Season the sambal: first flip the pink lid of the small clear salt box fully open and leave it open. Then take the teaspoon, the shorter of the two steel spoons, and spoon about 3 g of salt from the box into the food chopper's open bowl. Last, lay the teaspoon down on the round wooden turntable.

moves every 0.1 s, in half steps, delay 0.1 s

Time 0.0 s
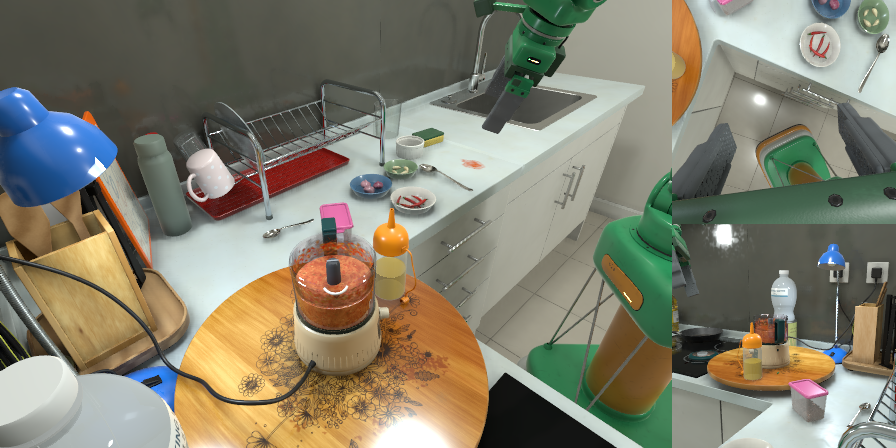C534 R563553414476592532530475592094e639472417

hold
R490506502500506500500
R472518506499514503500
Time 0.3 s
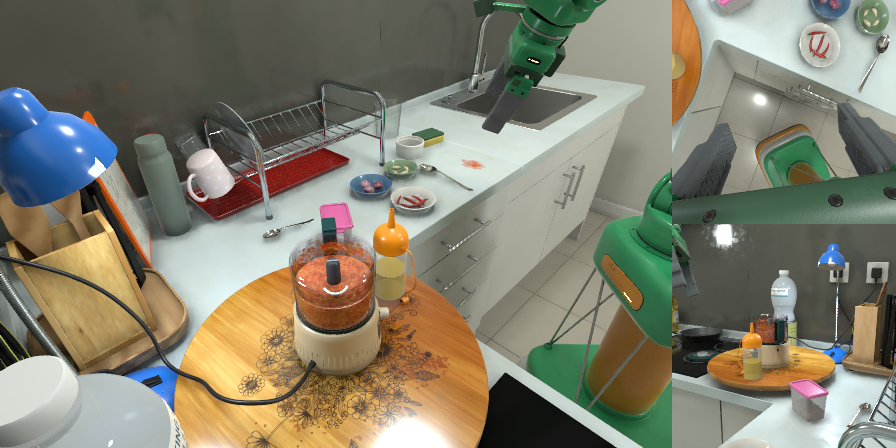C534 R563553414476592532530475592094e639472417

R455532510498522505500
R439542514498530507500
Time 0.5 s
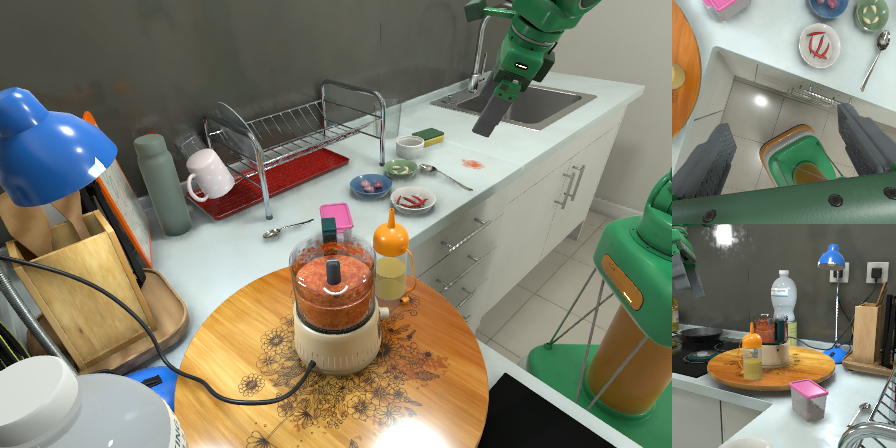C534 R559556415477591533537476590094e636473416

R430546518499534509500
R424548520500538511500
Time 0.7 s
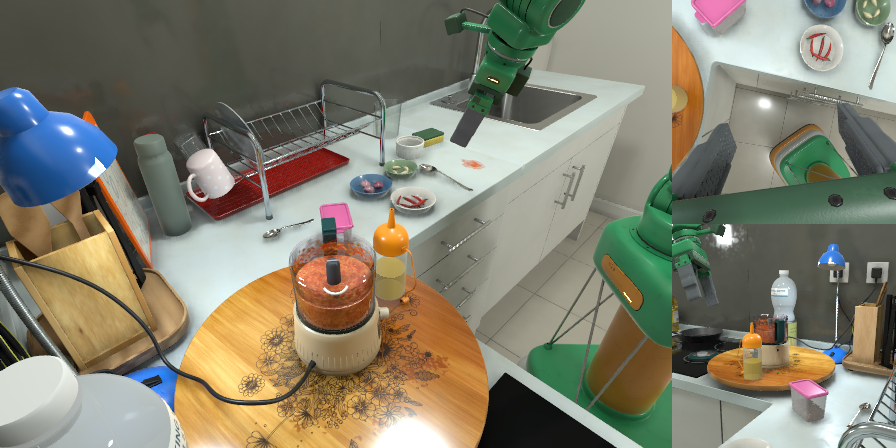C534 R552561416479591535548478585094e629476413

R422552518502540510500
R422552518502538510500
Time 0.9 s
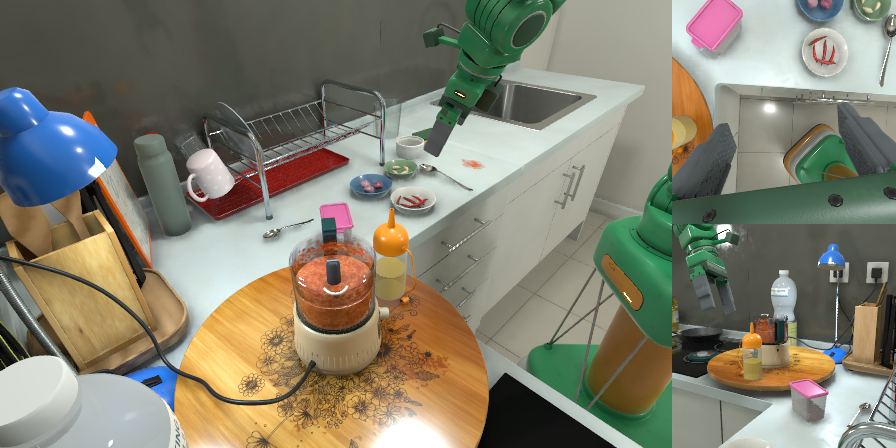C534 R543566419482591538561480577094e619480410

R420552519500538513500
R420552519500538513500
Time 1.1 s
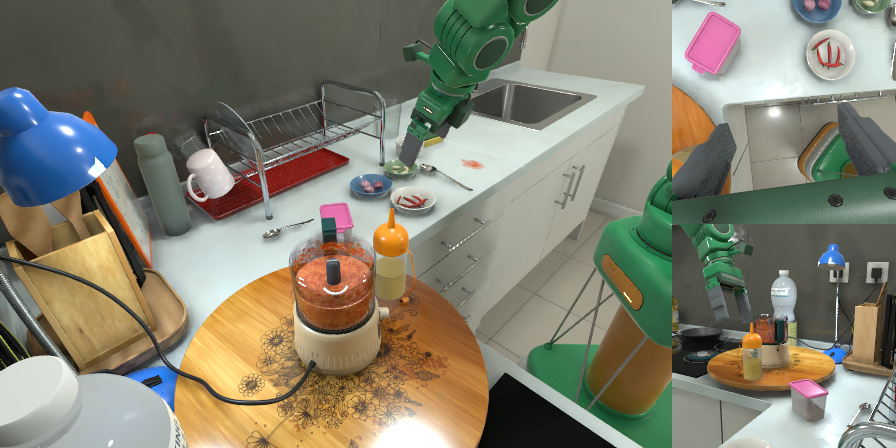C534 R535572421484590541572482567094e609485406

R422552518502538512500
R422552518503538514500
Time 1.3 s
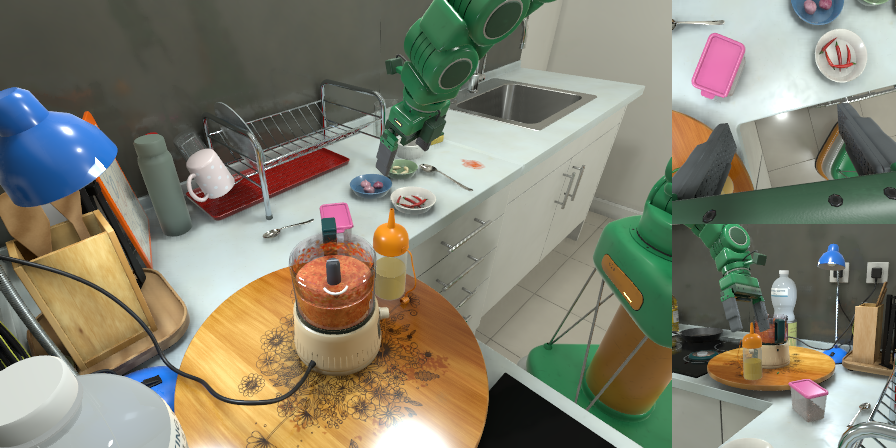C534 R526578423487589543582485556094e599490404

R422552520503538514500
R420552519503538514500
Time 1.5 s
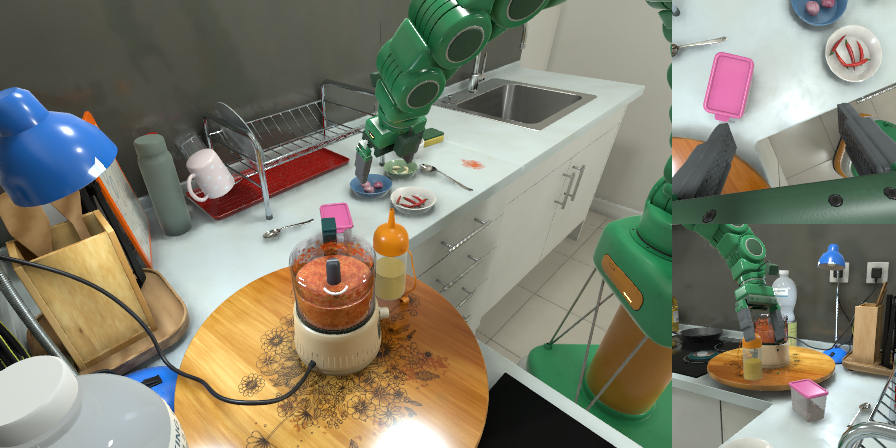C534 R517584425490588545589488543094e589497402

R423552518504536516500
R427546516506532515500
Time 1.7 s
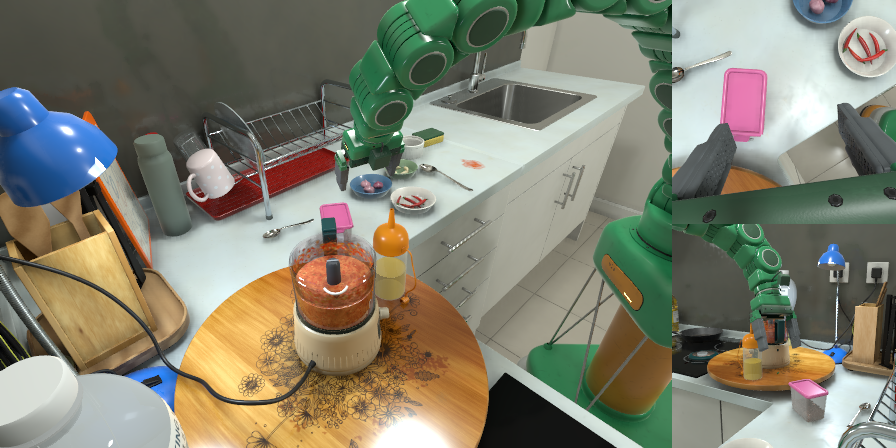C534 R509589427492588548595492529094e579505401

R441540513504528511500
R455528510503522509500
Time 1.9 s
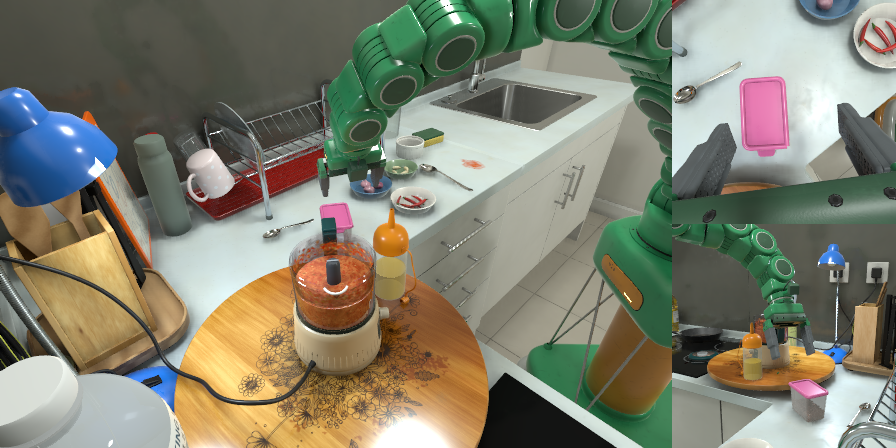C534 R501594428494586550598496518094e571513400

R470518507503512508500
hold
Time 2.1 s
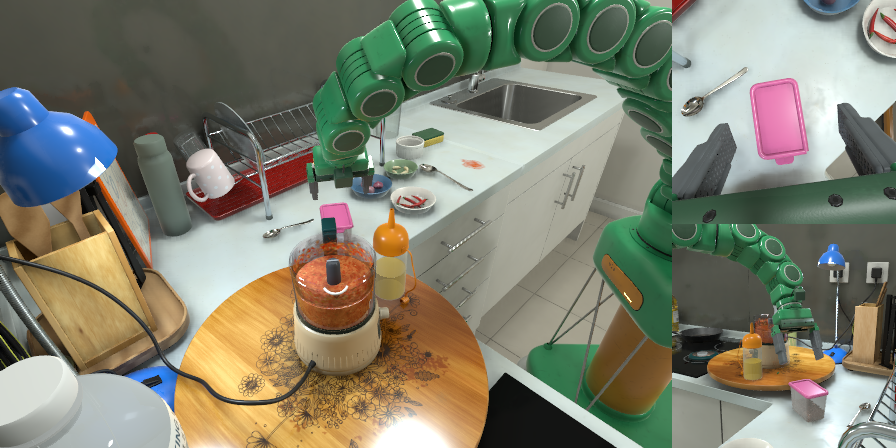C534 R497597429496586551599499510094e565518399

R498502501
R500500500500500500500
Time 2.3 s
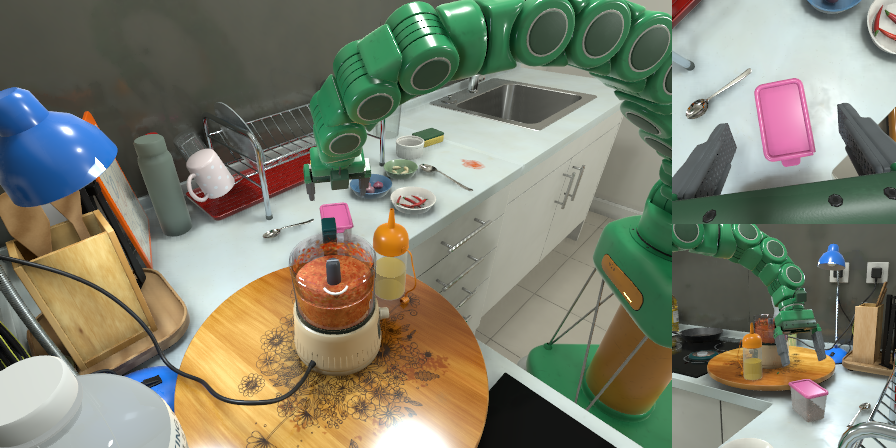C534 R496598430495586551600500510094e564520399

R500500500500500500484
R500510494
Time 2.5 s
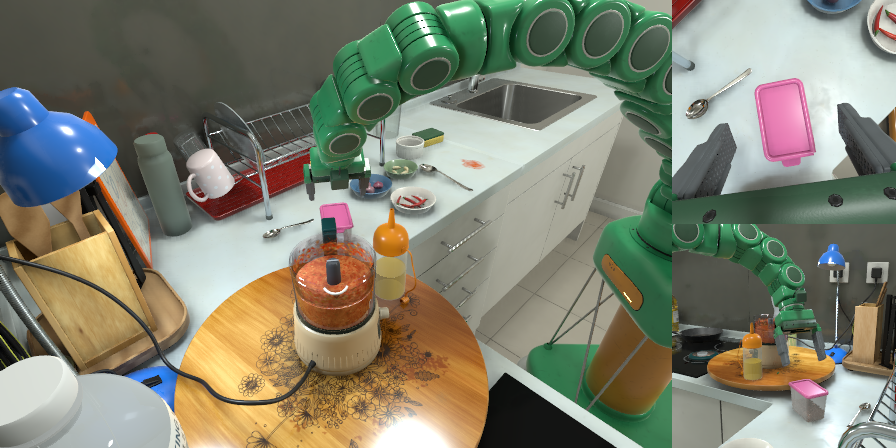C534 R496598430495586551600500510094e564520399

R499524485
R497538480500498500500
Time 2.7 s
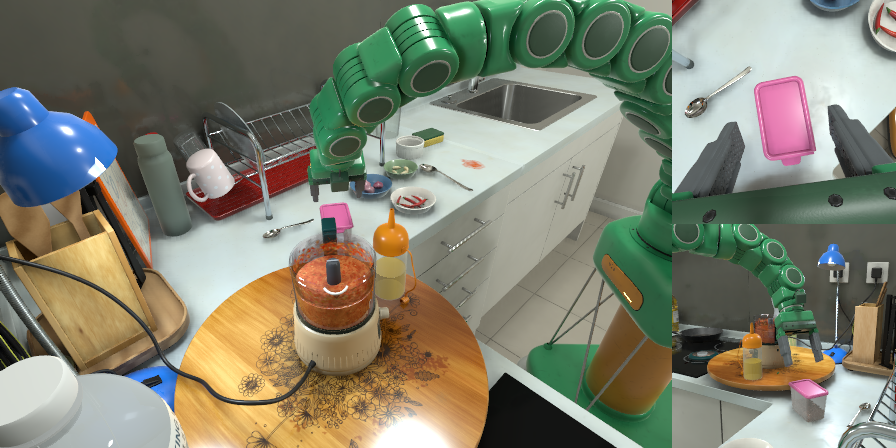C534 R496599429495586551600500510078e564520399

R497548475
R499550479
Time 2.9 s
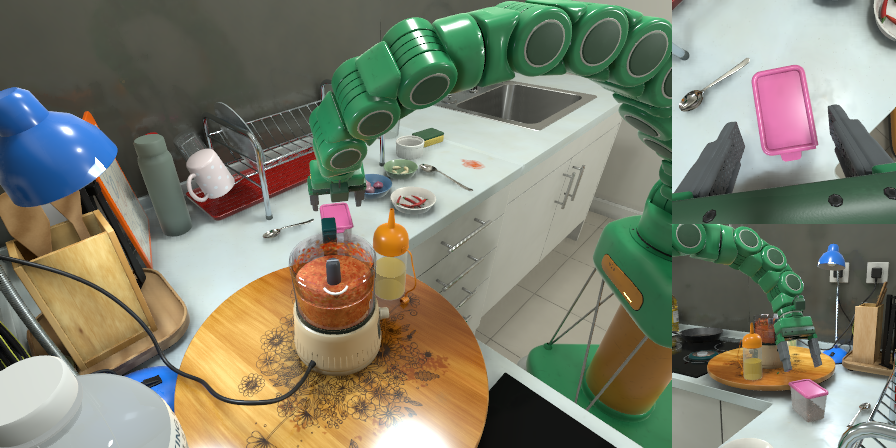C534 R496604426495586551599500510078e563522397

R498544490
R499536498
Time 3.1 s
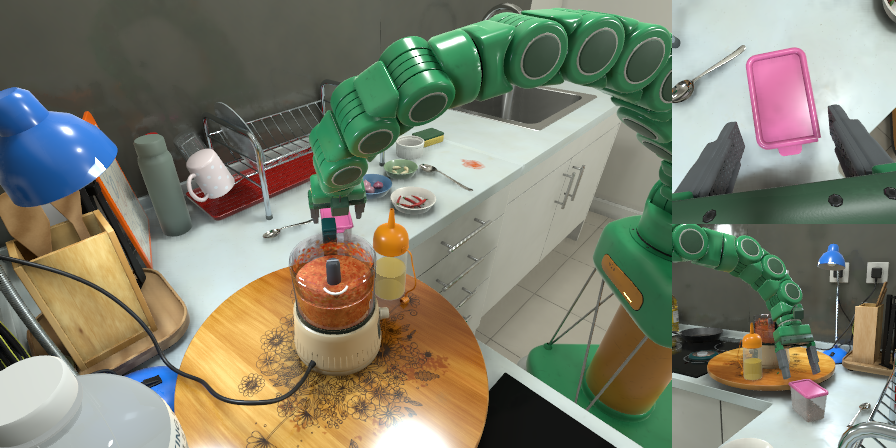C534 R495610424495586552599500511078e562526396

R498532501
R498522501
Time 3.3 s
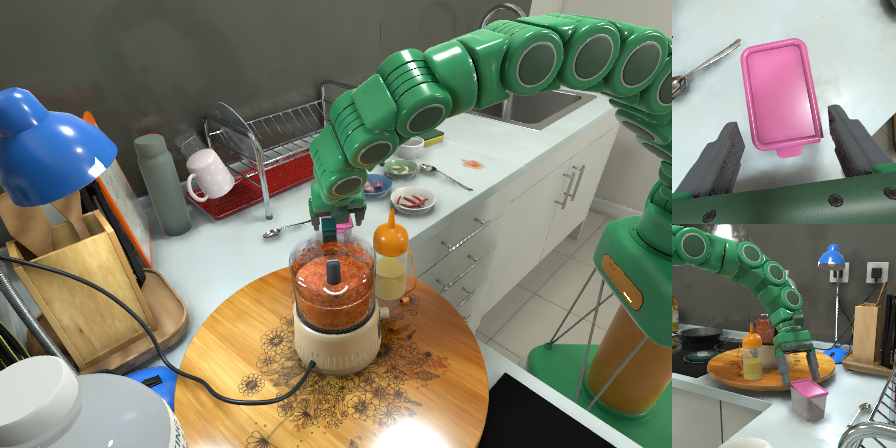C534 R495614424495586552599500510078e561528395

hold
hold
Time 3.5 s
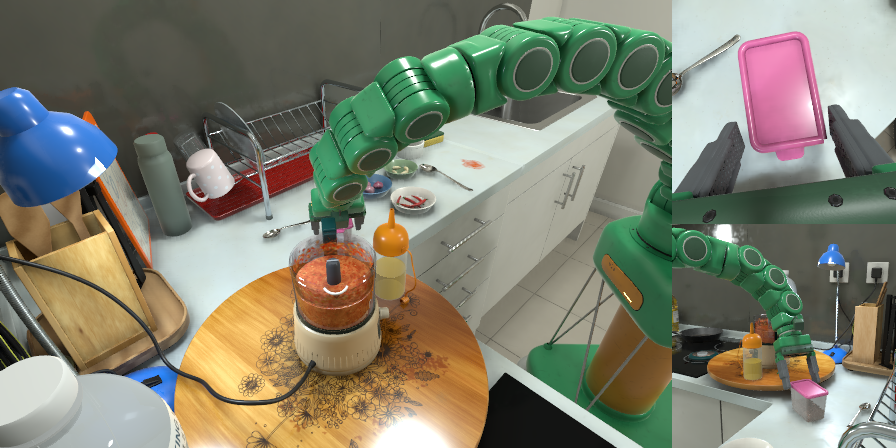C534 R495616425495586551599500511078e560530395

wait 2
R501500502500498500497
R501500502500498500496
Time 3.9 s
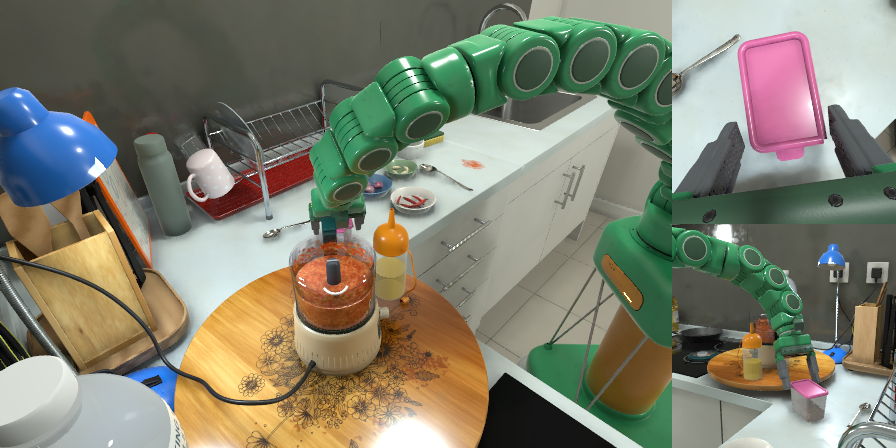C534 R495616425495586551599500511078e560530396

hold
R502498499500500500497
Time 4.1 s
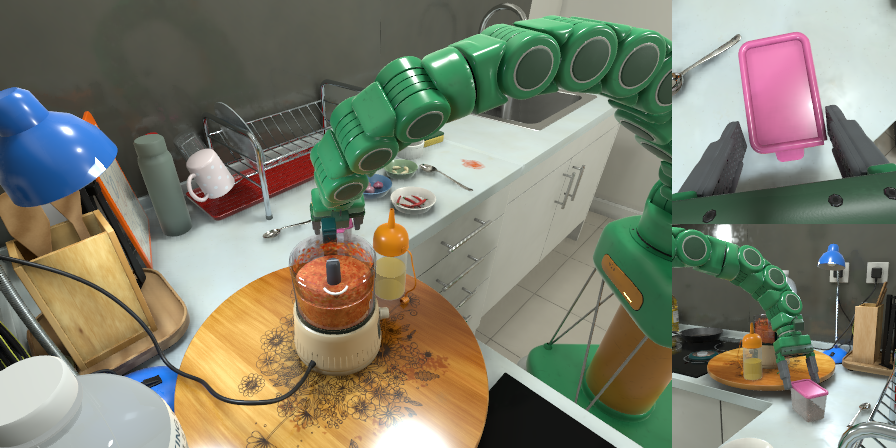C534 R495616425494586551599500512074e560529396

hold
R500500500500500500497
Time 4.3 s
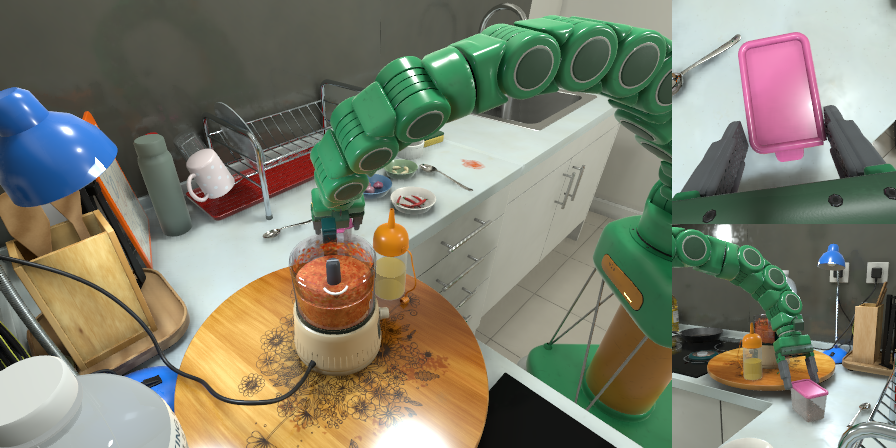C534 R495616425494586551599500512071e560529396

hold
R500500500500500500497
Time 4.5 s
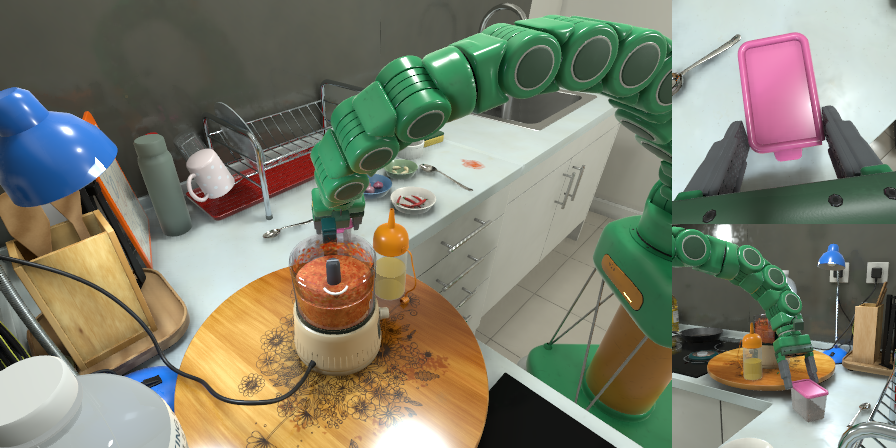C534 R495616425494586551599500512068e560529396

hold
hold
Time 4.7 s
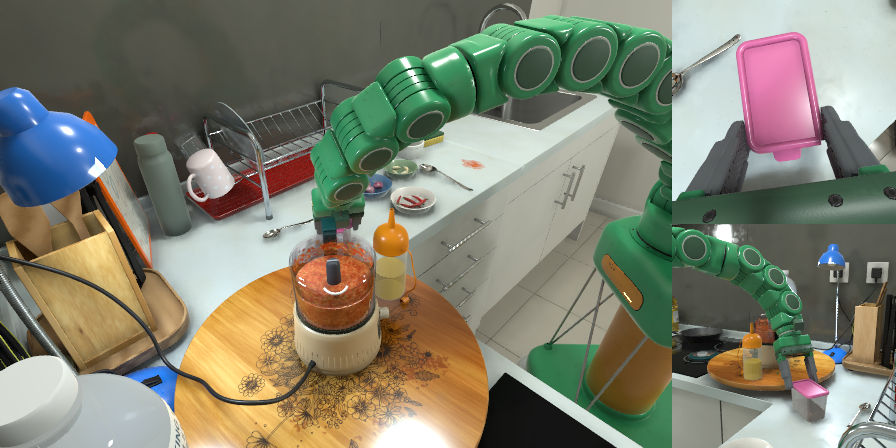C534 R495616425494586551599500511065e560529396

R500498500
R500490500
R501480497
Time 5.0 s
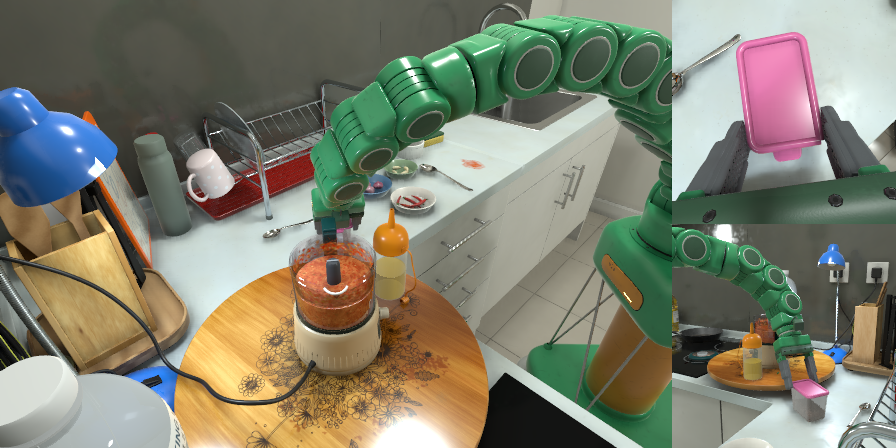C534 R495616425494586551599500511065e560529396

R500468494
R499458492
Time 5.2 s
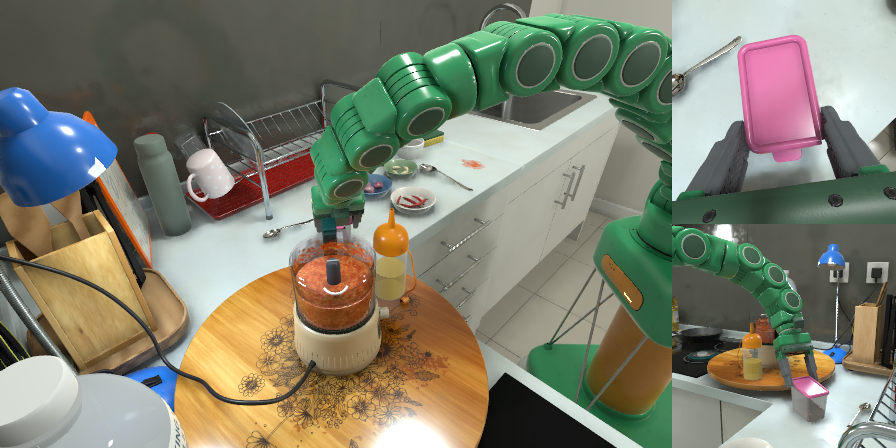C534 R495614425494586551599500511066e561528396

R500452494
R499450498
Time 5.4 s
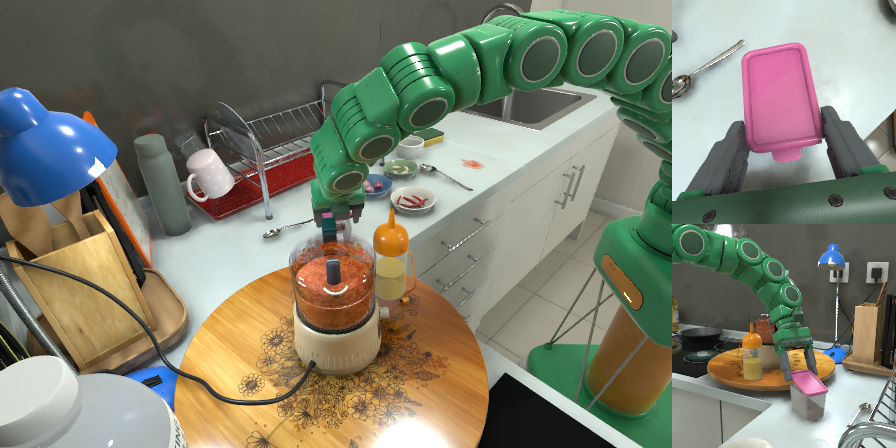C534 R495609424494586551599500511066e562526395

R499454509
R498462522
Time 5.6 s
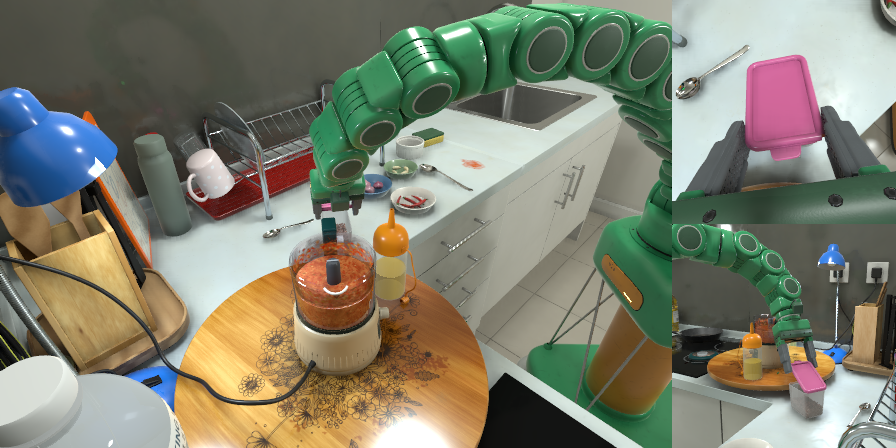C534 R495604423494586551599500512066e563523395

R496470536499500498500
R496476542497500499500
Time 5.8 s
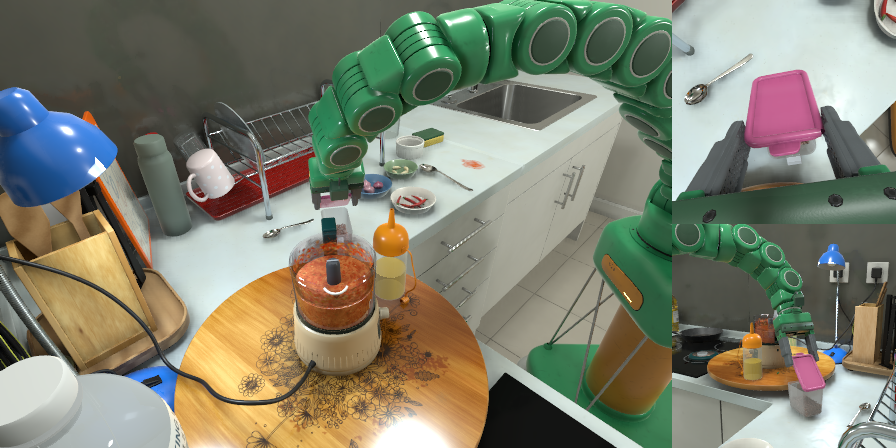C534 R495599426494586551599500512066e564521397

R495484544491500499500
R495490544485500499500
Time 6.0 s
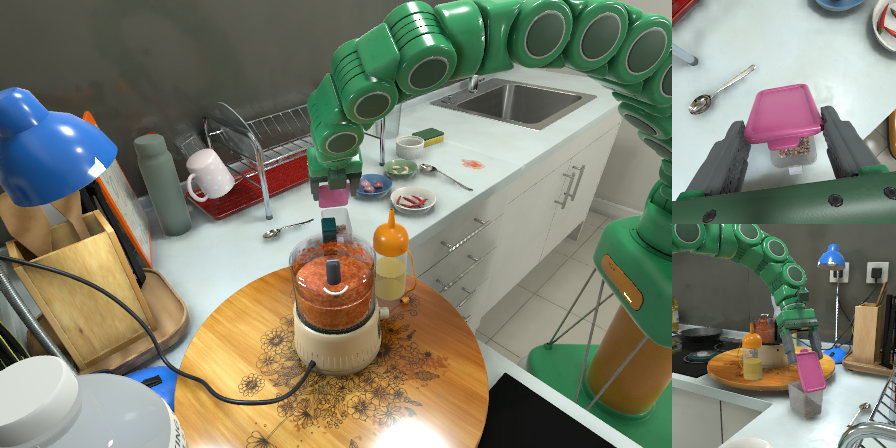C534 R495597430494586550599500511066e563520400

R494496543478502498500
R494500536469500497500
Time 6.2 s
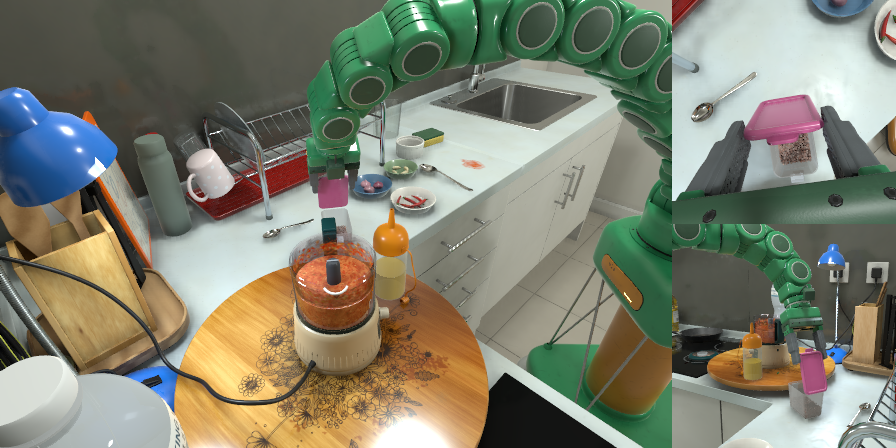C534 R494596435495589545599500511066e563518406

R495504534463500497500
R498508530462500495500
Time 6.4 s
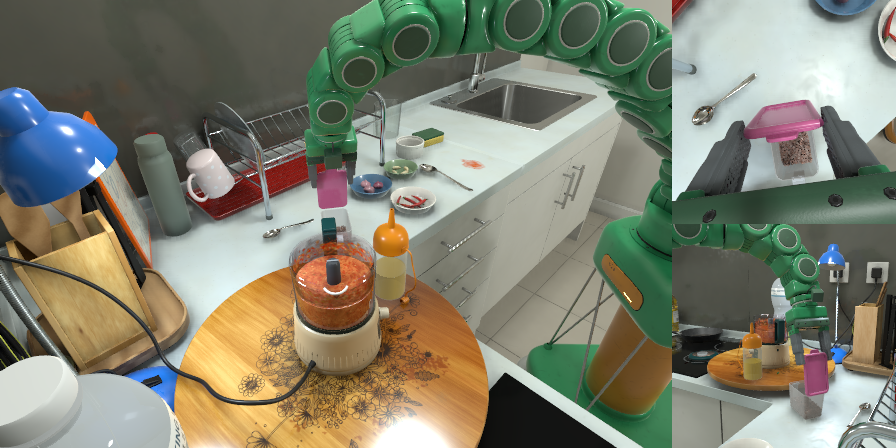C534 R493595439496594534599500511066e562518414

R499512526464500494500
R497512520464500496500
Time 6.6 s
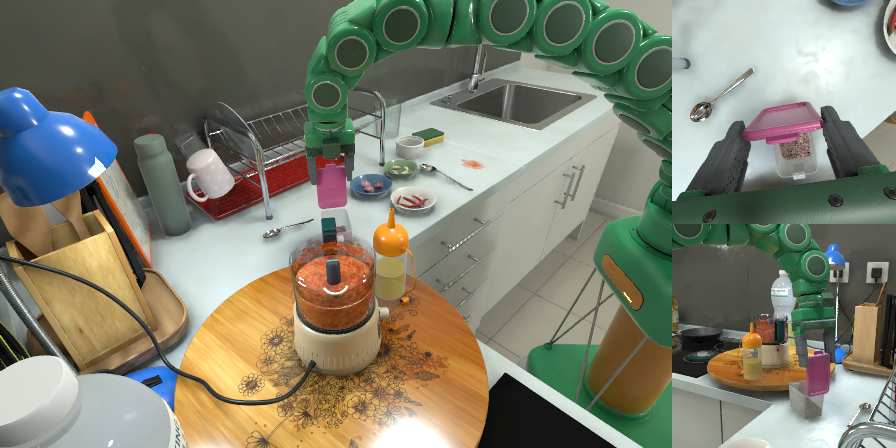C534 R493596443498598521599500511066e561519423

R498510518471500498500
R499508513480500499500
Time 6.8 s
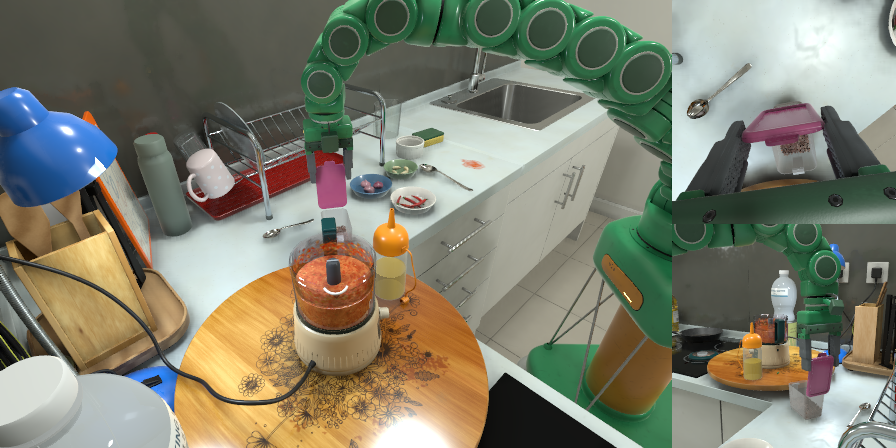C534 R493597445499600507599500511066e560521430

R500506504489500498500e492520514
hold
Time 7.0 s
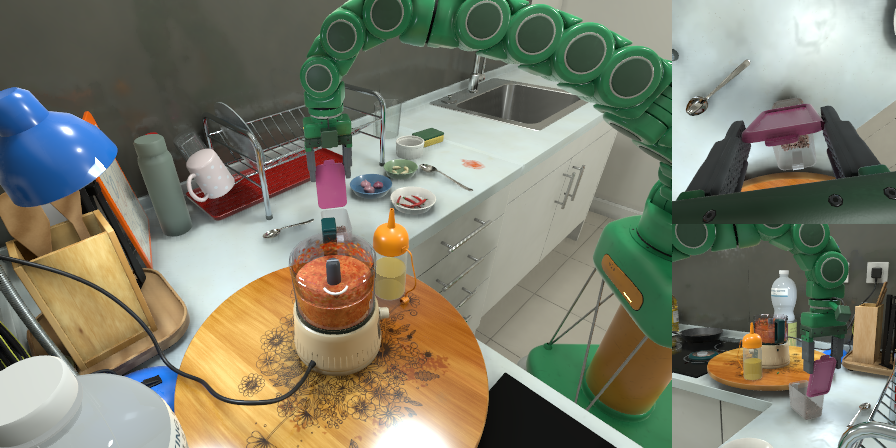C534 R493597447500600500599500511066e559523434

hold
R501504497500500500497
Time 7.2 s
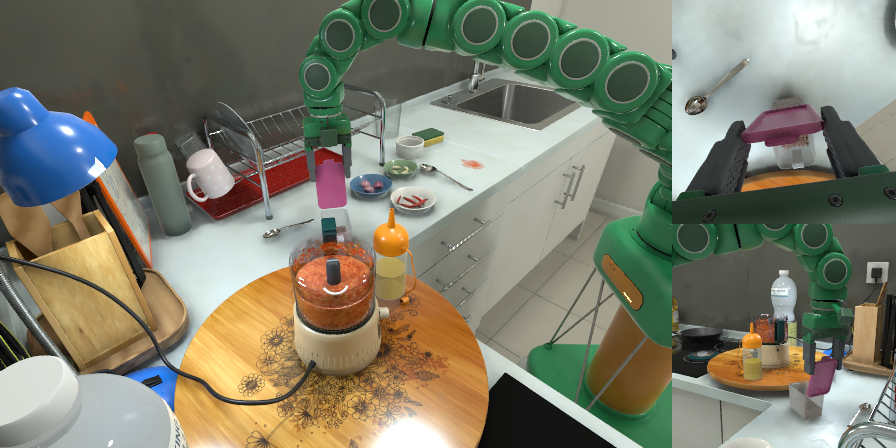C534 R493598447500600498599500511066e558525435

R502504493497500499496
R502504489495500498508
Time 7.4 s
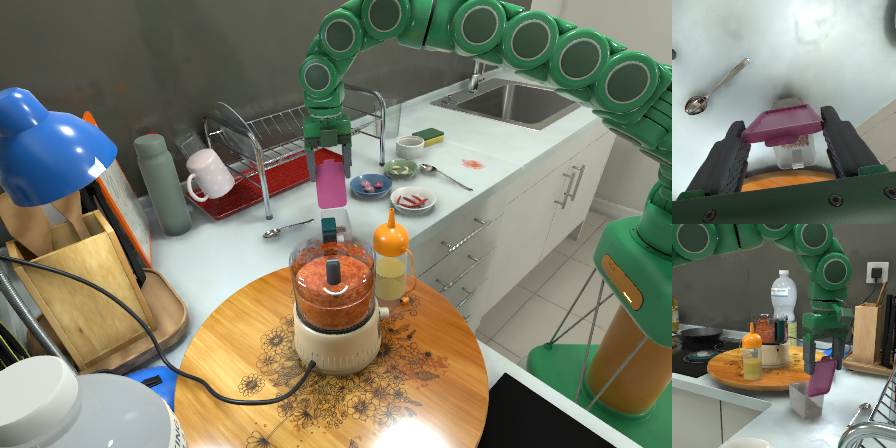C534 R493598447500600498599500511065e559524435

R501504491491500499500
R501504497489500498500
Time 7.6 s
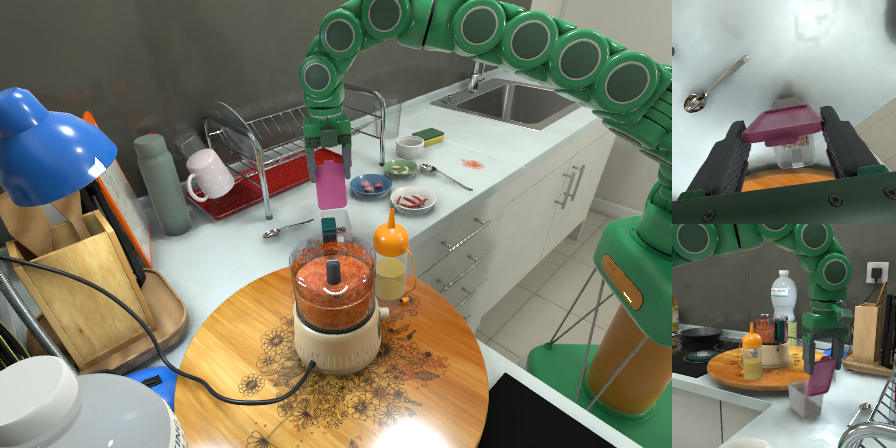C534 R493598446500600496599500511065e558525435

hold
hold
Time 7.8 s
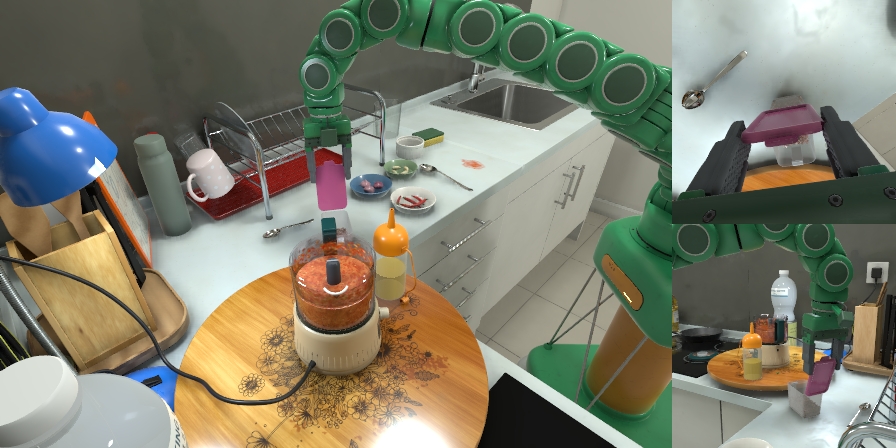C534 R493598446501600492599500511065e558526437

hold
hold
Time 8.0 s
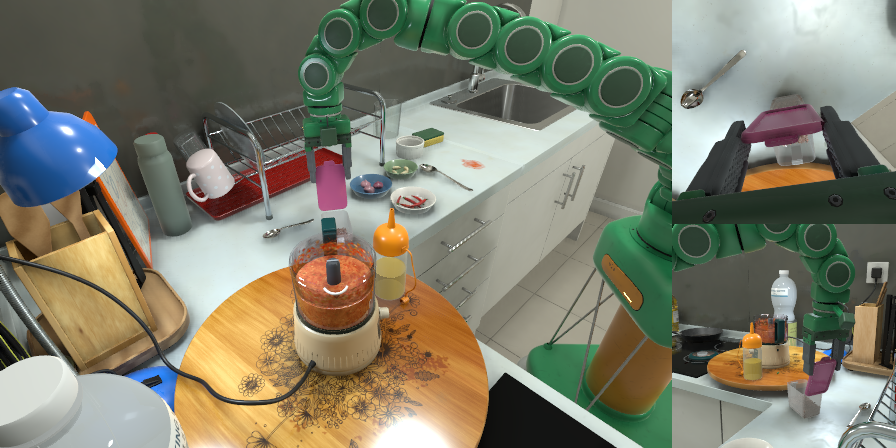C534 R493598446501600491599500511065e558527437

hold
R501504497498500501512
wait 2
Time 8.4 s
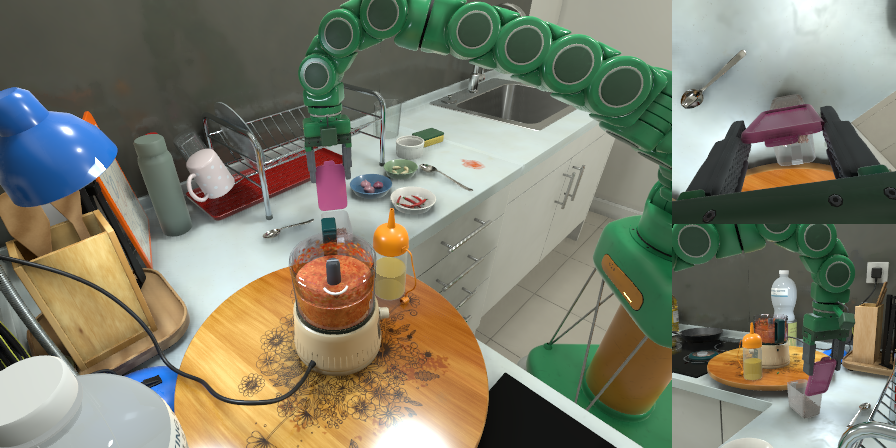C534 R493598446501600491599500511066e558526437

R499498498
R499484498500504500500
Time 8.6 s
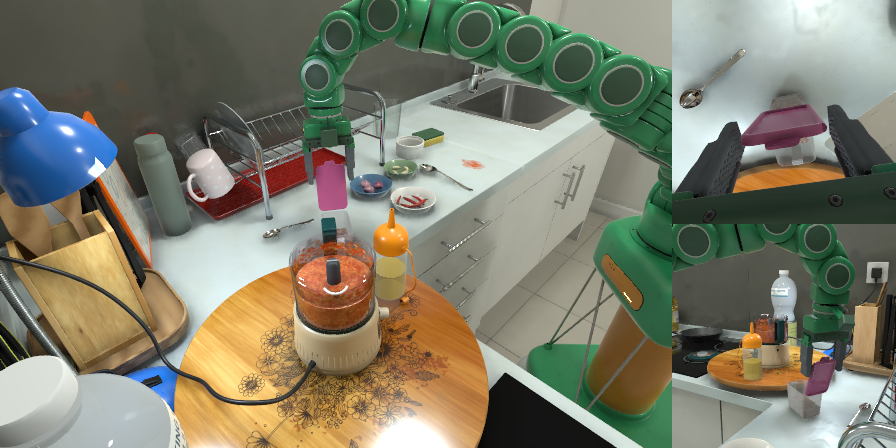C534 R493599446501600490599500511077e558526437

R499462498500508500500e503478508
R500446500498524501500e510462522
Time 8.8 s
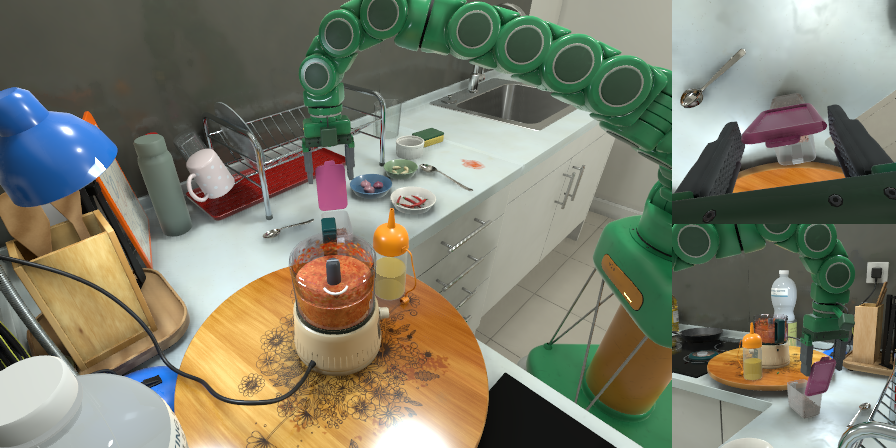C534 R493598446501600490599500510077e558526437

R501440508492548501500e519462527
R502450510488566502500e527464533
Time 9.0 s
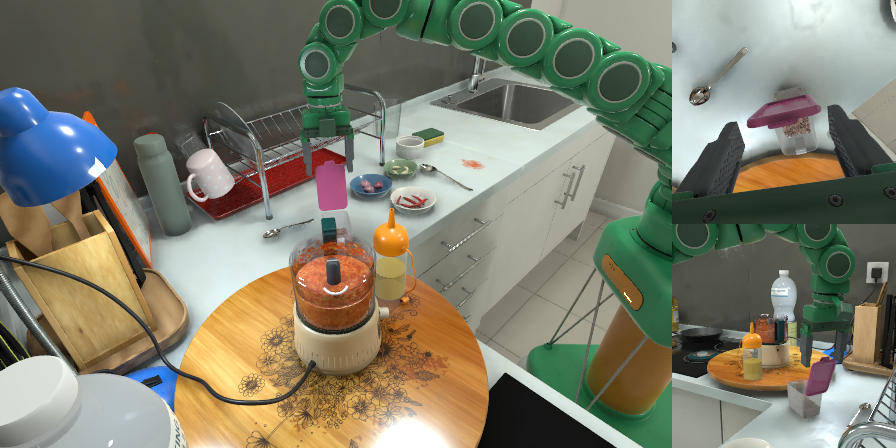C534 R493592446499599490600501502077e559522439

R500474513486574503500e531470533
R502492516485580501500e535476530
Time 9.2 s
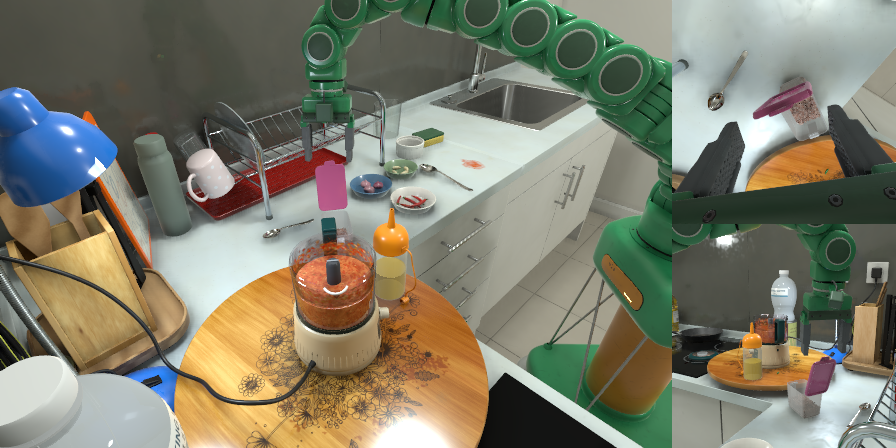C534 R493586447495599486598502478077e562518442

R499494515481586501500
R502496516478590499500
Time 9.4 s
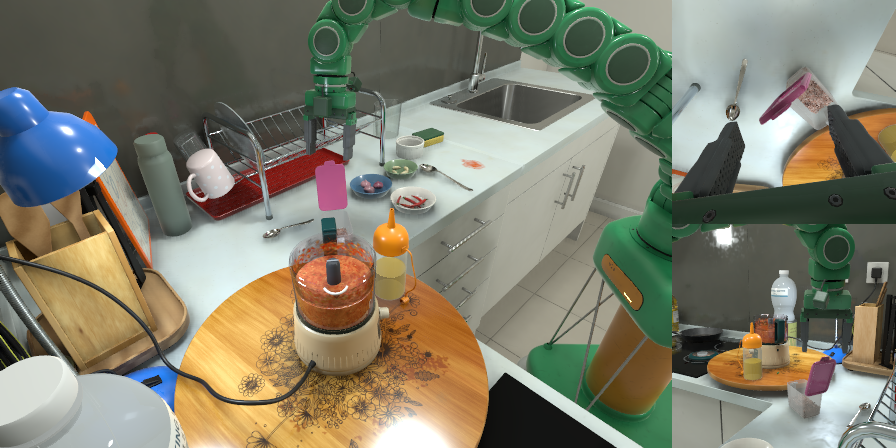C534 R493585448490598483586500450077e565515446

R502500516475590496500
R500498517473590495500
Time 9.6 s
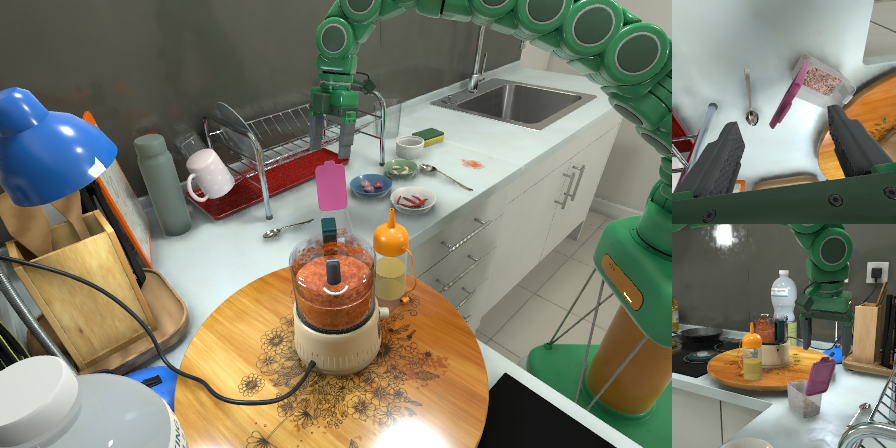C534 R493585450484596479565494424077e570514450

R502500516468590495500
R500502517466590494500
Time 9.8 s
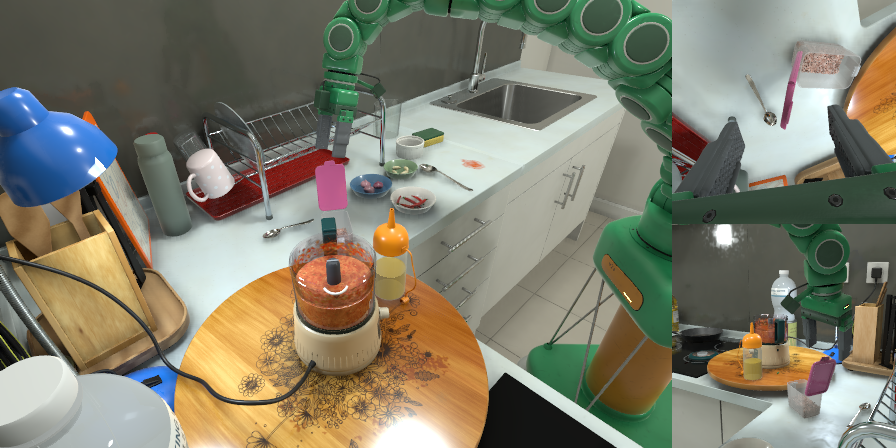C534 R493585452477594475535484408077e574512453

R501504515462586490500
R501502519460584489500
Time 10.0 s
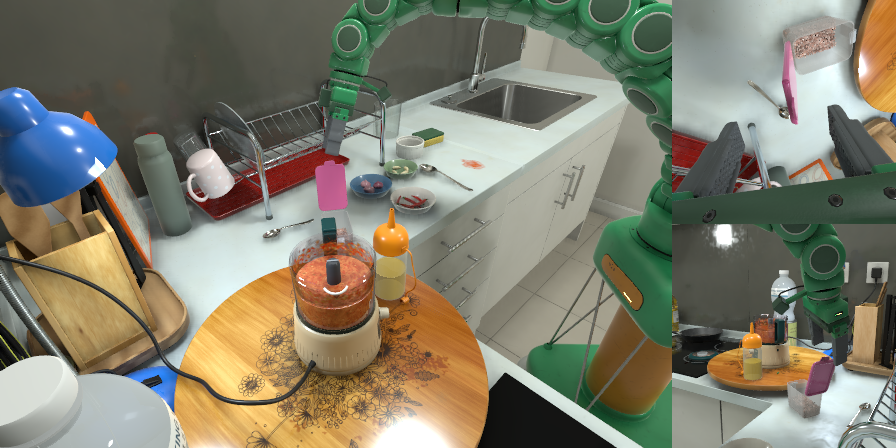C534 R493585454470591472502471404077e578512458

R501504519457584488500
R502510516454582485500
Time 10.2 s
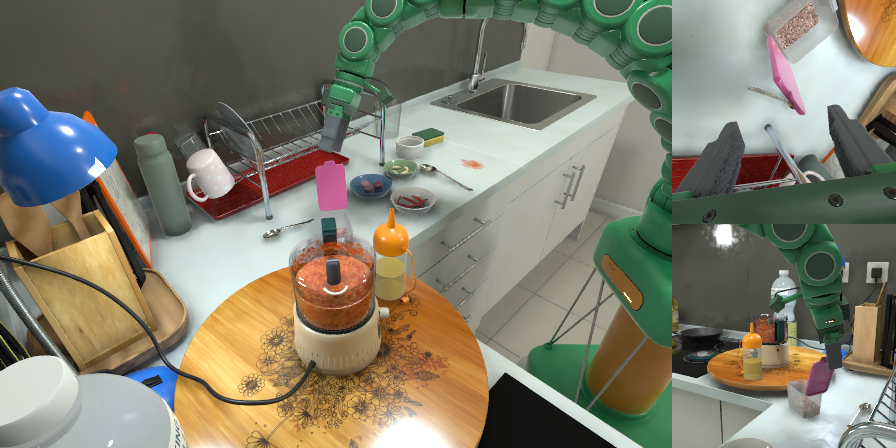C534 R493585456464588468471457414077e582512463

R500506517451580484500
R502508516449578483500
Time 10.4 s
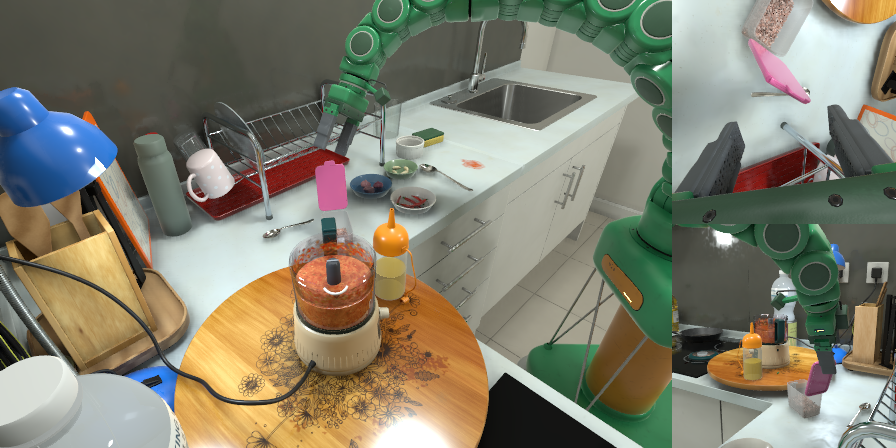C534 R493586458458584465445446436077e585513467

R502508518446576482500
R502510518444574480500
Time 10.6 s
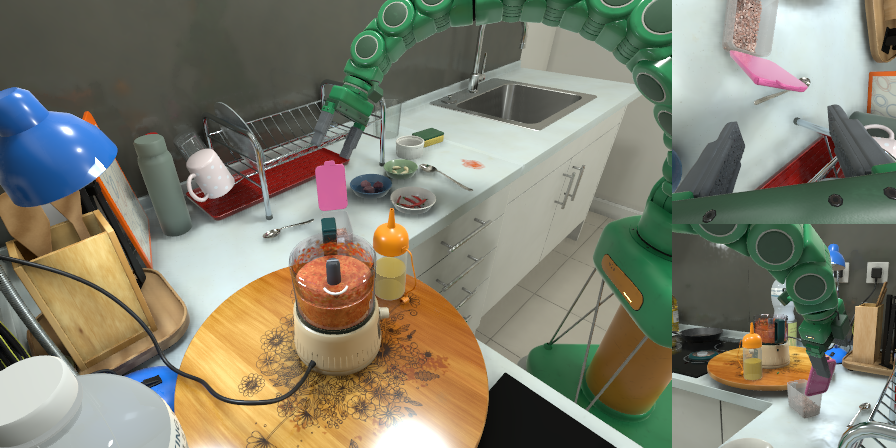C534 R493587460453580462426441467077e589514471

R502514516441572479500
R502516516439568478500
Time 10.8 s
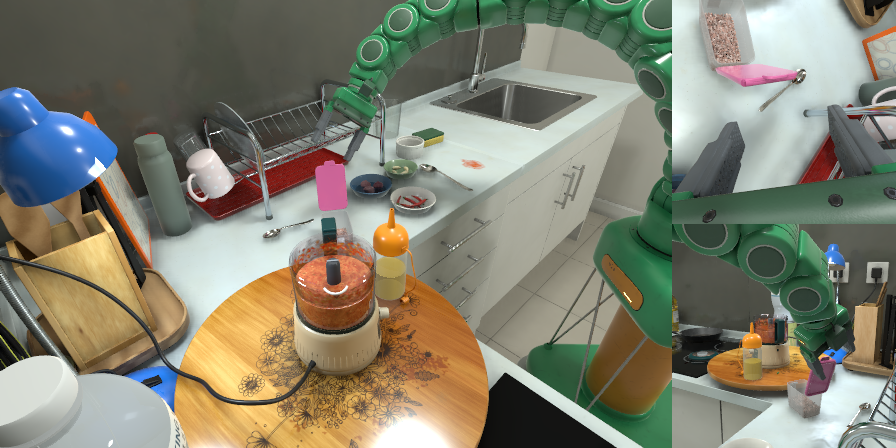C534 R493588462447575460418443502077e592516476

R501516519437566479500
R496526512436562477500
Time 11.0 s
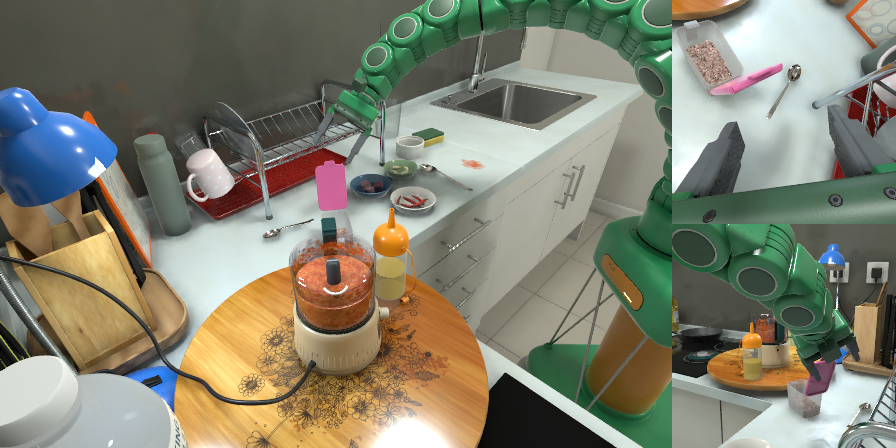C534 R493590464442569457419454536077e594519480

R477546496444552480500
R460566483456542484500
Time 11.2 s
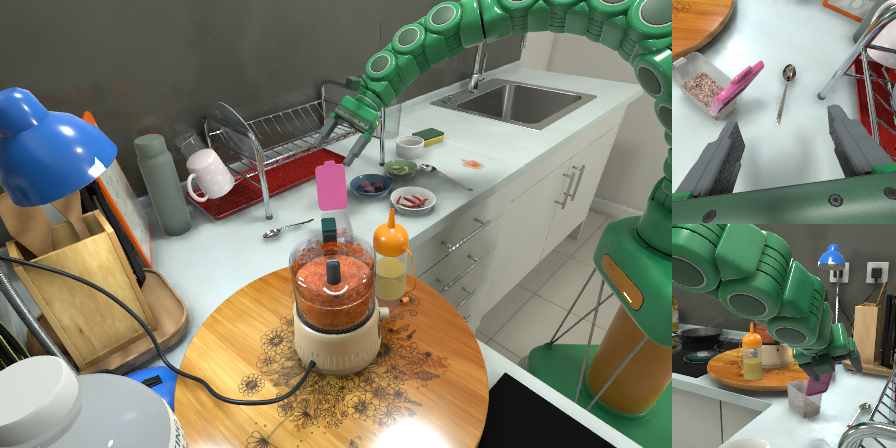C534 R493593465437564455428474564077e596523484

R451574471471526490500
R448568470483514495500
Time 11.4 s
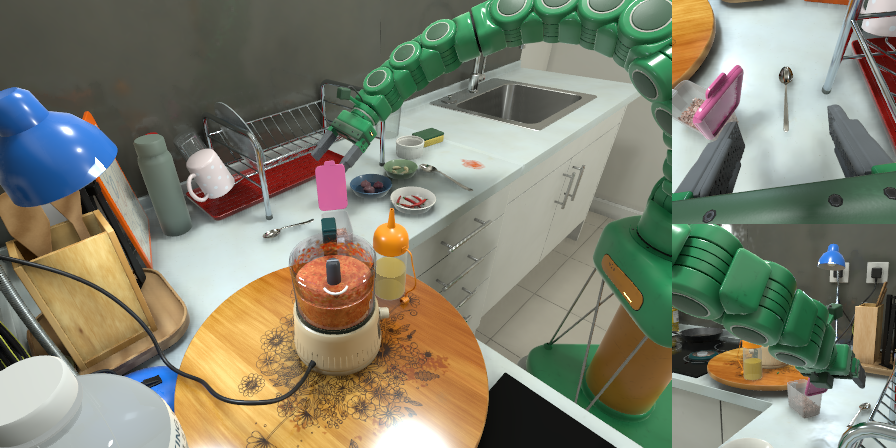C534 R489600463434560454438491578077e593530484

R457554471493508498500
R470542477497504499500
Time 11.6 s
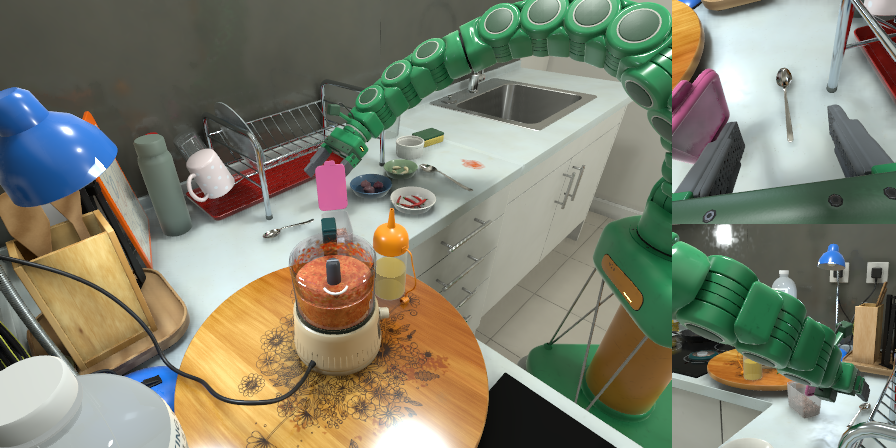C534 R483608460433558454443498582077e587537481

R484518487
R494504496
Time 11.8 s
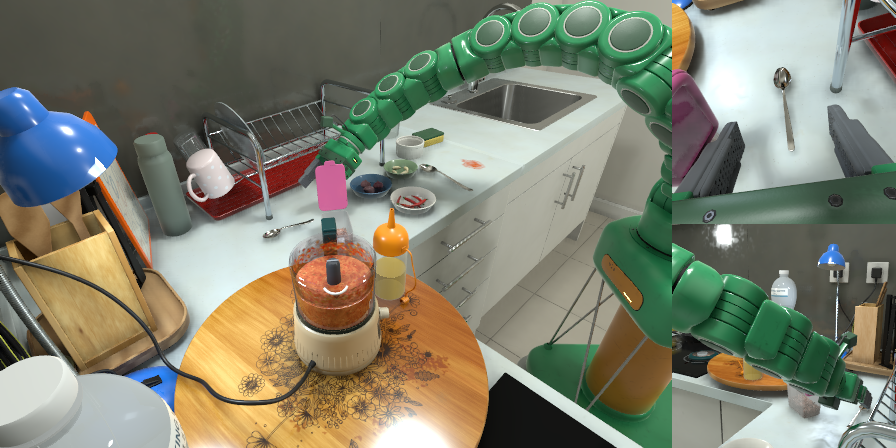C534 R480613458432558454444500583077e584541478

hold
hold
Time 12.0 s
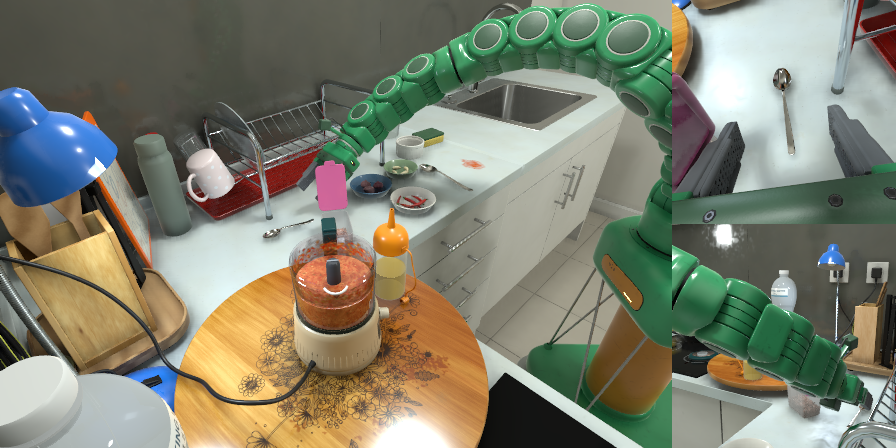C534 R479613457432558454444500583077e583541478

R493514492503500497460
R484532485504500492460
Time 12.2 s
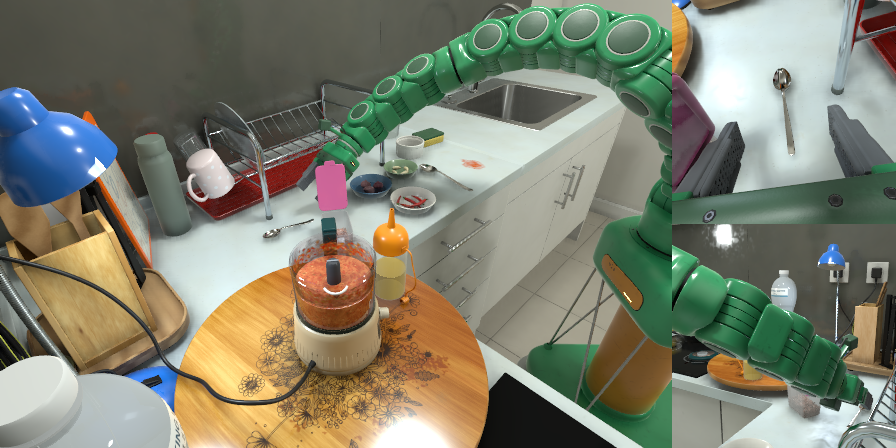C534 R479613457432558454444500583077e583541478

R476546481507500489460
R474550482508502488470
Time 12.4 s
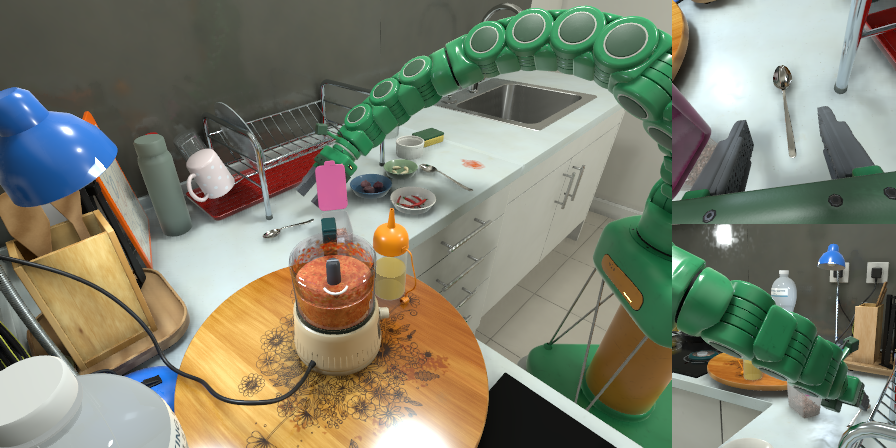C534 R477617455434560455444500583053e580542475

R479540482507502491500
R487536488504500494500
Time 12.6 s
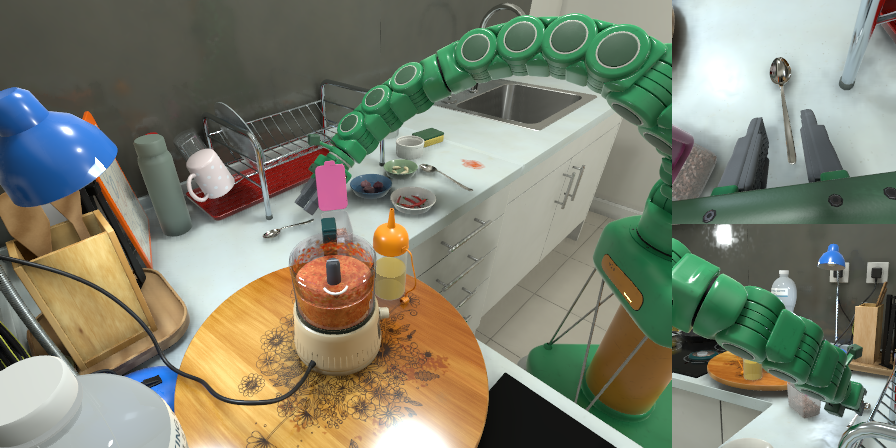C534 R474622453437564457444500583024e574544471

R491532493
R494524496
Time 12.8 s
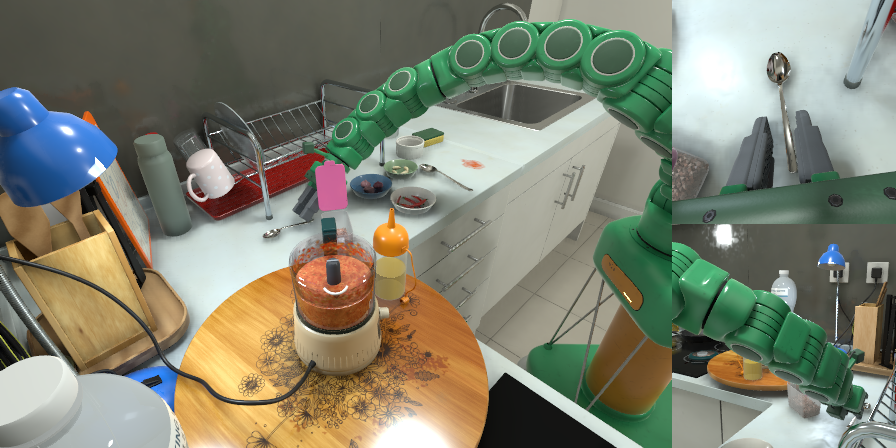C534 R473626452438567458444500583023e571546469

R497512497
hold
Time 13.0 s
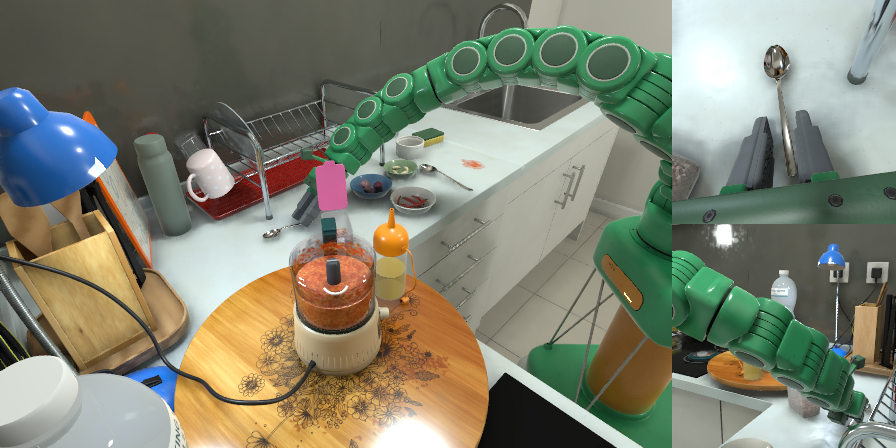C534 R472629451438567458444500583023e570549468

hold
R499502498500500500497
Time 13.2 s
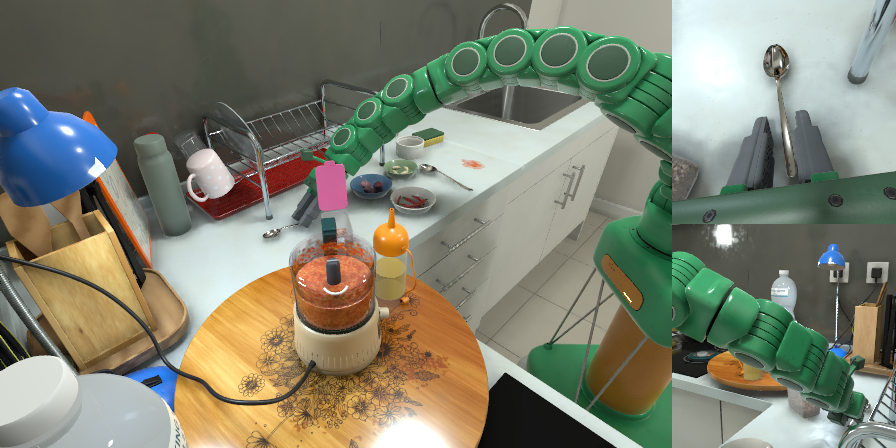C534 R472629452438567459444500583023e570549468

R499500498
hold
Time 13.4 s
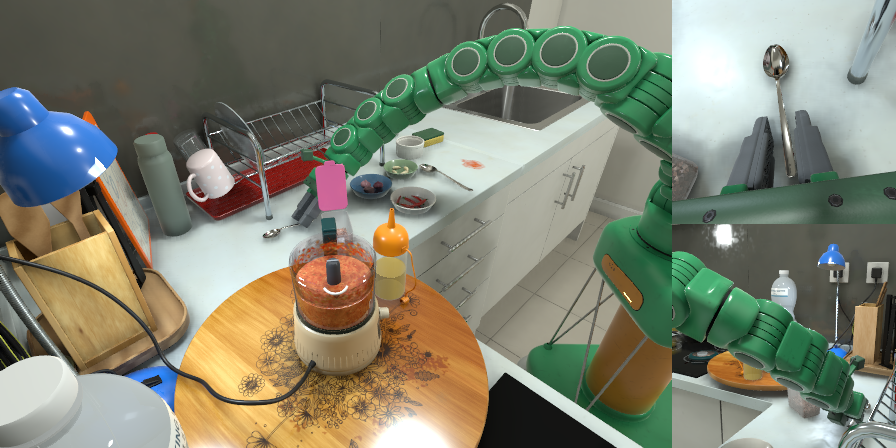C534 R472629452438567459444500583020e570549468

R499500496500500500497
hold
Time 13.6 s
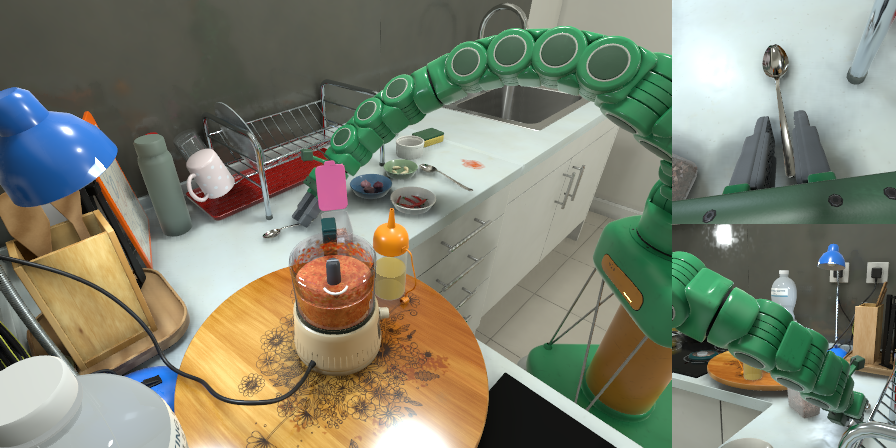C534 R472629452438567459445500583017e570549468

R500500496500500500497
hold
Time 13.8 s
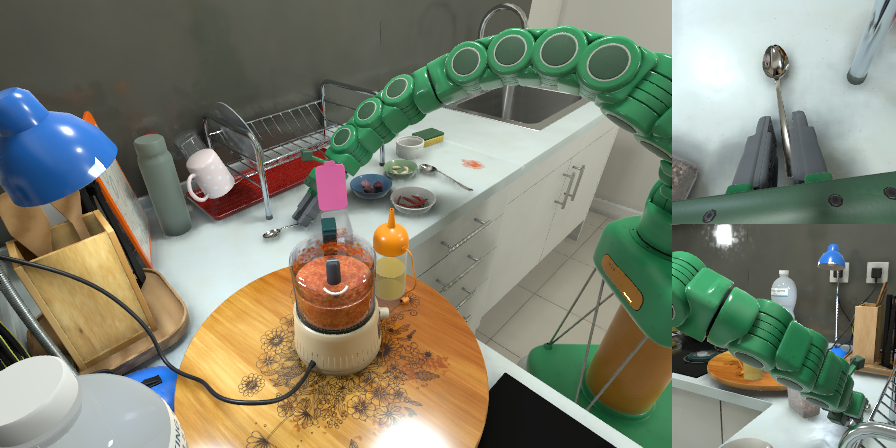C534 R472629452438567459445499583014e570549468

R499500498497500499497
hold
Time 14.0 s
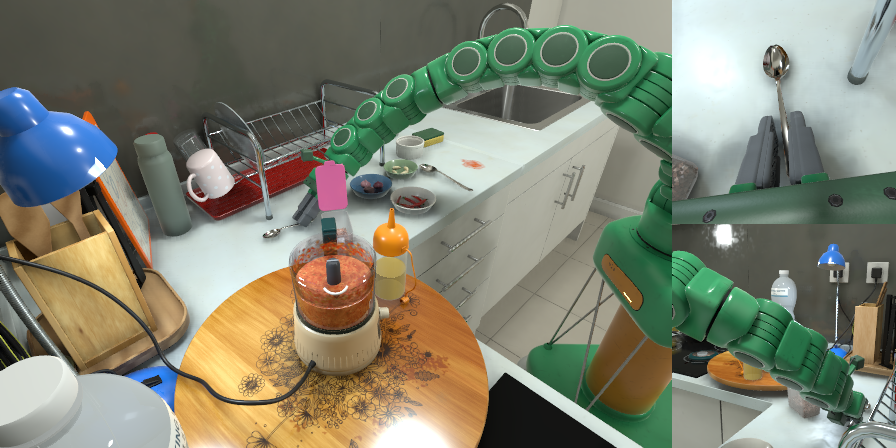C534 R472629451438567459445500583011e570548468

R500500500500500500497
hold
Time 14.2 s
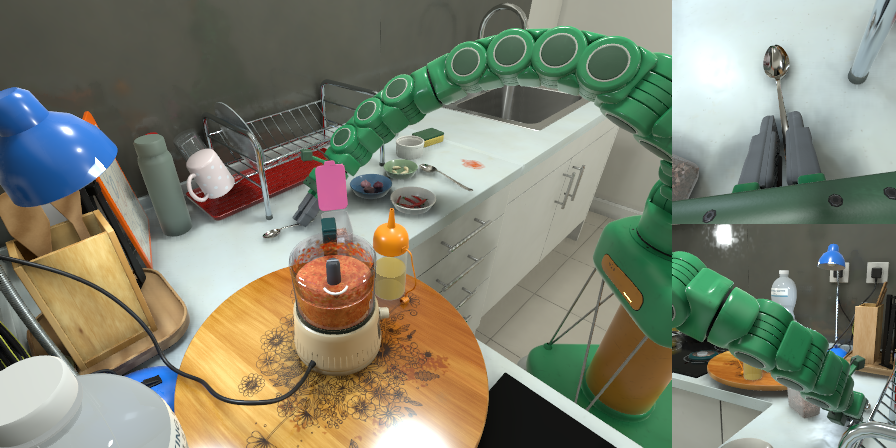C534 R472629451438567459445500583007e570549468

R502496499500500500497
R507478506
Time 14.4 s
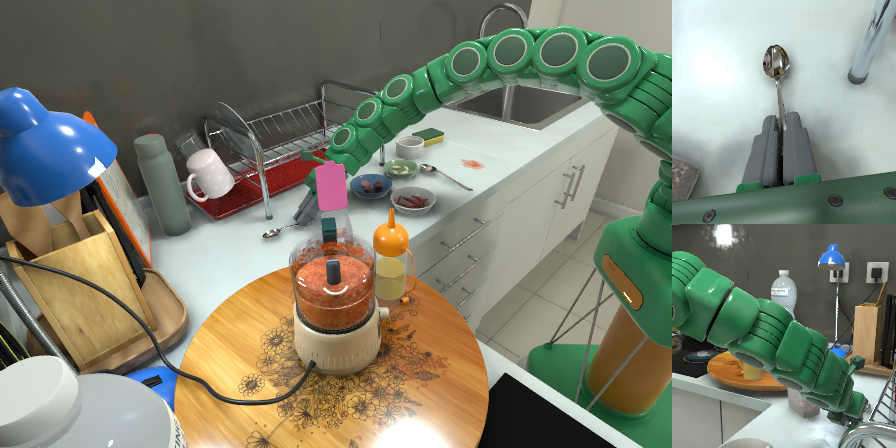C534 R472629451438567459445500583007e570549468

R516458513500498500500
R527438522503498501500
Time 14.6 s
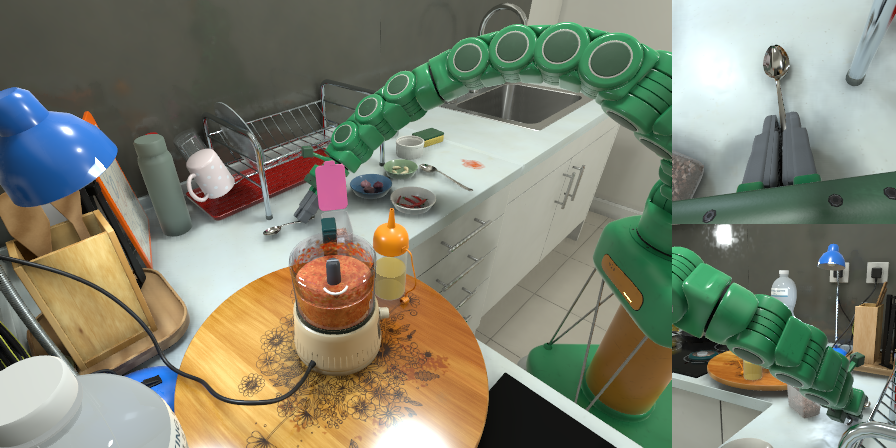C534 R473626452438567459445500583007e571547468

R536426529503498501500
R541416536503496501500
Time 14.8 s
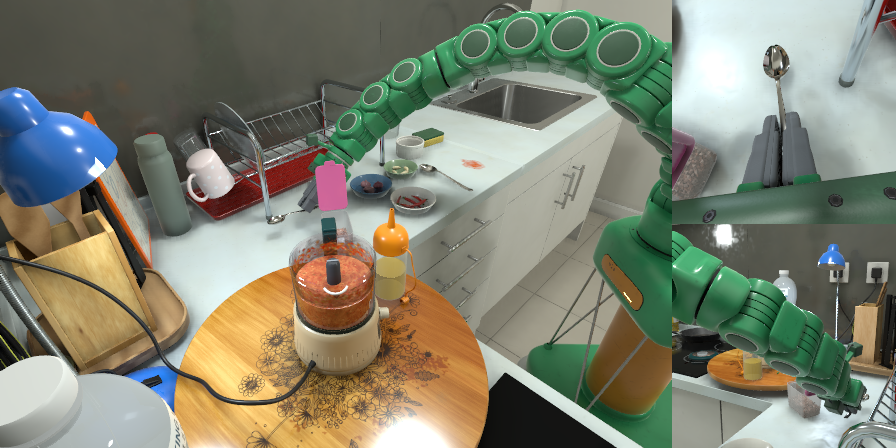C534 R476619455438567459444499583007e574541471

R544412537504496500500
R545416536504496500500
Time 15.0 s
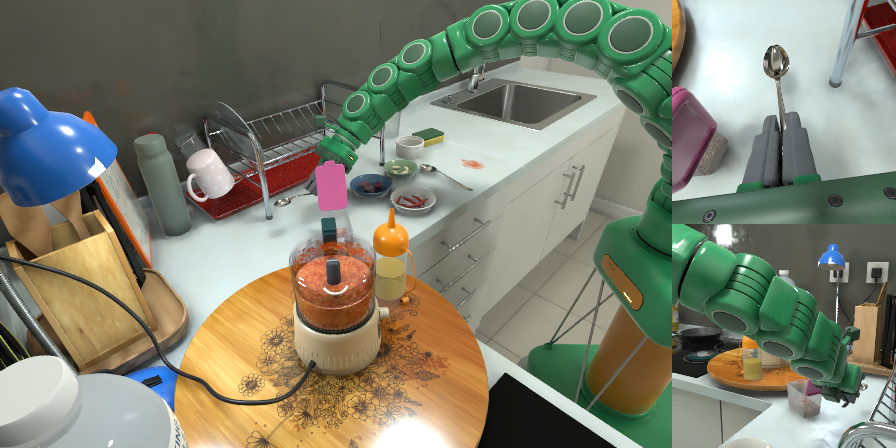C534 R481609458438567459443497582007e580534475

R545412536504494500500
R544412533508490504500
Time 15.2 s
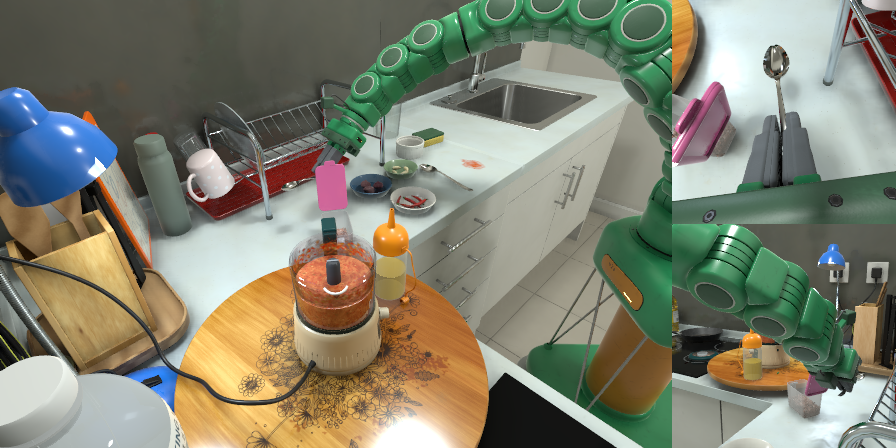C534 R486600462439568460442496581007e586526478

R543414525515482505500
R532426501532462512500
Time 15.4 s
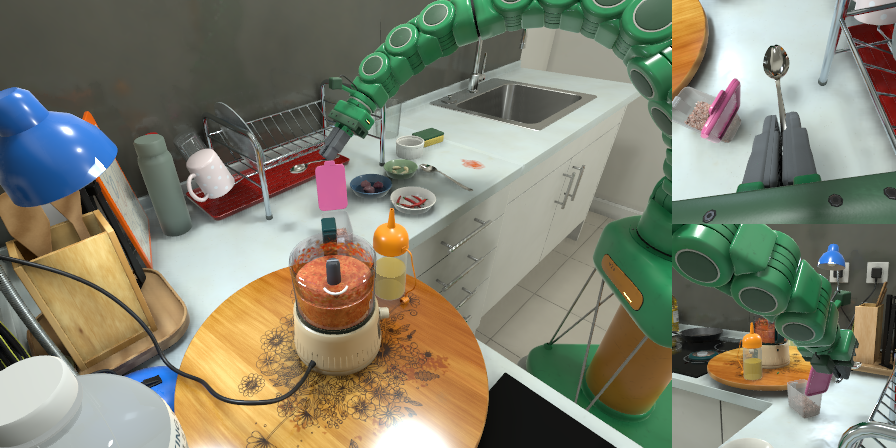C534 R491591465439568459438492578007e591520480

R518444479549446516500
R509462460554438518500
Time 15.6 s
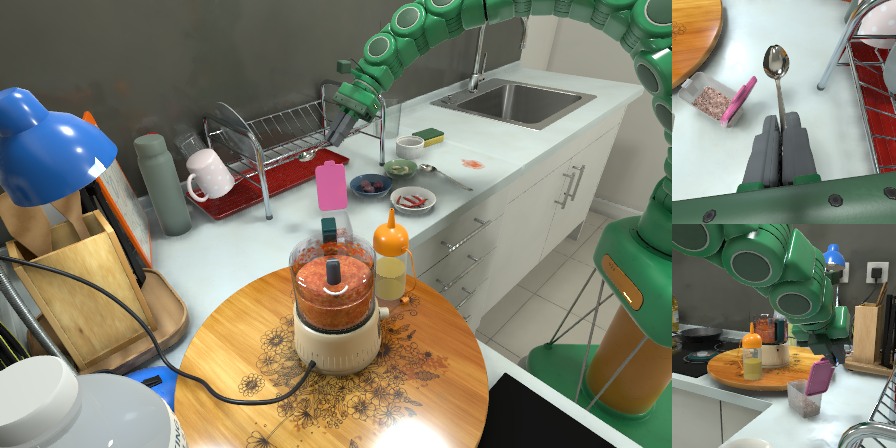C534 R494583465442571460427477565007e595513479

R503472456554434518500
R500478455551432517500
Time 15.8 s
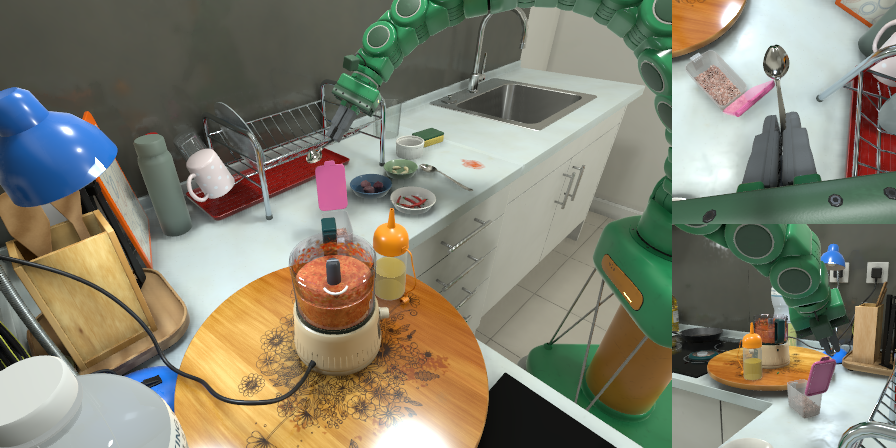C534 R495580460447576462417461540007e595509474

R502482454550432515500
R500482455549430516500
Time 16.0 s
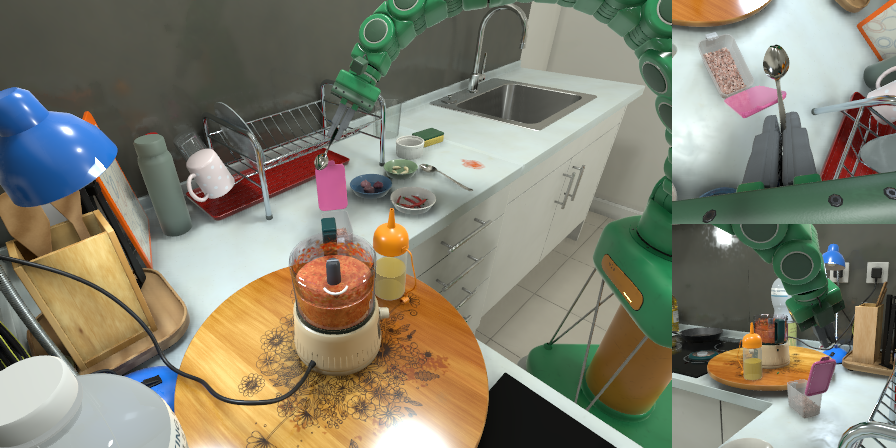C534 R495578455452580465413451508007e592506469

R500484455546428515500
R502490454543428514500
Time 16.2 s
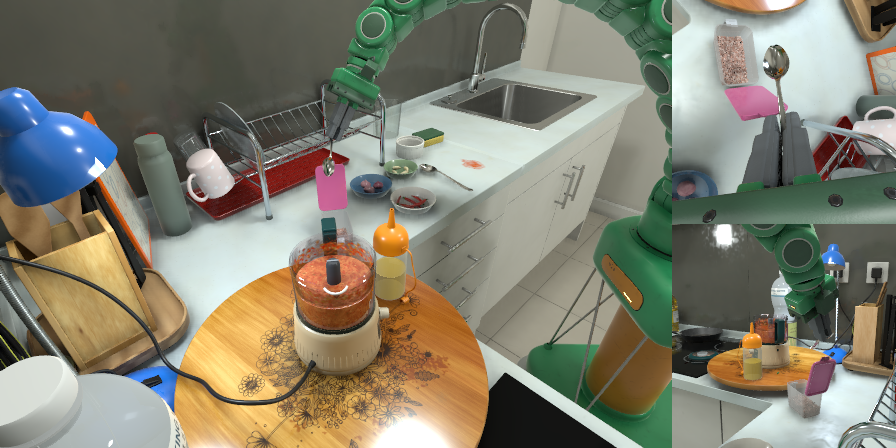C534 R495576450456584468419447476007e590503463

R502492452543426512500
R502492454540424511500
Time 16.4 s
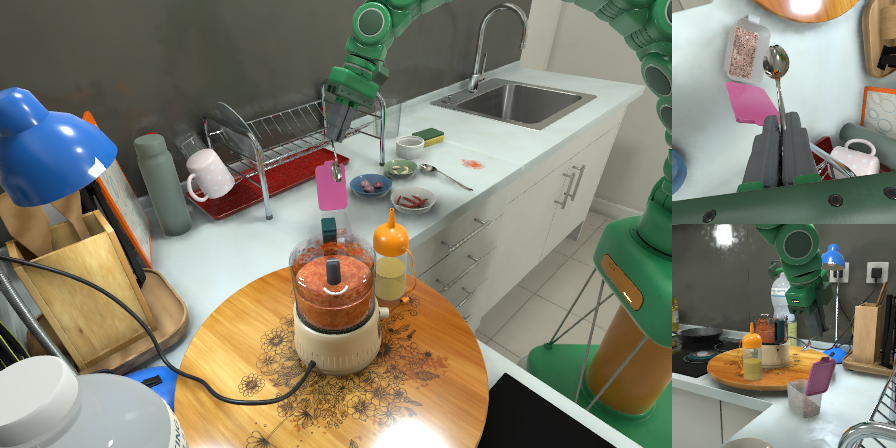C534 R495575445460587470432450446007e588502457

R503494456538424510500
R500498455535422508500
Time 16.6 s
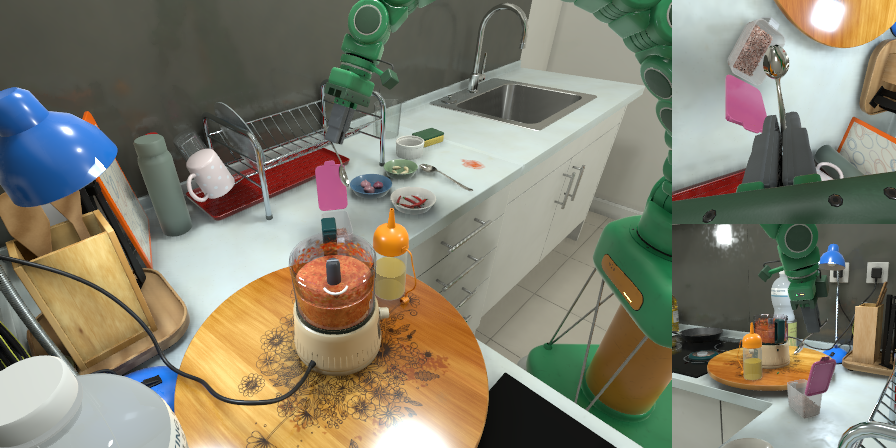C534 R496574440465590473453458422007e586501452

R502500452534420506500
R502502454532420505500
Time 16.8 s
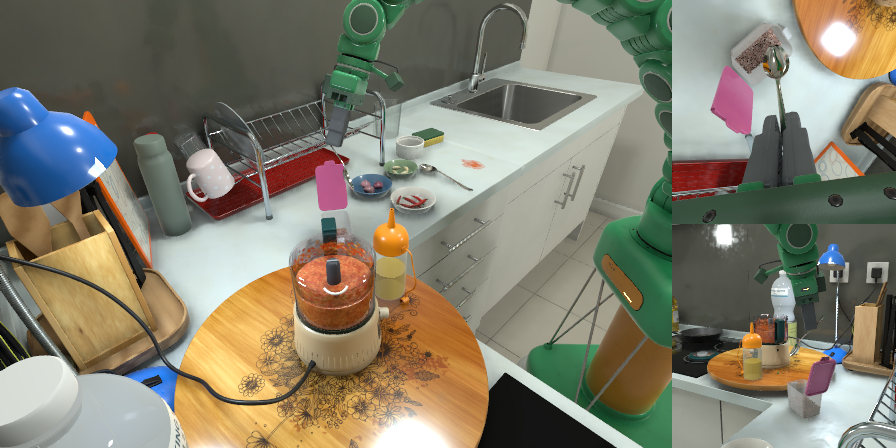C534 R496574435470592476480469407007e583501446

R501500457530420506500
R503502456529418502500
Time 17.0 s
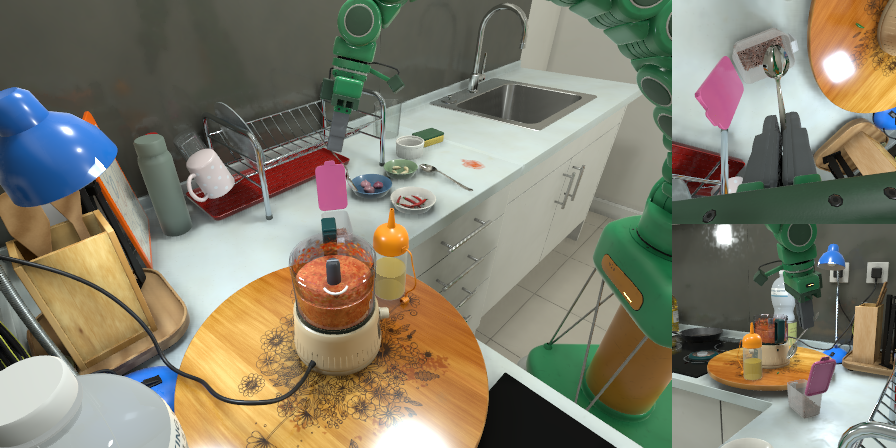C534 R496574430475595479510481402007e580501441

R502506454526416501500
R502512454523416500500
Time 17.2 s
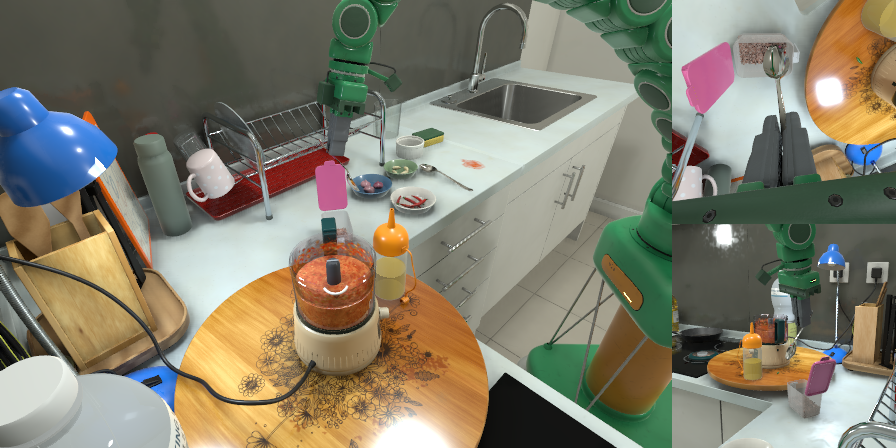C534 R496574425480596483540492409007e578501435

R502510454521416499500
R503512456518416498500
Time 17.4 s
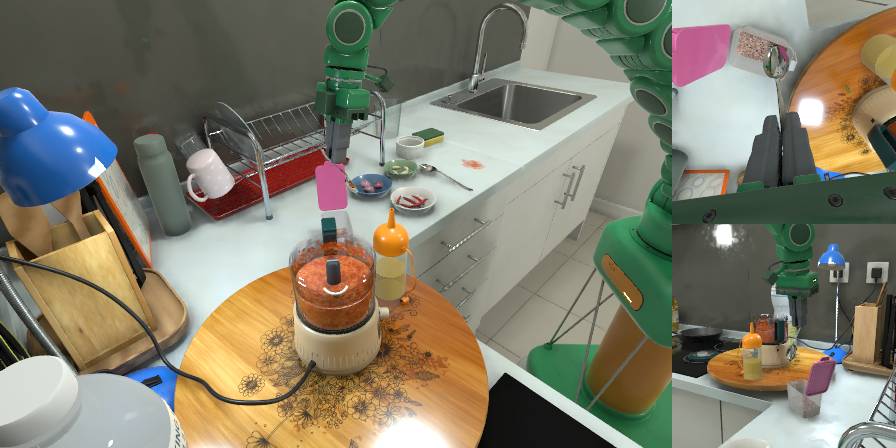C534 R496576419485598486567500426007e574503429

R503516456516416496500
R500520455515414494500
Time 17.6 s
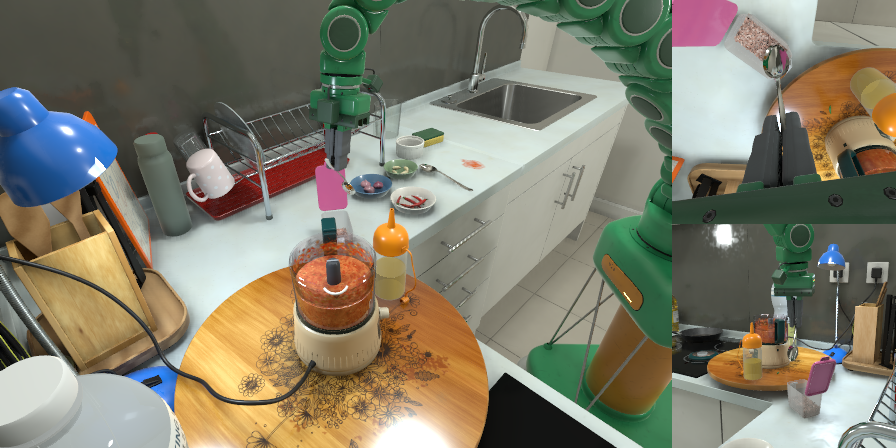C534 R497577415490599489587503451007e571505424

R502524459512418493500
R502536471509434495500
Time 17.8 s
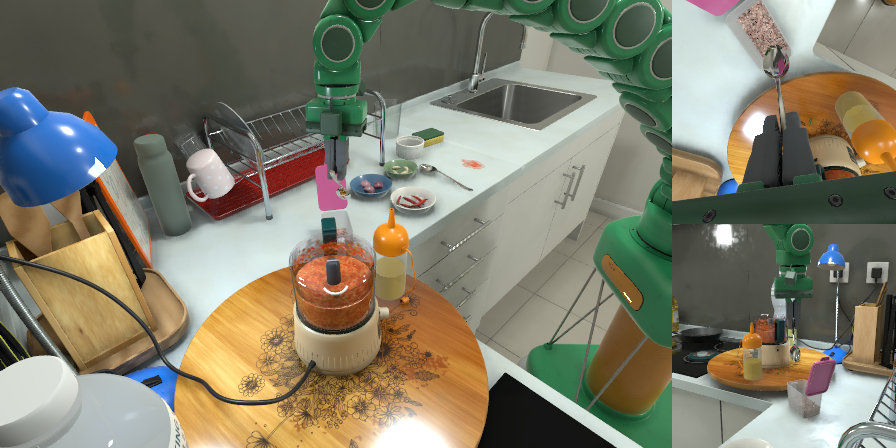C534 R497580410496600493598503481007e568508419

R501546491507454495500
R500550504503474497500
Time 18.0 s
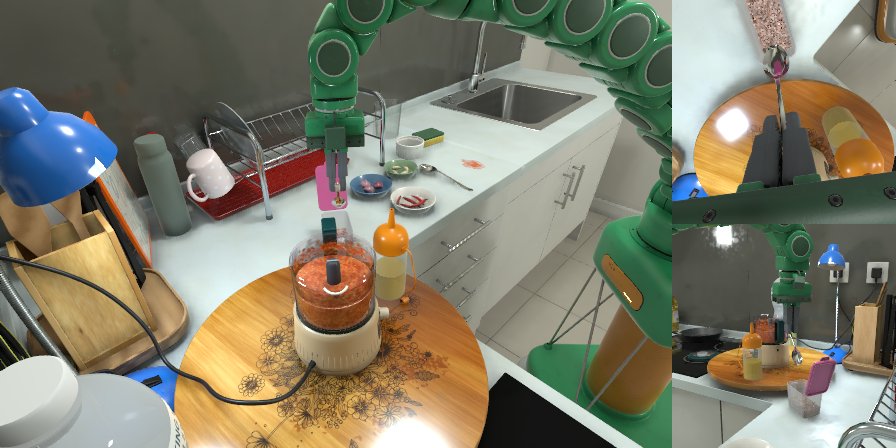C534 R497584407499600495600501504007e565511415

R498544511
R499524509
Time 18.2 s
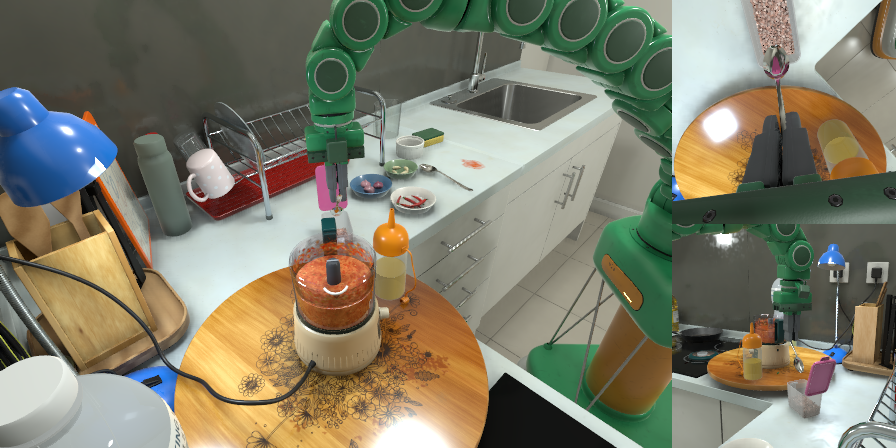C534 R497589408501600496599500511007e564513414

hold
R500500500
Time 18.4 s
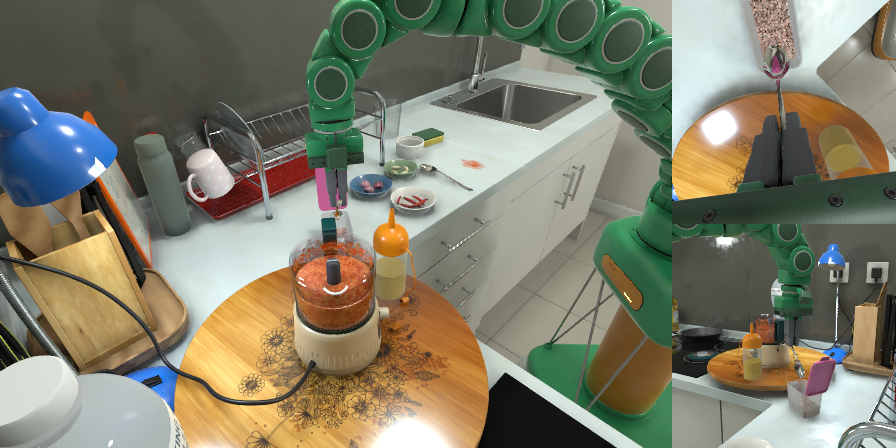C534 R497591409500600496599500511007e563514415

hold
R500504500
R500522504497500499500
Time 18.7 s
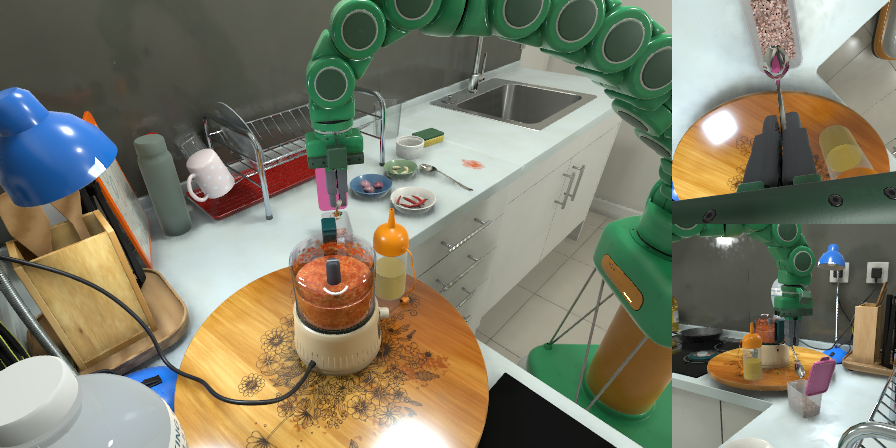C534 R497591409500600496599500511007e563514415

R499542509494500500500
R500552511491500499500
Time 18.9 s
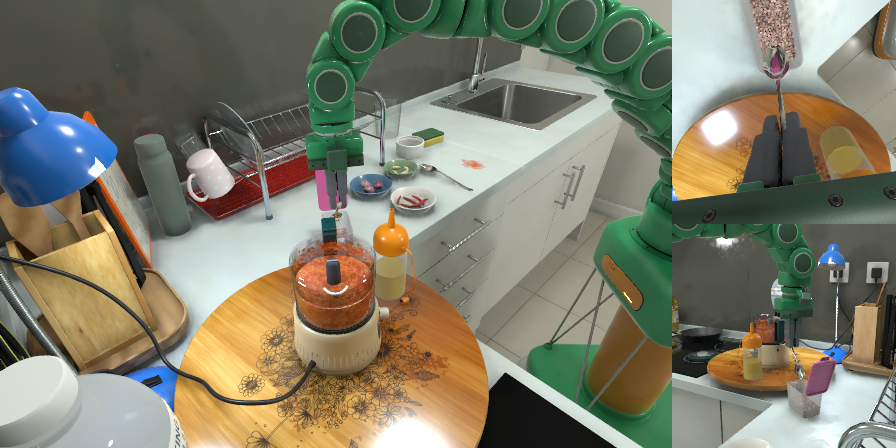C534 R497594409501600495599500511007e563515416

R498552511491500499500
R497548514
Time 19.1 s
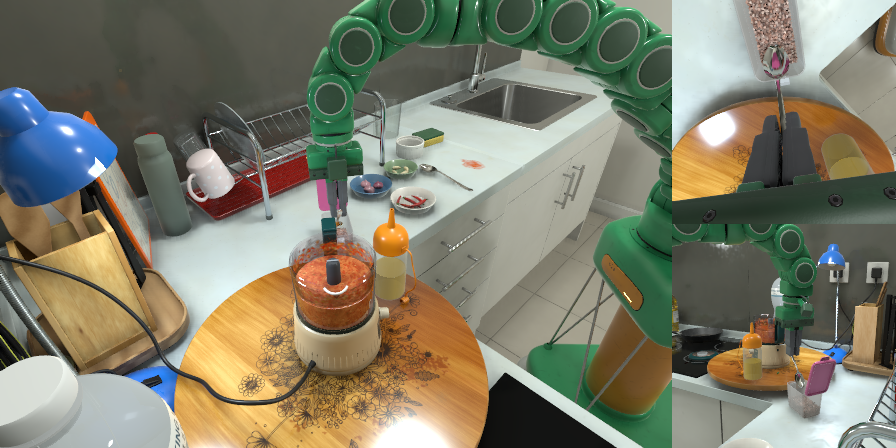C534 R497599410501600492599500511007e562517418

R499538515
R499526515503502501500
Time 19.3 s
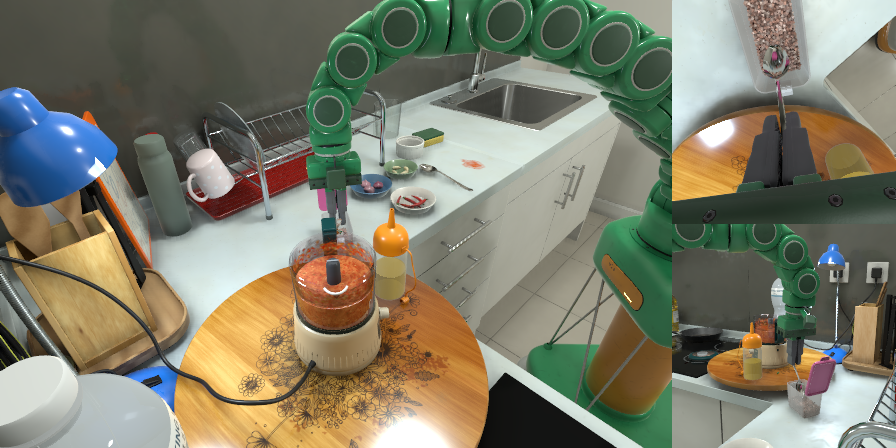C534 R496605412501599490599500511007e560520421

R499520515505502502500
R497516516511500502500
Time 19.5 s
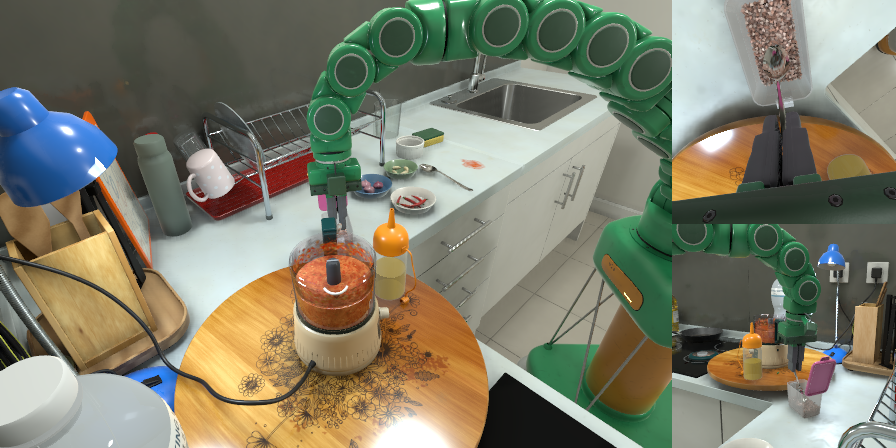C534 R496608413501600491599500511007e560522421

R499514513518500502500
R501508508524500502500
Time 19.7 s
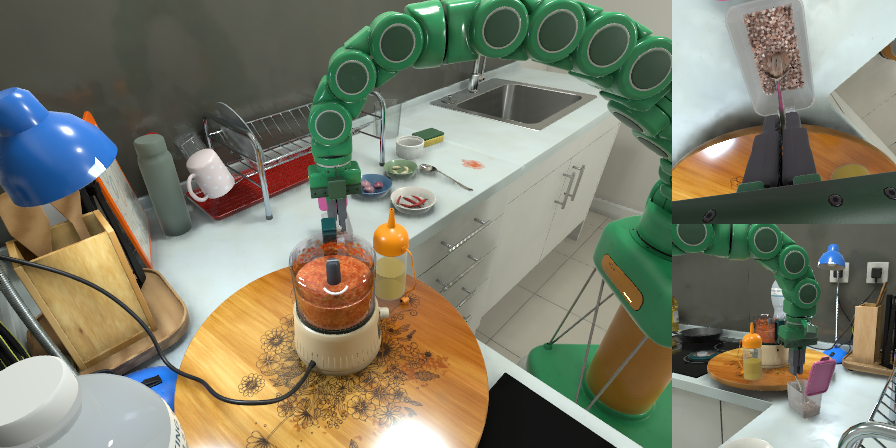C534 R496610415500600494599500511007e560522421

R501500502529500504500
R500494500529500504500
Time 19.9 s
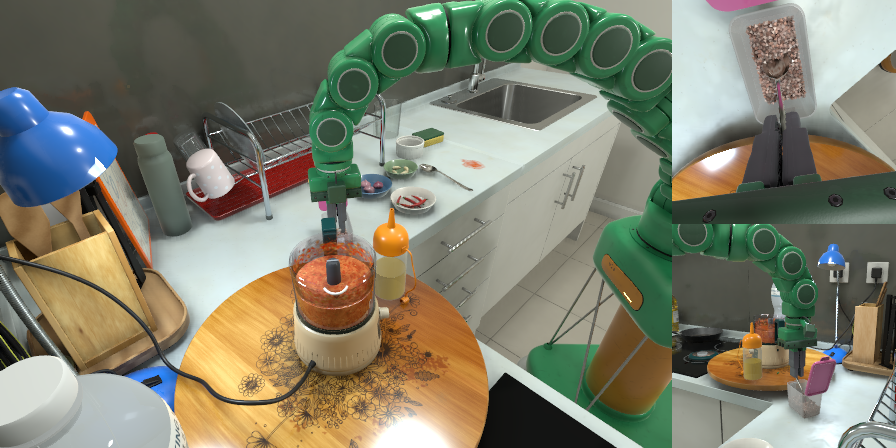C534 R496611416500600503599500510007e560522417

R500490496529500502500
R501482491529500502500
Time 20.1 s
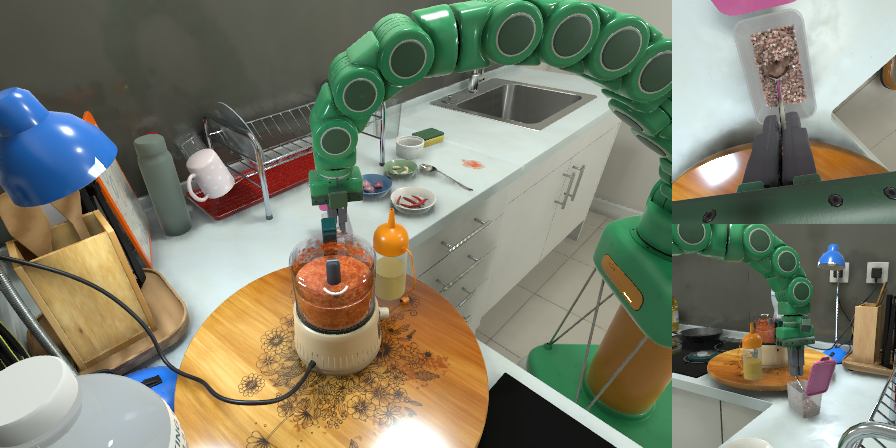C534 R496611416498599514599500510007e561522411

R502474489527500503500
R503468486520500503500
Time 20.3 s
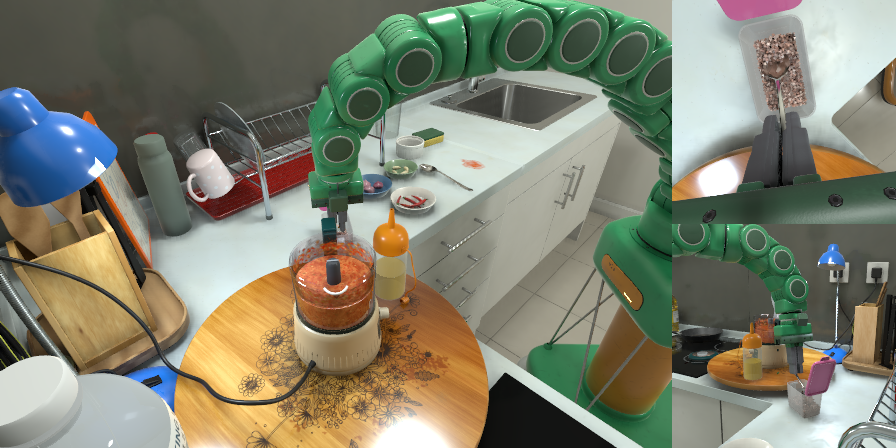C534 R496609415497597525599500510007e561522404

R503466480515500501500
R502466476513500501500
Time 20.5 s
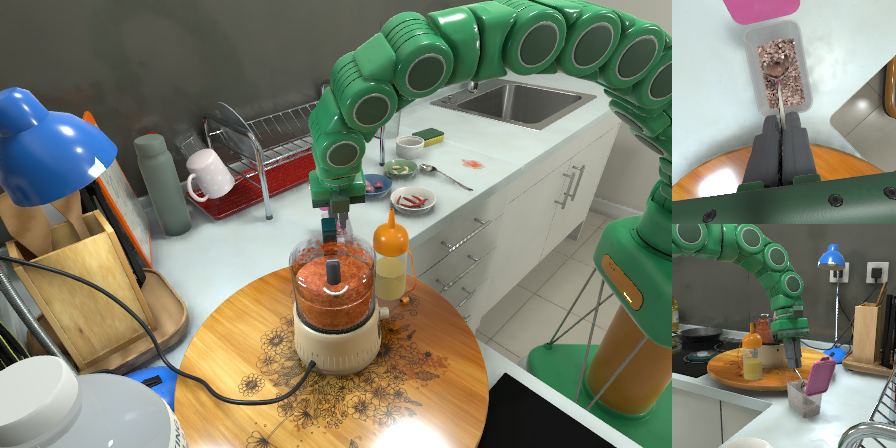C534 R496606413496594533599500510007e563522399

R501464474513498501500
R502464476511500500500
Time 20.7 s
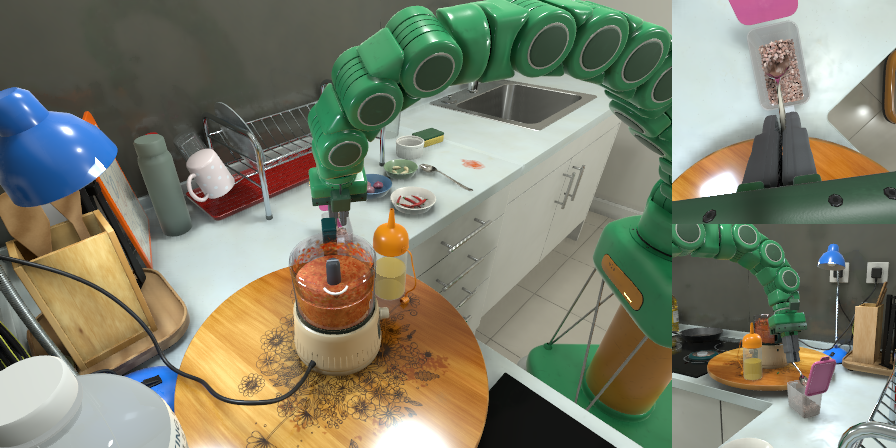C534 R496602411496593537599500511007e564521395

R502470476509500501500
R501482487506500500500
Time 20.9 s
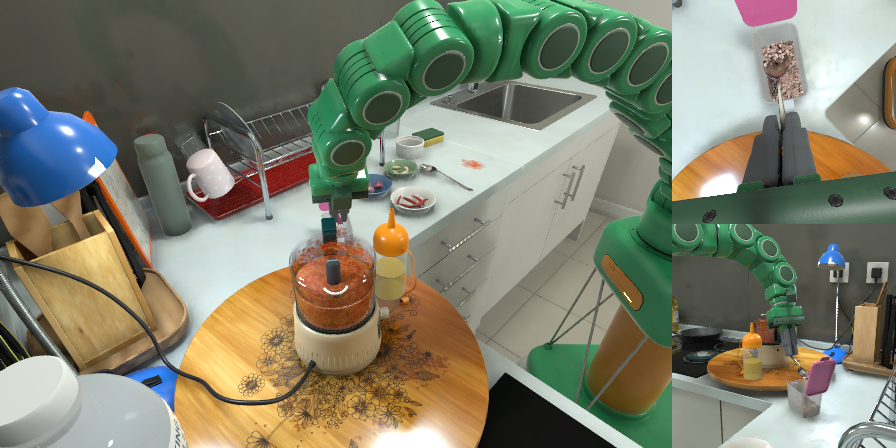C534 R497598408495591541599500511007e565521392

R501492497
hold
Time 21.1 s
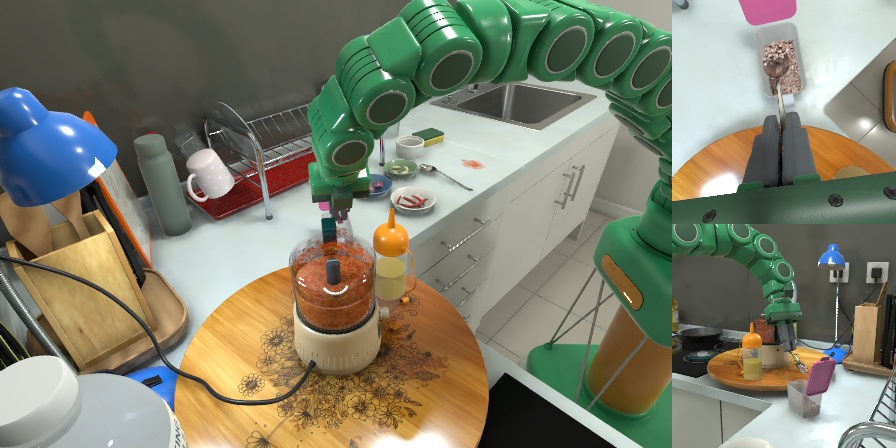C534 R497596406495590544599500511007e565521389

R500498500
hold
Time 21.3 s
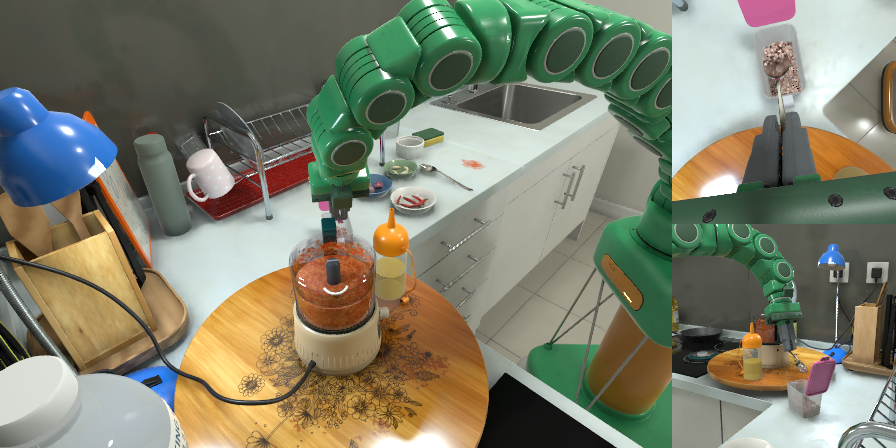C534 R497596406496590544599500511007e565521389

hold
hold
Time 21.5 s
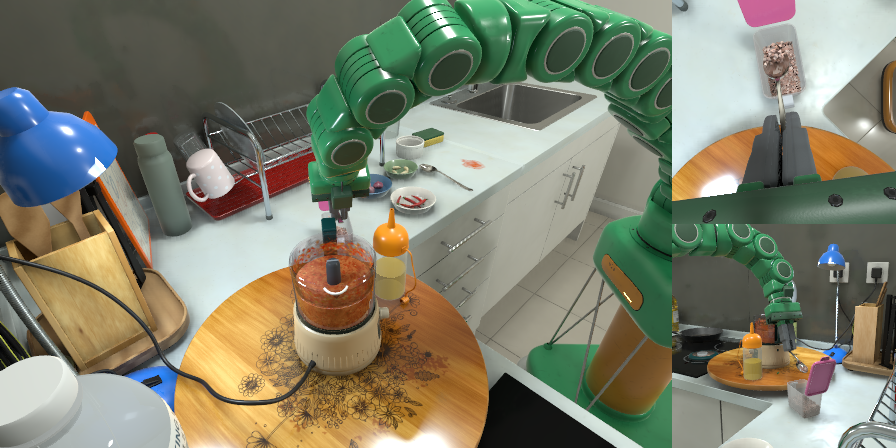C534 R497596406496590544599500511007e565521389

hold
hold
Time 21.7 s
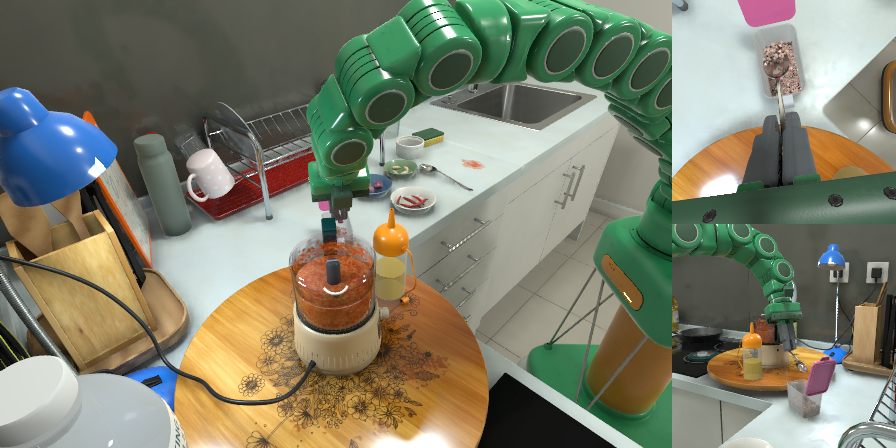C534 R497596406496590544599500511007e565521389

hold
R501496497
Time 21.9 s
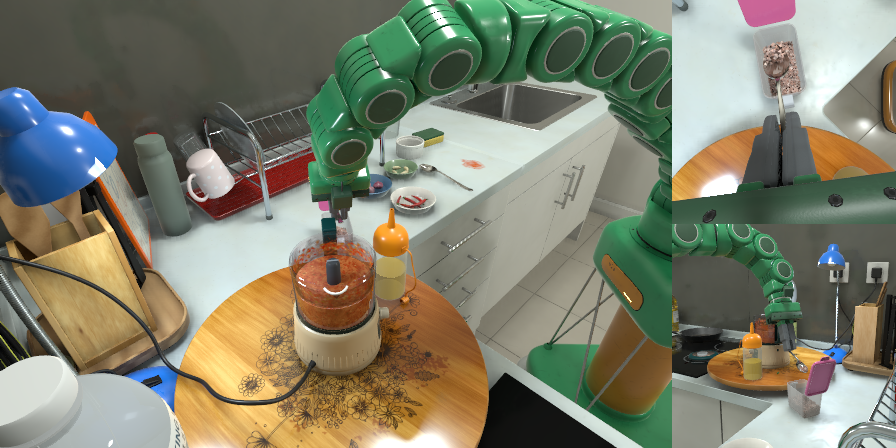C534 R497596406496590544599500511007e565521389

R503480486503496501500
R507462472505490502500
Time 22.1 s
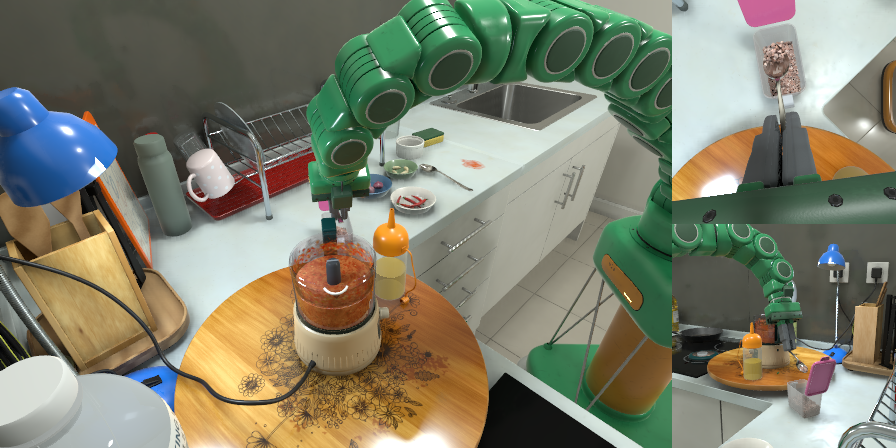C534 R497596406496590544599500511007e565521389

R510446453507486502500
R516440439509482501500
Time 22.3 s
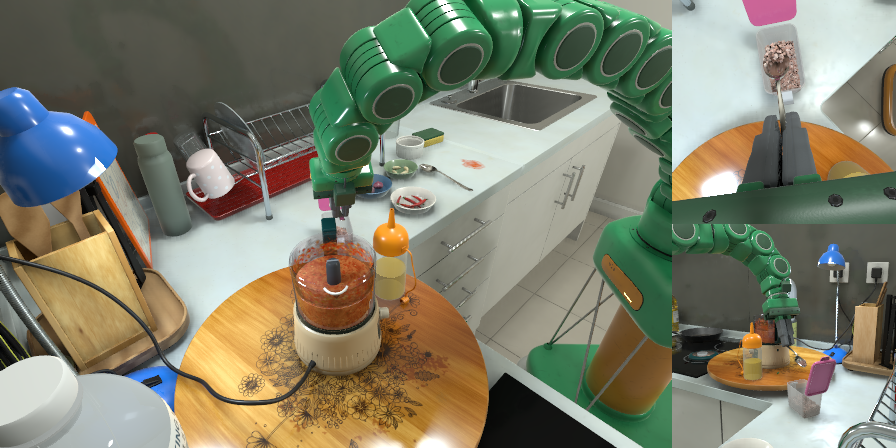C534 R498592403493589545599500514007e567519387

R519442429511478500500
R522446426511476500500e544474441
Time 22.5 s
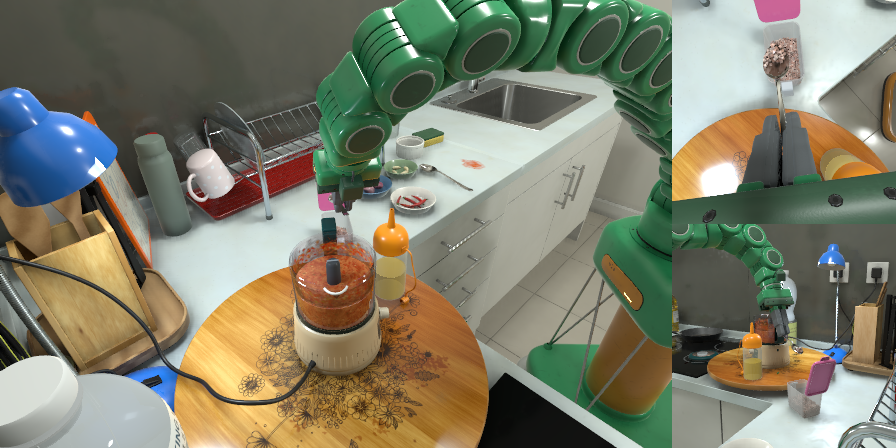C534 R499585396489587547598501521007e571516382

R524452421510476503500
R524456416508474504500
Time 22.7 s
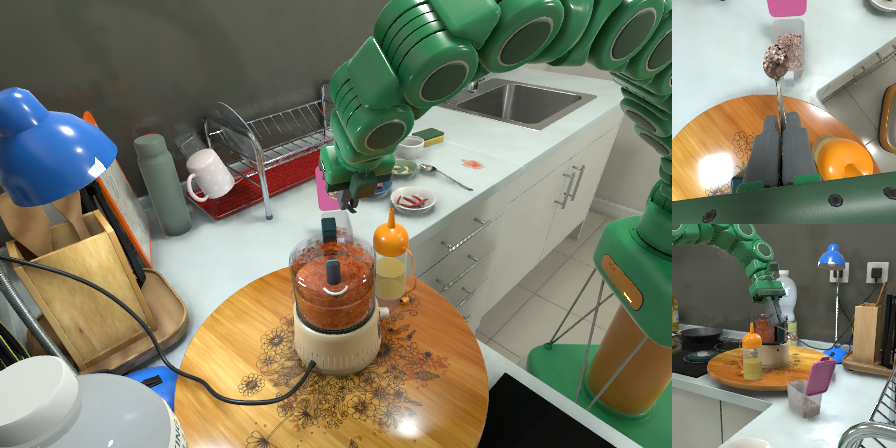C534 R501579388485585550595500530007e576514375

R524460414505472502500
R525464412503470501500
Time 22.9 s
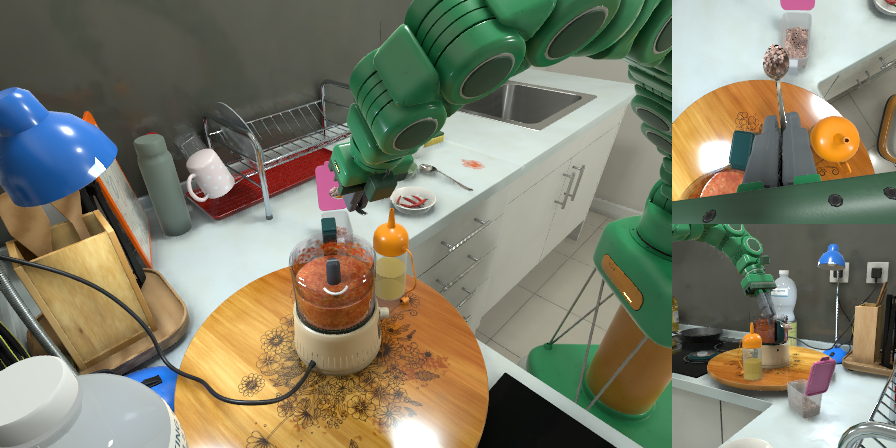C534 R504574379478584550592500539007e581511369

R523468413500470500500
R522472409500470500500
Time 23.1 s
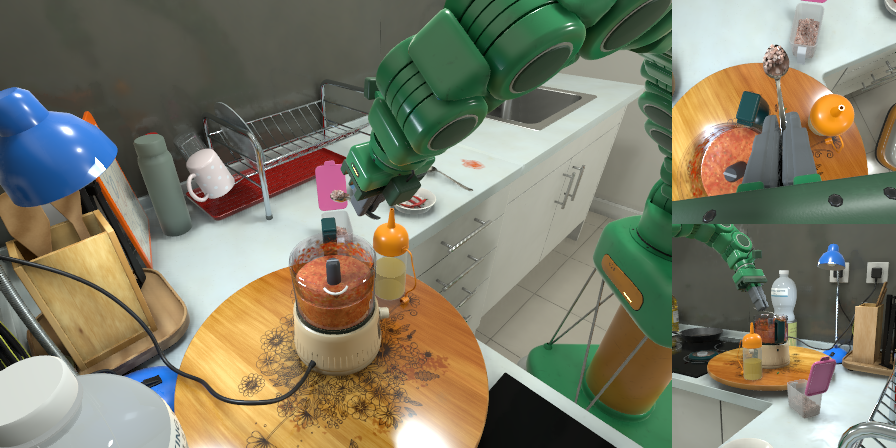C534 R507570369472583549587500549007e587509364

R522480404500468500500
R523486406498468501500
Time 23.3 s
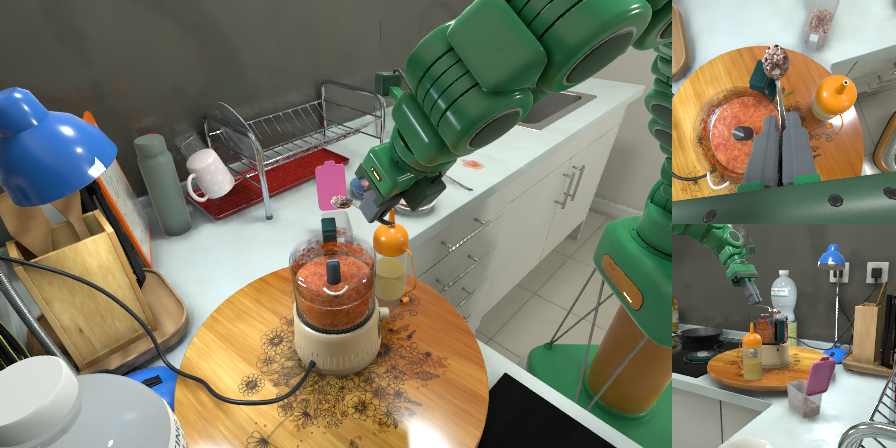C534 R509566359467583545581500559007e591508360

R523490413494470500500
R520492428486474503500
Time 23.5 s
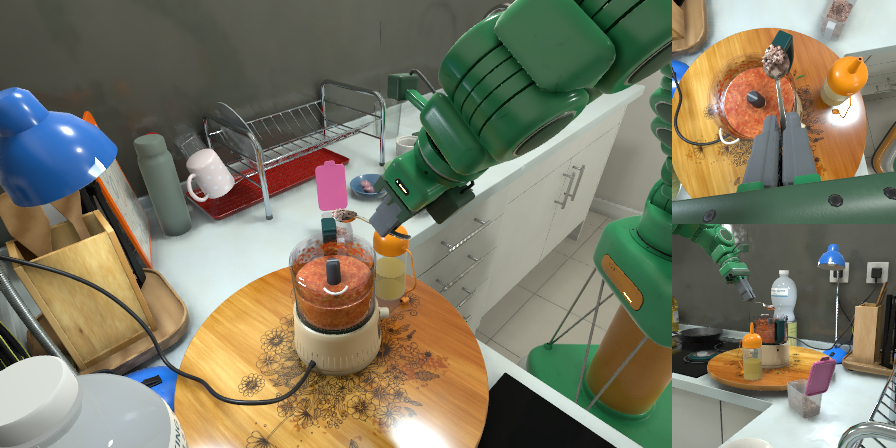C534 R512565349461583541573500568007e596507356

R513496459471486509500
R505496490458498513500
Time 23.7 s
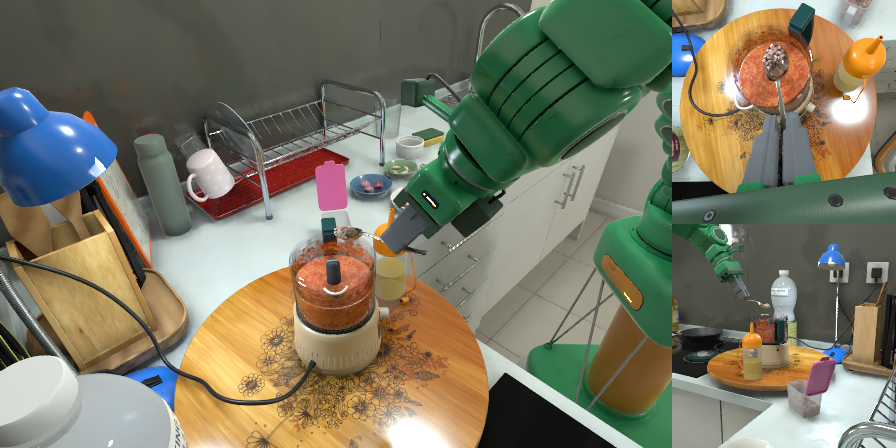C534 R514565340457584533566504575007e600505354

R503498508452504514500
R504496511452506514500
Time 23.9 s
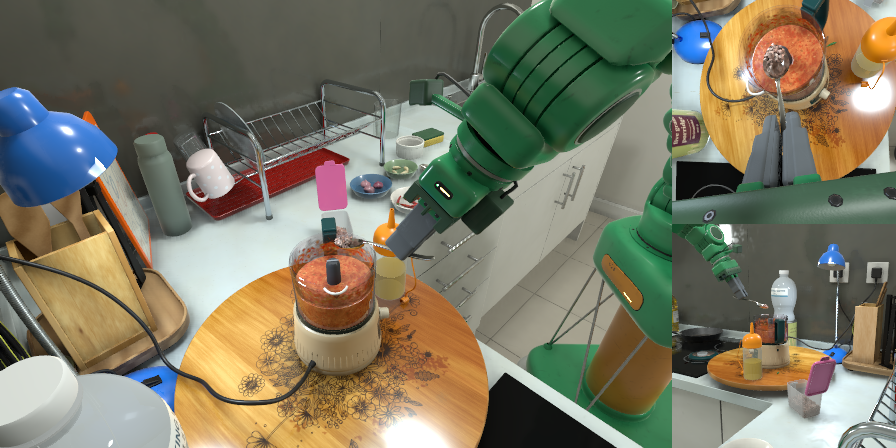C534 R514564339453586520564518575007e605499359

R502498512451506512500
R502498512452506514500
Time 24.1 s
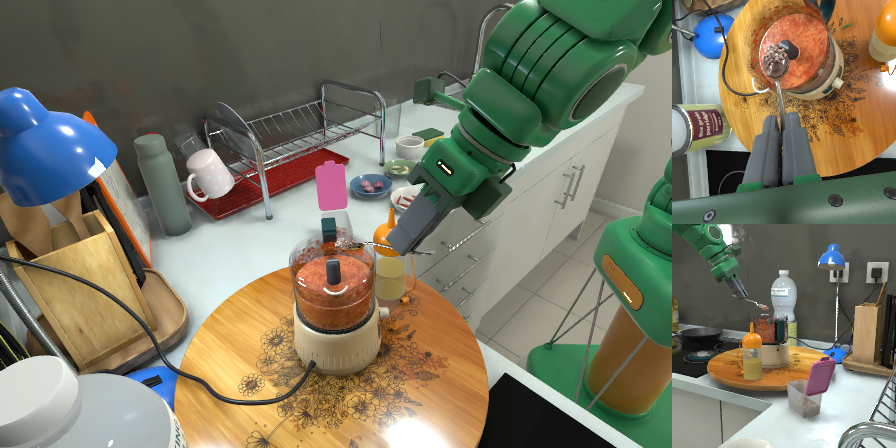C534 R515564339449586505564534569007e609494366

R504500511452506514500
R504500511451506516500
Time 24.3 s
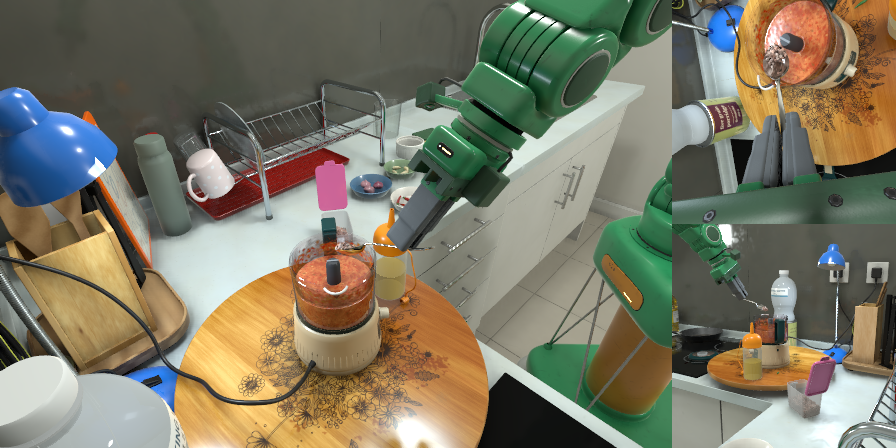C534 R515564341445583491564549560007e612491373

R502502512452508515500
R504500511454508515500
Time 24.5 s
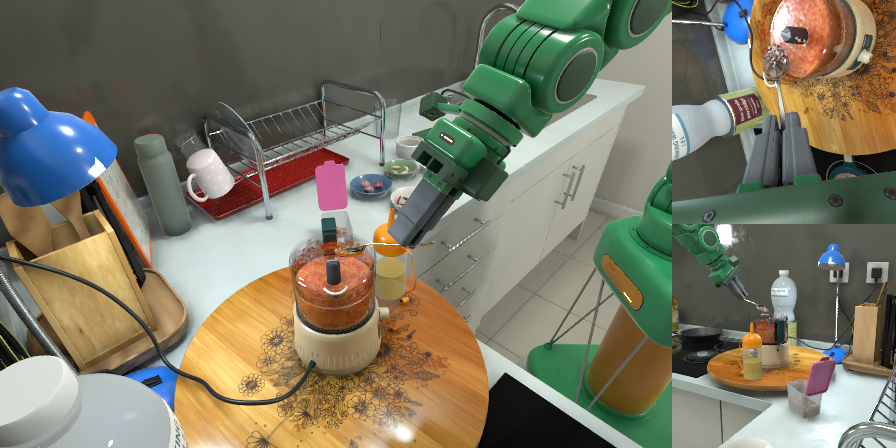C534 R515564342440576477561563548007e614489382

R504500511454506515500
R506502511458506513500
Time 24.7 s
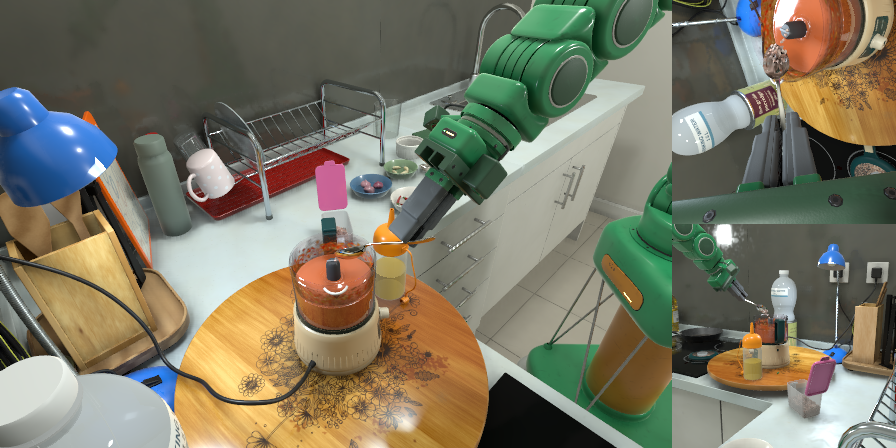C534 R515564343435568467559573534007e615489391

R503498509466504513500
R502498506476504509500
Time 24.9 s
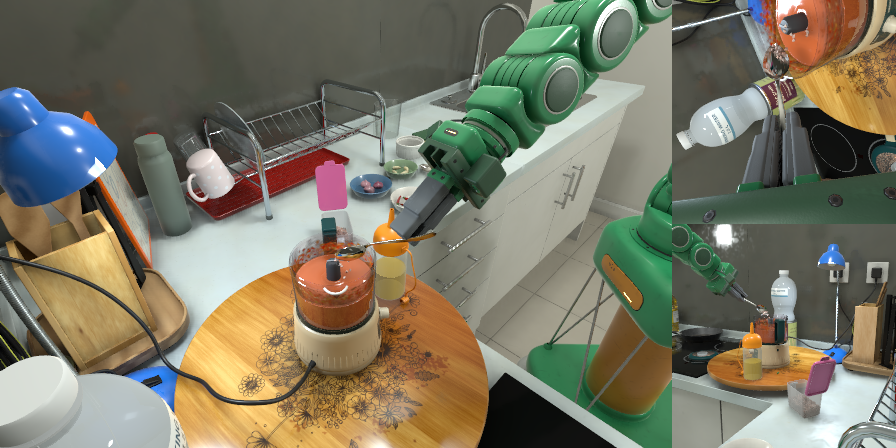C534 R516564344430558458555581520007e614491401

R501500504
hold
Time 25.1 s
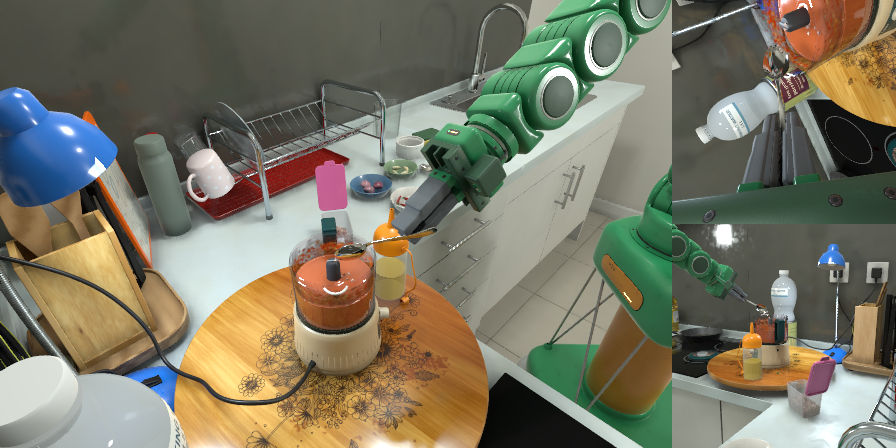C534 R516564345428551454552584511007e613494407

R500500500500500500500
hold
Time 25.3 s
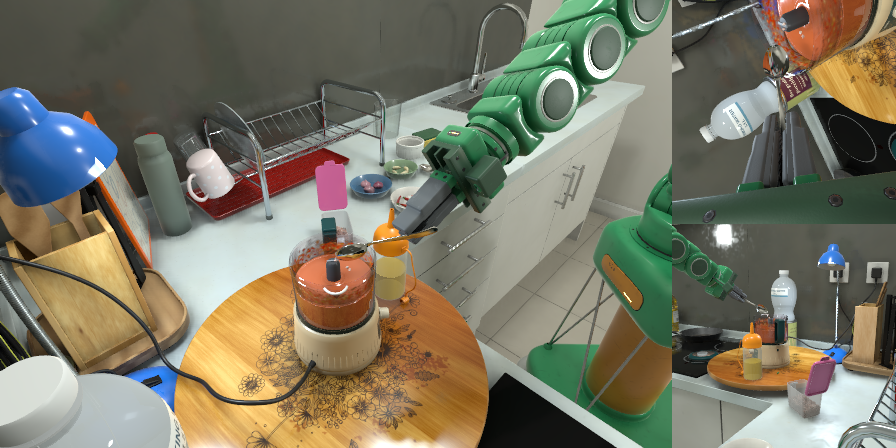C534 R516564345427551453552585510007e613494408

hold
hold
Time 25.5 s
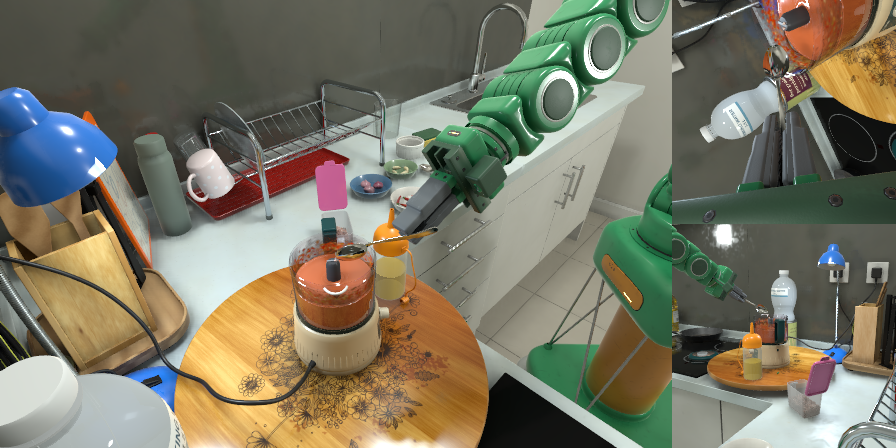C534 R516564345427550453552585510007e613494408

hold
hold
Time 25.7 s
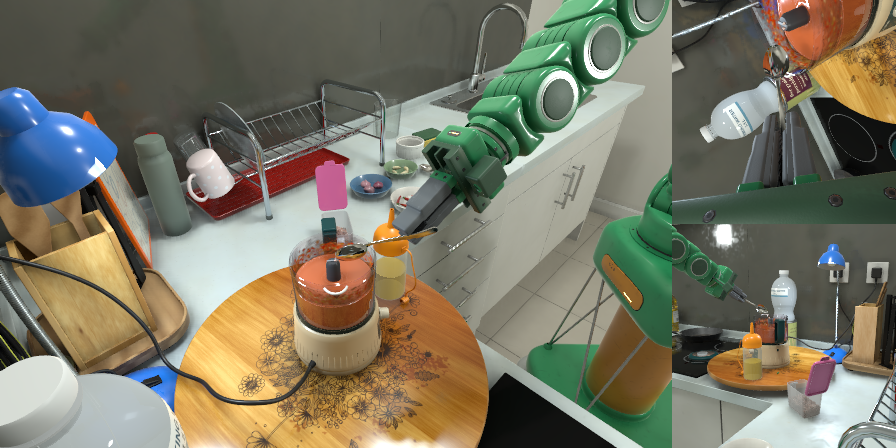C534 R516564345427550453552585510007e613494408

hold
hold
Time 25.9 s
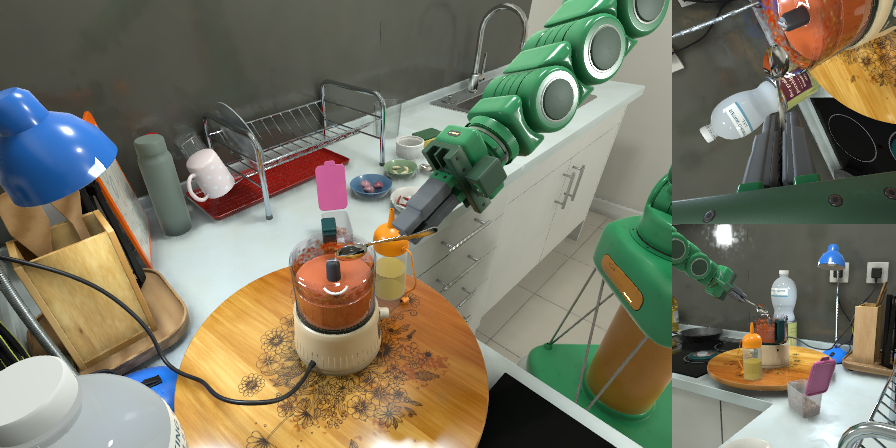C534 R516564345427551453552585510007e613494408

hold
hold
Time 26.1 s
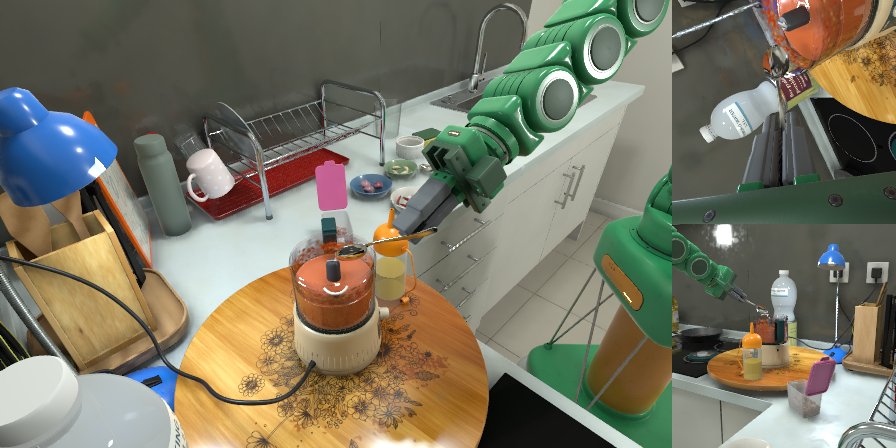C534 R516564345427551453552585510007e613494408

hold
hold
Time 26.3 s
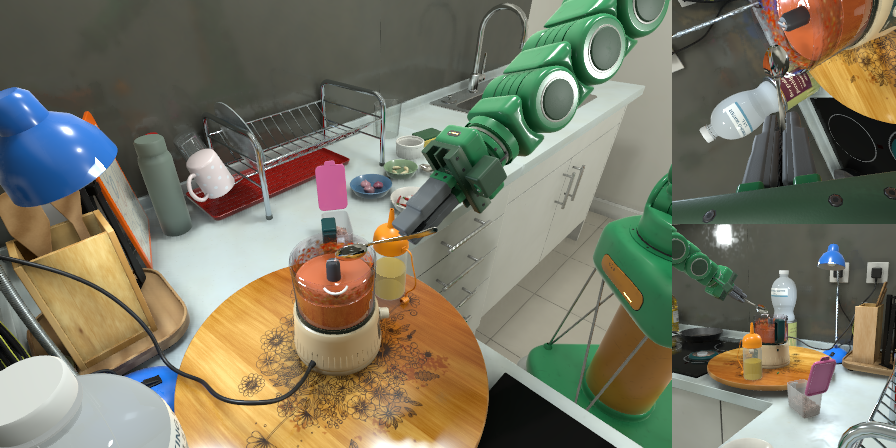C534 R516564345427551453552585510007e613494408

hold
hold
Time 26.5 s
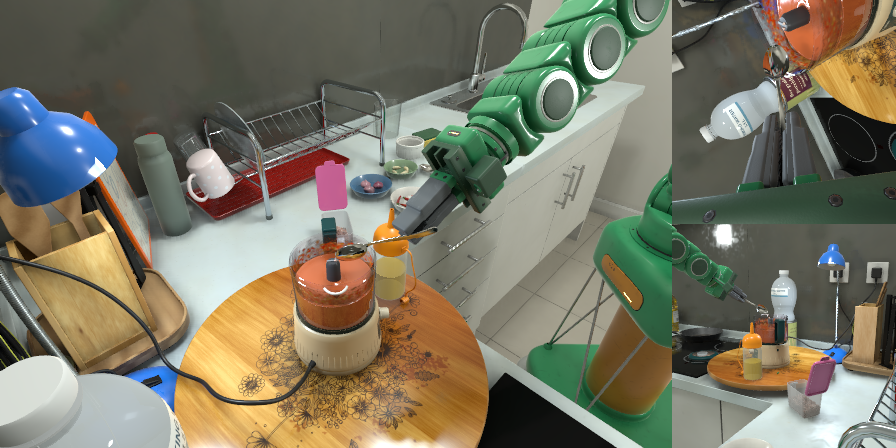C534 R516564345427551453552585510007e613494408

hold
hold
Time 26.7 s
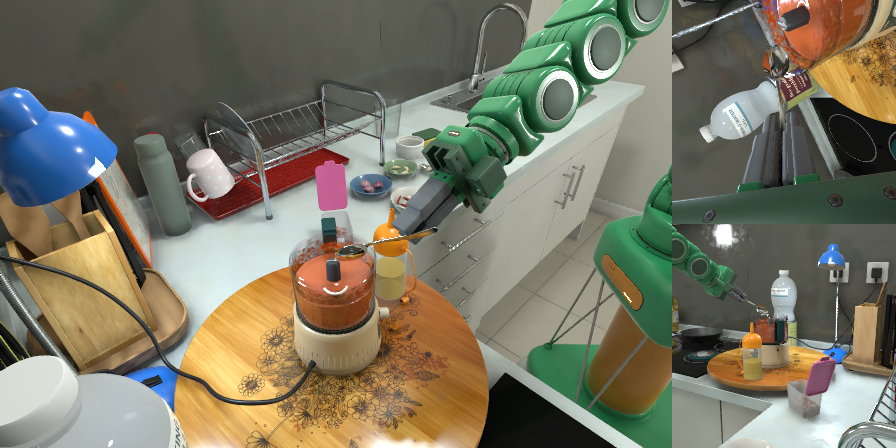C534 R516564345427551453552585510007e613494408

hold
hold
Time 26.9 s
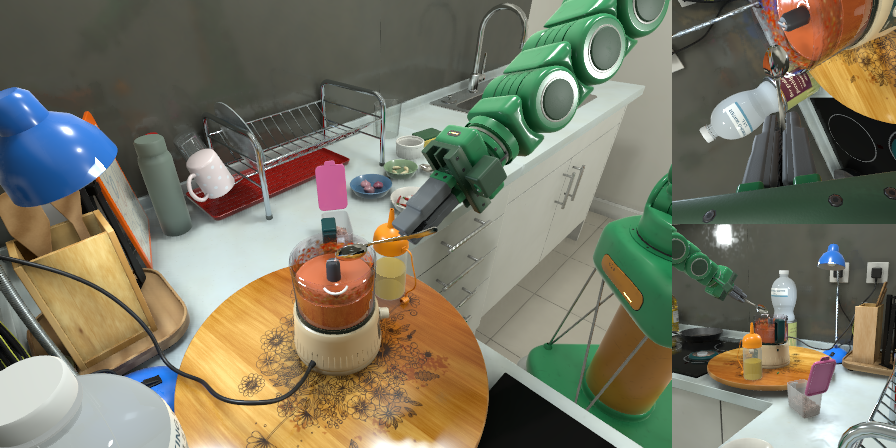C534 R516564345427551453552585510007e613494408

hold
hold
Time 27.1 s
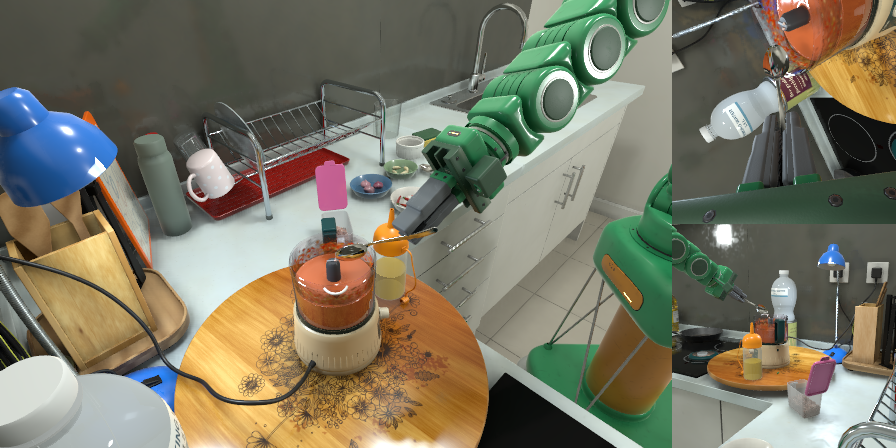C534 R516564345427551453552585510007e613494408

hold
hold
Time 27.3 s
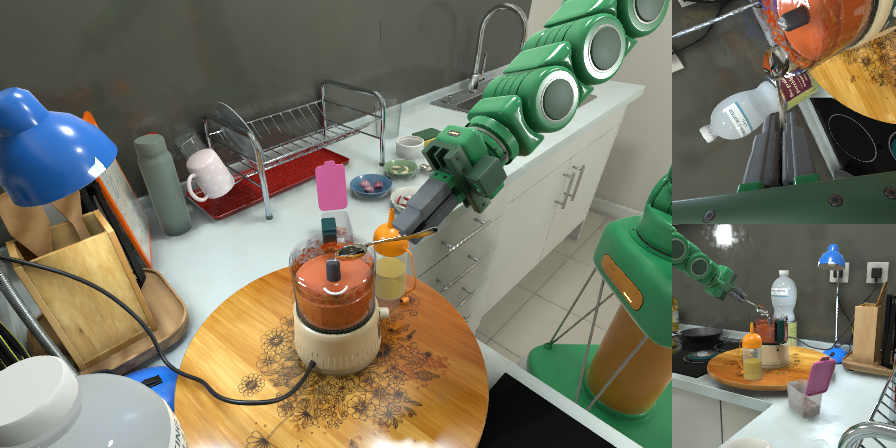C534 R516564345427551453552585510007e613494408

hold
hold
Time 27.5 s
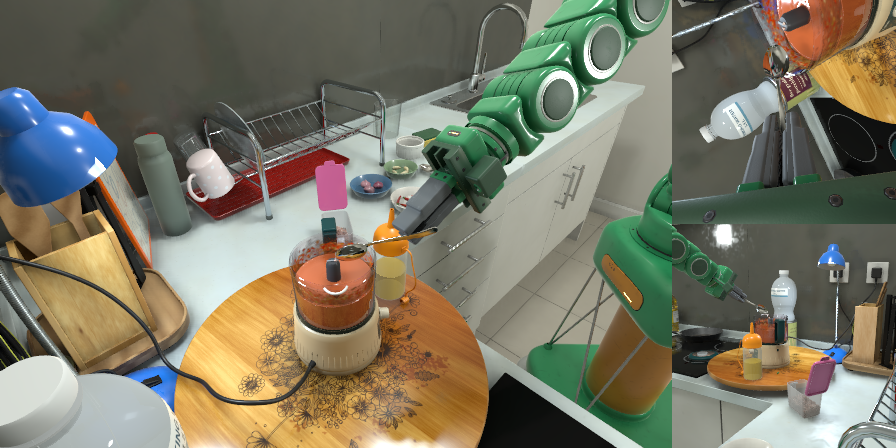C534 R516564345427551453552585510007e613494408

hold
hold
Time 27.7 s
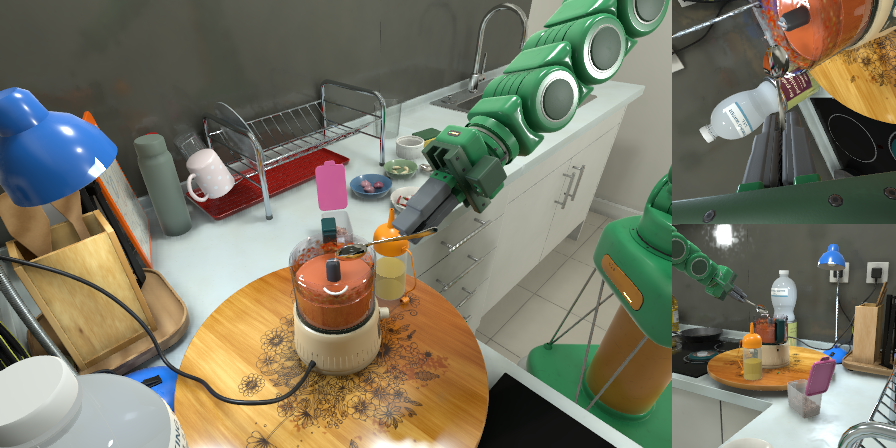C534 R516564345427551453552585510007e613494408

hold
hold
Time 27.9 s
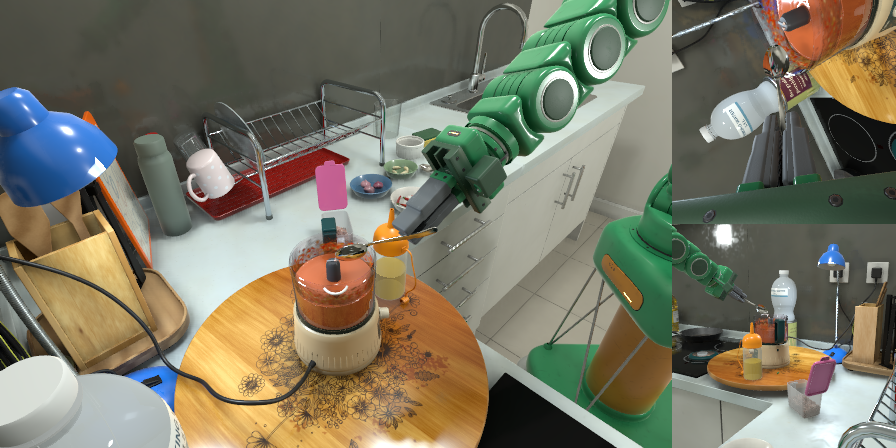C534 R516564345427551453552585510007e613494408

hold
hold
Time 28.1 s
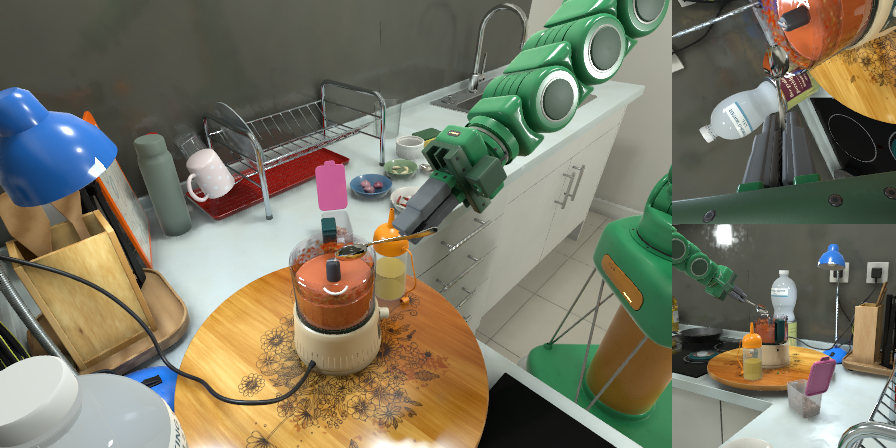C534 R516564345427551453552585510007e613494408

hold
hold
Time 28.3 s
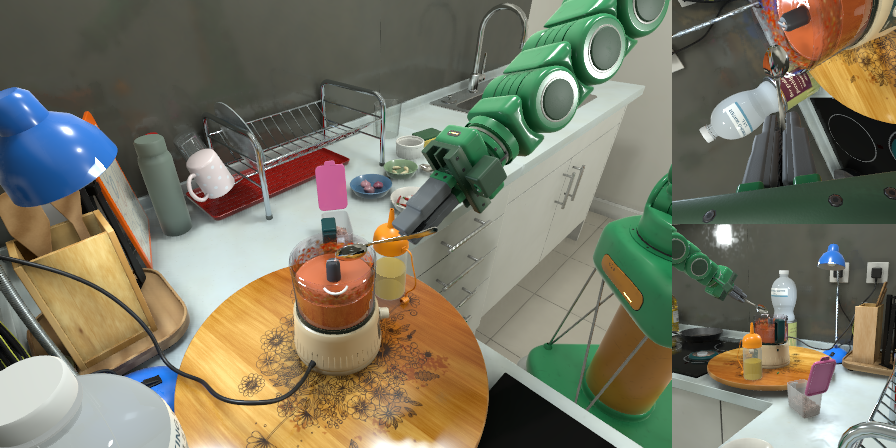C534 R516564345427551453552585510007e613494408

hold
hold
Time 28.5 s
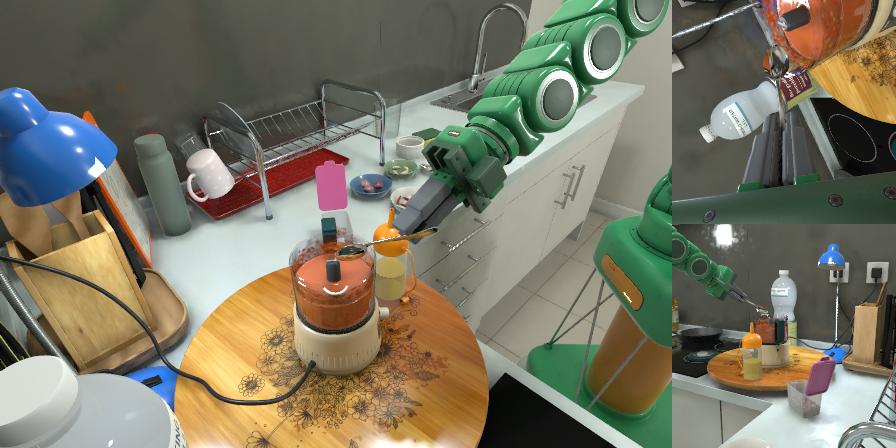C534 R516564345427551453552585510007e613494408

hold
hold
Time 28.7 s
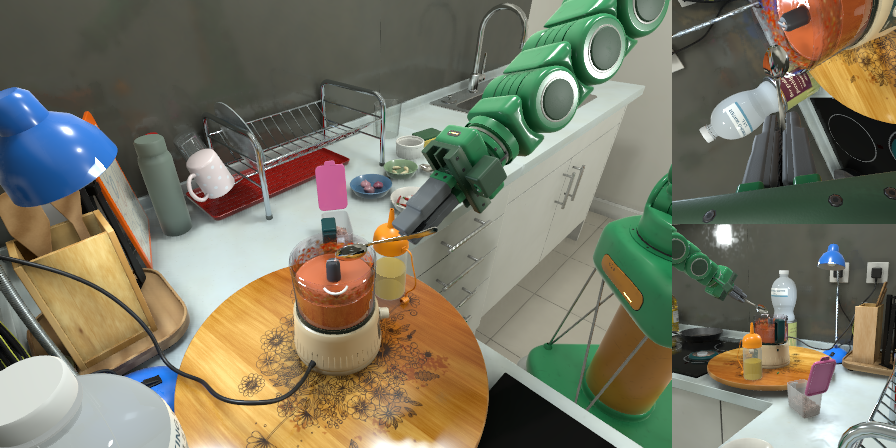C534 R516564345427551453552585510007e613494408

hold
hold
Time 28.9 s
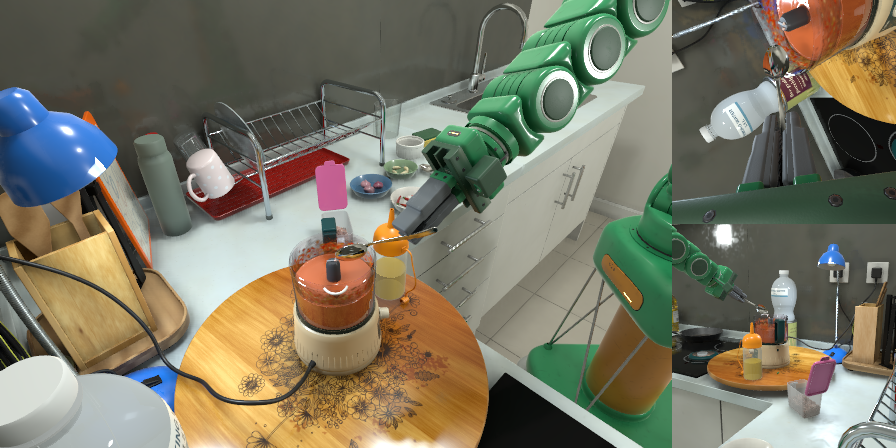C534 R516564345427551453552585510007e613494408

hold
hold
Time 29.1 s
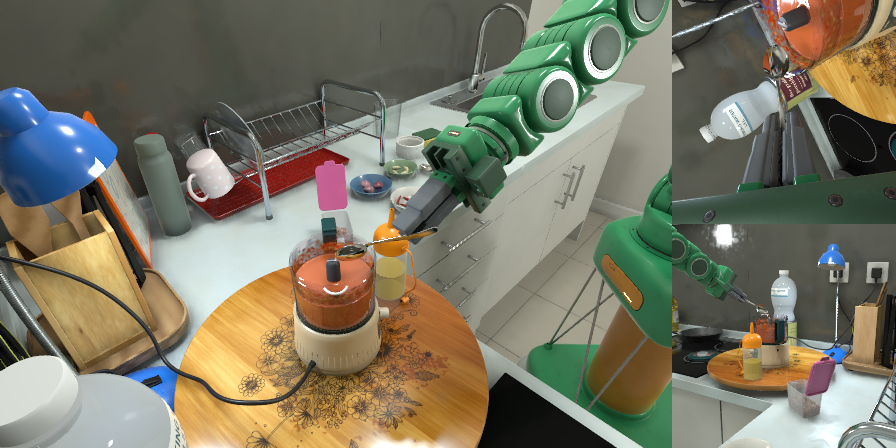C534 R516564345427551453552585510007e613494408

hold
hold
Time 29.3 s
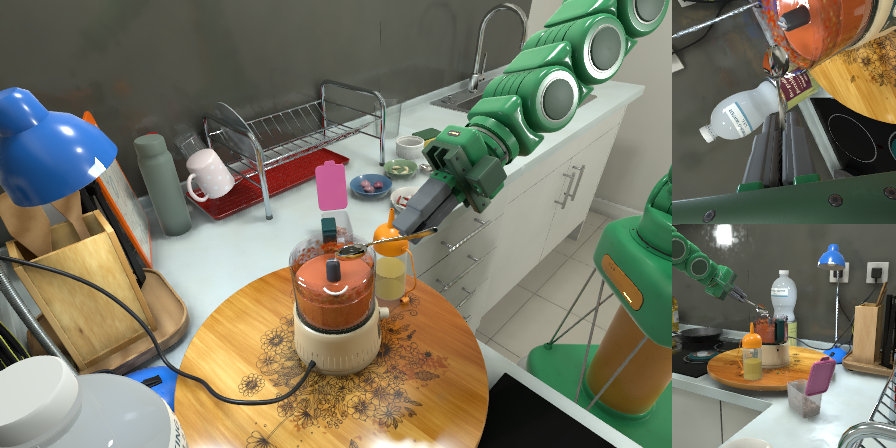C534 R516564345427551453552585510007e613494408

hold
hold
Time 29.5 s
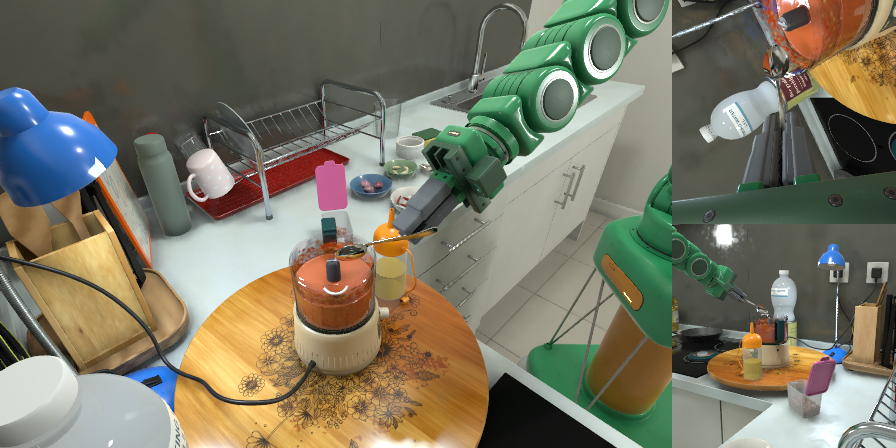C534 R516564345427551453552585510007e613494408

hold
hold
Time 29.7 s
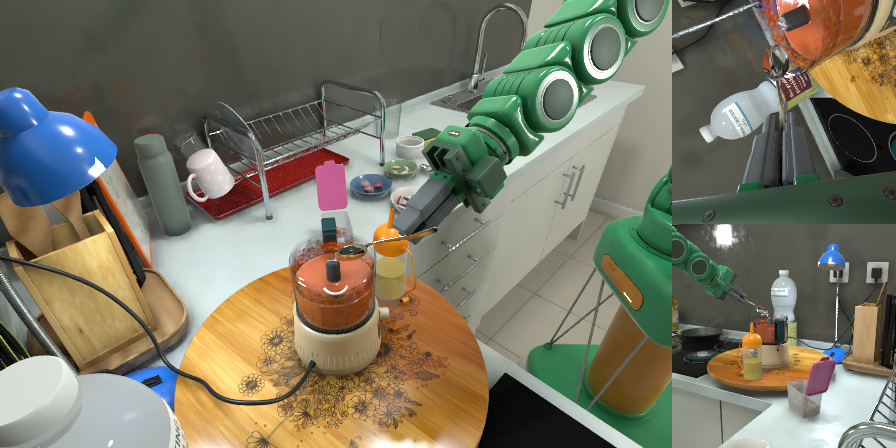C534 R516564345427551453552585510007e613494408

hold
hold
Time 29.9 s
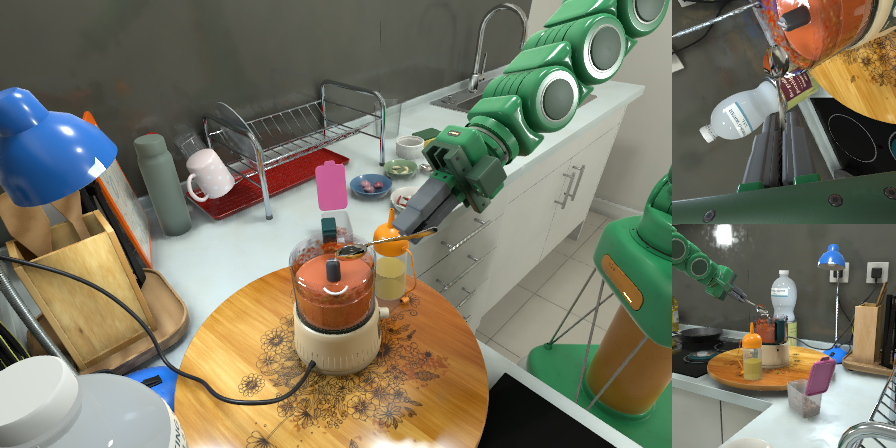C534 R516564345427551453552585510007e613494408

hold
hold
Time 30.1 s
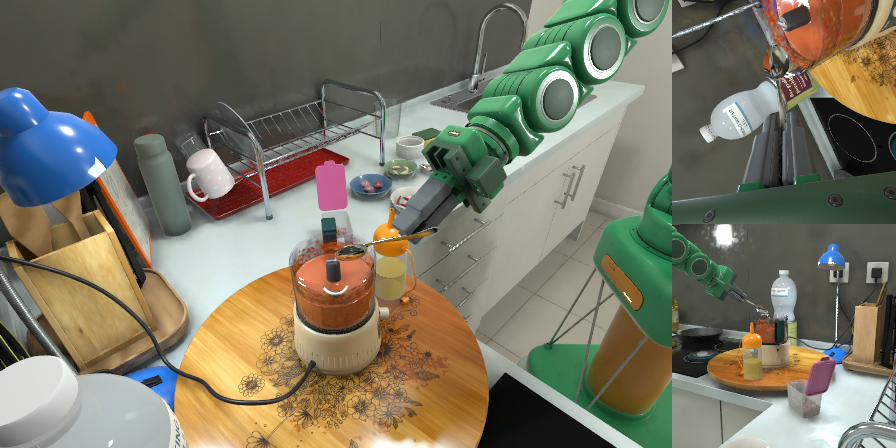C534 R516564345427551453552585510007e613494408

hold
hold
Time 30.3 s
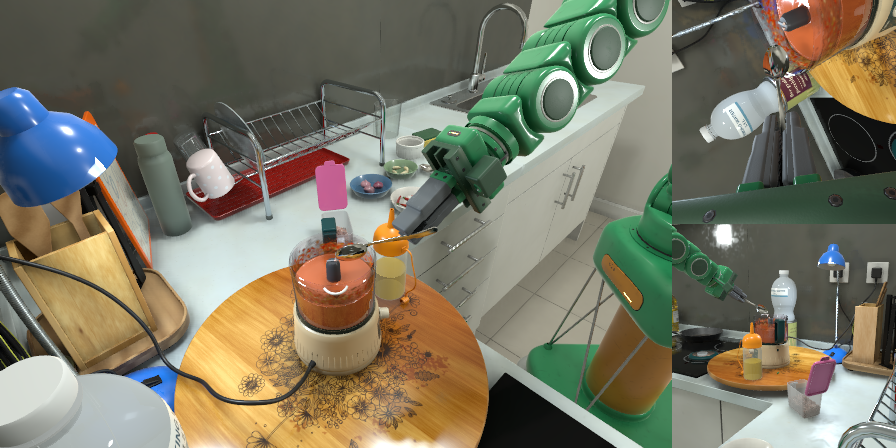C534 R516564345427551453552585510007e613494408

hold
hold
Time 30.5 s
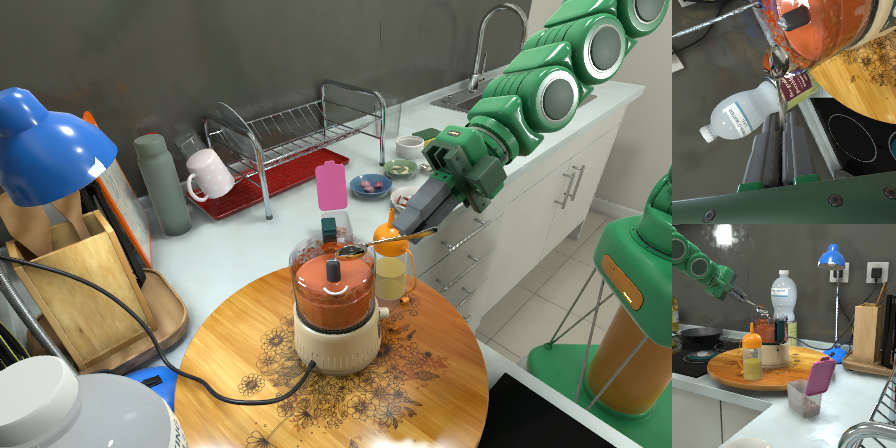C534 R516564345427551453552585510007e613494408

hold
hold
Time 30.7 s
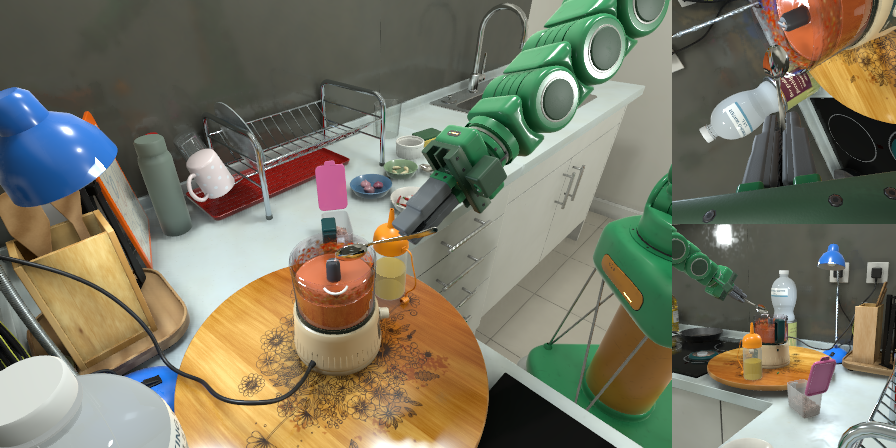C534 R516564345427551453552585510007e613494408

hold
hold
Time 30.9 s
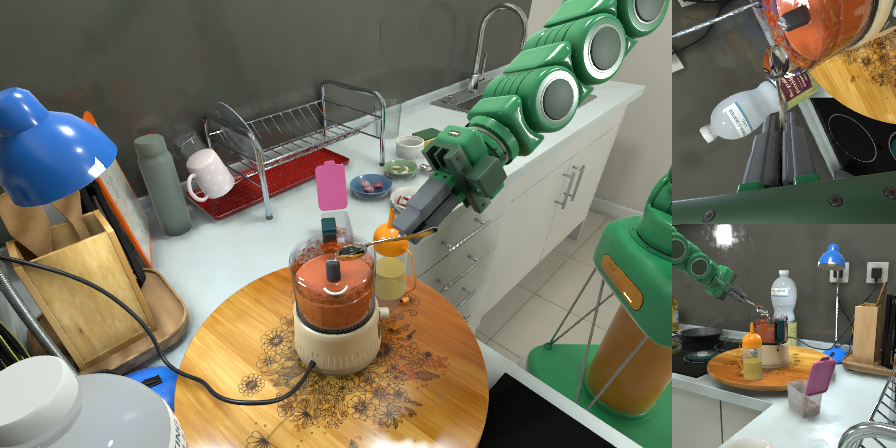C534 R516564345427551453552585510007e613494408

hold
hold
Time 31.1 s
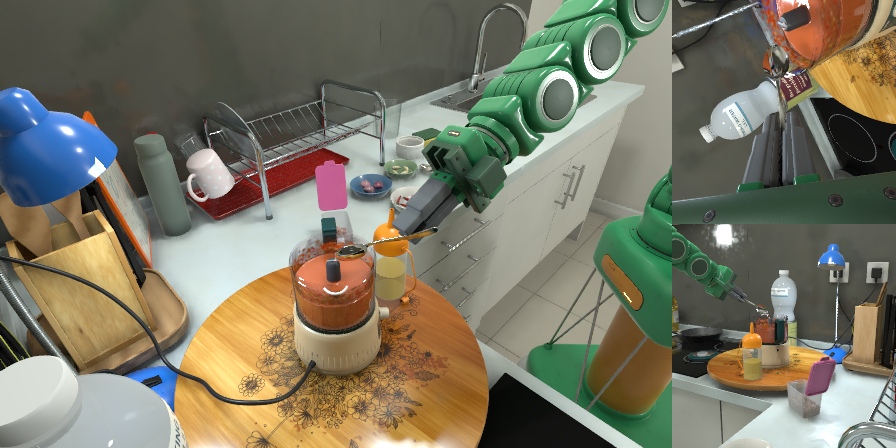C534 R516564345427551453552585510007e613494408

hold
hold
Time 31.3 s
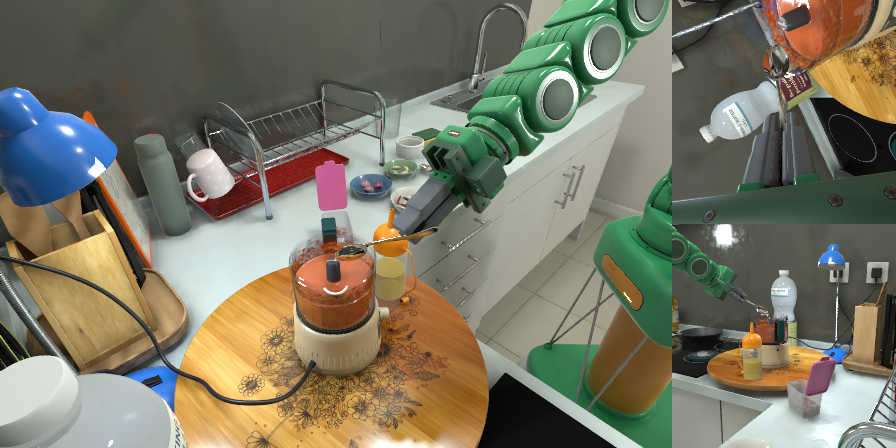C534 R516564345427551453552585510007e613494408

hold
hold
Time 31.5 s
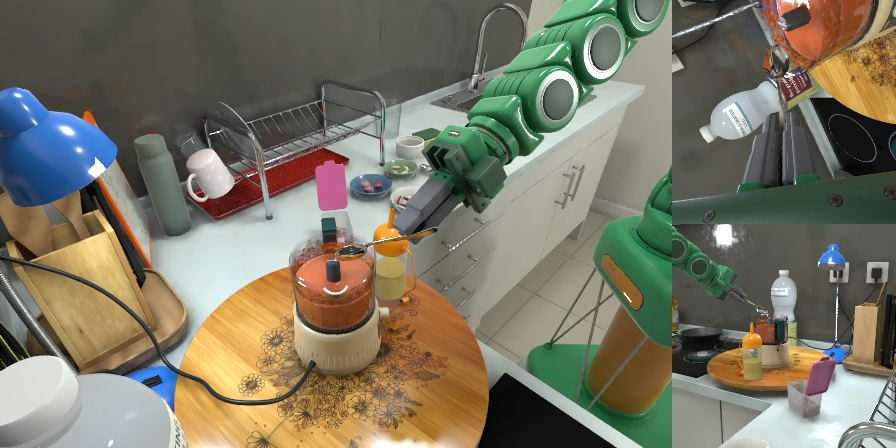C534 R516564345427551453552585510007e613494408

hold
hold
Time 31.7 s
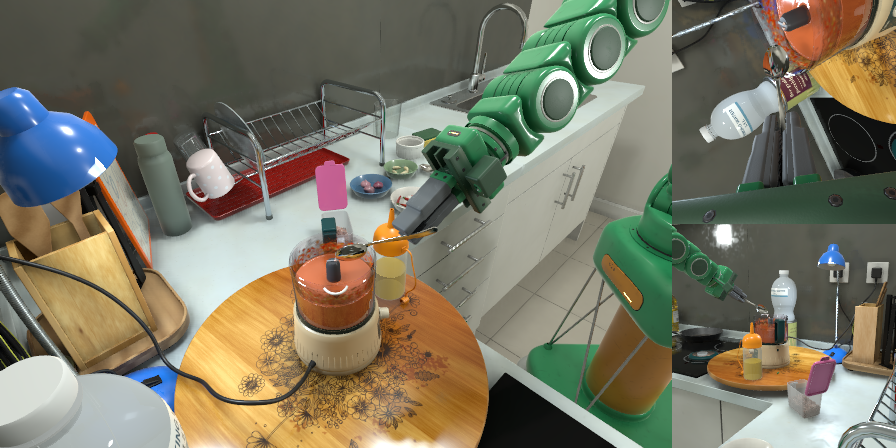C534 R516564345427551453552585510007e613494408

hold
hold
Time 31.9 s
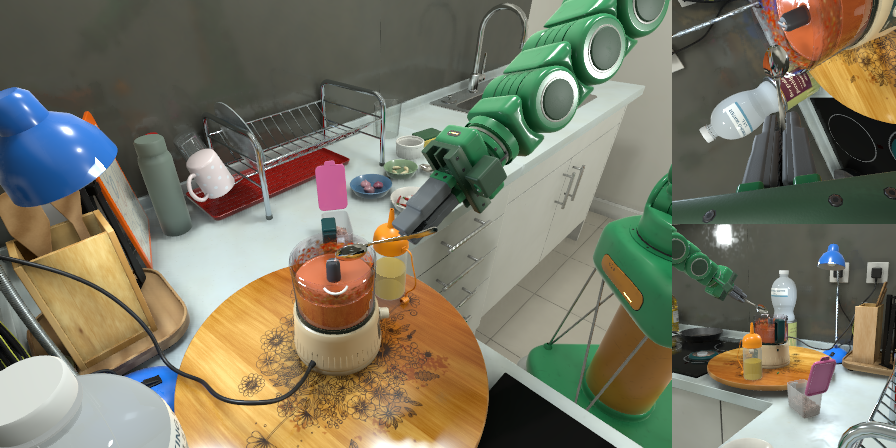C534 R516564345427551453552585510007e613494408

hold
hold
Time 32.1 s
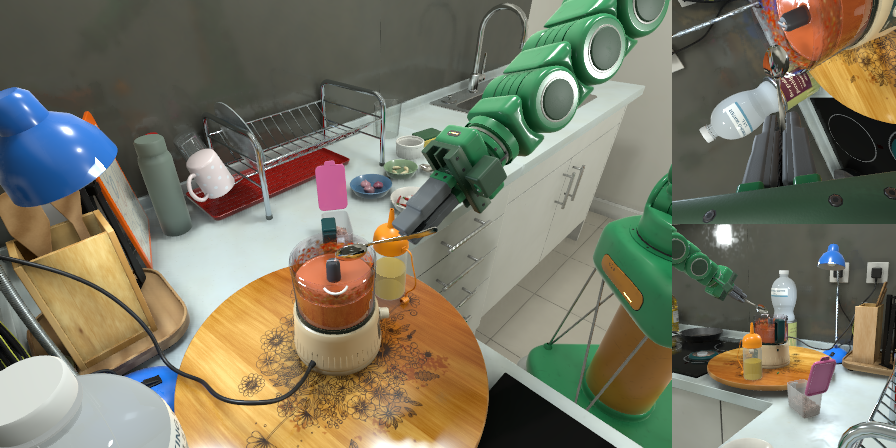C534 R516564345427551453552585510007e613494408

hold
hold
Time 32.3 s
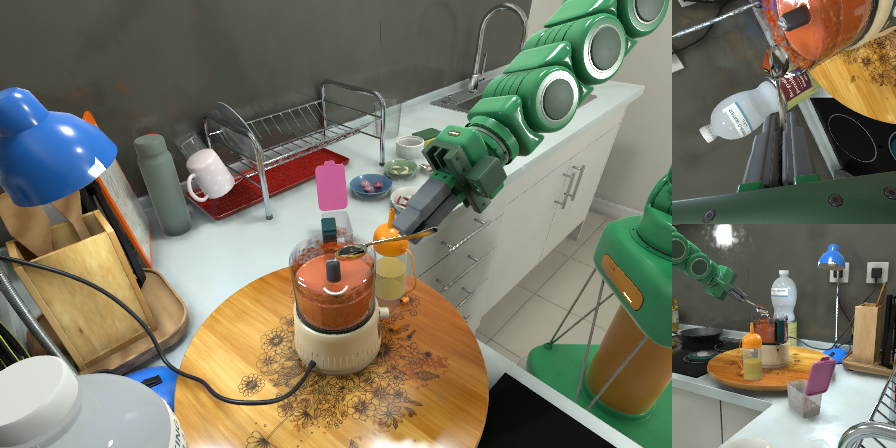C534 R516564345427551453552585510007e613494408

hold
hold
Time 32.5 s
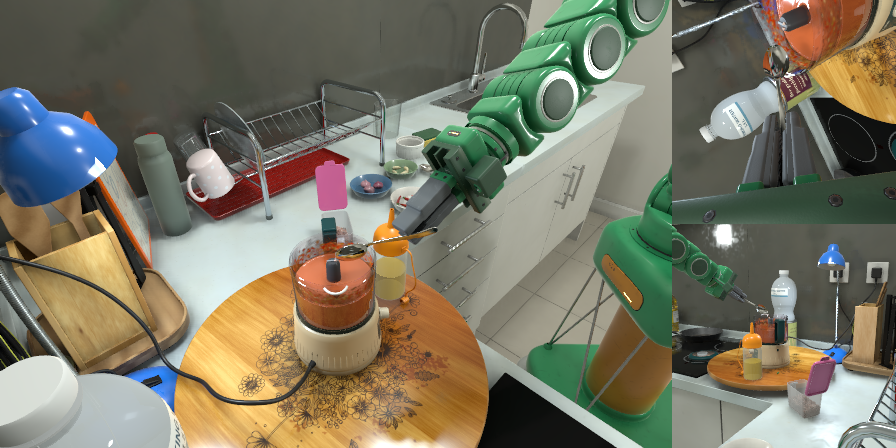C534 R516564345427551453552585510007e613494408

hold
hold
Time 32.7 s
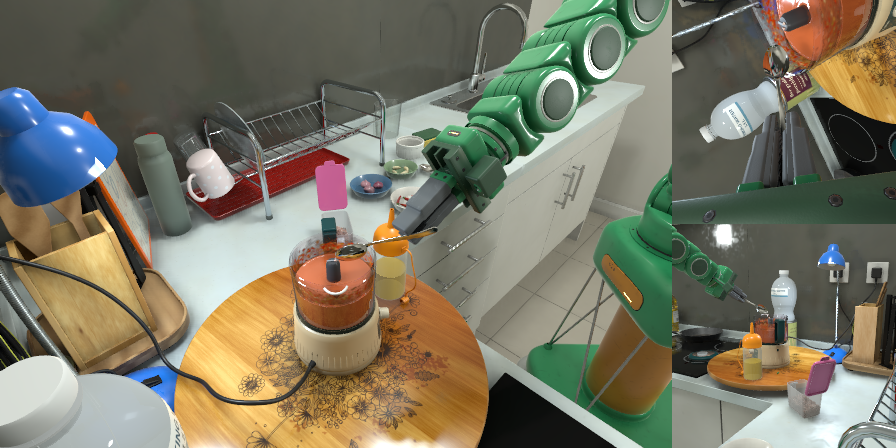C534 R516564345427551453552585510007e613494408

hold
hold
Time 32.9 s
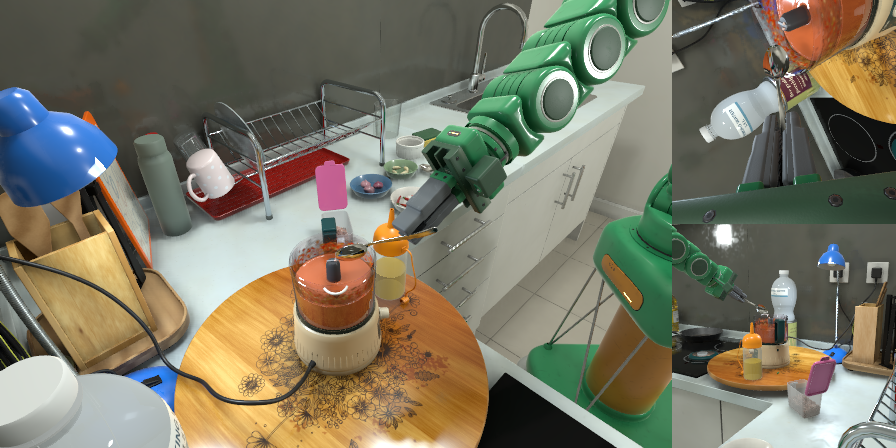C534 R516564345427551453552585510007e613494408

hold
hold
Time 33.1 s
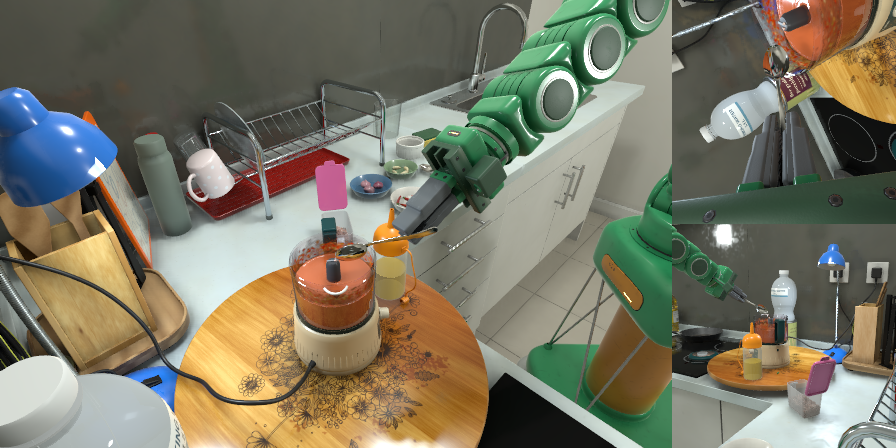C534 R516564345427551453552585510007e613494408

hold
hold
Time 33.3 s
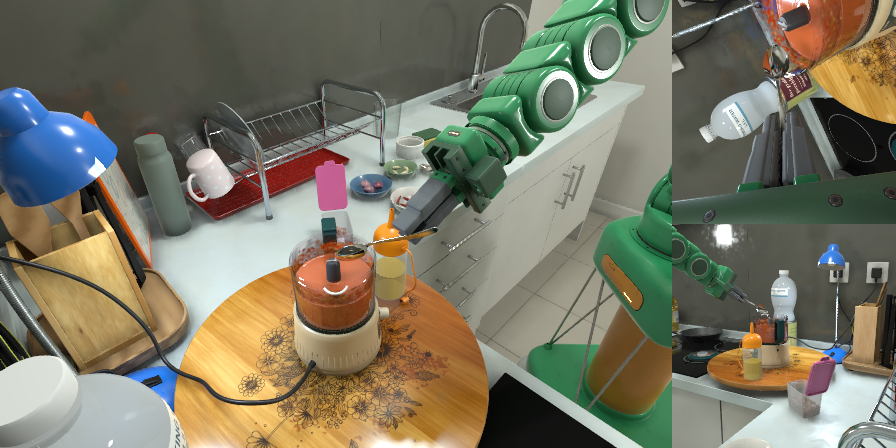C534 R516564345427551453552585510007e613494408

hold
hold
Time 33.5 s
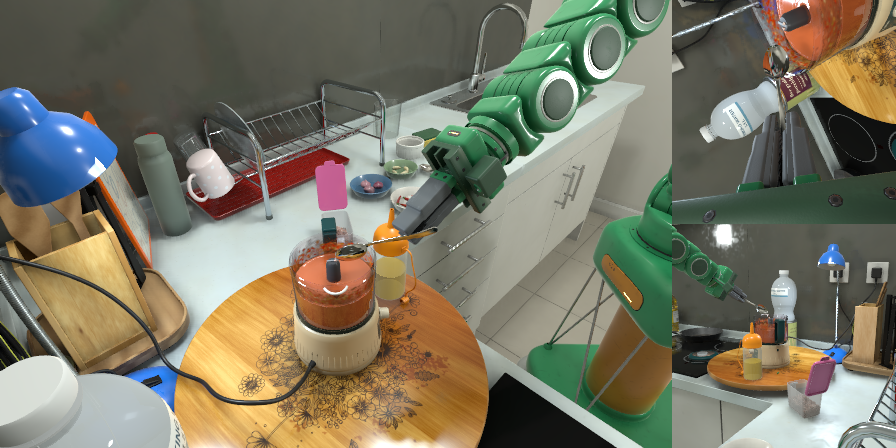C534 R516564345427551453552585510007e613494408

hold
R502486499510492505500
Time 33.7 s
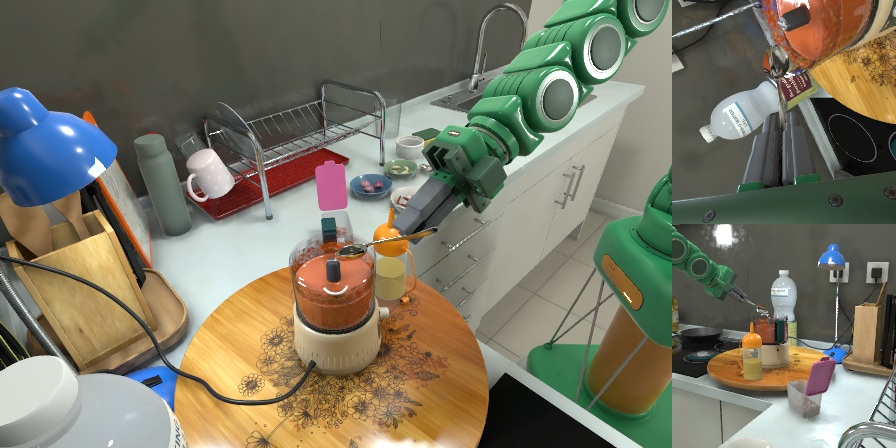C534 R516564345427551453552585510007e613494408

R503474497524484513500
R505476492536478517500
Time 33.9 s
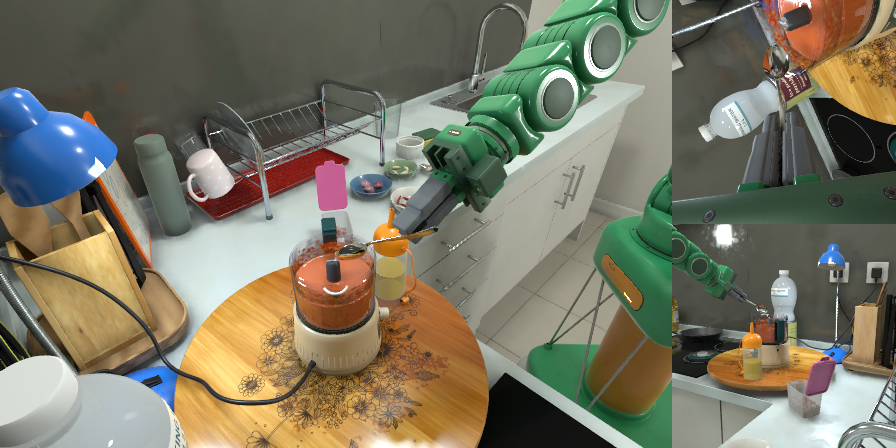C534 R516563345428551453551585514007e613493408

R507488485544474520500
R508502482549470522500
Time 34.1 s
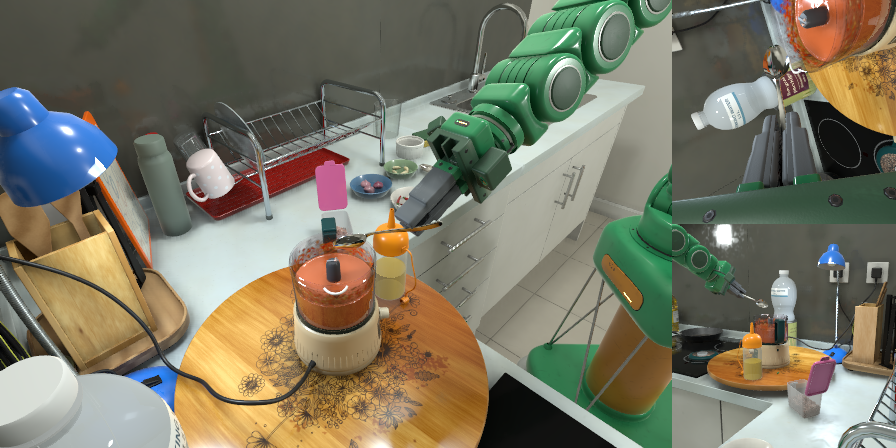C534 R517560344428553454544585529007e615491406

R509516479553466523500
R509528479553464523500
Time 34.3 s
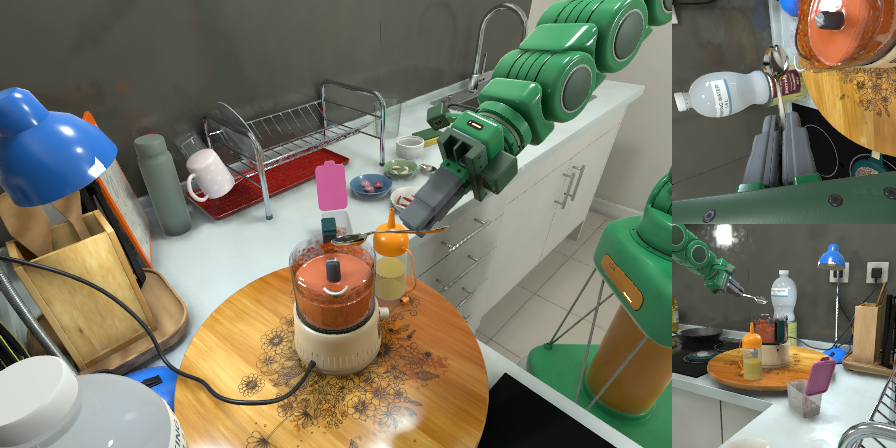C534 R518560342429555456532581549007e616490402

R509540479553464521500
R509554479550464520500
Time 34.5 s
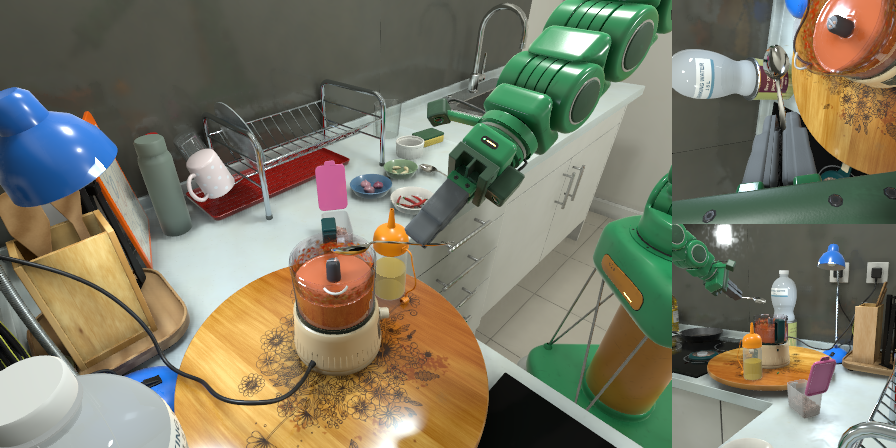C534 R519564340430558458518571568007e616491398

R510566481550464520500
R512580481552462519500
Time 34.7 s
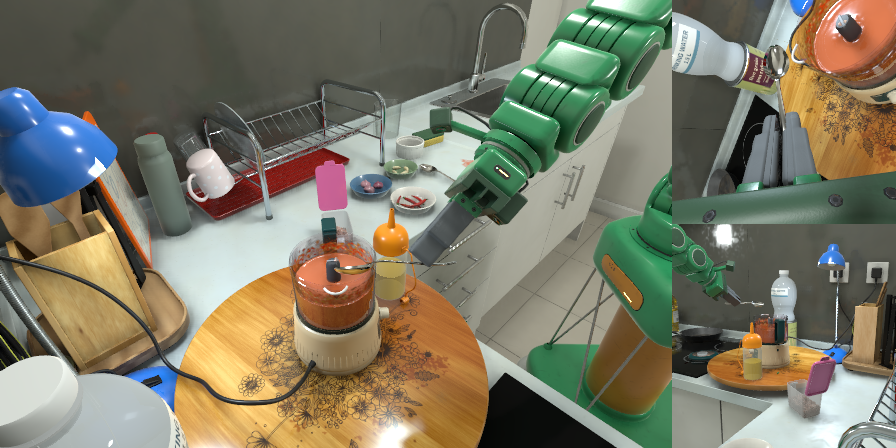C534 R520570337431561460502557582007e615493393

R510590481549462518500
R511596483546464515500
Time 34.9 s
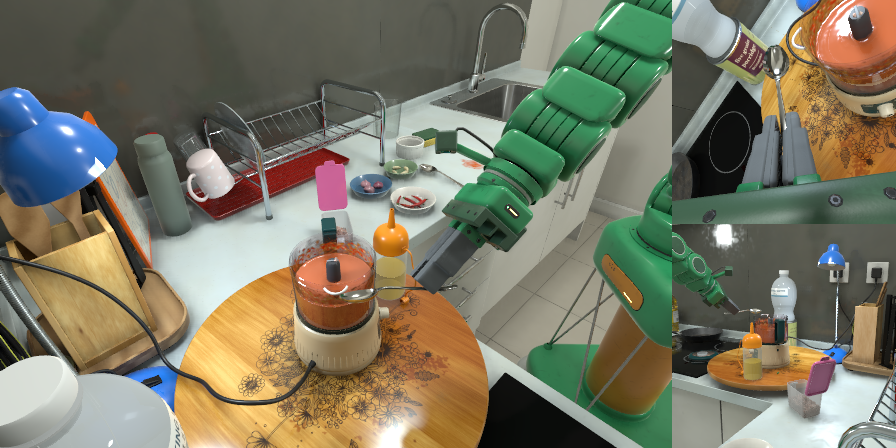C534 R521578335432563463486539591007e614496387

R509598484541468513500
R508594486532474512500
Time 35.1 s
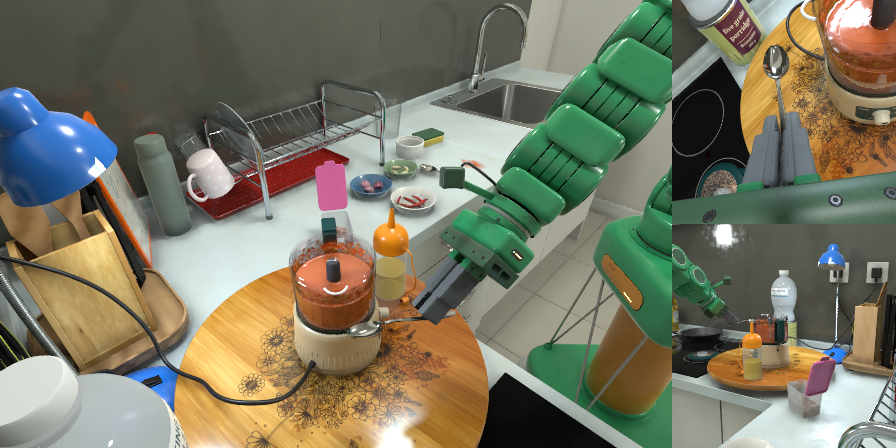C534 R522589333433565465471520594007e613501380

R505588492524480508500
R502576495512488504500
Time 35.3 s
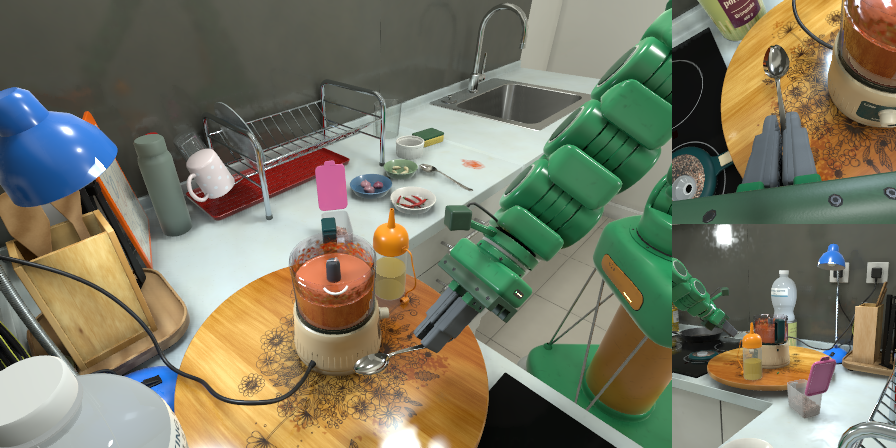C534 R523600331433567467461507592007e612507371

R502562499504496500500e490546467
R502544499e494532479
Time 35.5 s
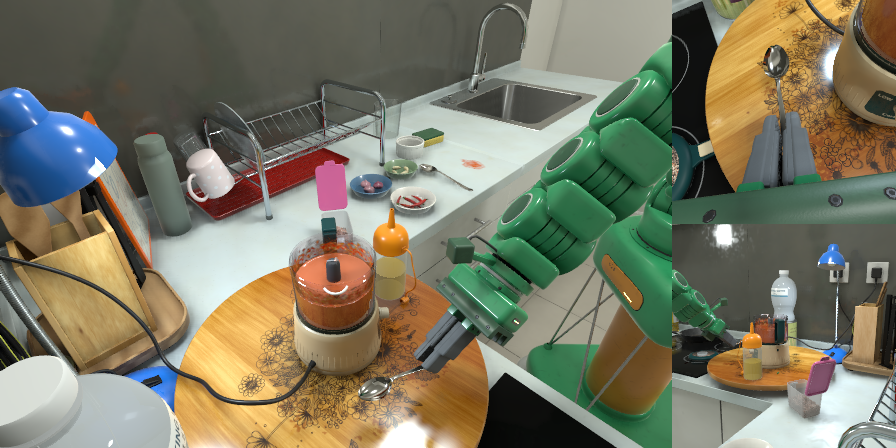C534 R524609331434568468456500590007e612513365

R501532502e496526484
R501528502500500500500e497522486
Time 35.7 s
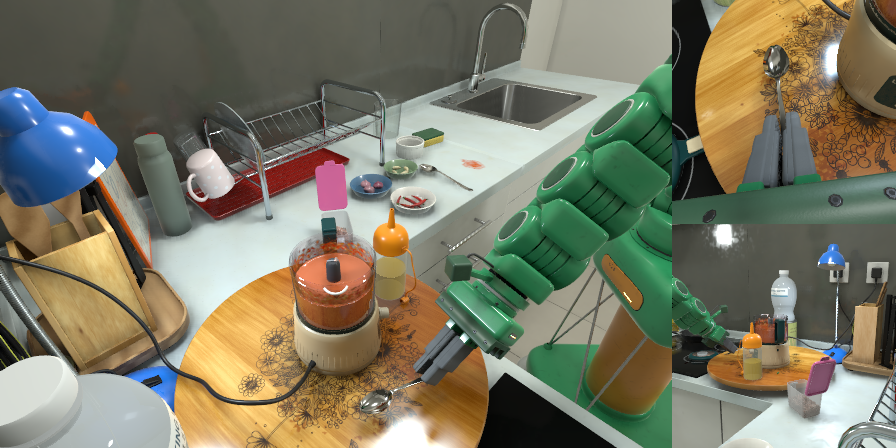C534 R524614330434568468456500590007e611517363

R500524500
R500514500
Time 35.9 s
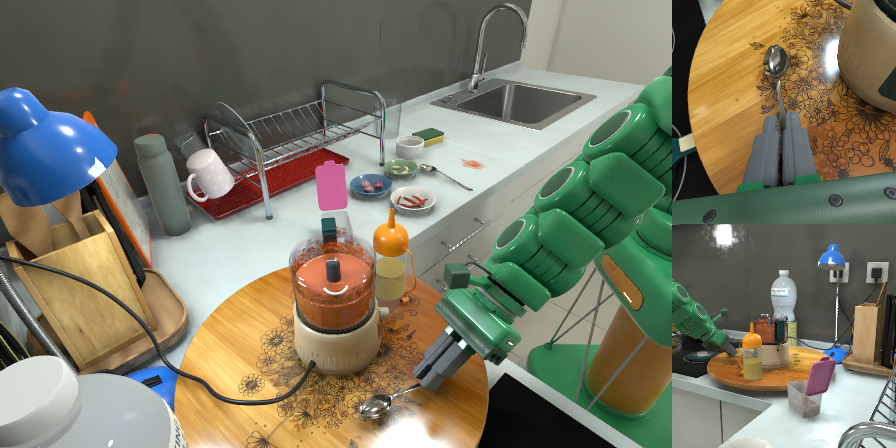C534 R524617330434568468456500590007e611520361

hold
hold
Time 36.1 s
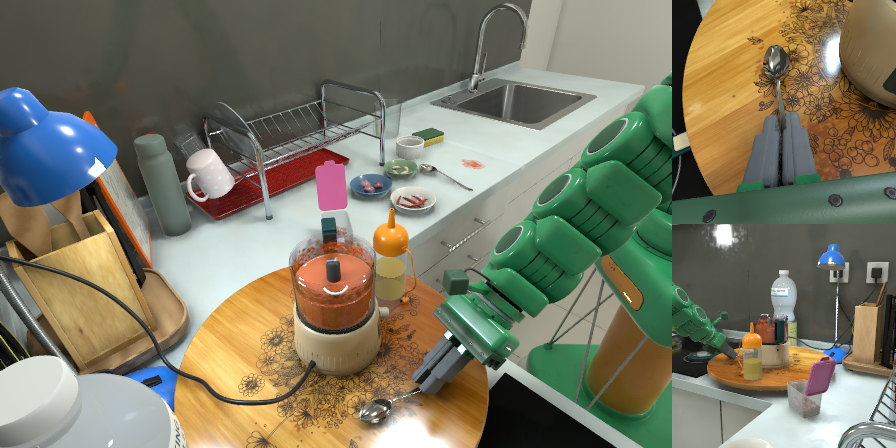C534 R524619330434568468456500590007e610521360

hold
R500500500500500500523
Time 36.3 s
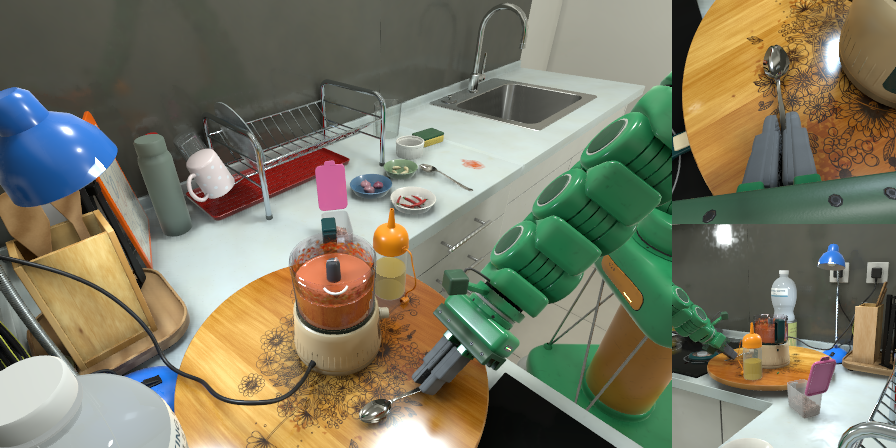C534 R524619331434568468456500590007e610521360

hold
hold
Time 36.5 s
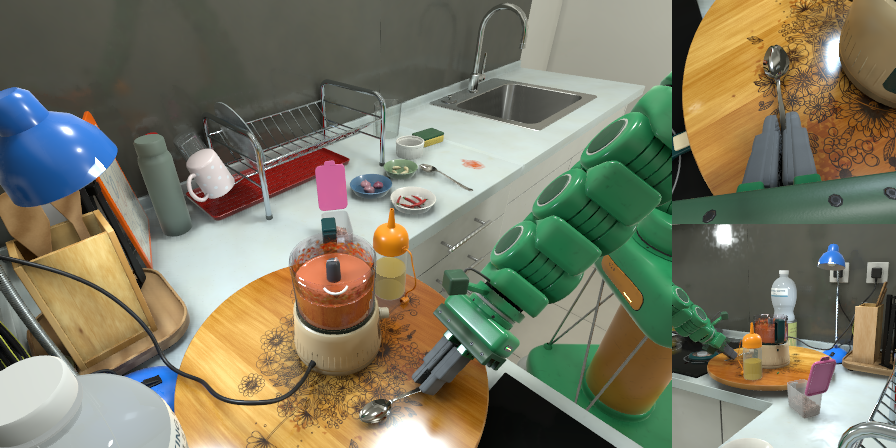C534 R524619330434568468456500590012e610521360

hold
R503496501
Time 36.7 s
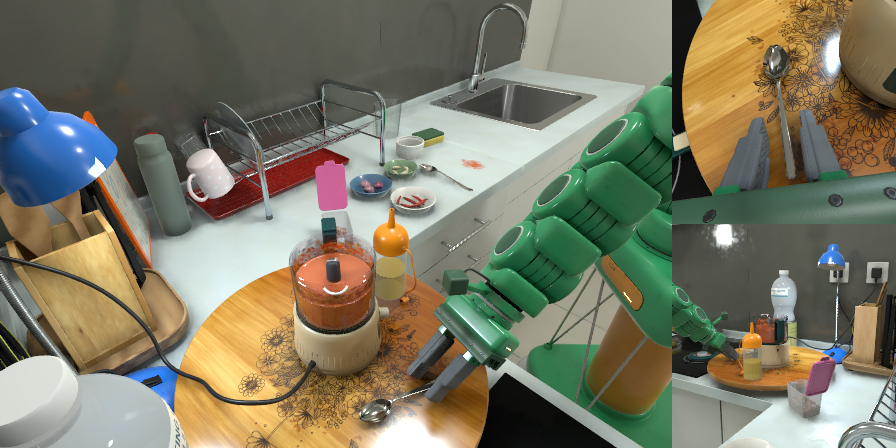C534 R524619330434568468456500590030e610521360

R508478504
R515456507
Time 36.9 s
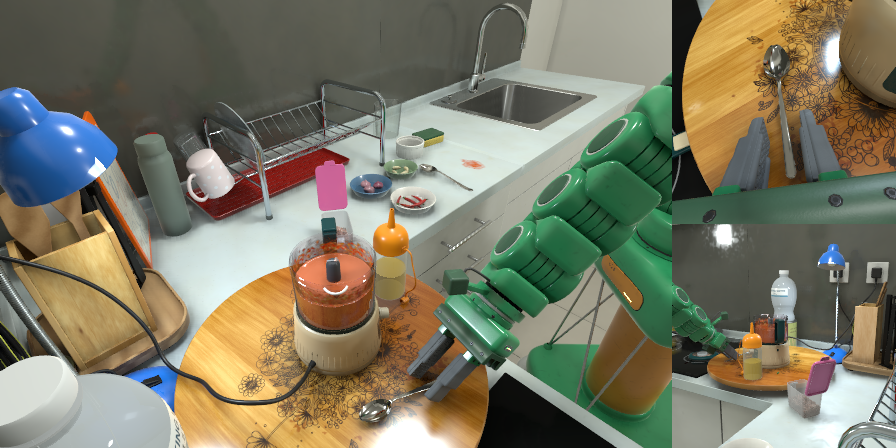C534 R524619331434568468456500590030e610521360

R532438516
R548430525
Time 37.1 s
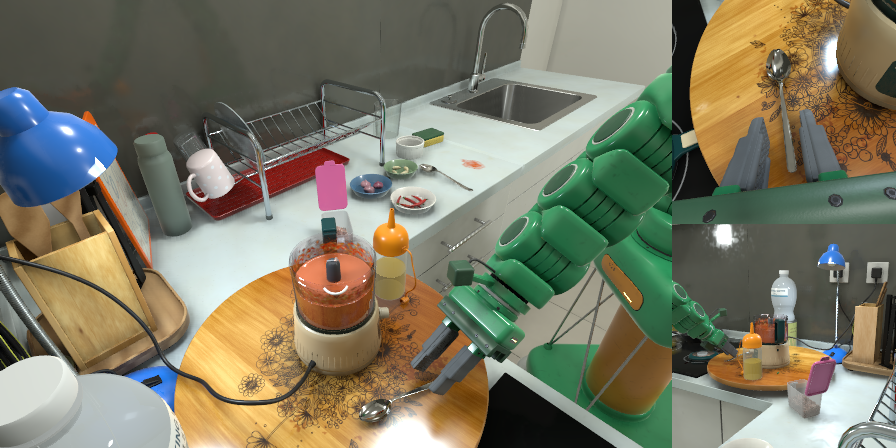C534 R525614331434568467456500590030e612517363

R557430528
R555434527
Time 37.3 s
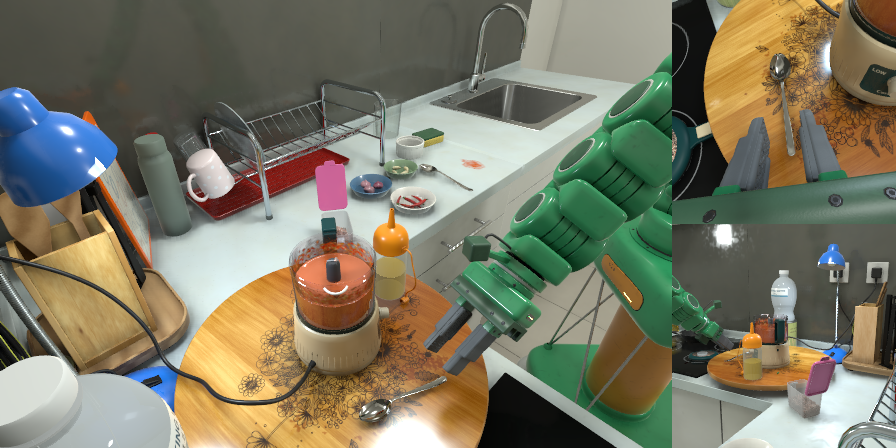C534 R531607334434568467456500590030e618510367

R547446523
R534460517
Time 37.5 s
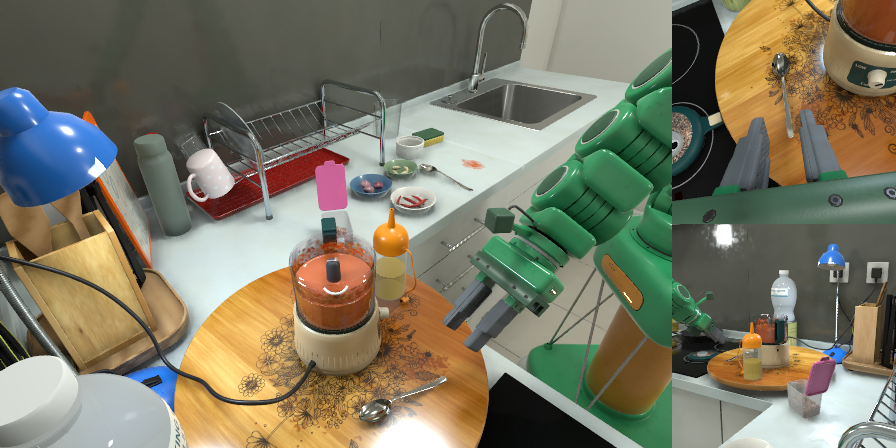C534 R537599337434567467456500590030e625504372

R518476508
hold
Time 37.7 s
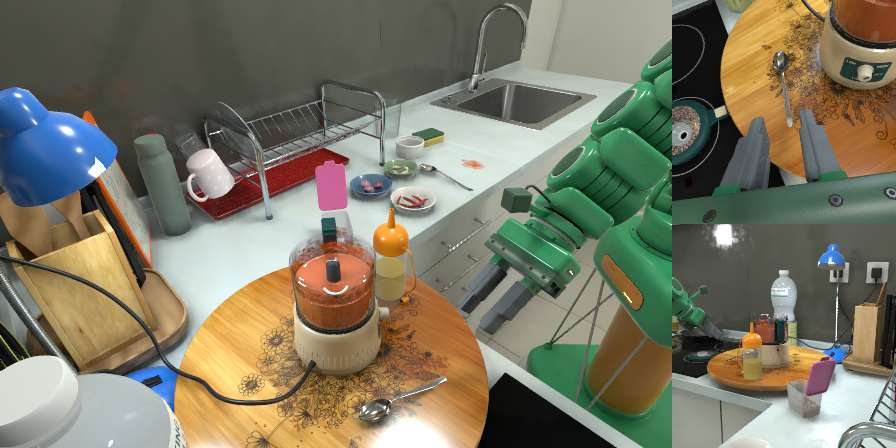C534 R541595339434567467456500590030e629500376

R500500500
hold
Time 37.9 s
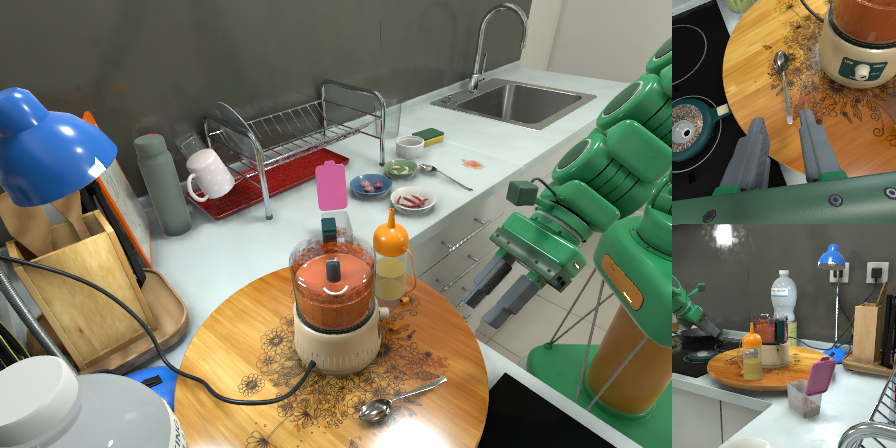C534 R542594339434568467456500590030e630499376

hold
hold
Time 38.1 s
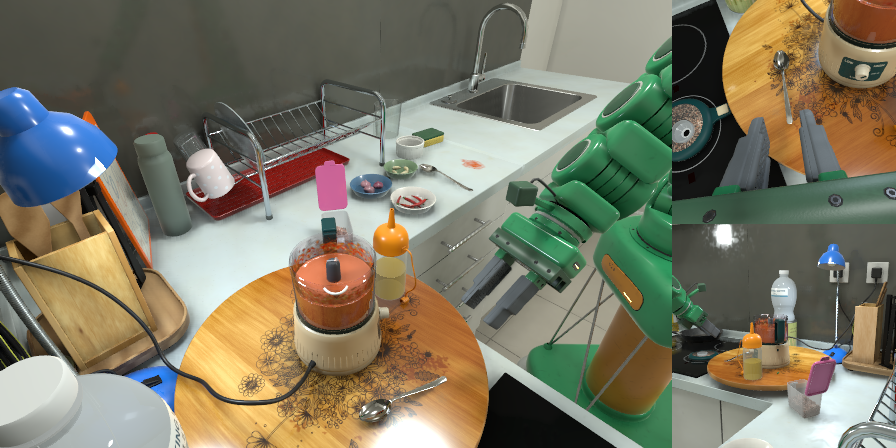C534 R542594339434568468456500590030e630499376

hold
hold
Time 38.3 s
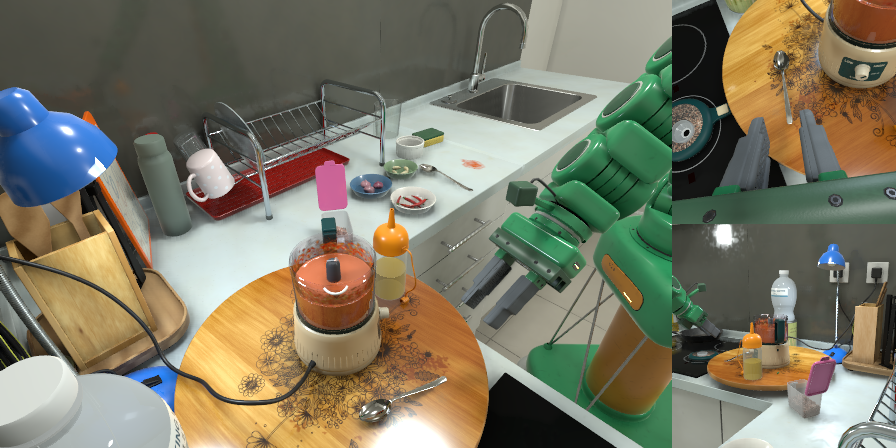C534 R542594339434568468456500590030e630499376

hold
hold
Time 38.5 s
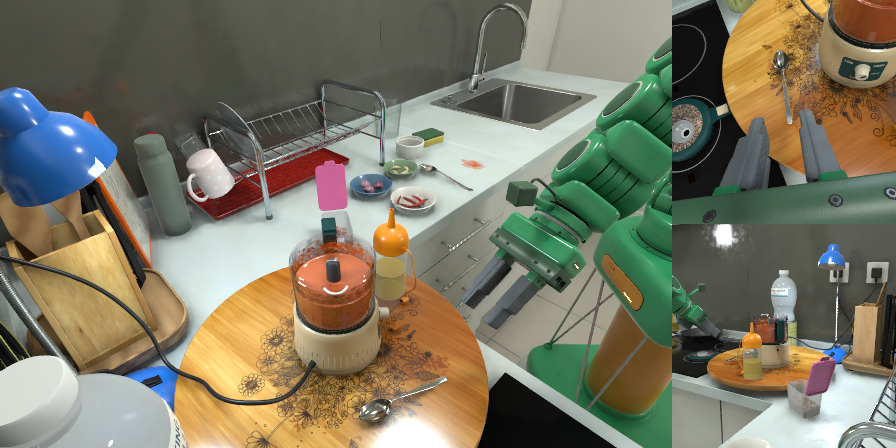C534 R542594339434568468456500590030e630499377

hold
hold
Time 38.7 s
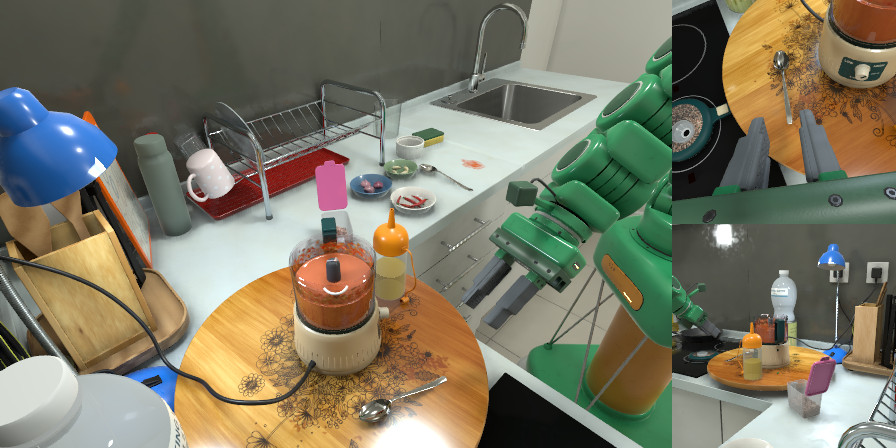C534 R542594339434568468456500590030e630499377

hold
hold
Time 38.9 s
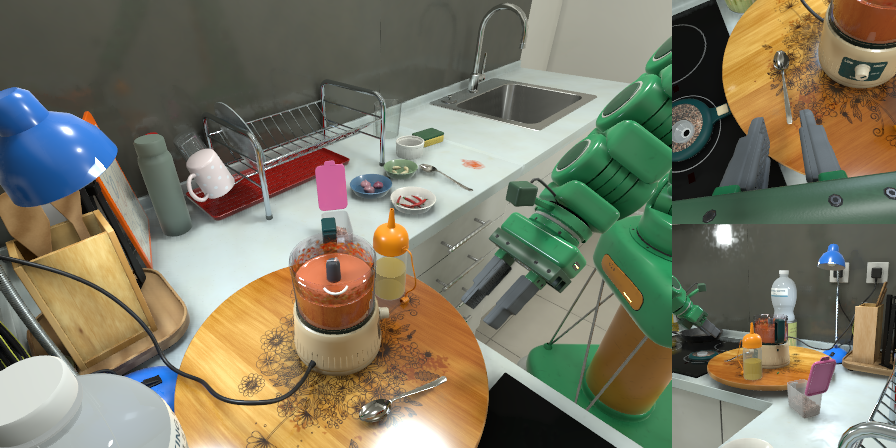C534 R542594339434568468456500590030e630499377

hold
hold
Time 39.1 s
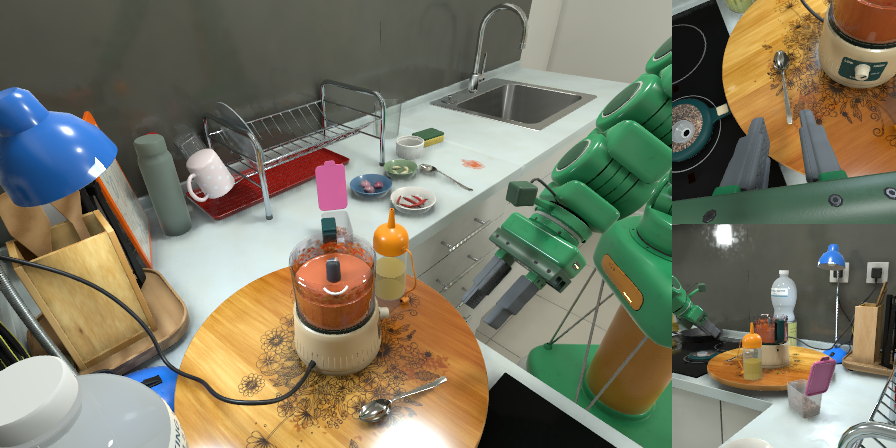C534 R542594339434568468456500590030e630499377

hold
hold
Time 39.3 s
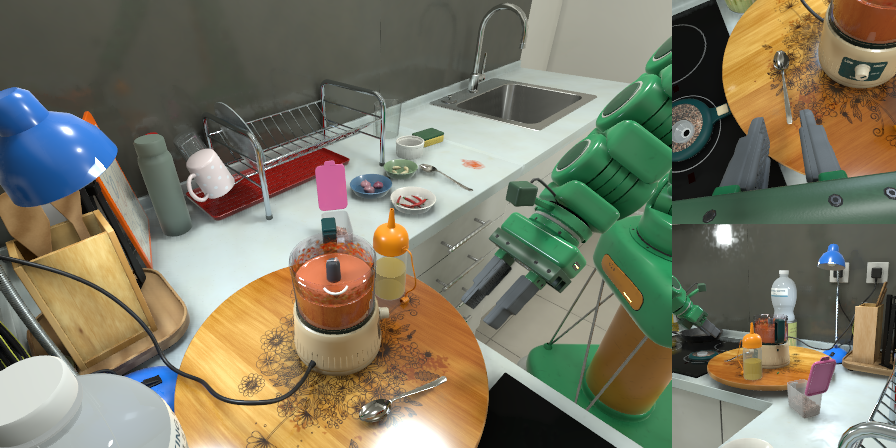C534 R542594339434568468456500590030e630499376

hold
hold
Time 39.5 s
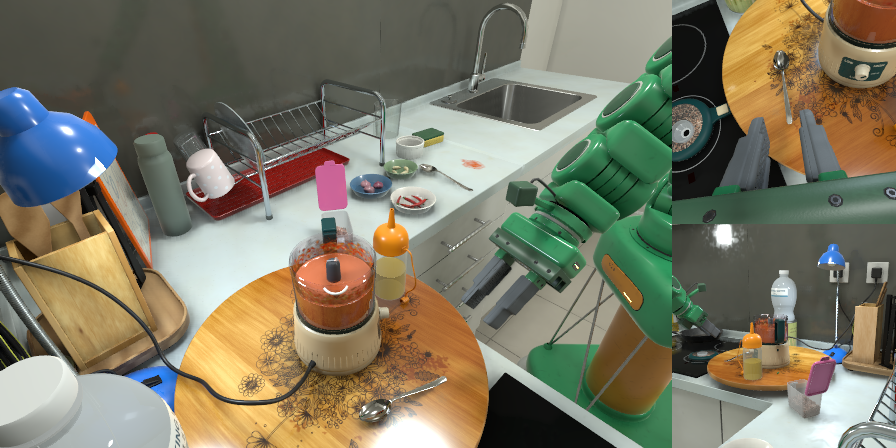C534 R542594339434568468456500590030e630499376

hold
hold
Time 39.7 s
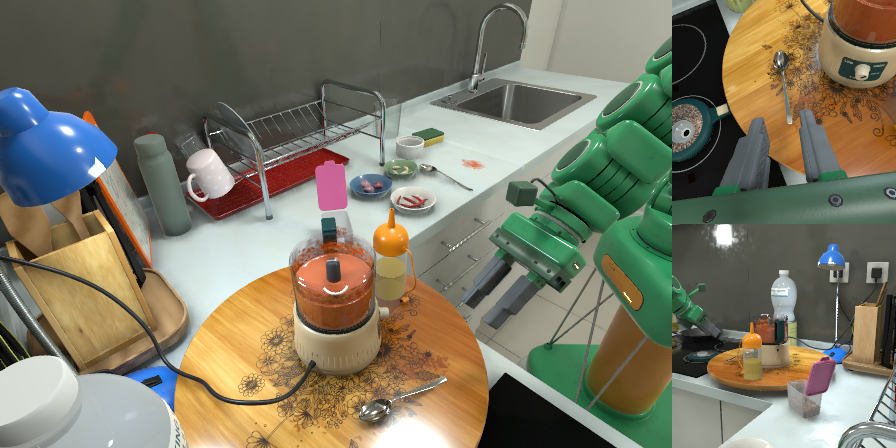C534 R542594339434568468456500590030e630499376

hold
hold
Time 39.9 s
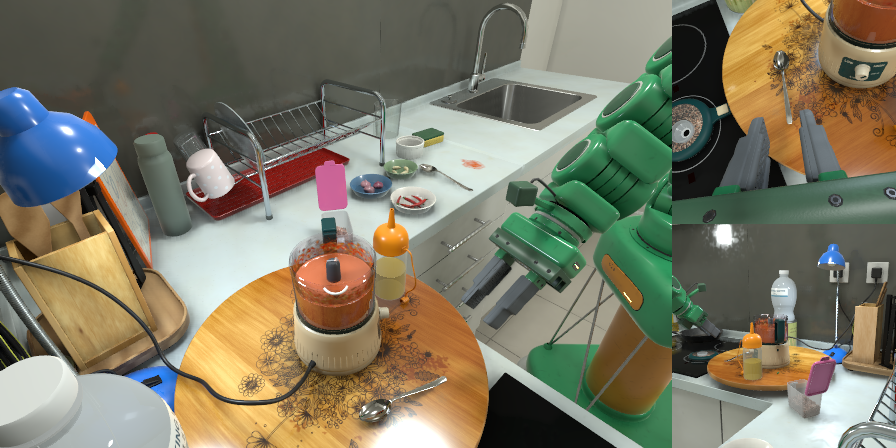C534 R542594339434568468456500590030e630499376

hold
hold
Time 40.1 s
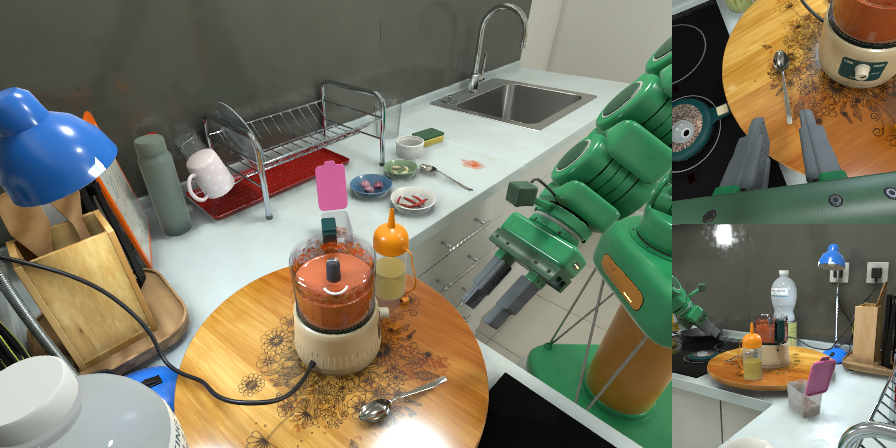C534 R542594339434568468456500590030e630499376

hold
hold
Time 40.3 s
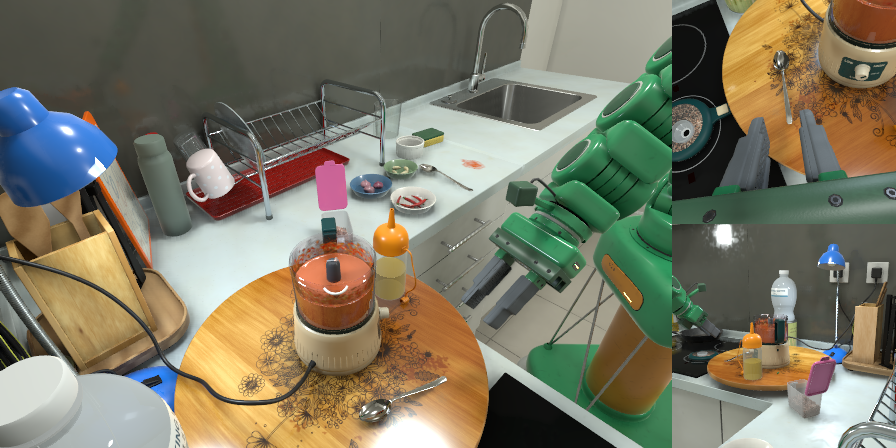C534 R542594339434568468456500590030e630499376

done
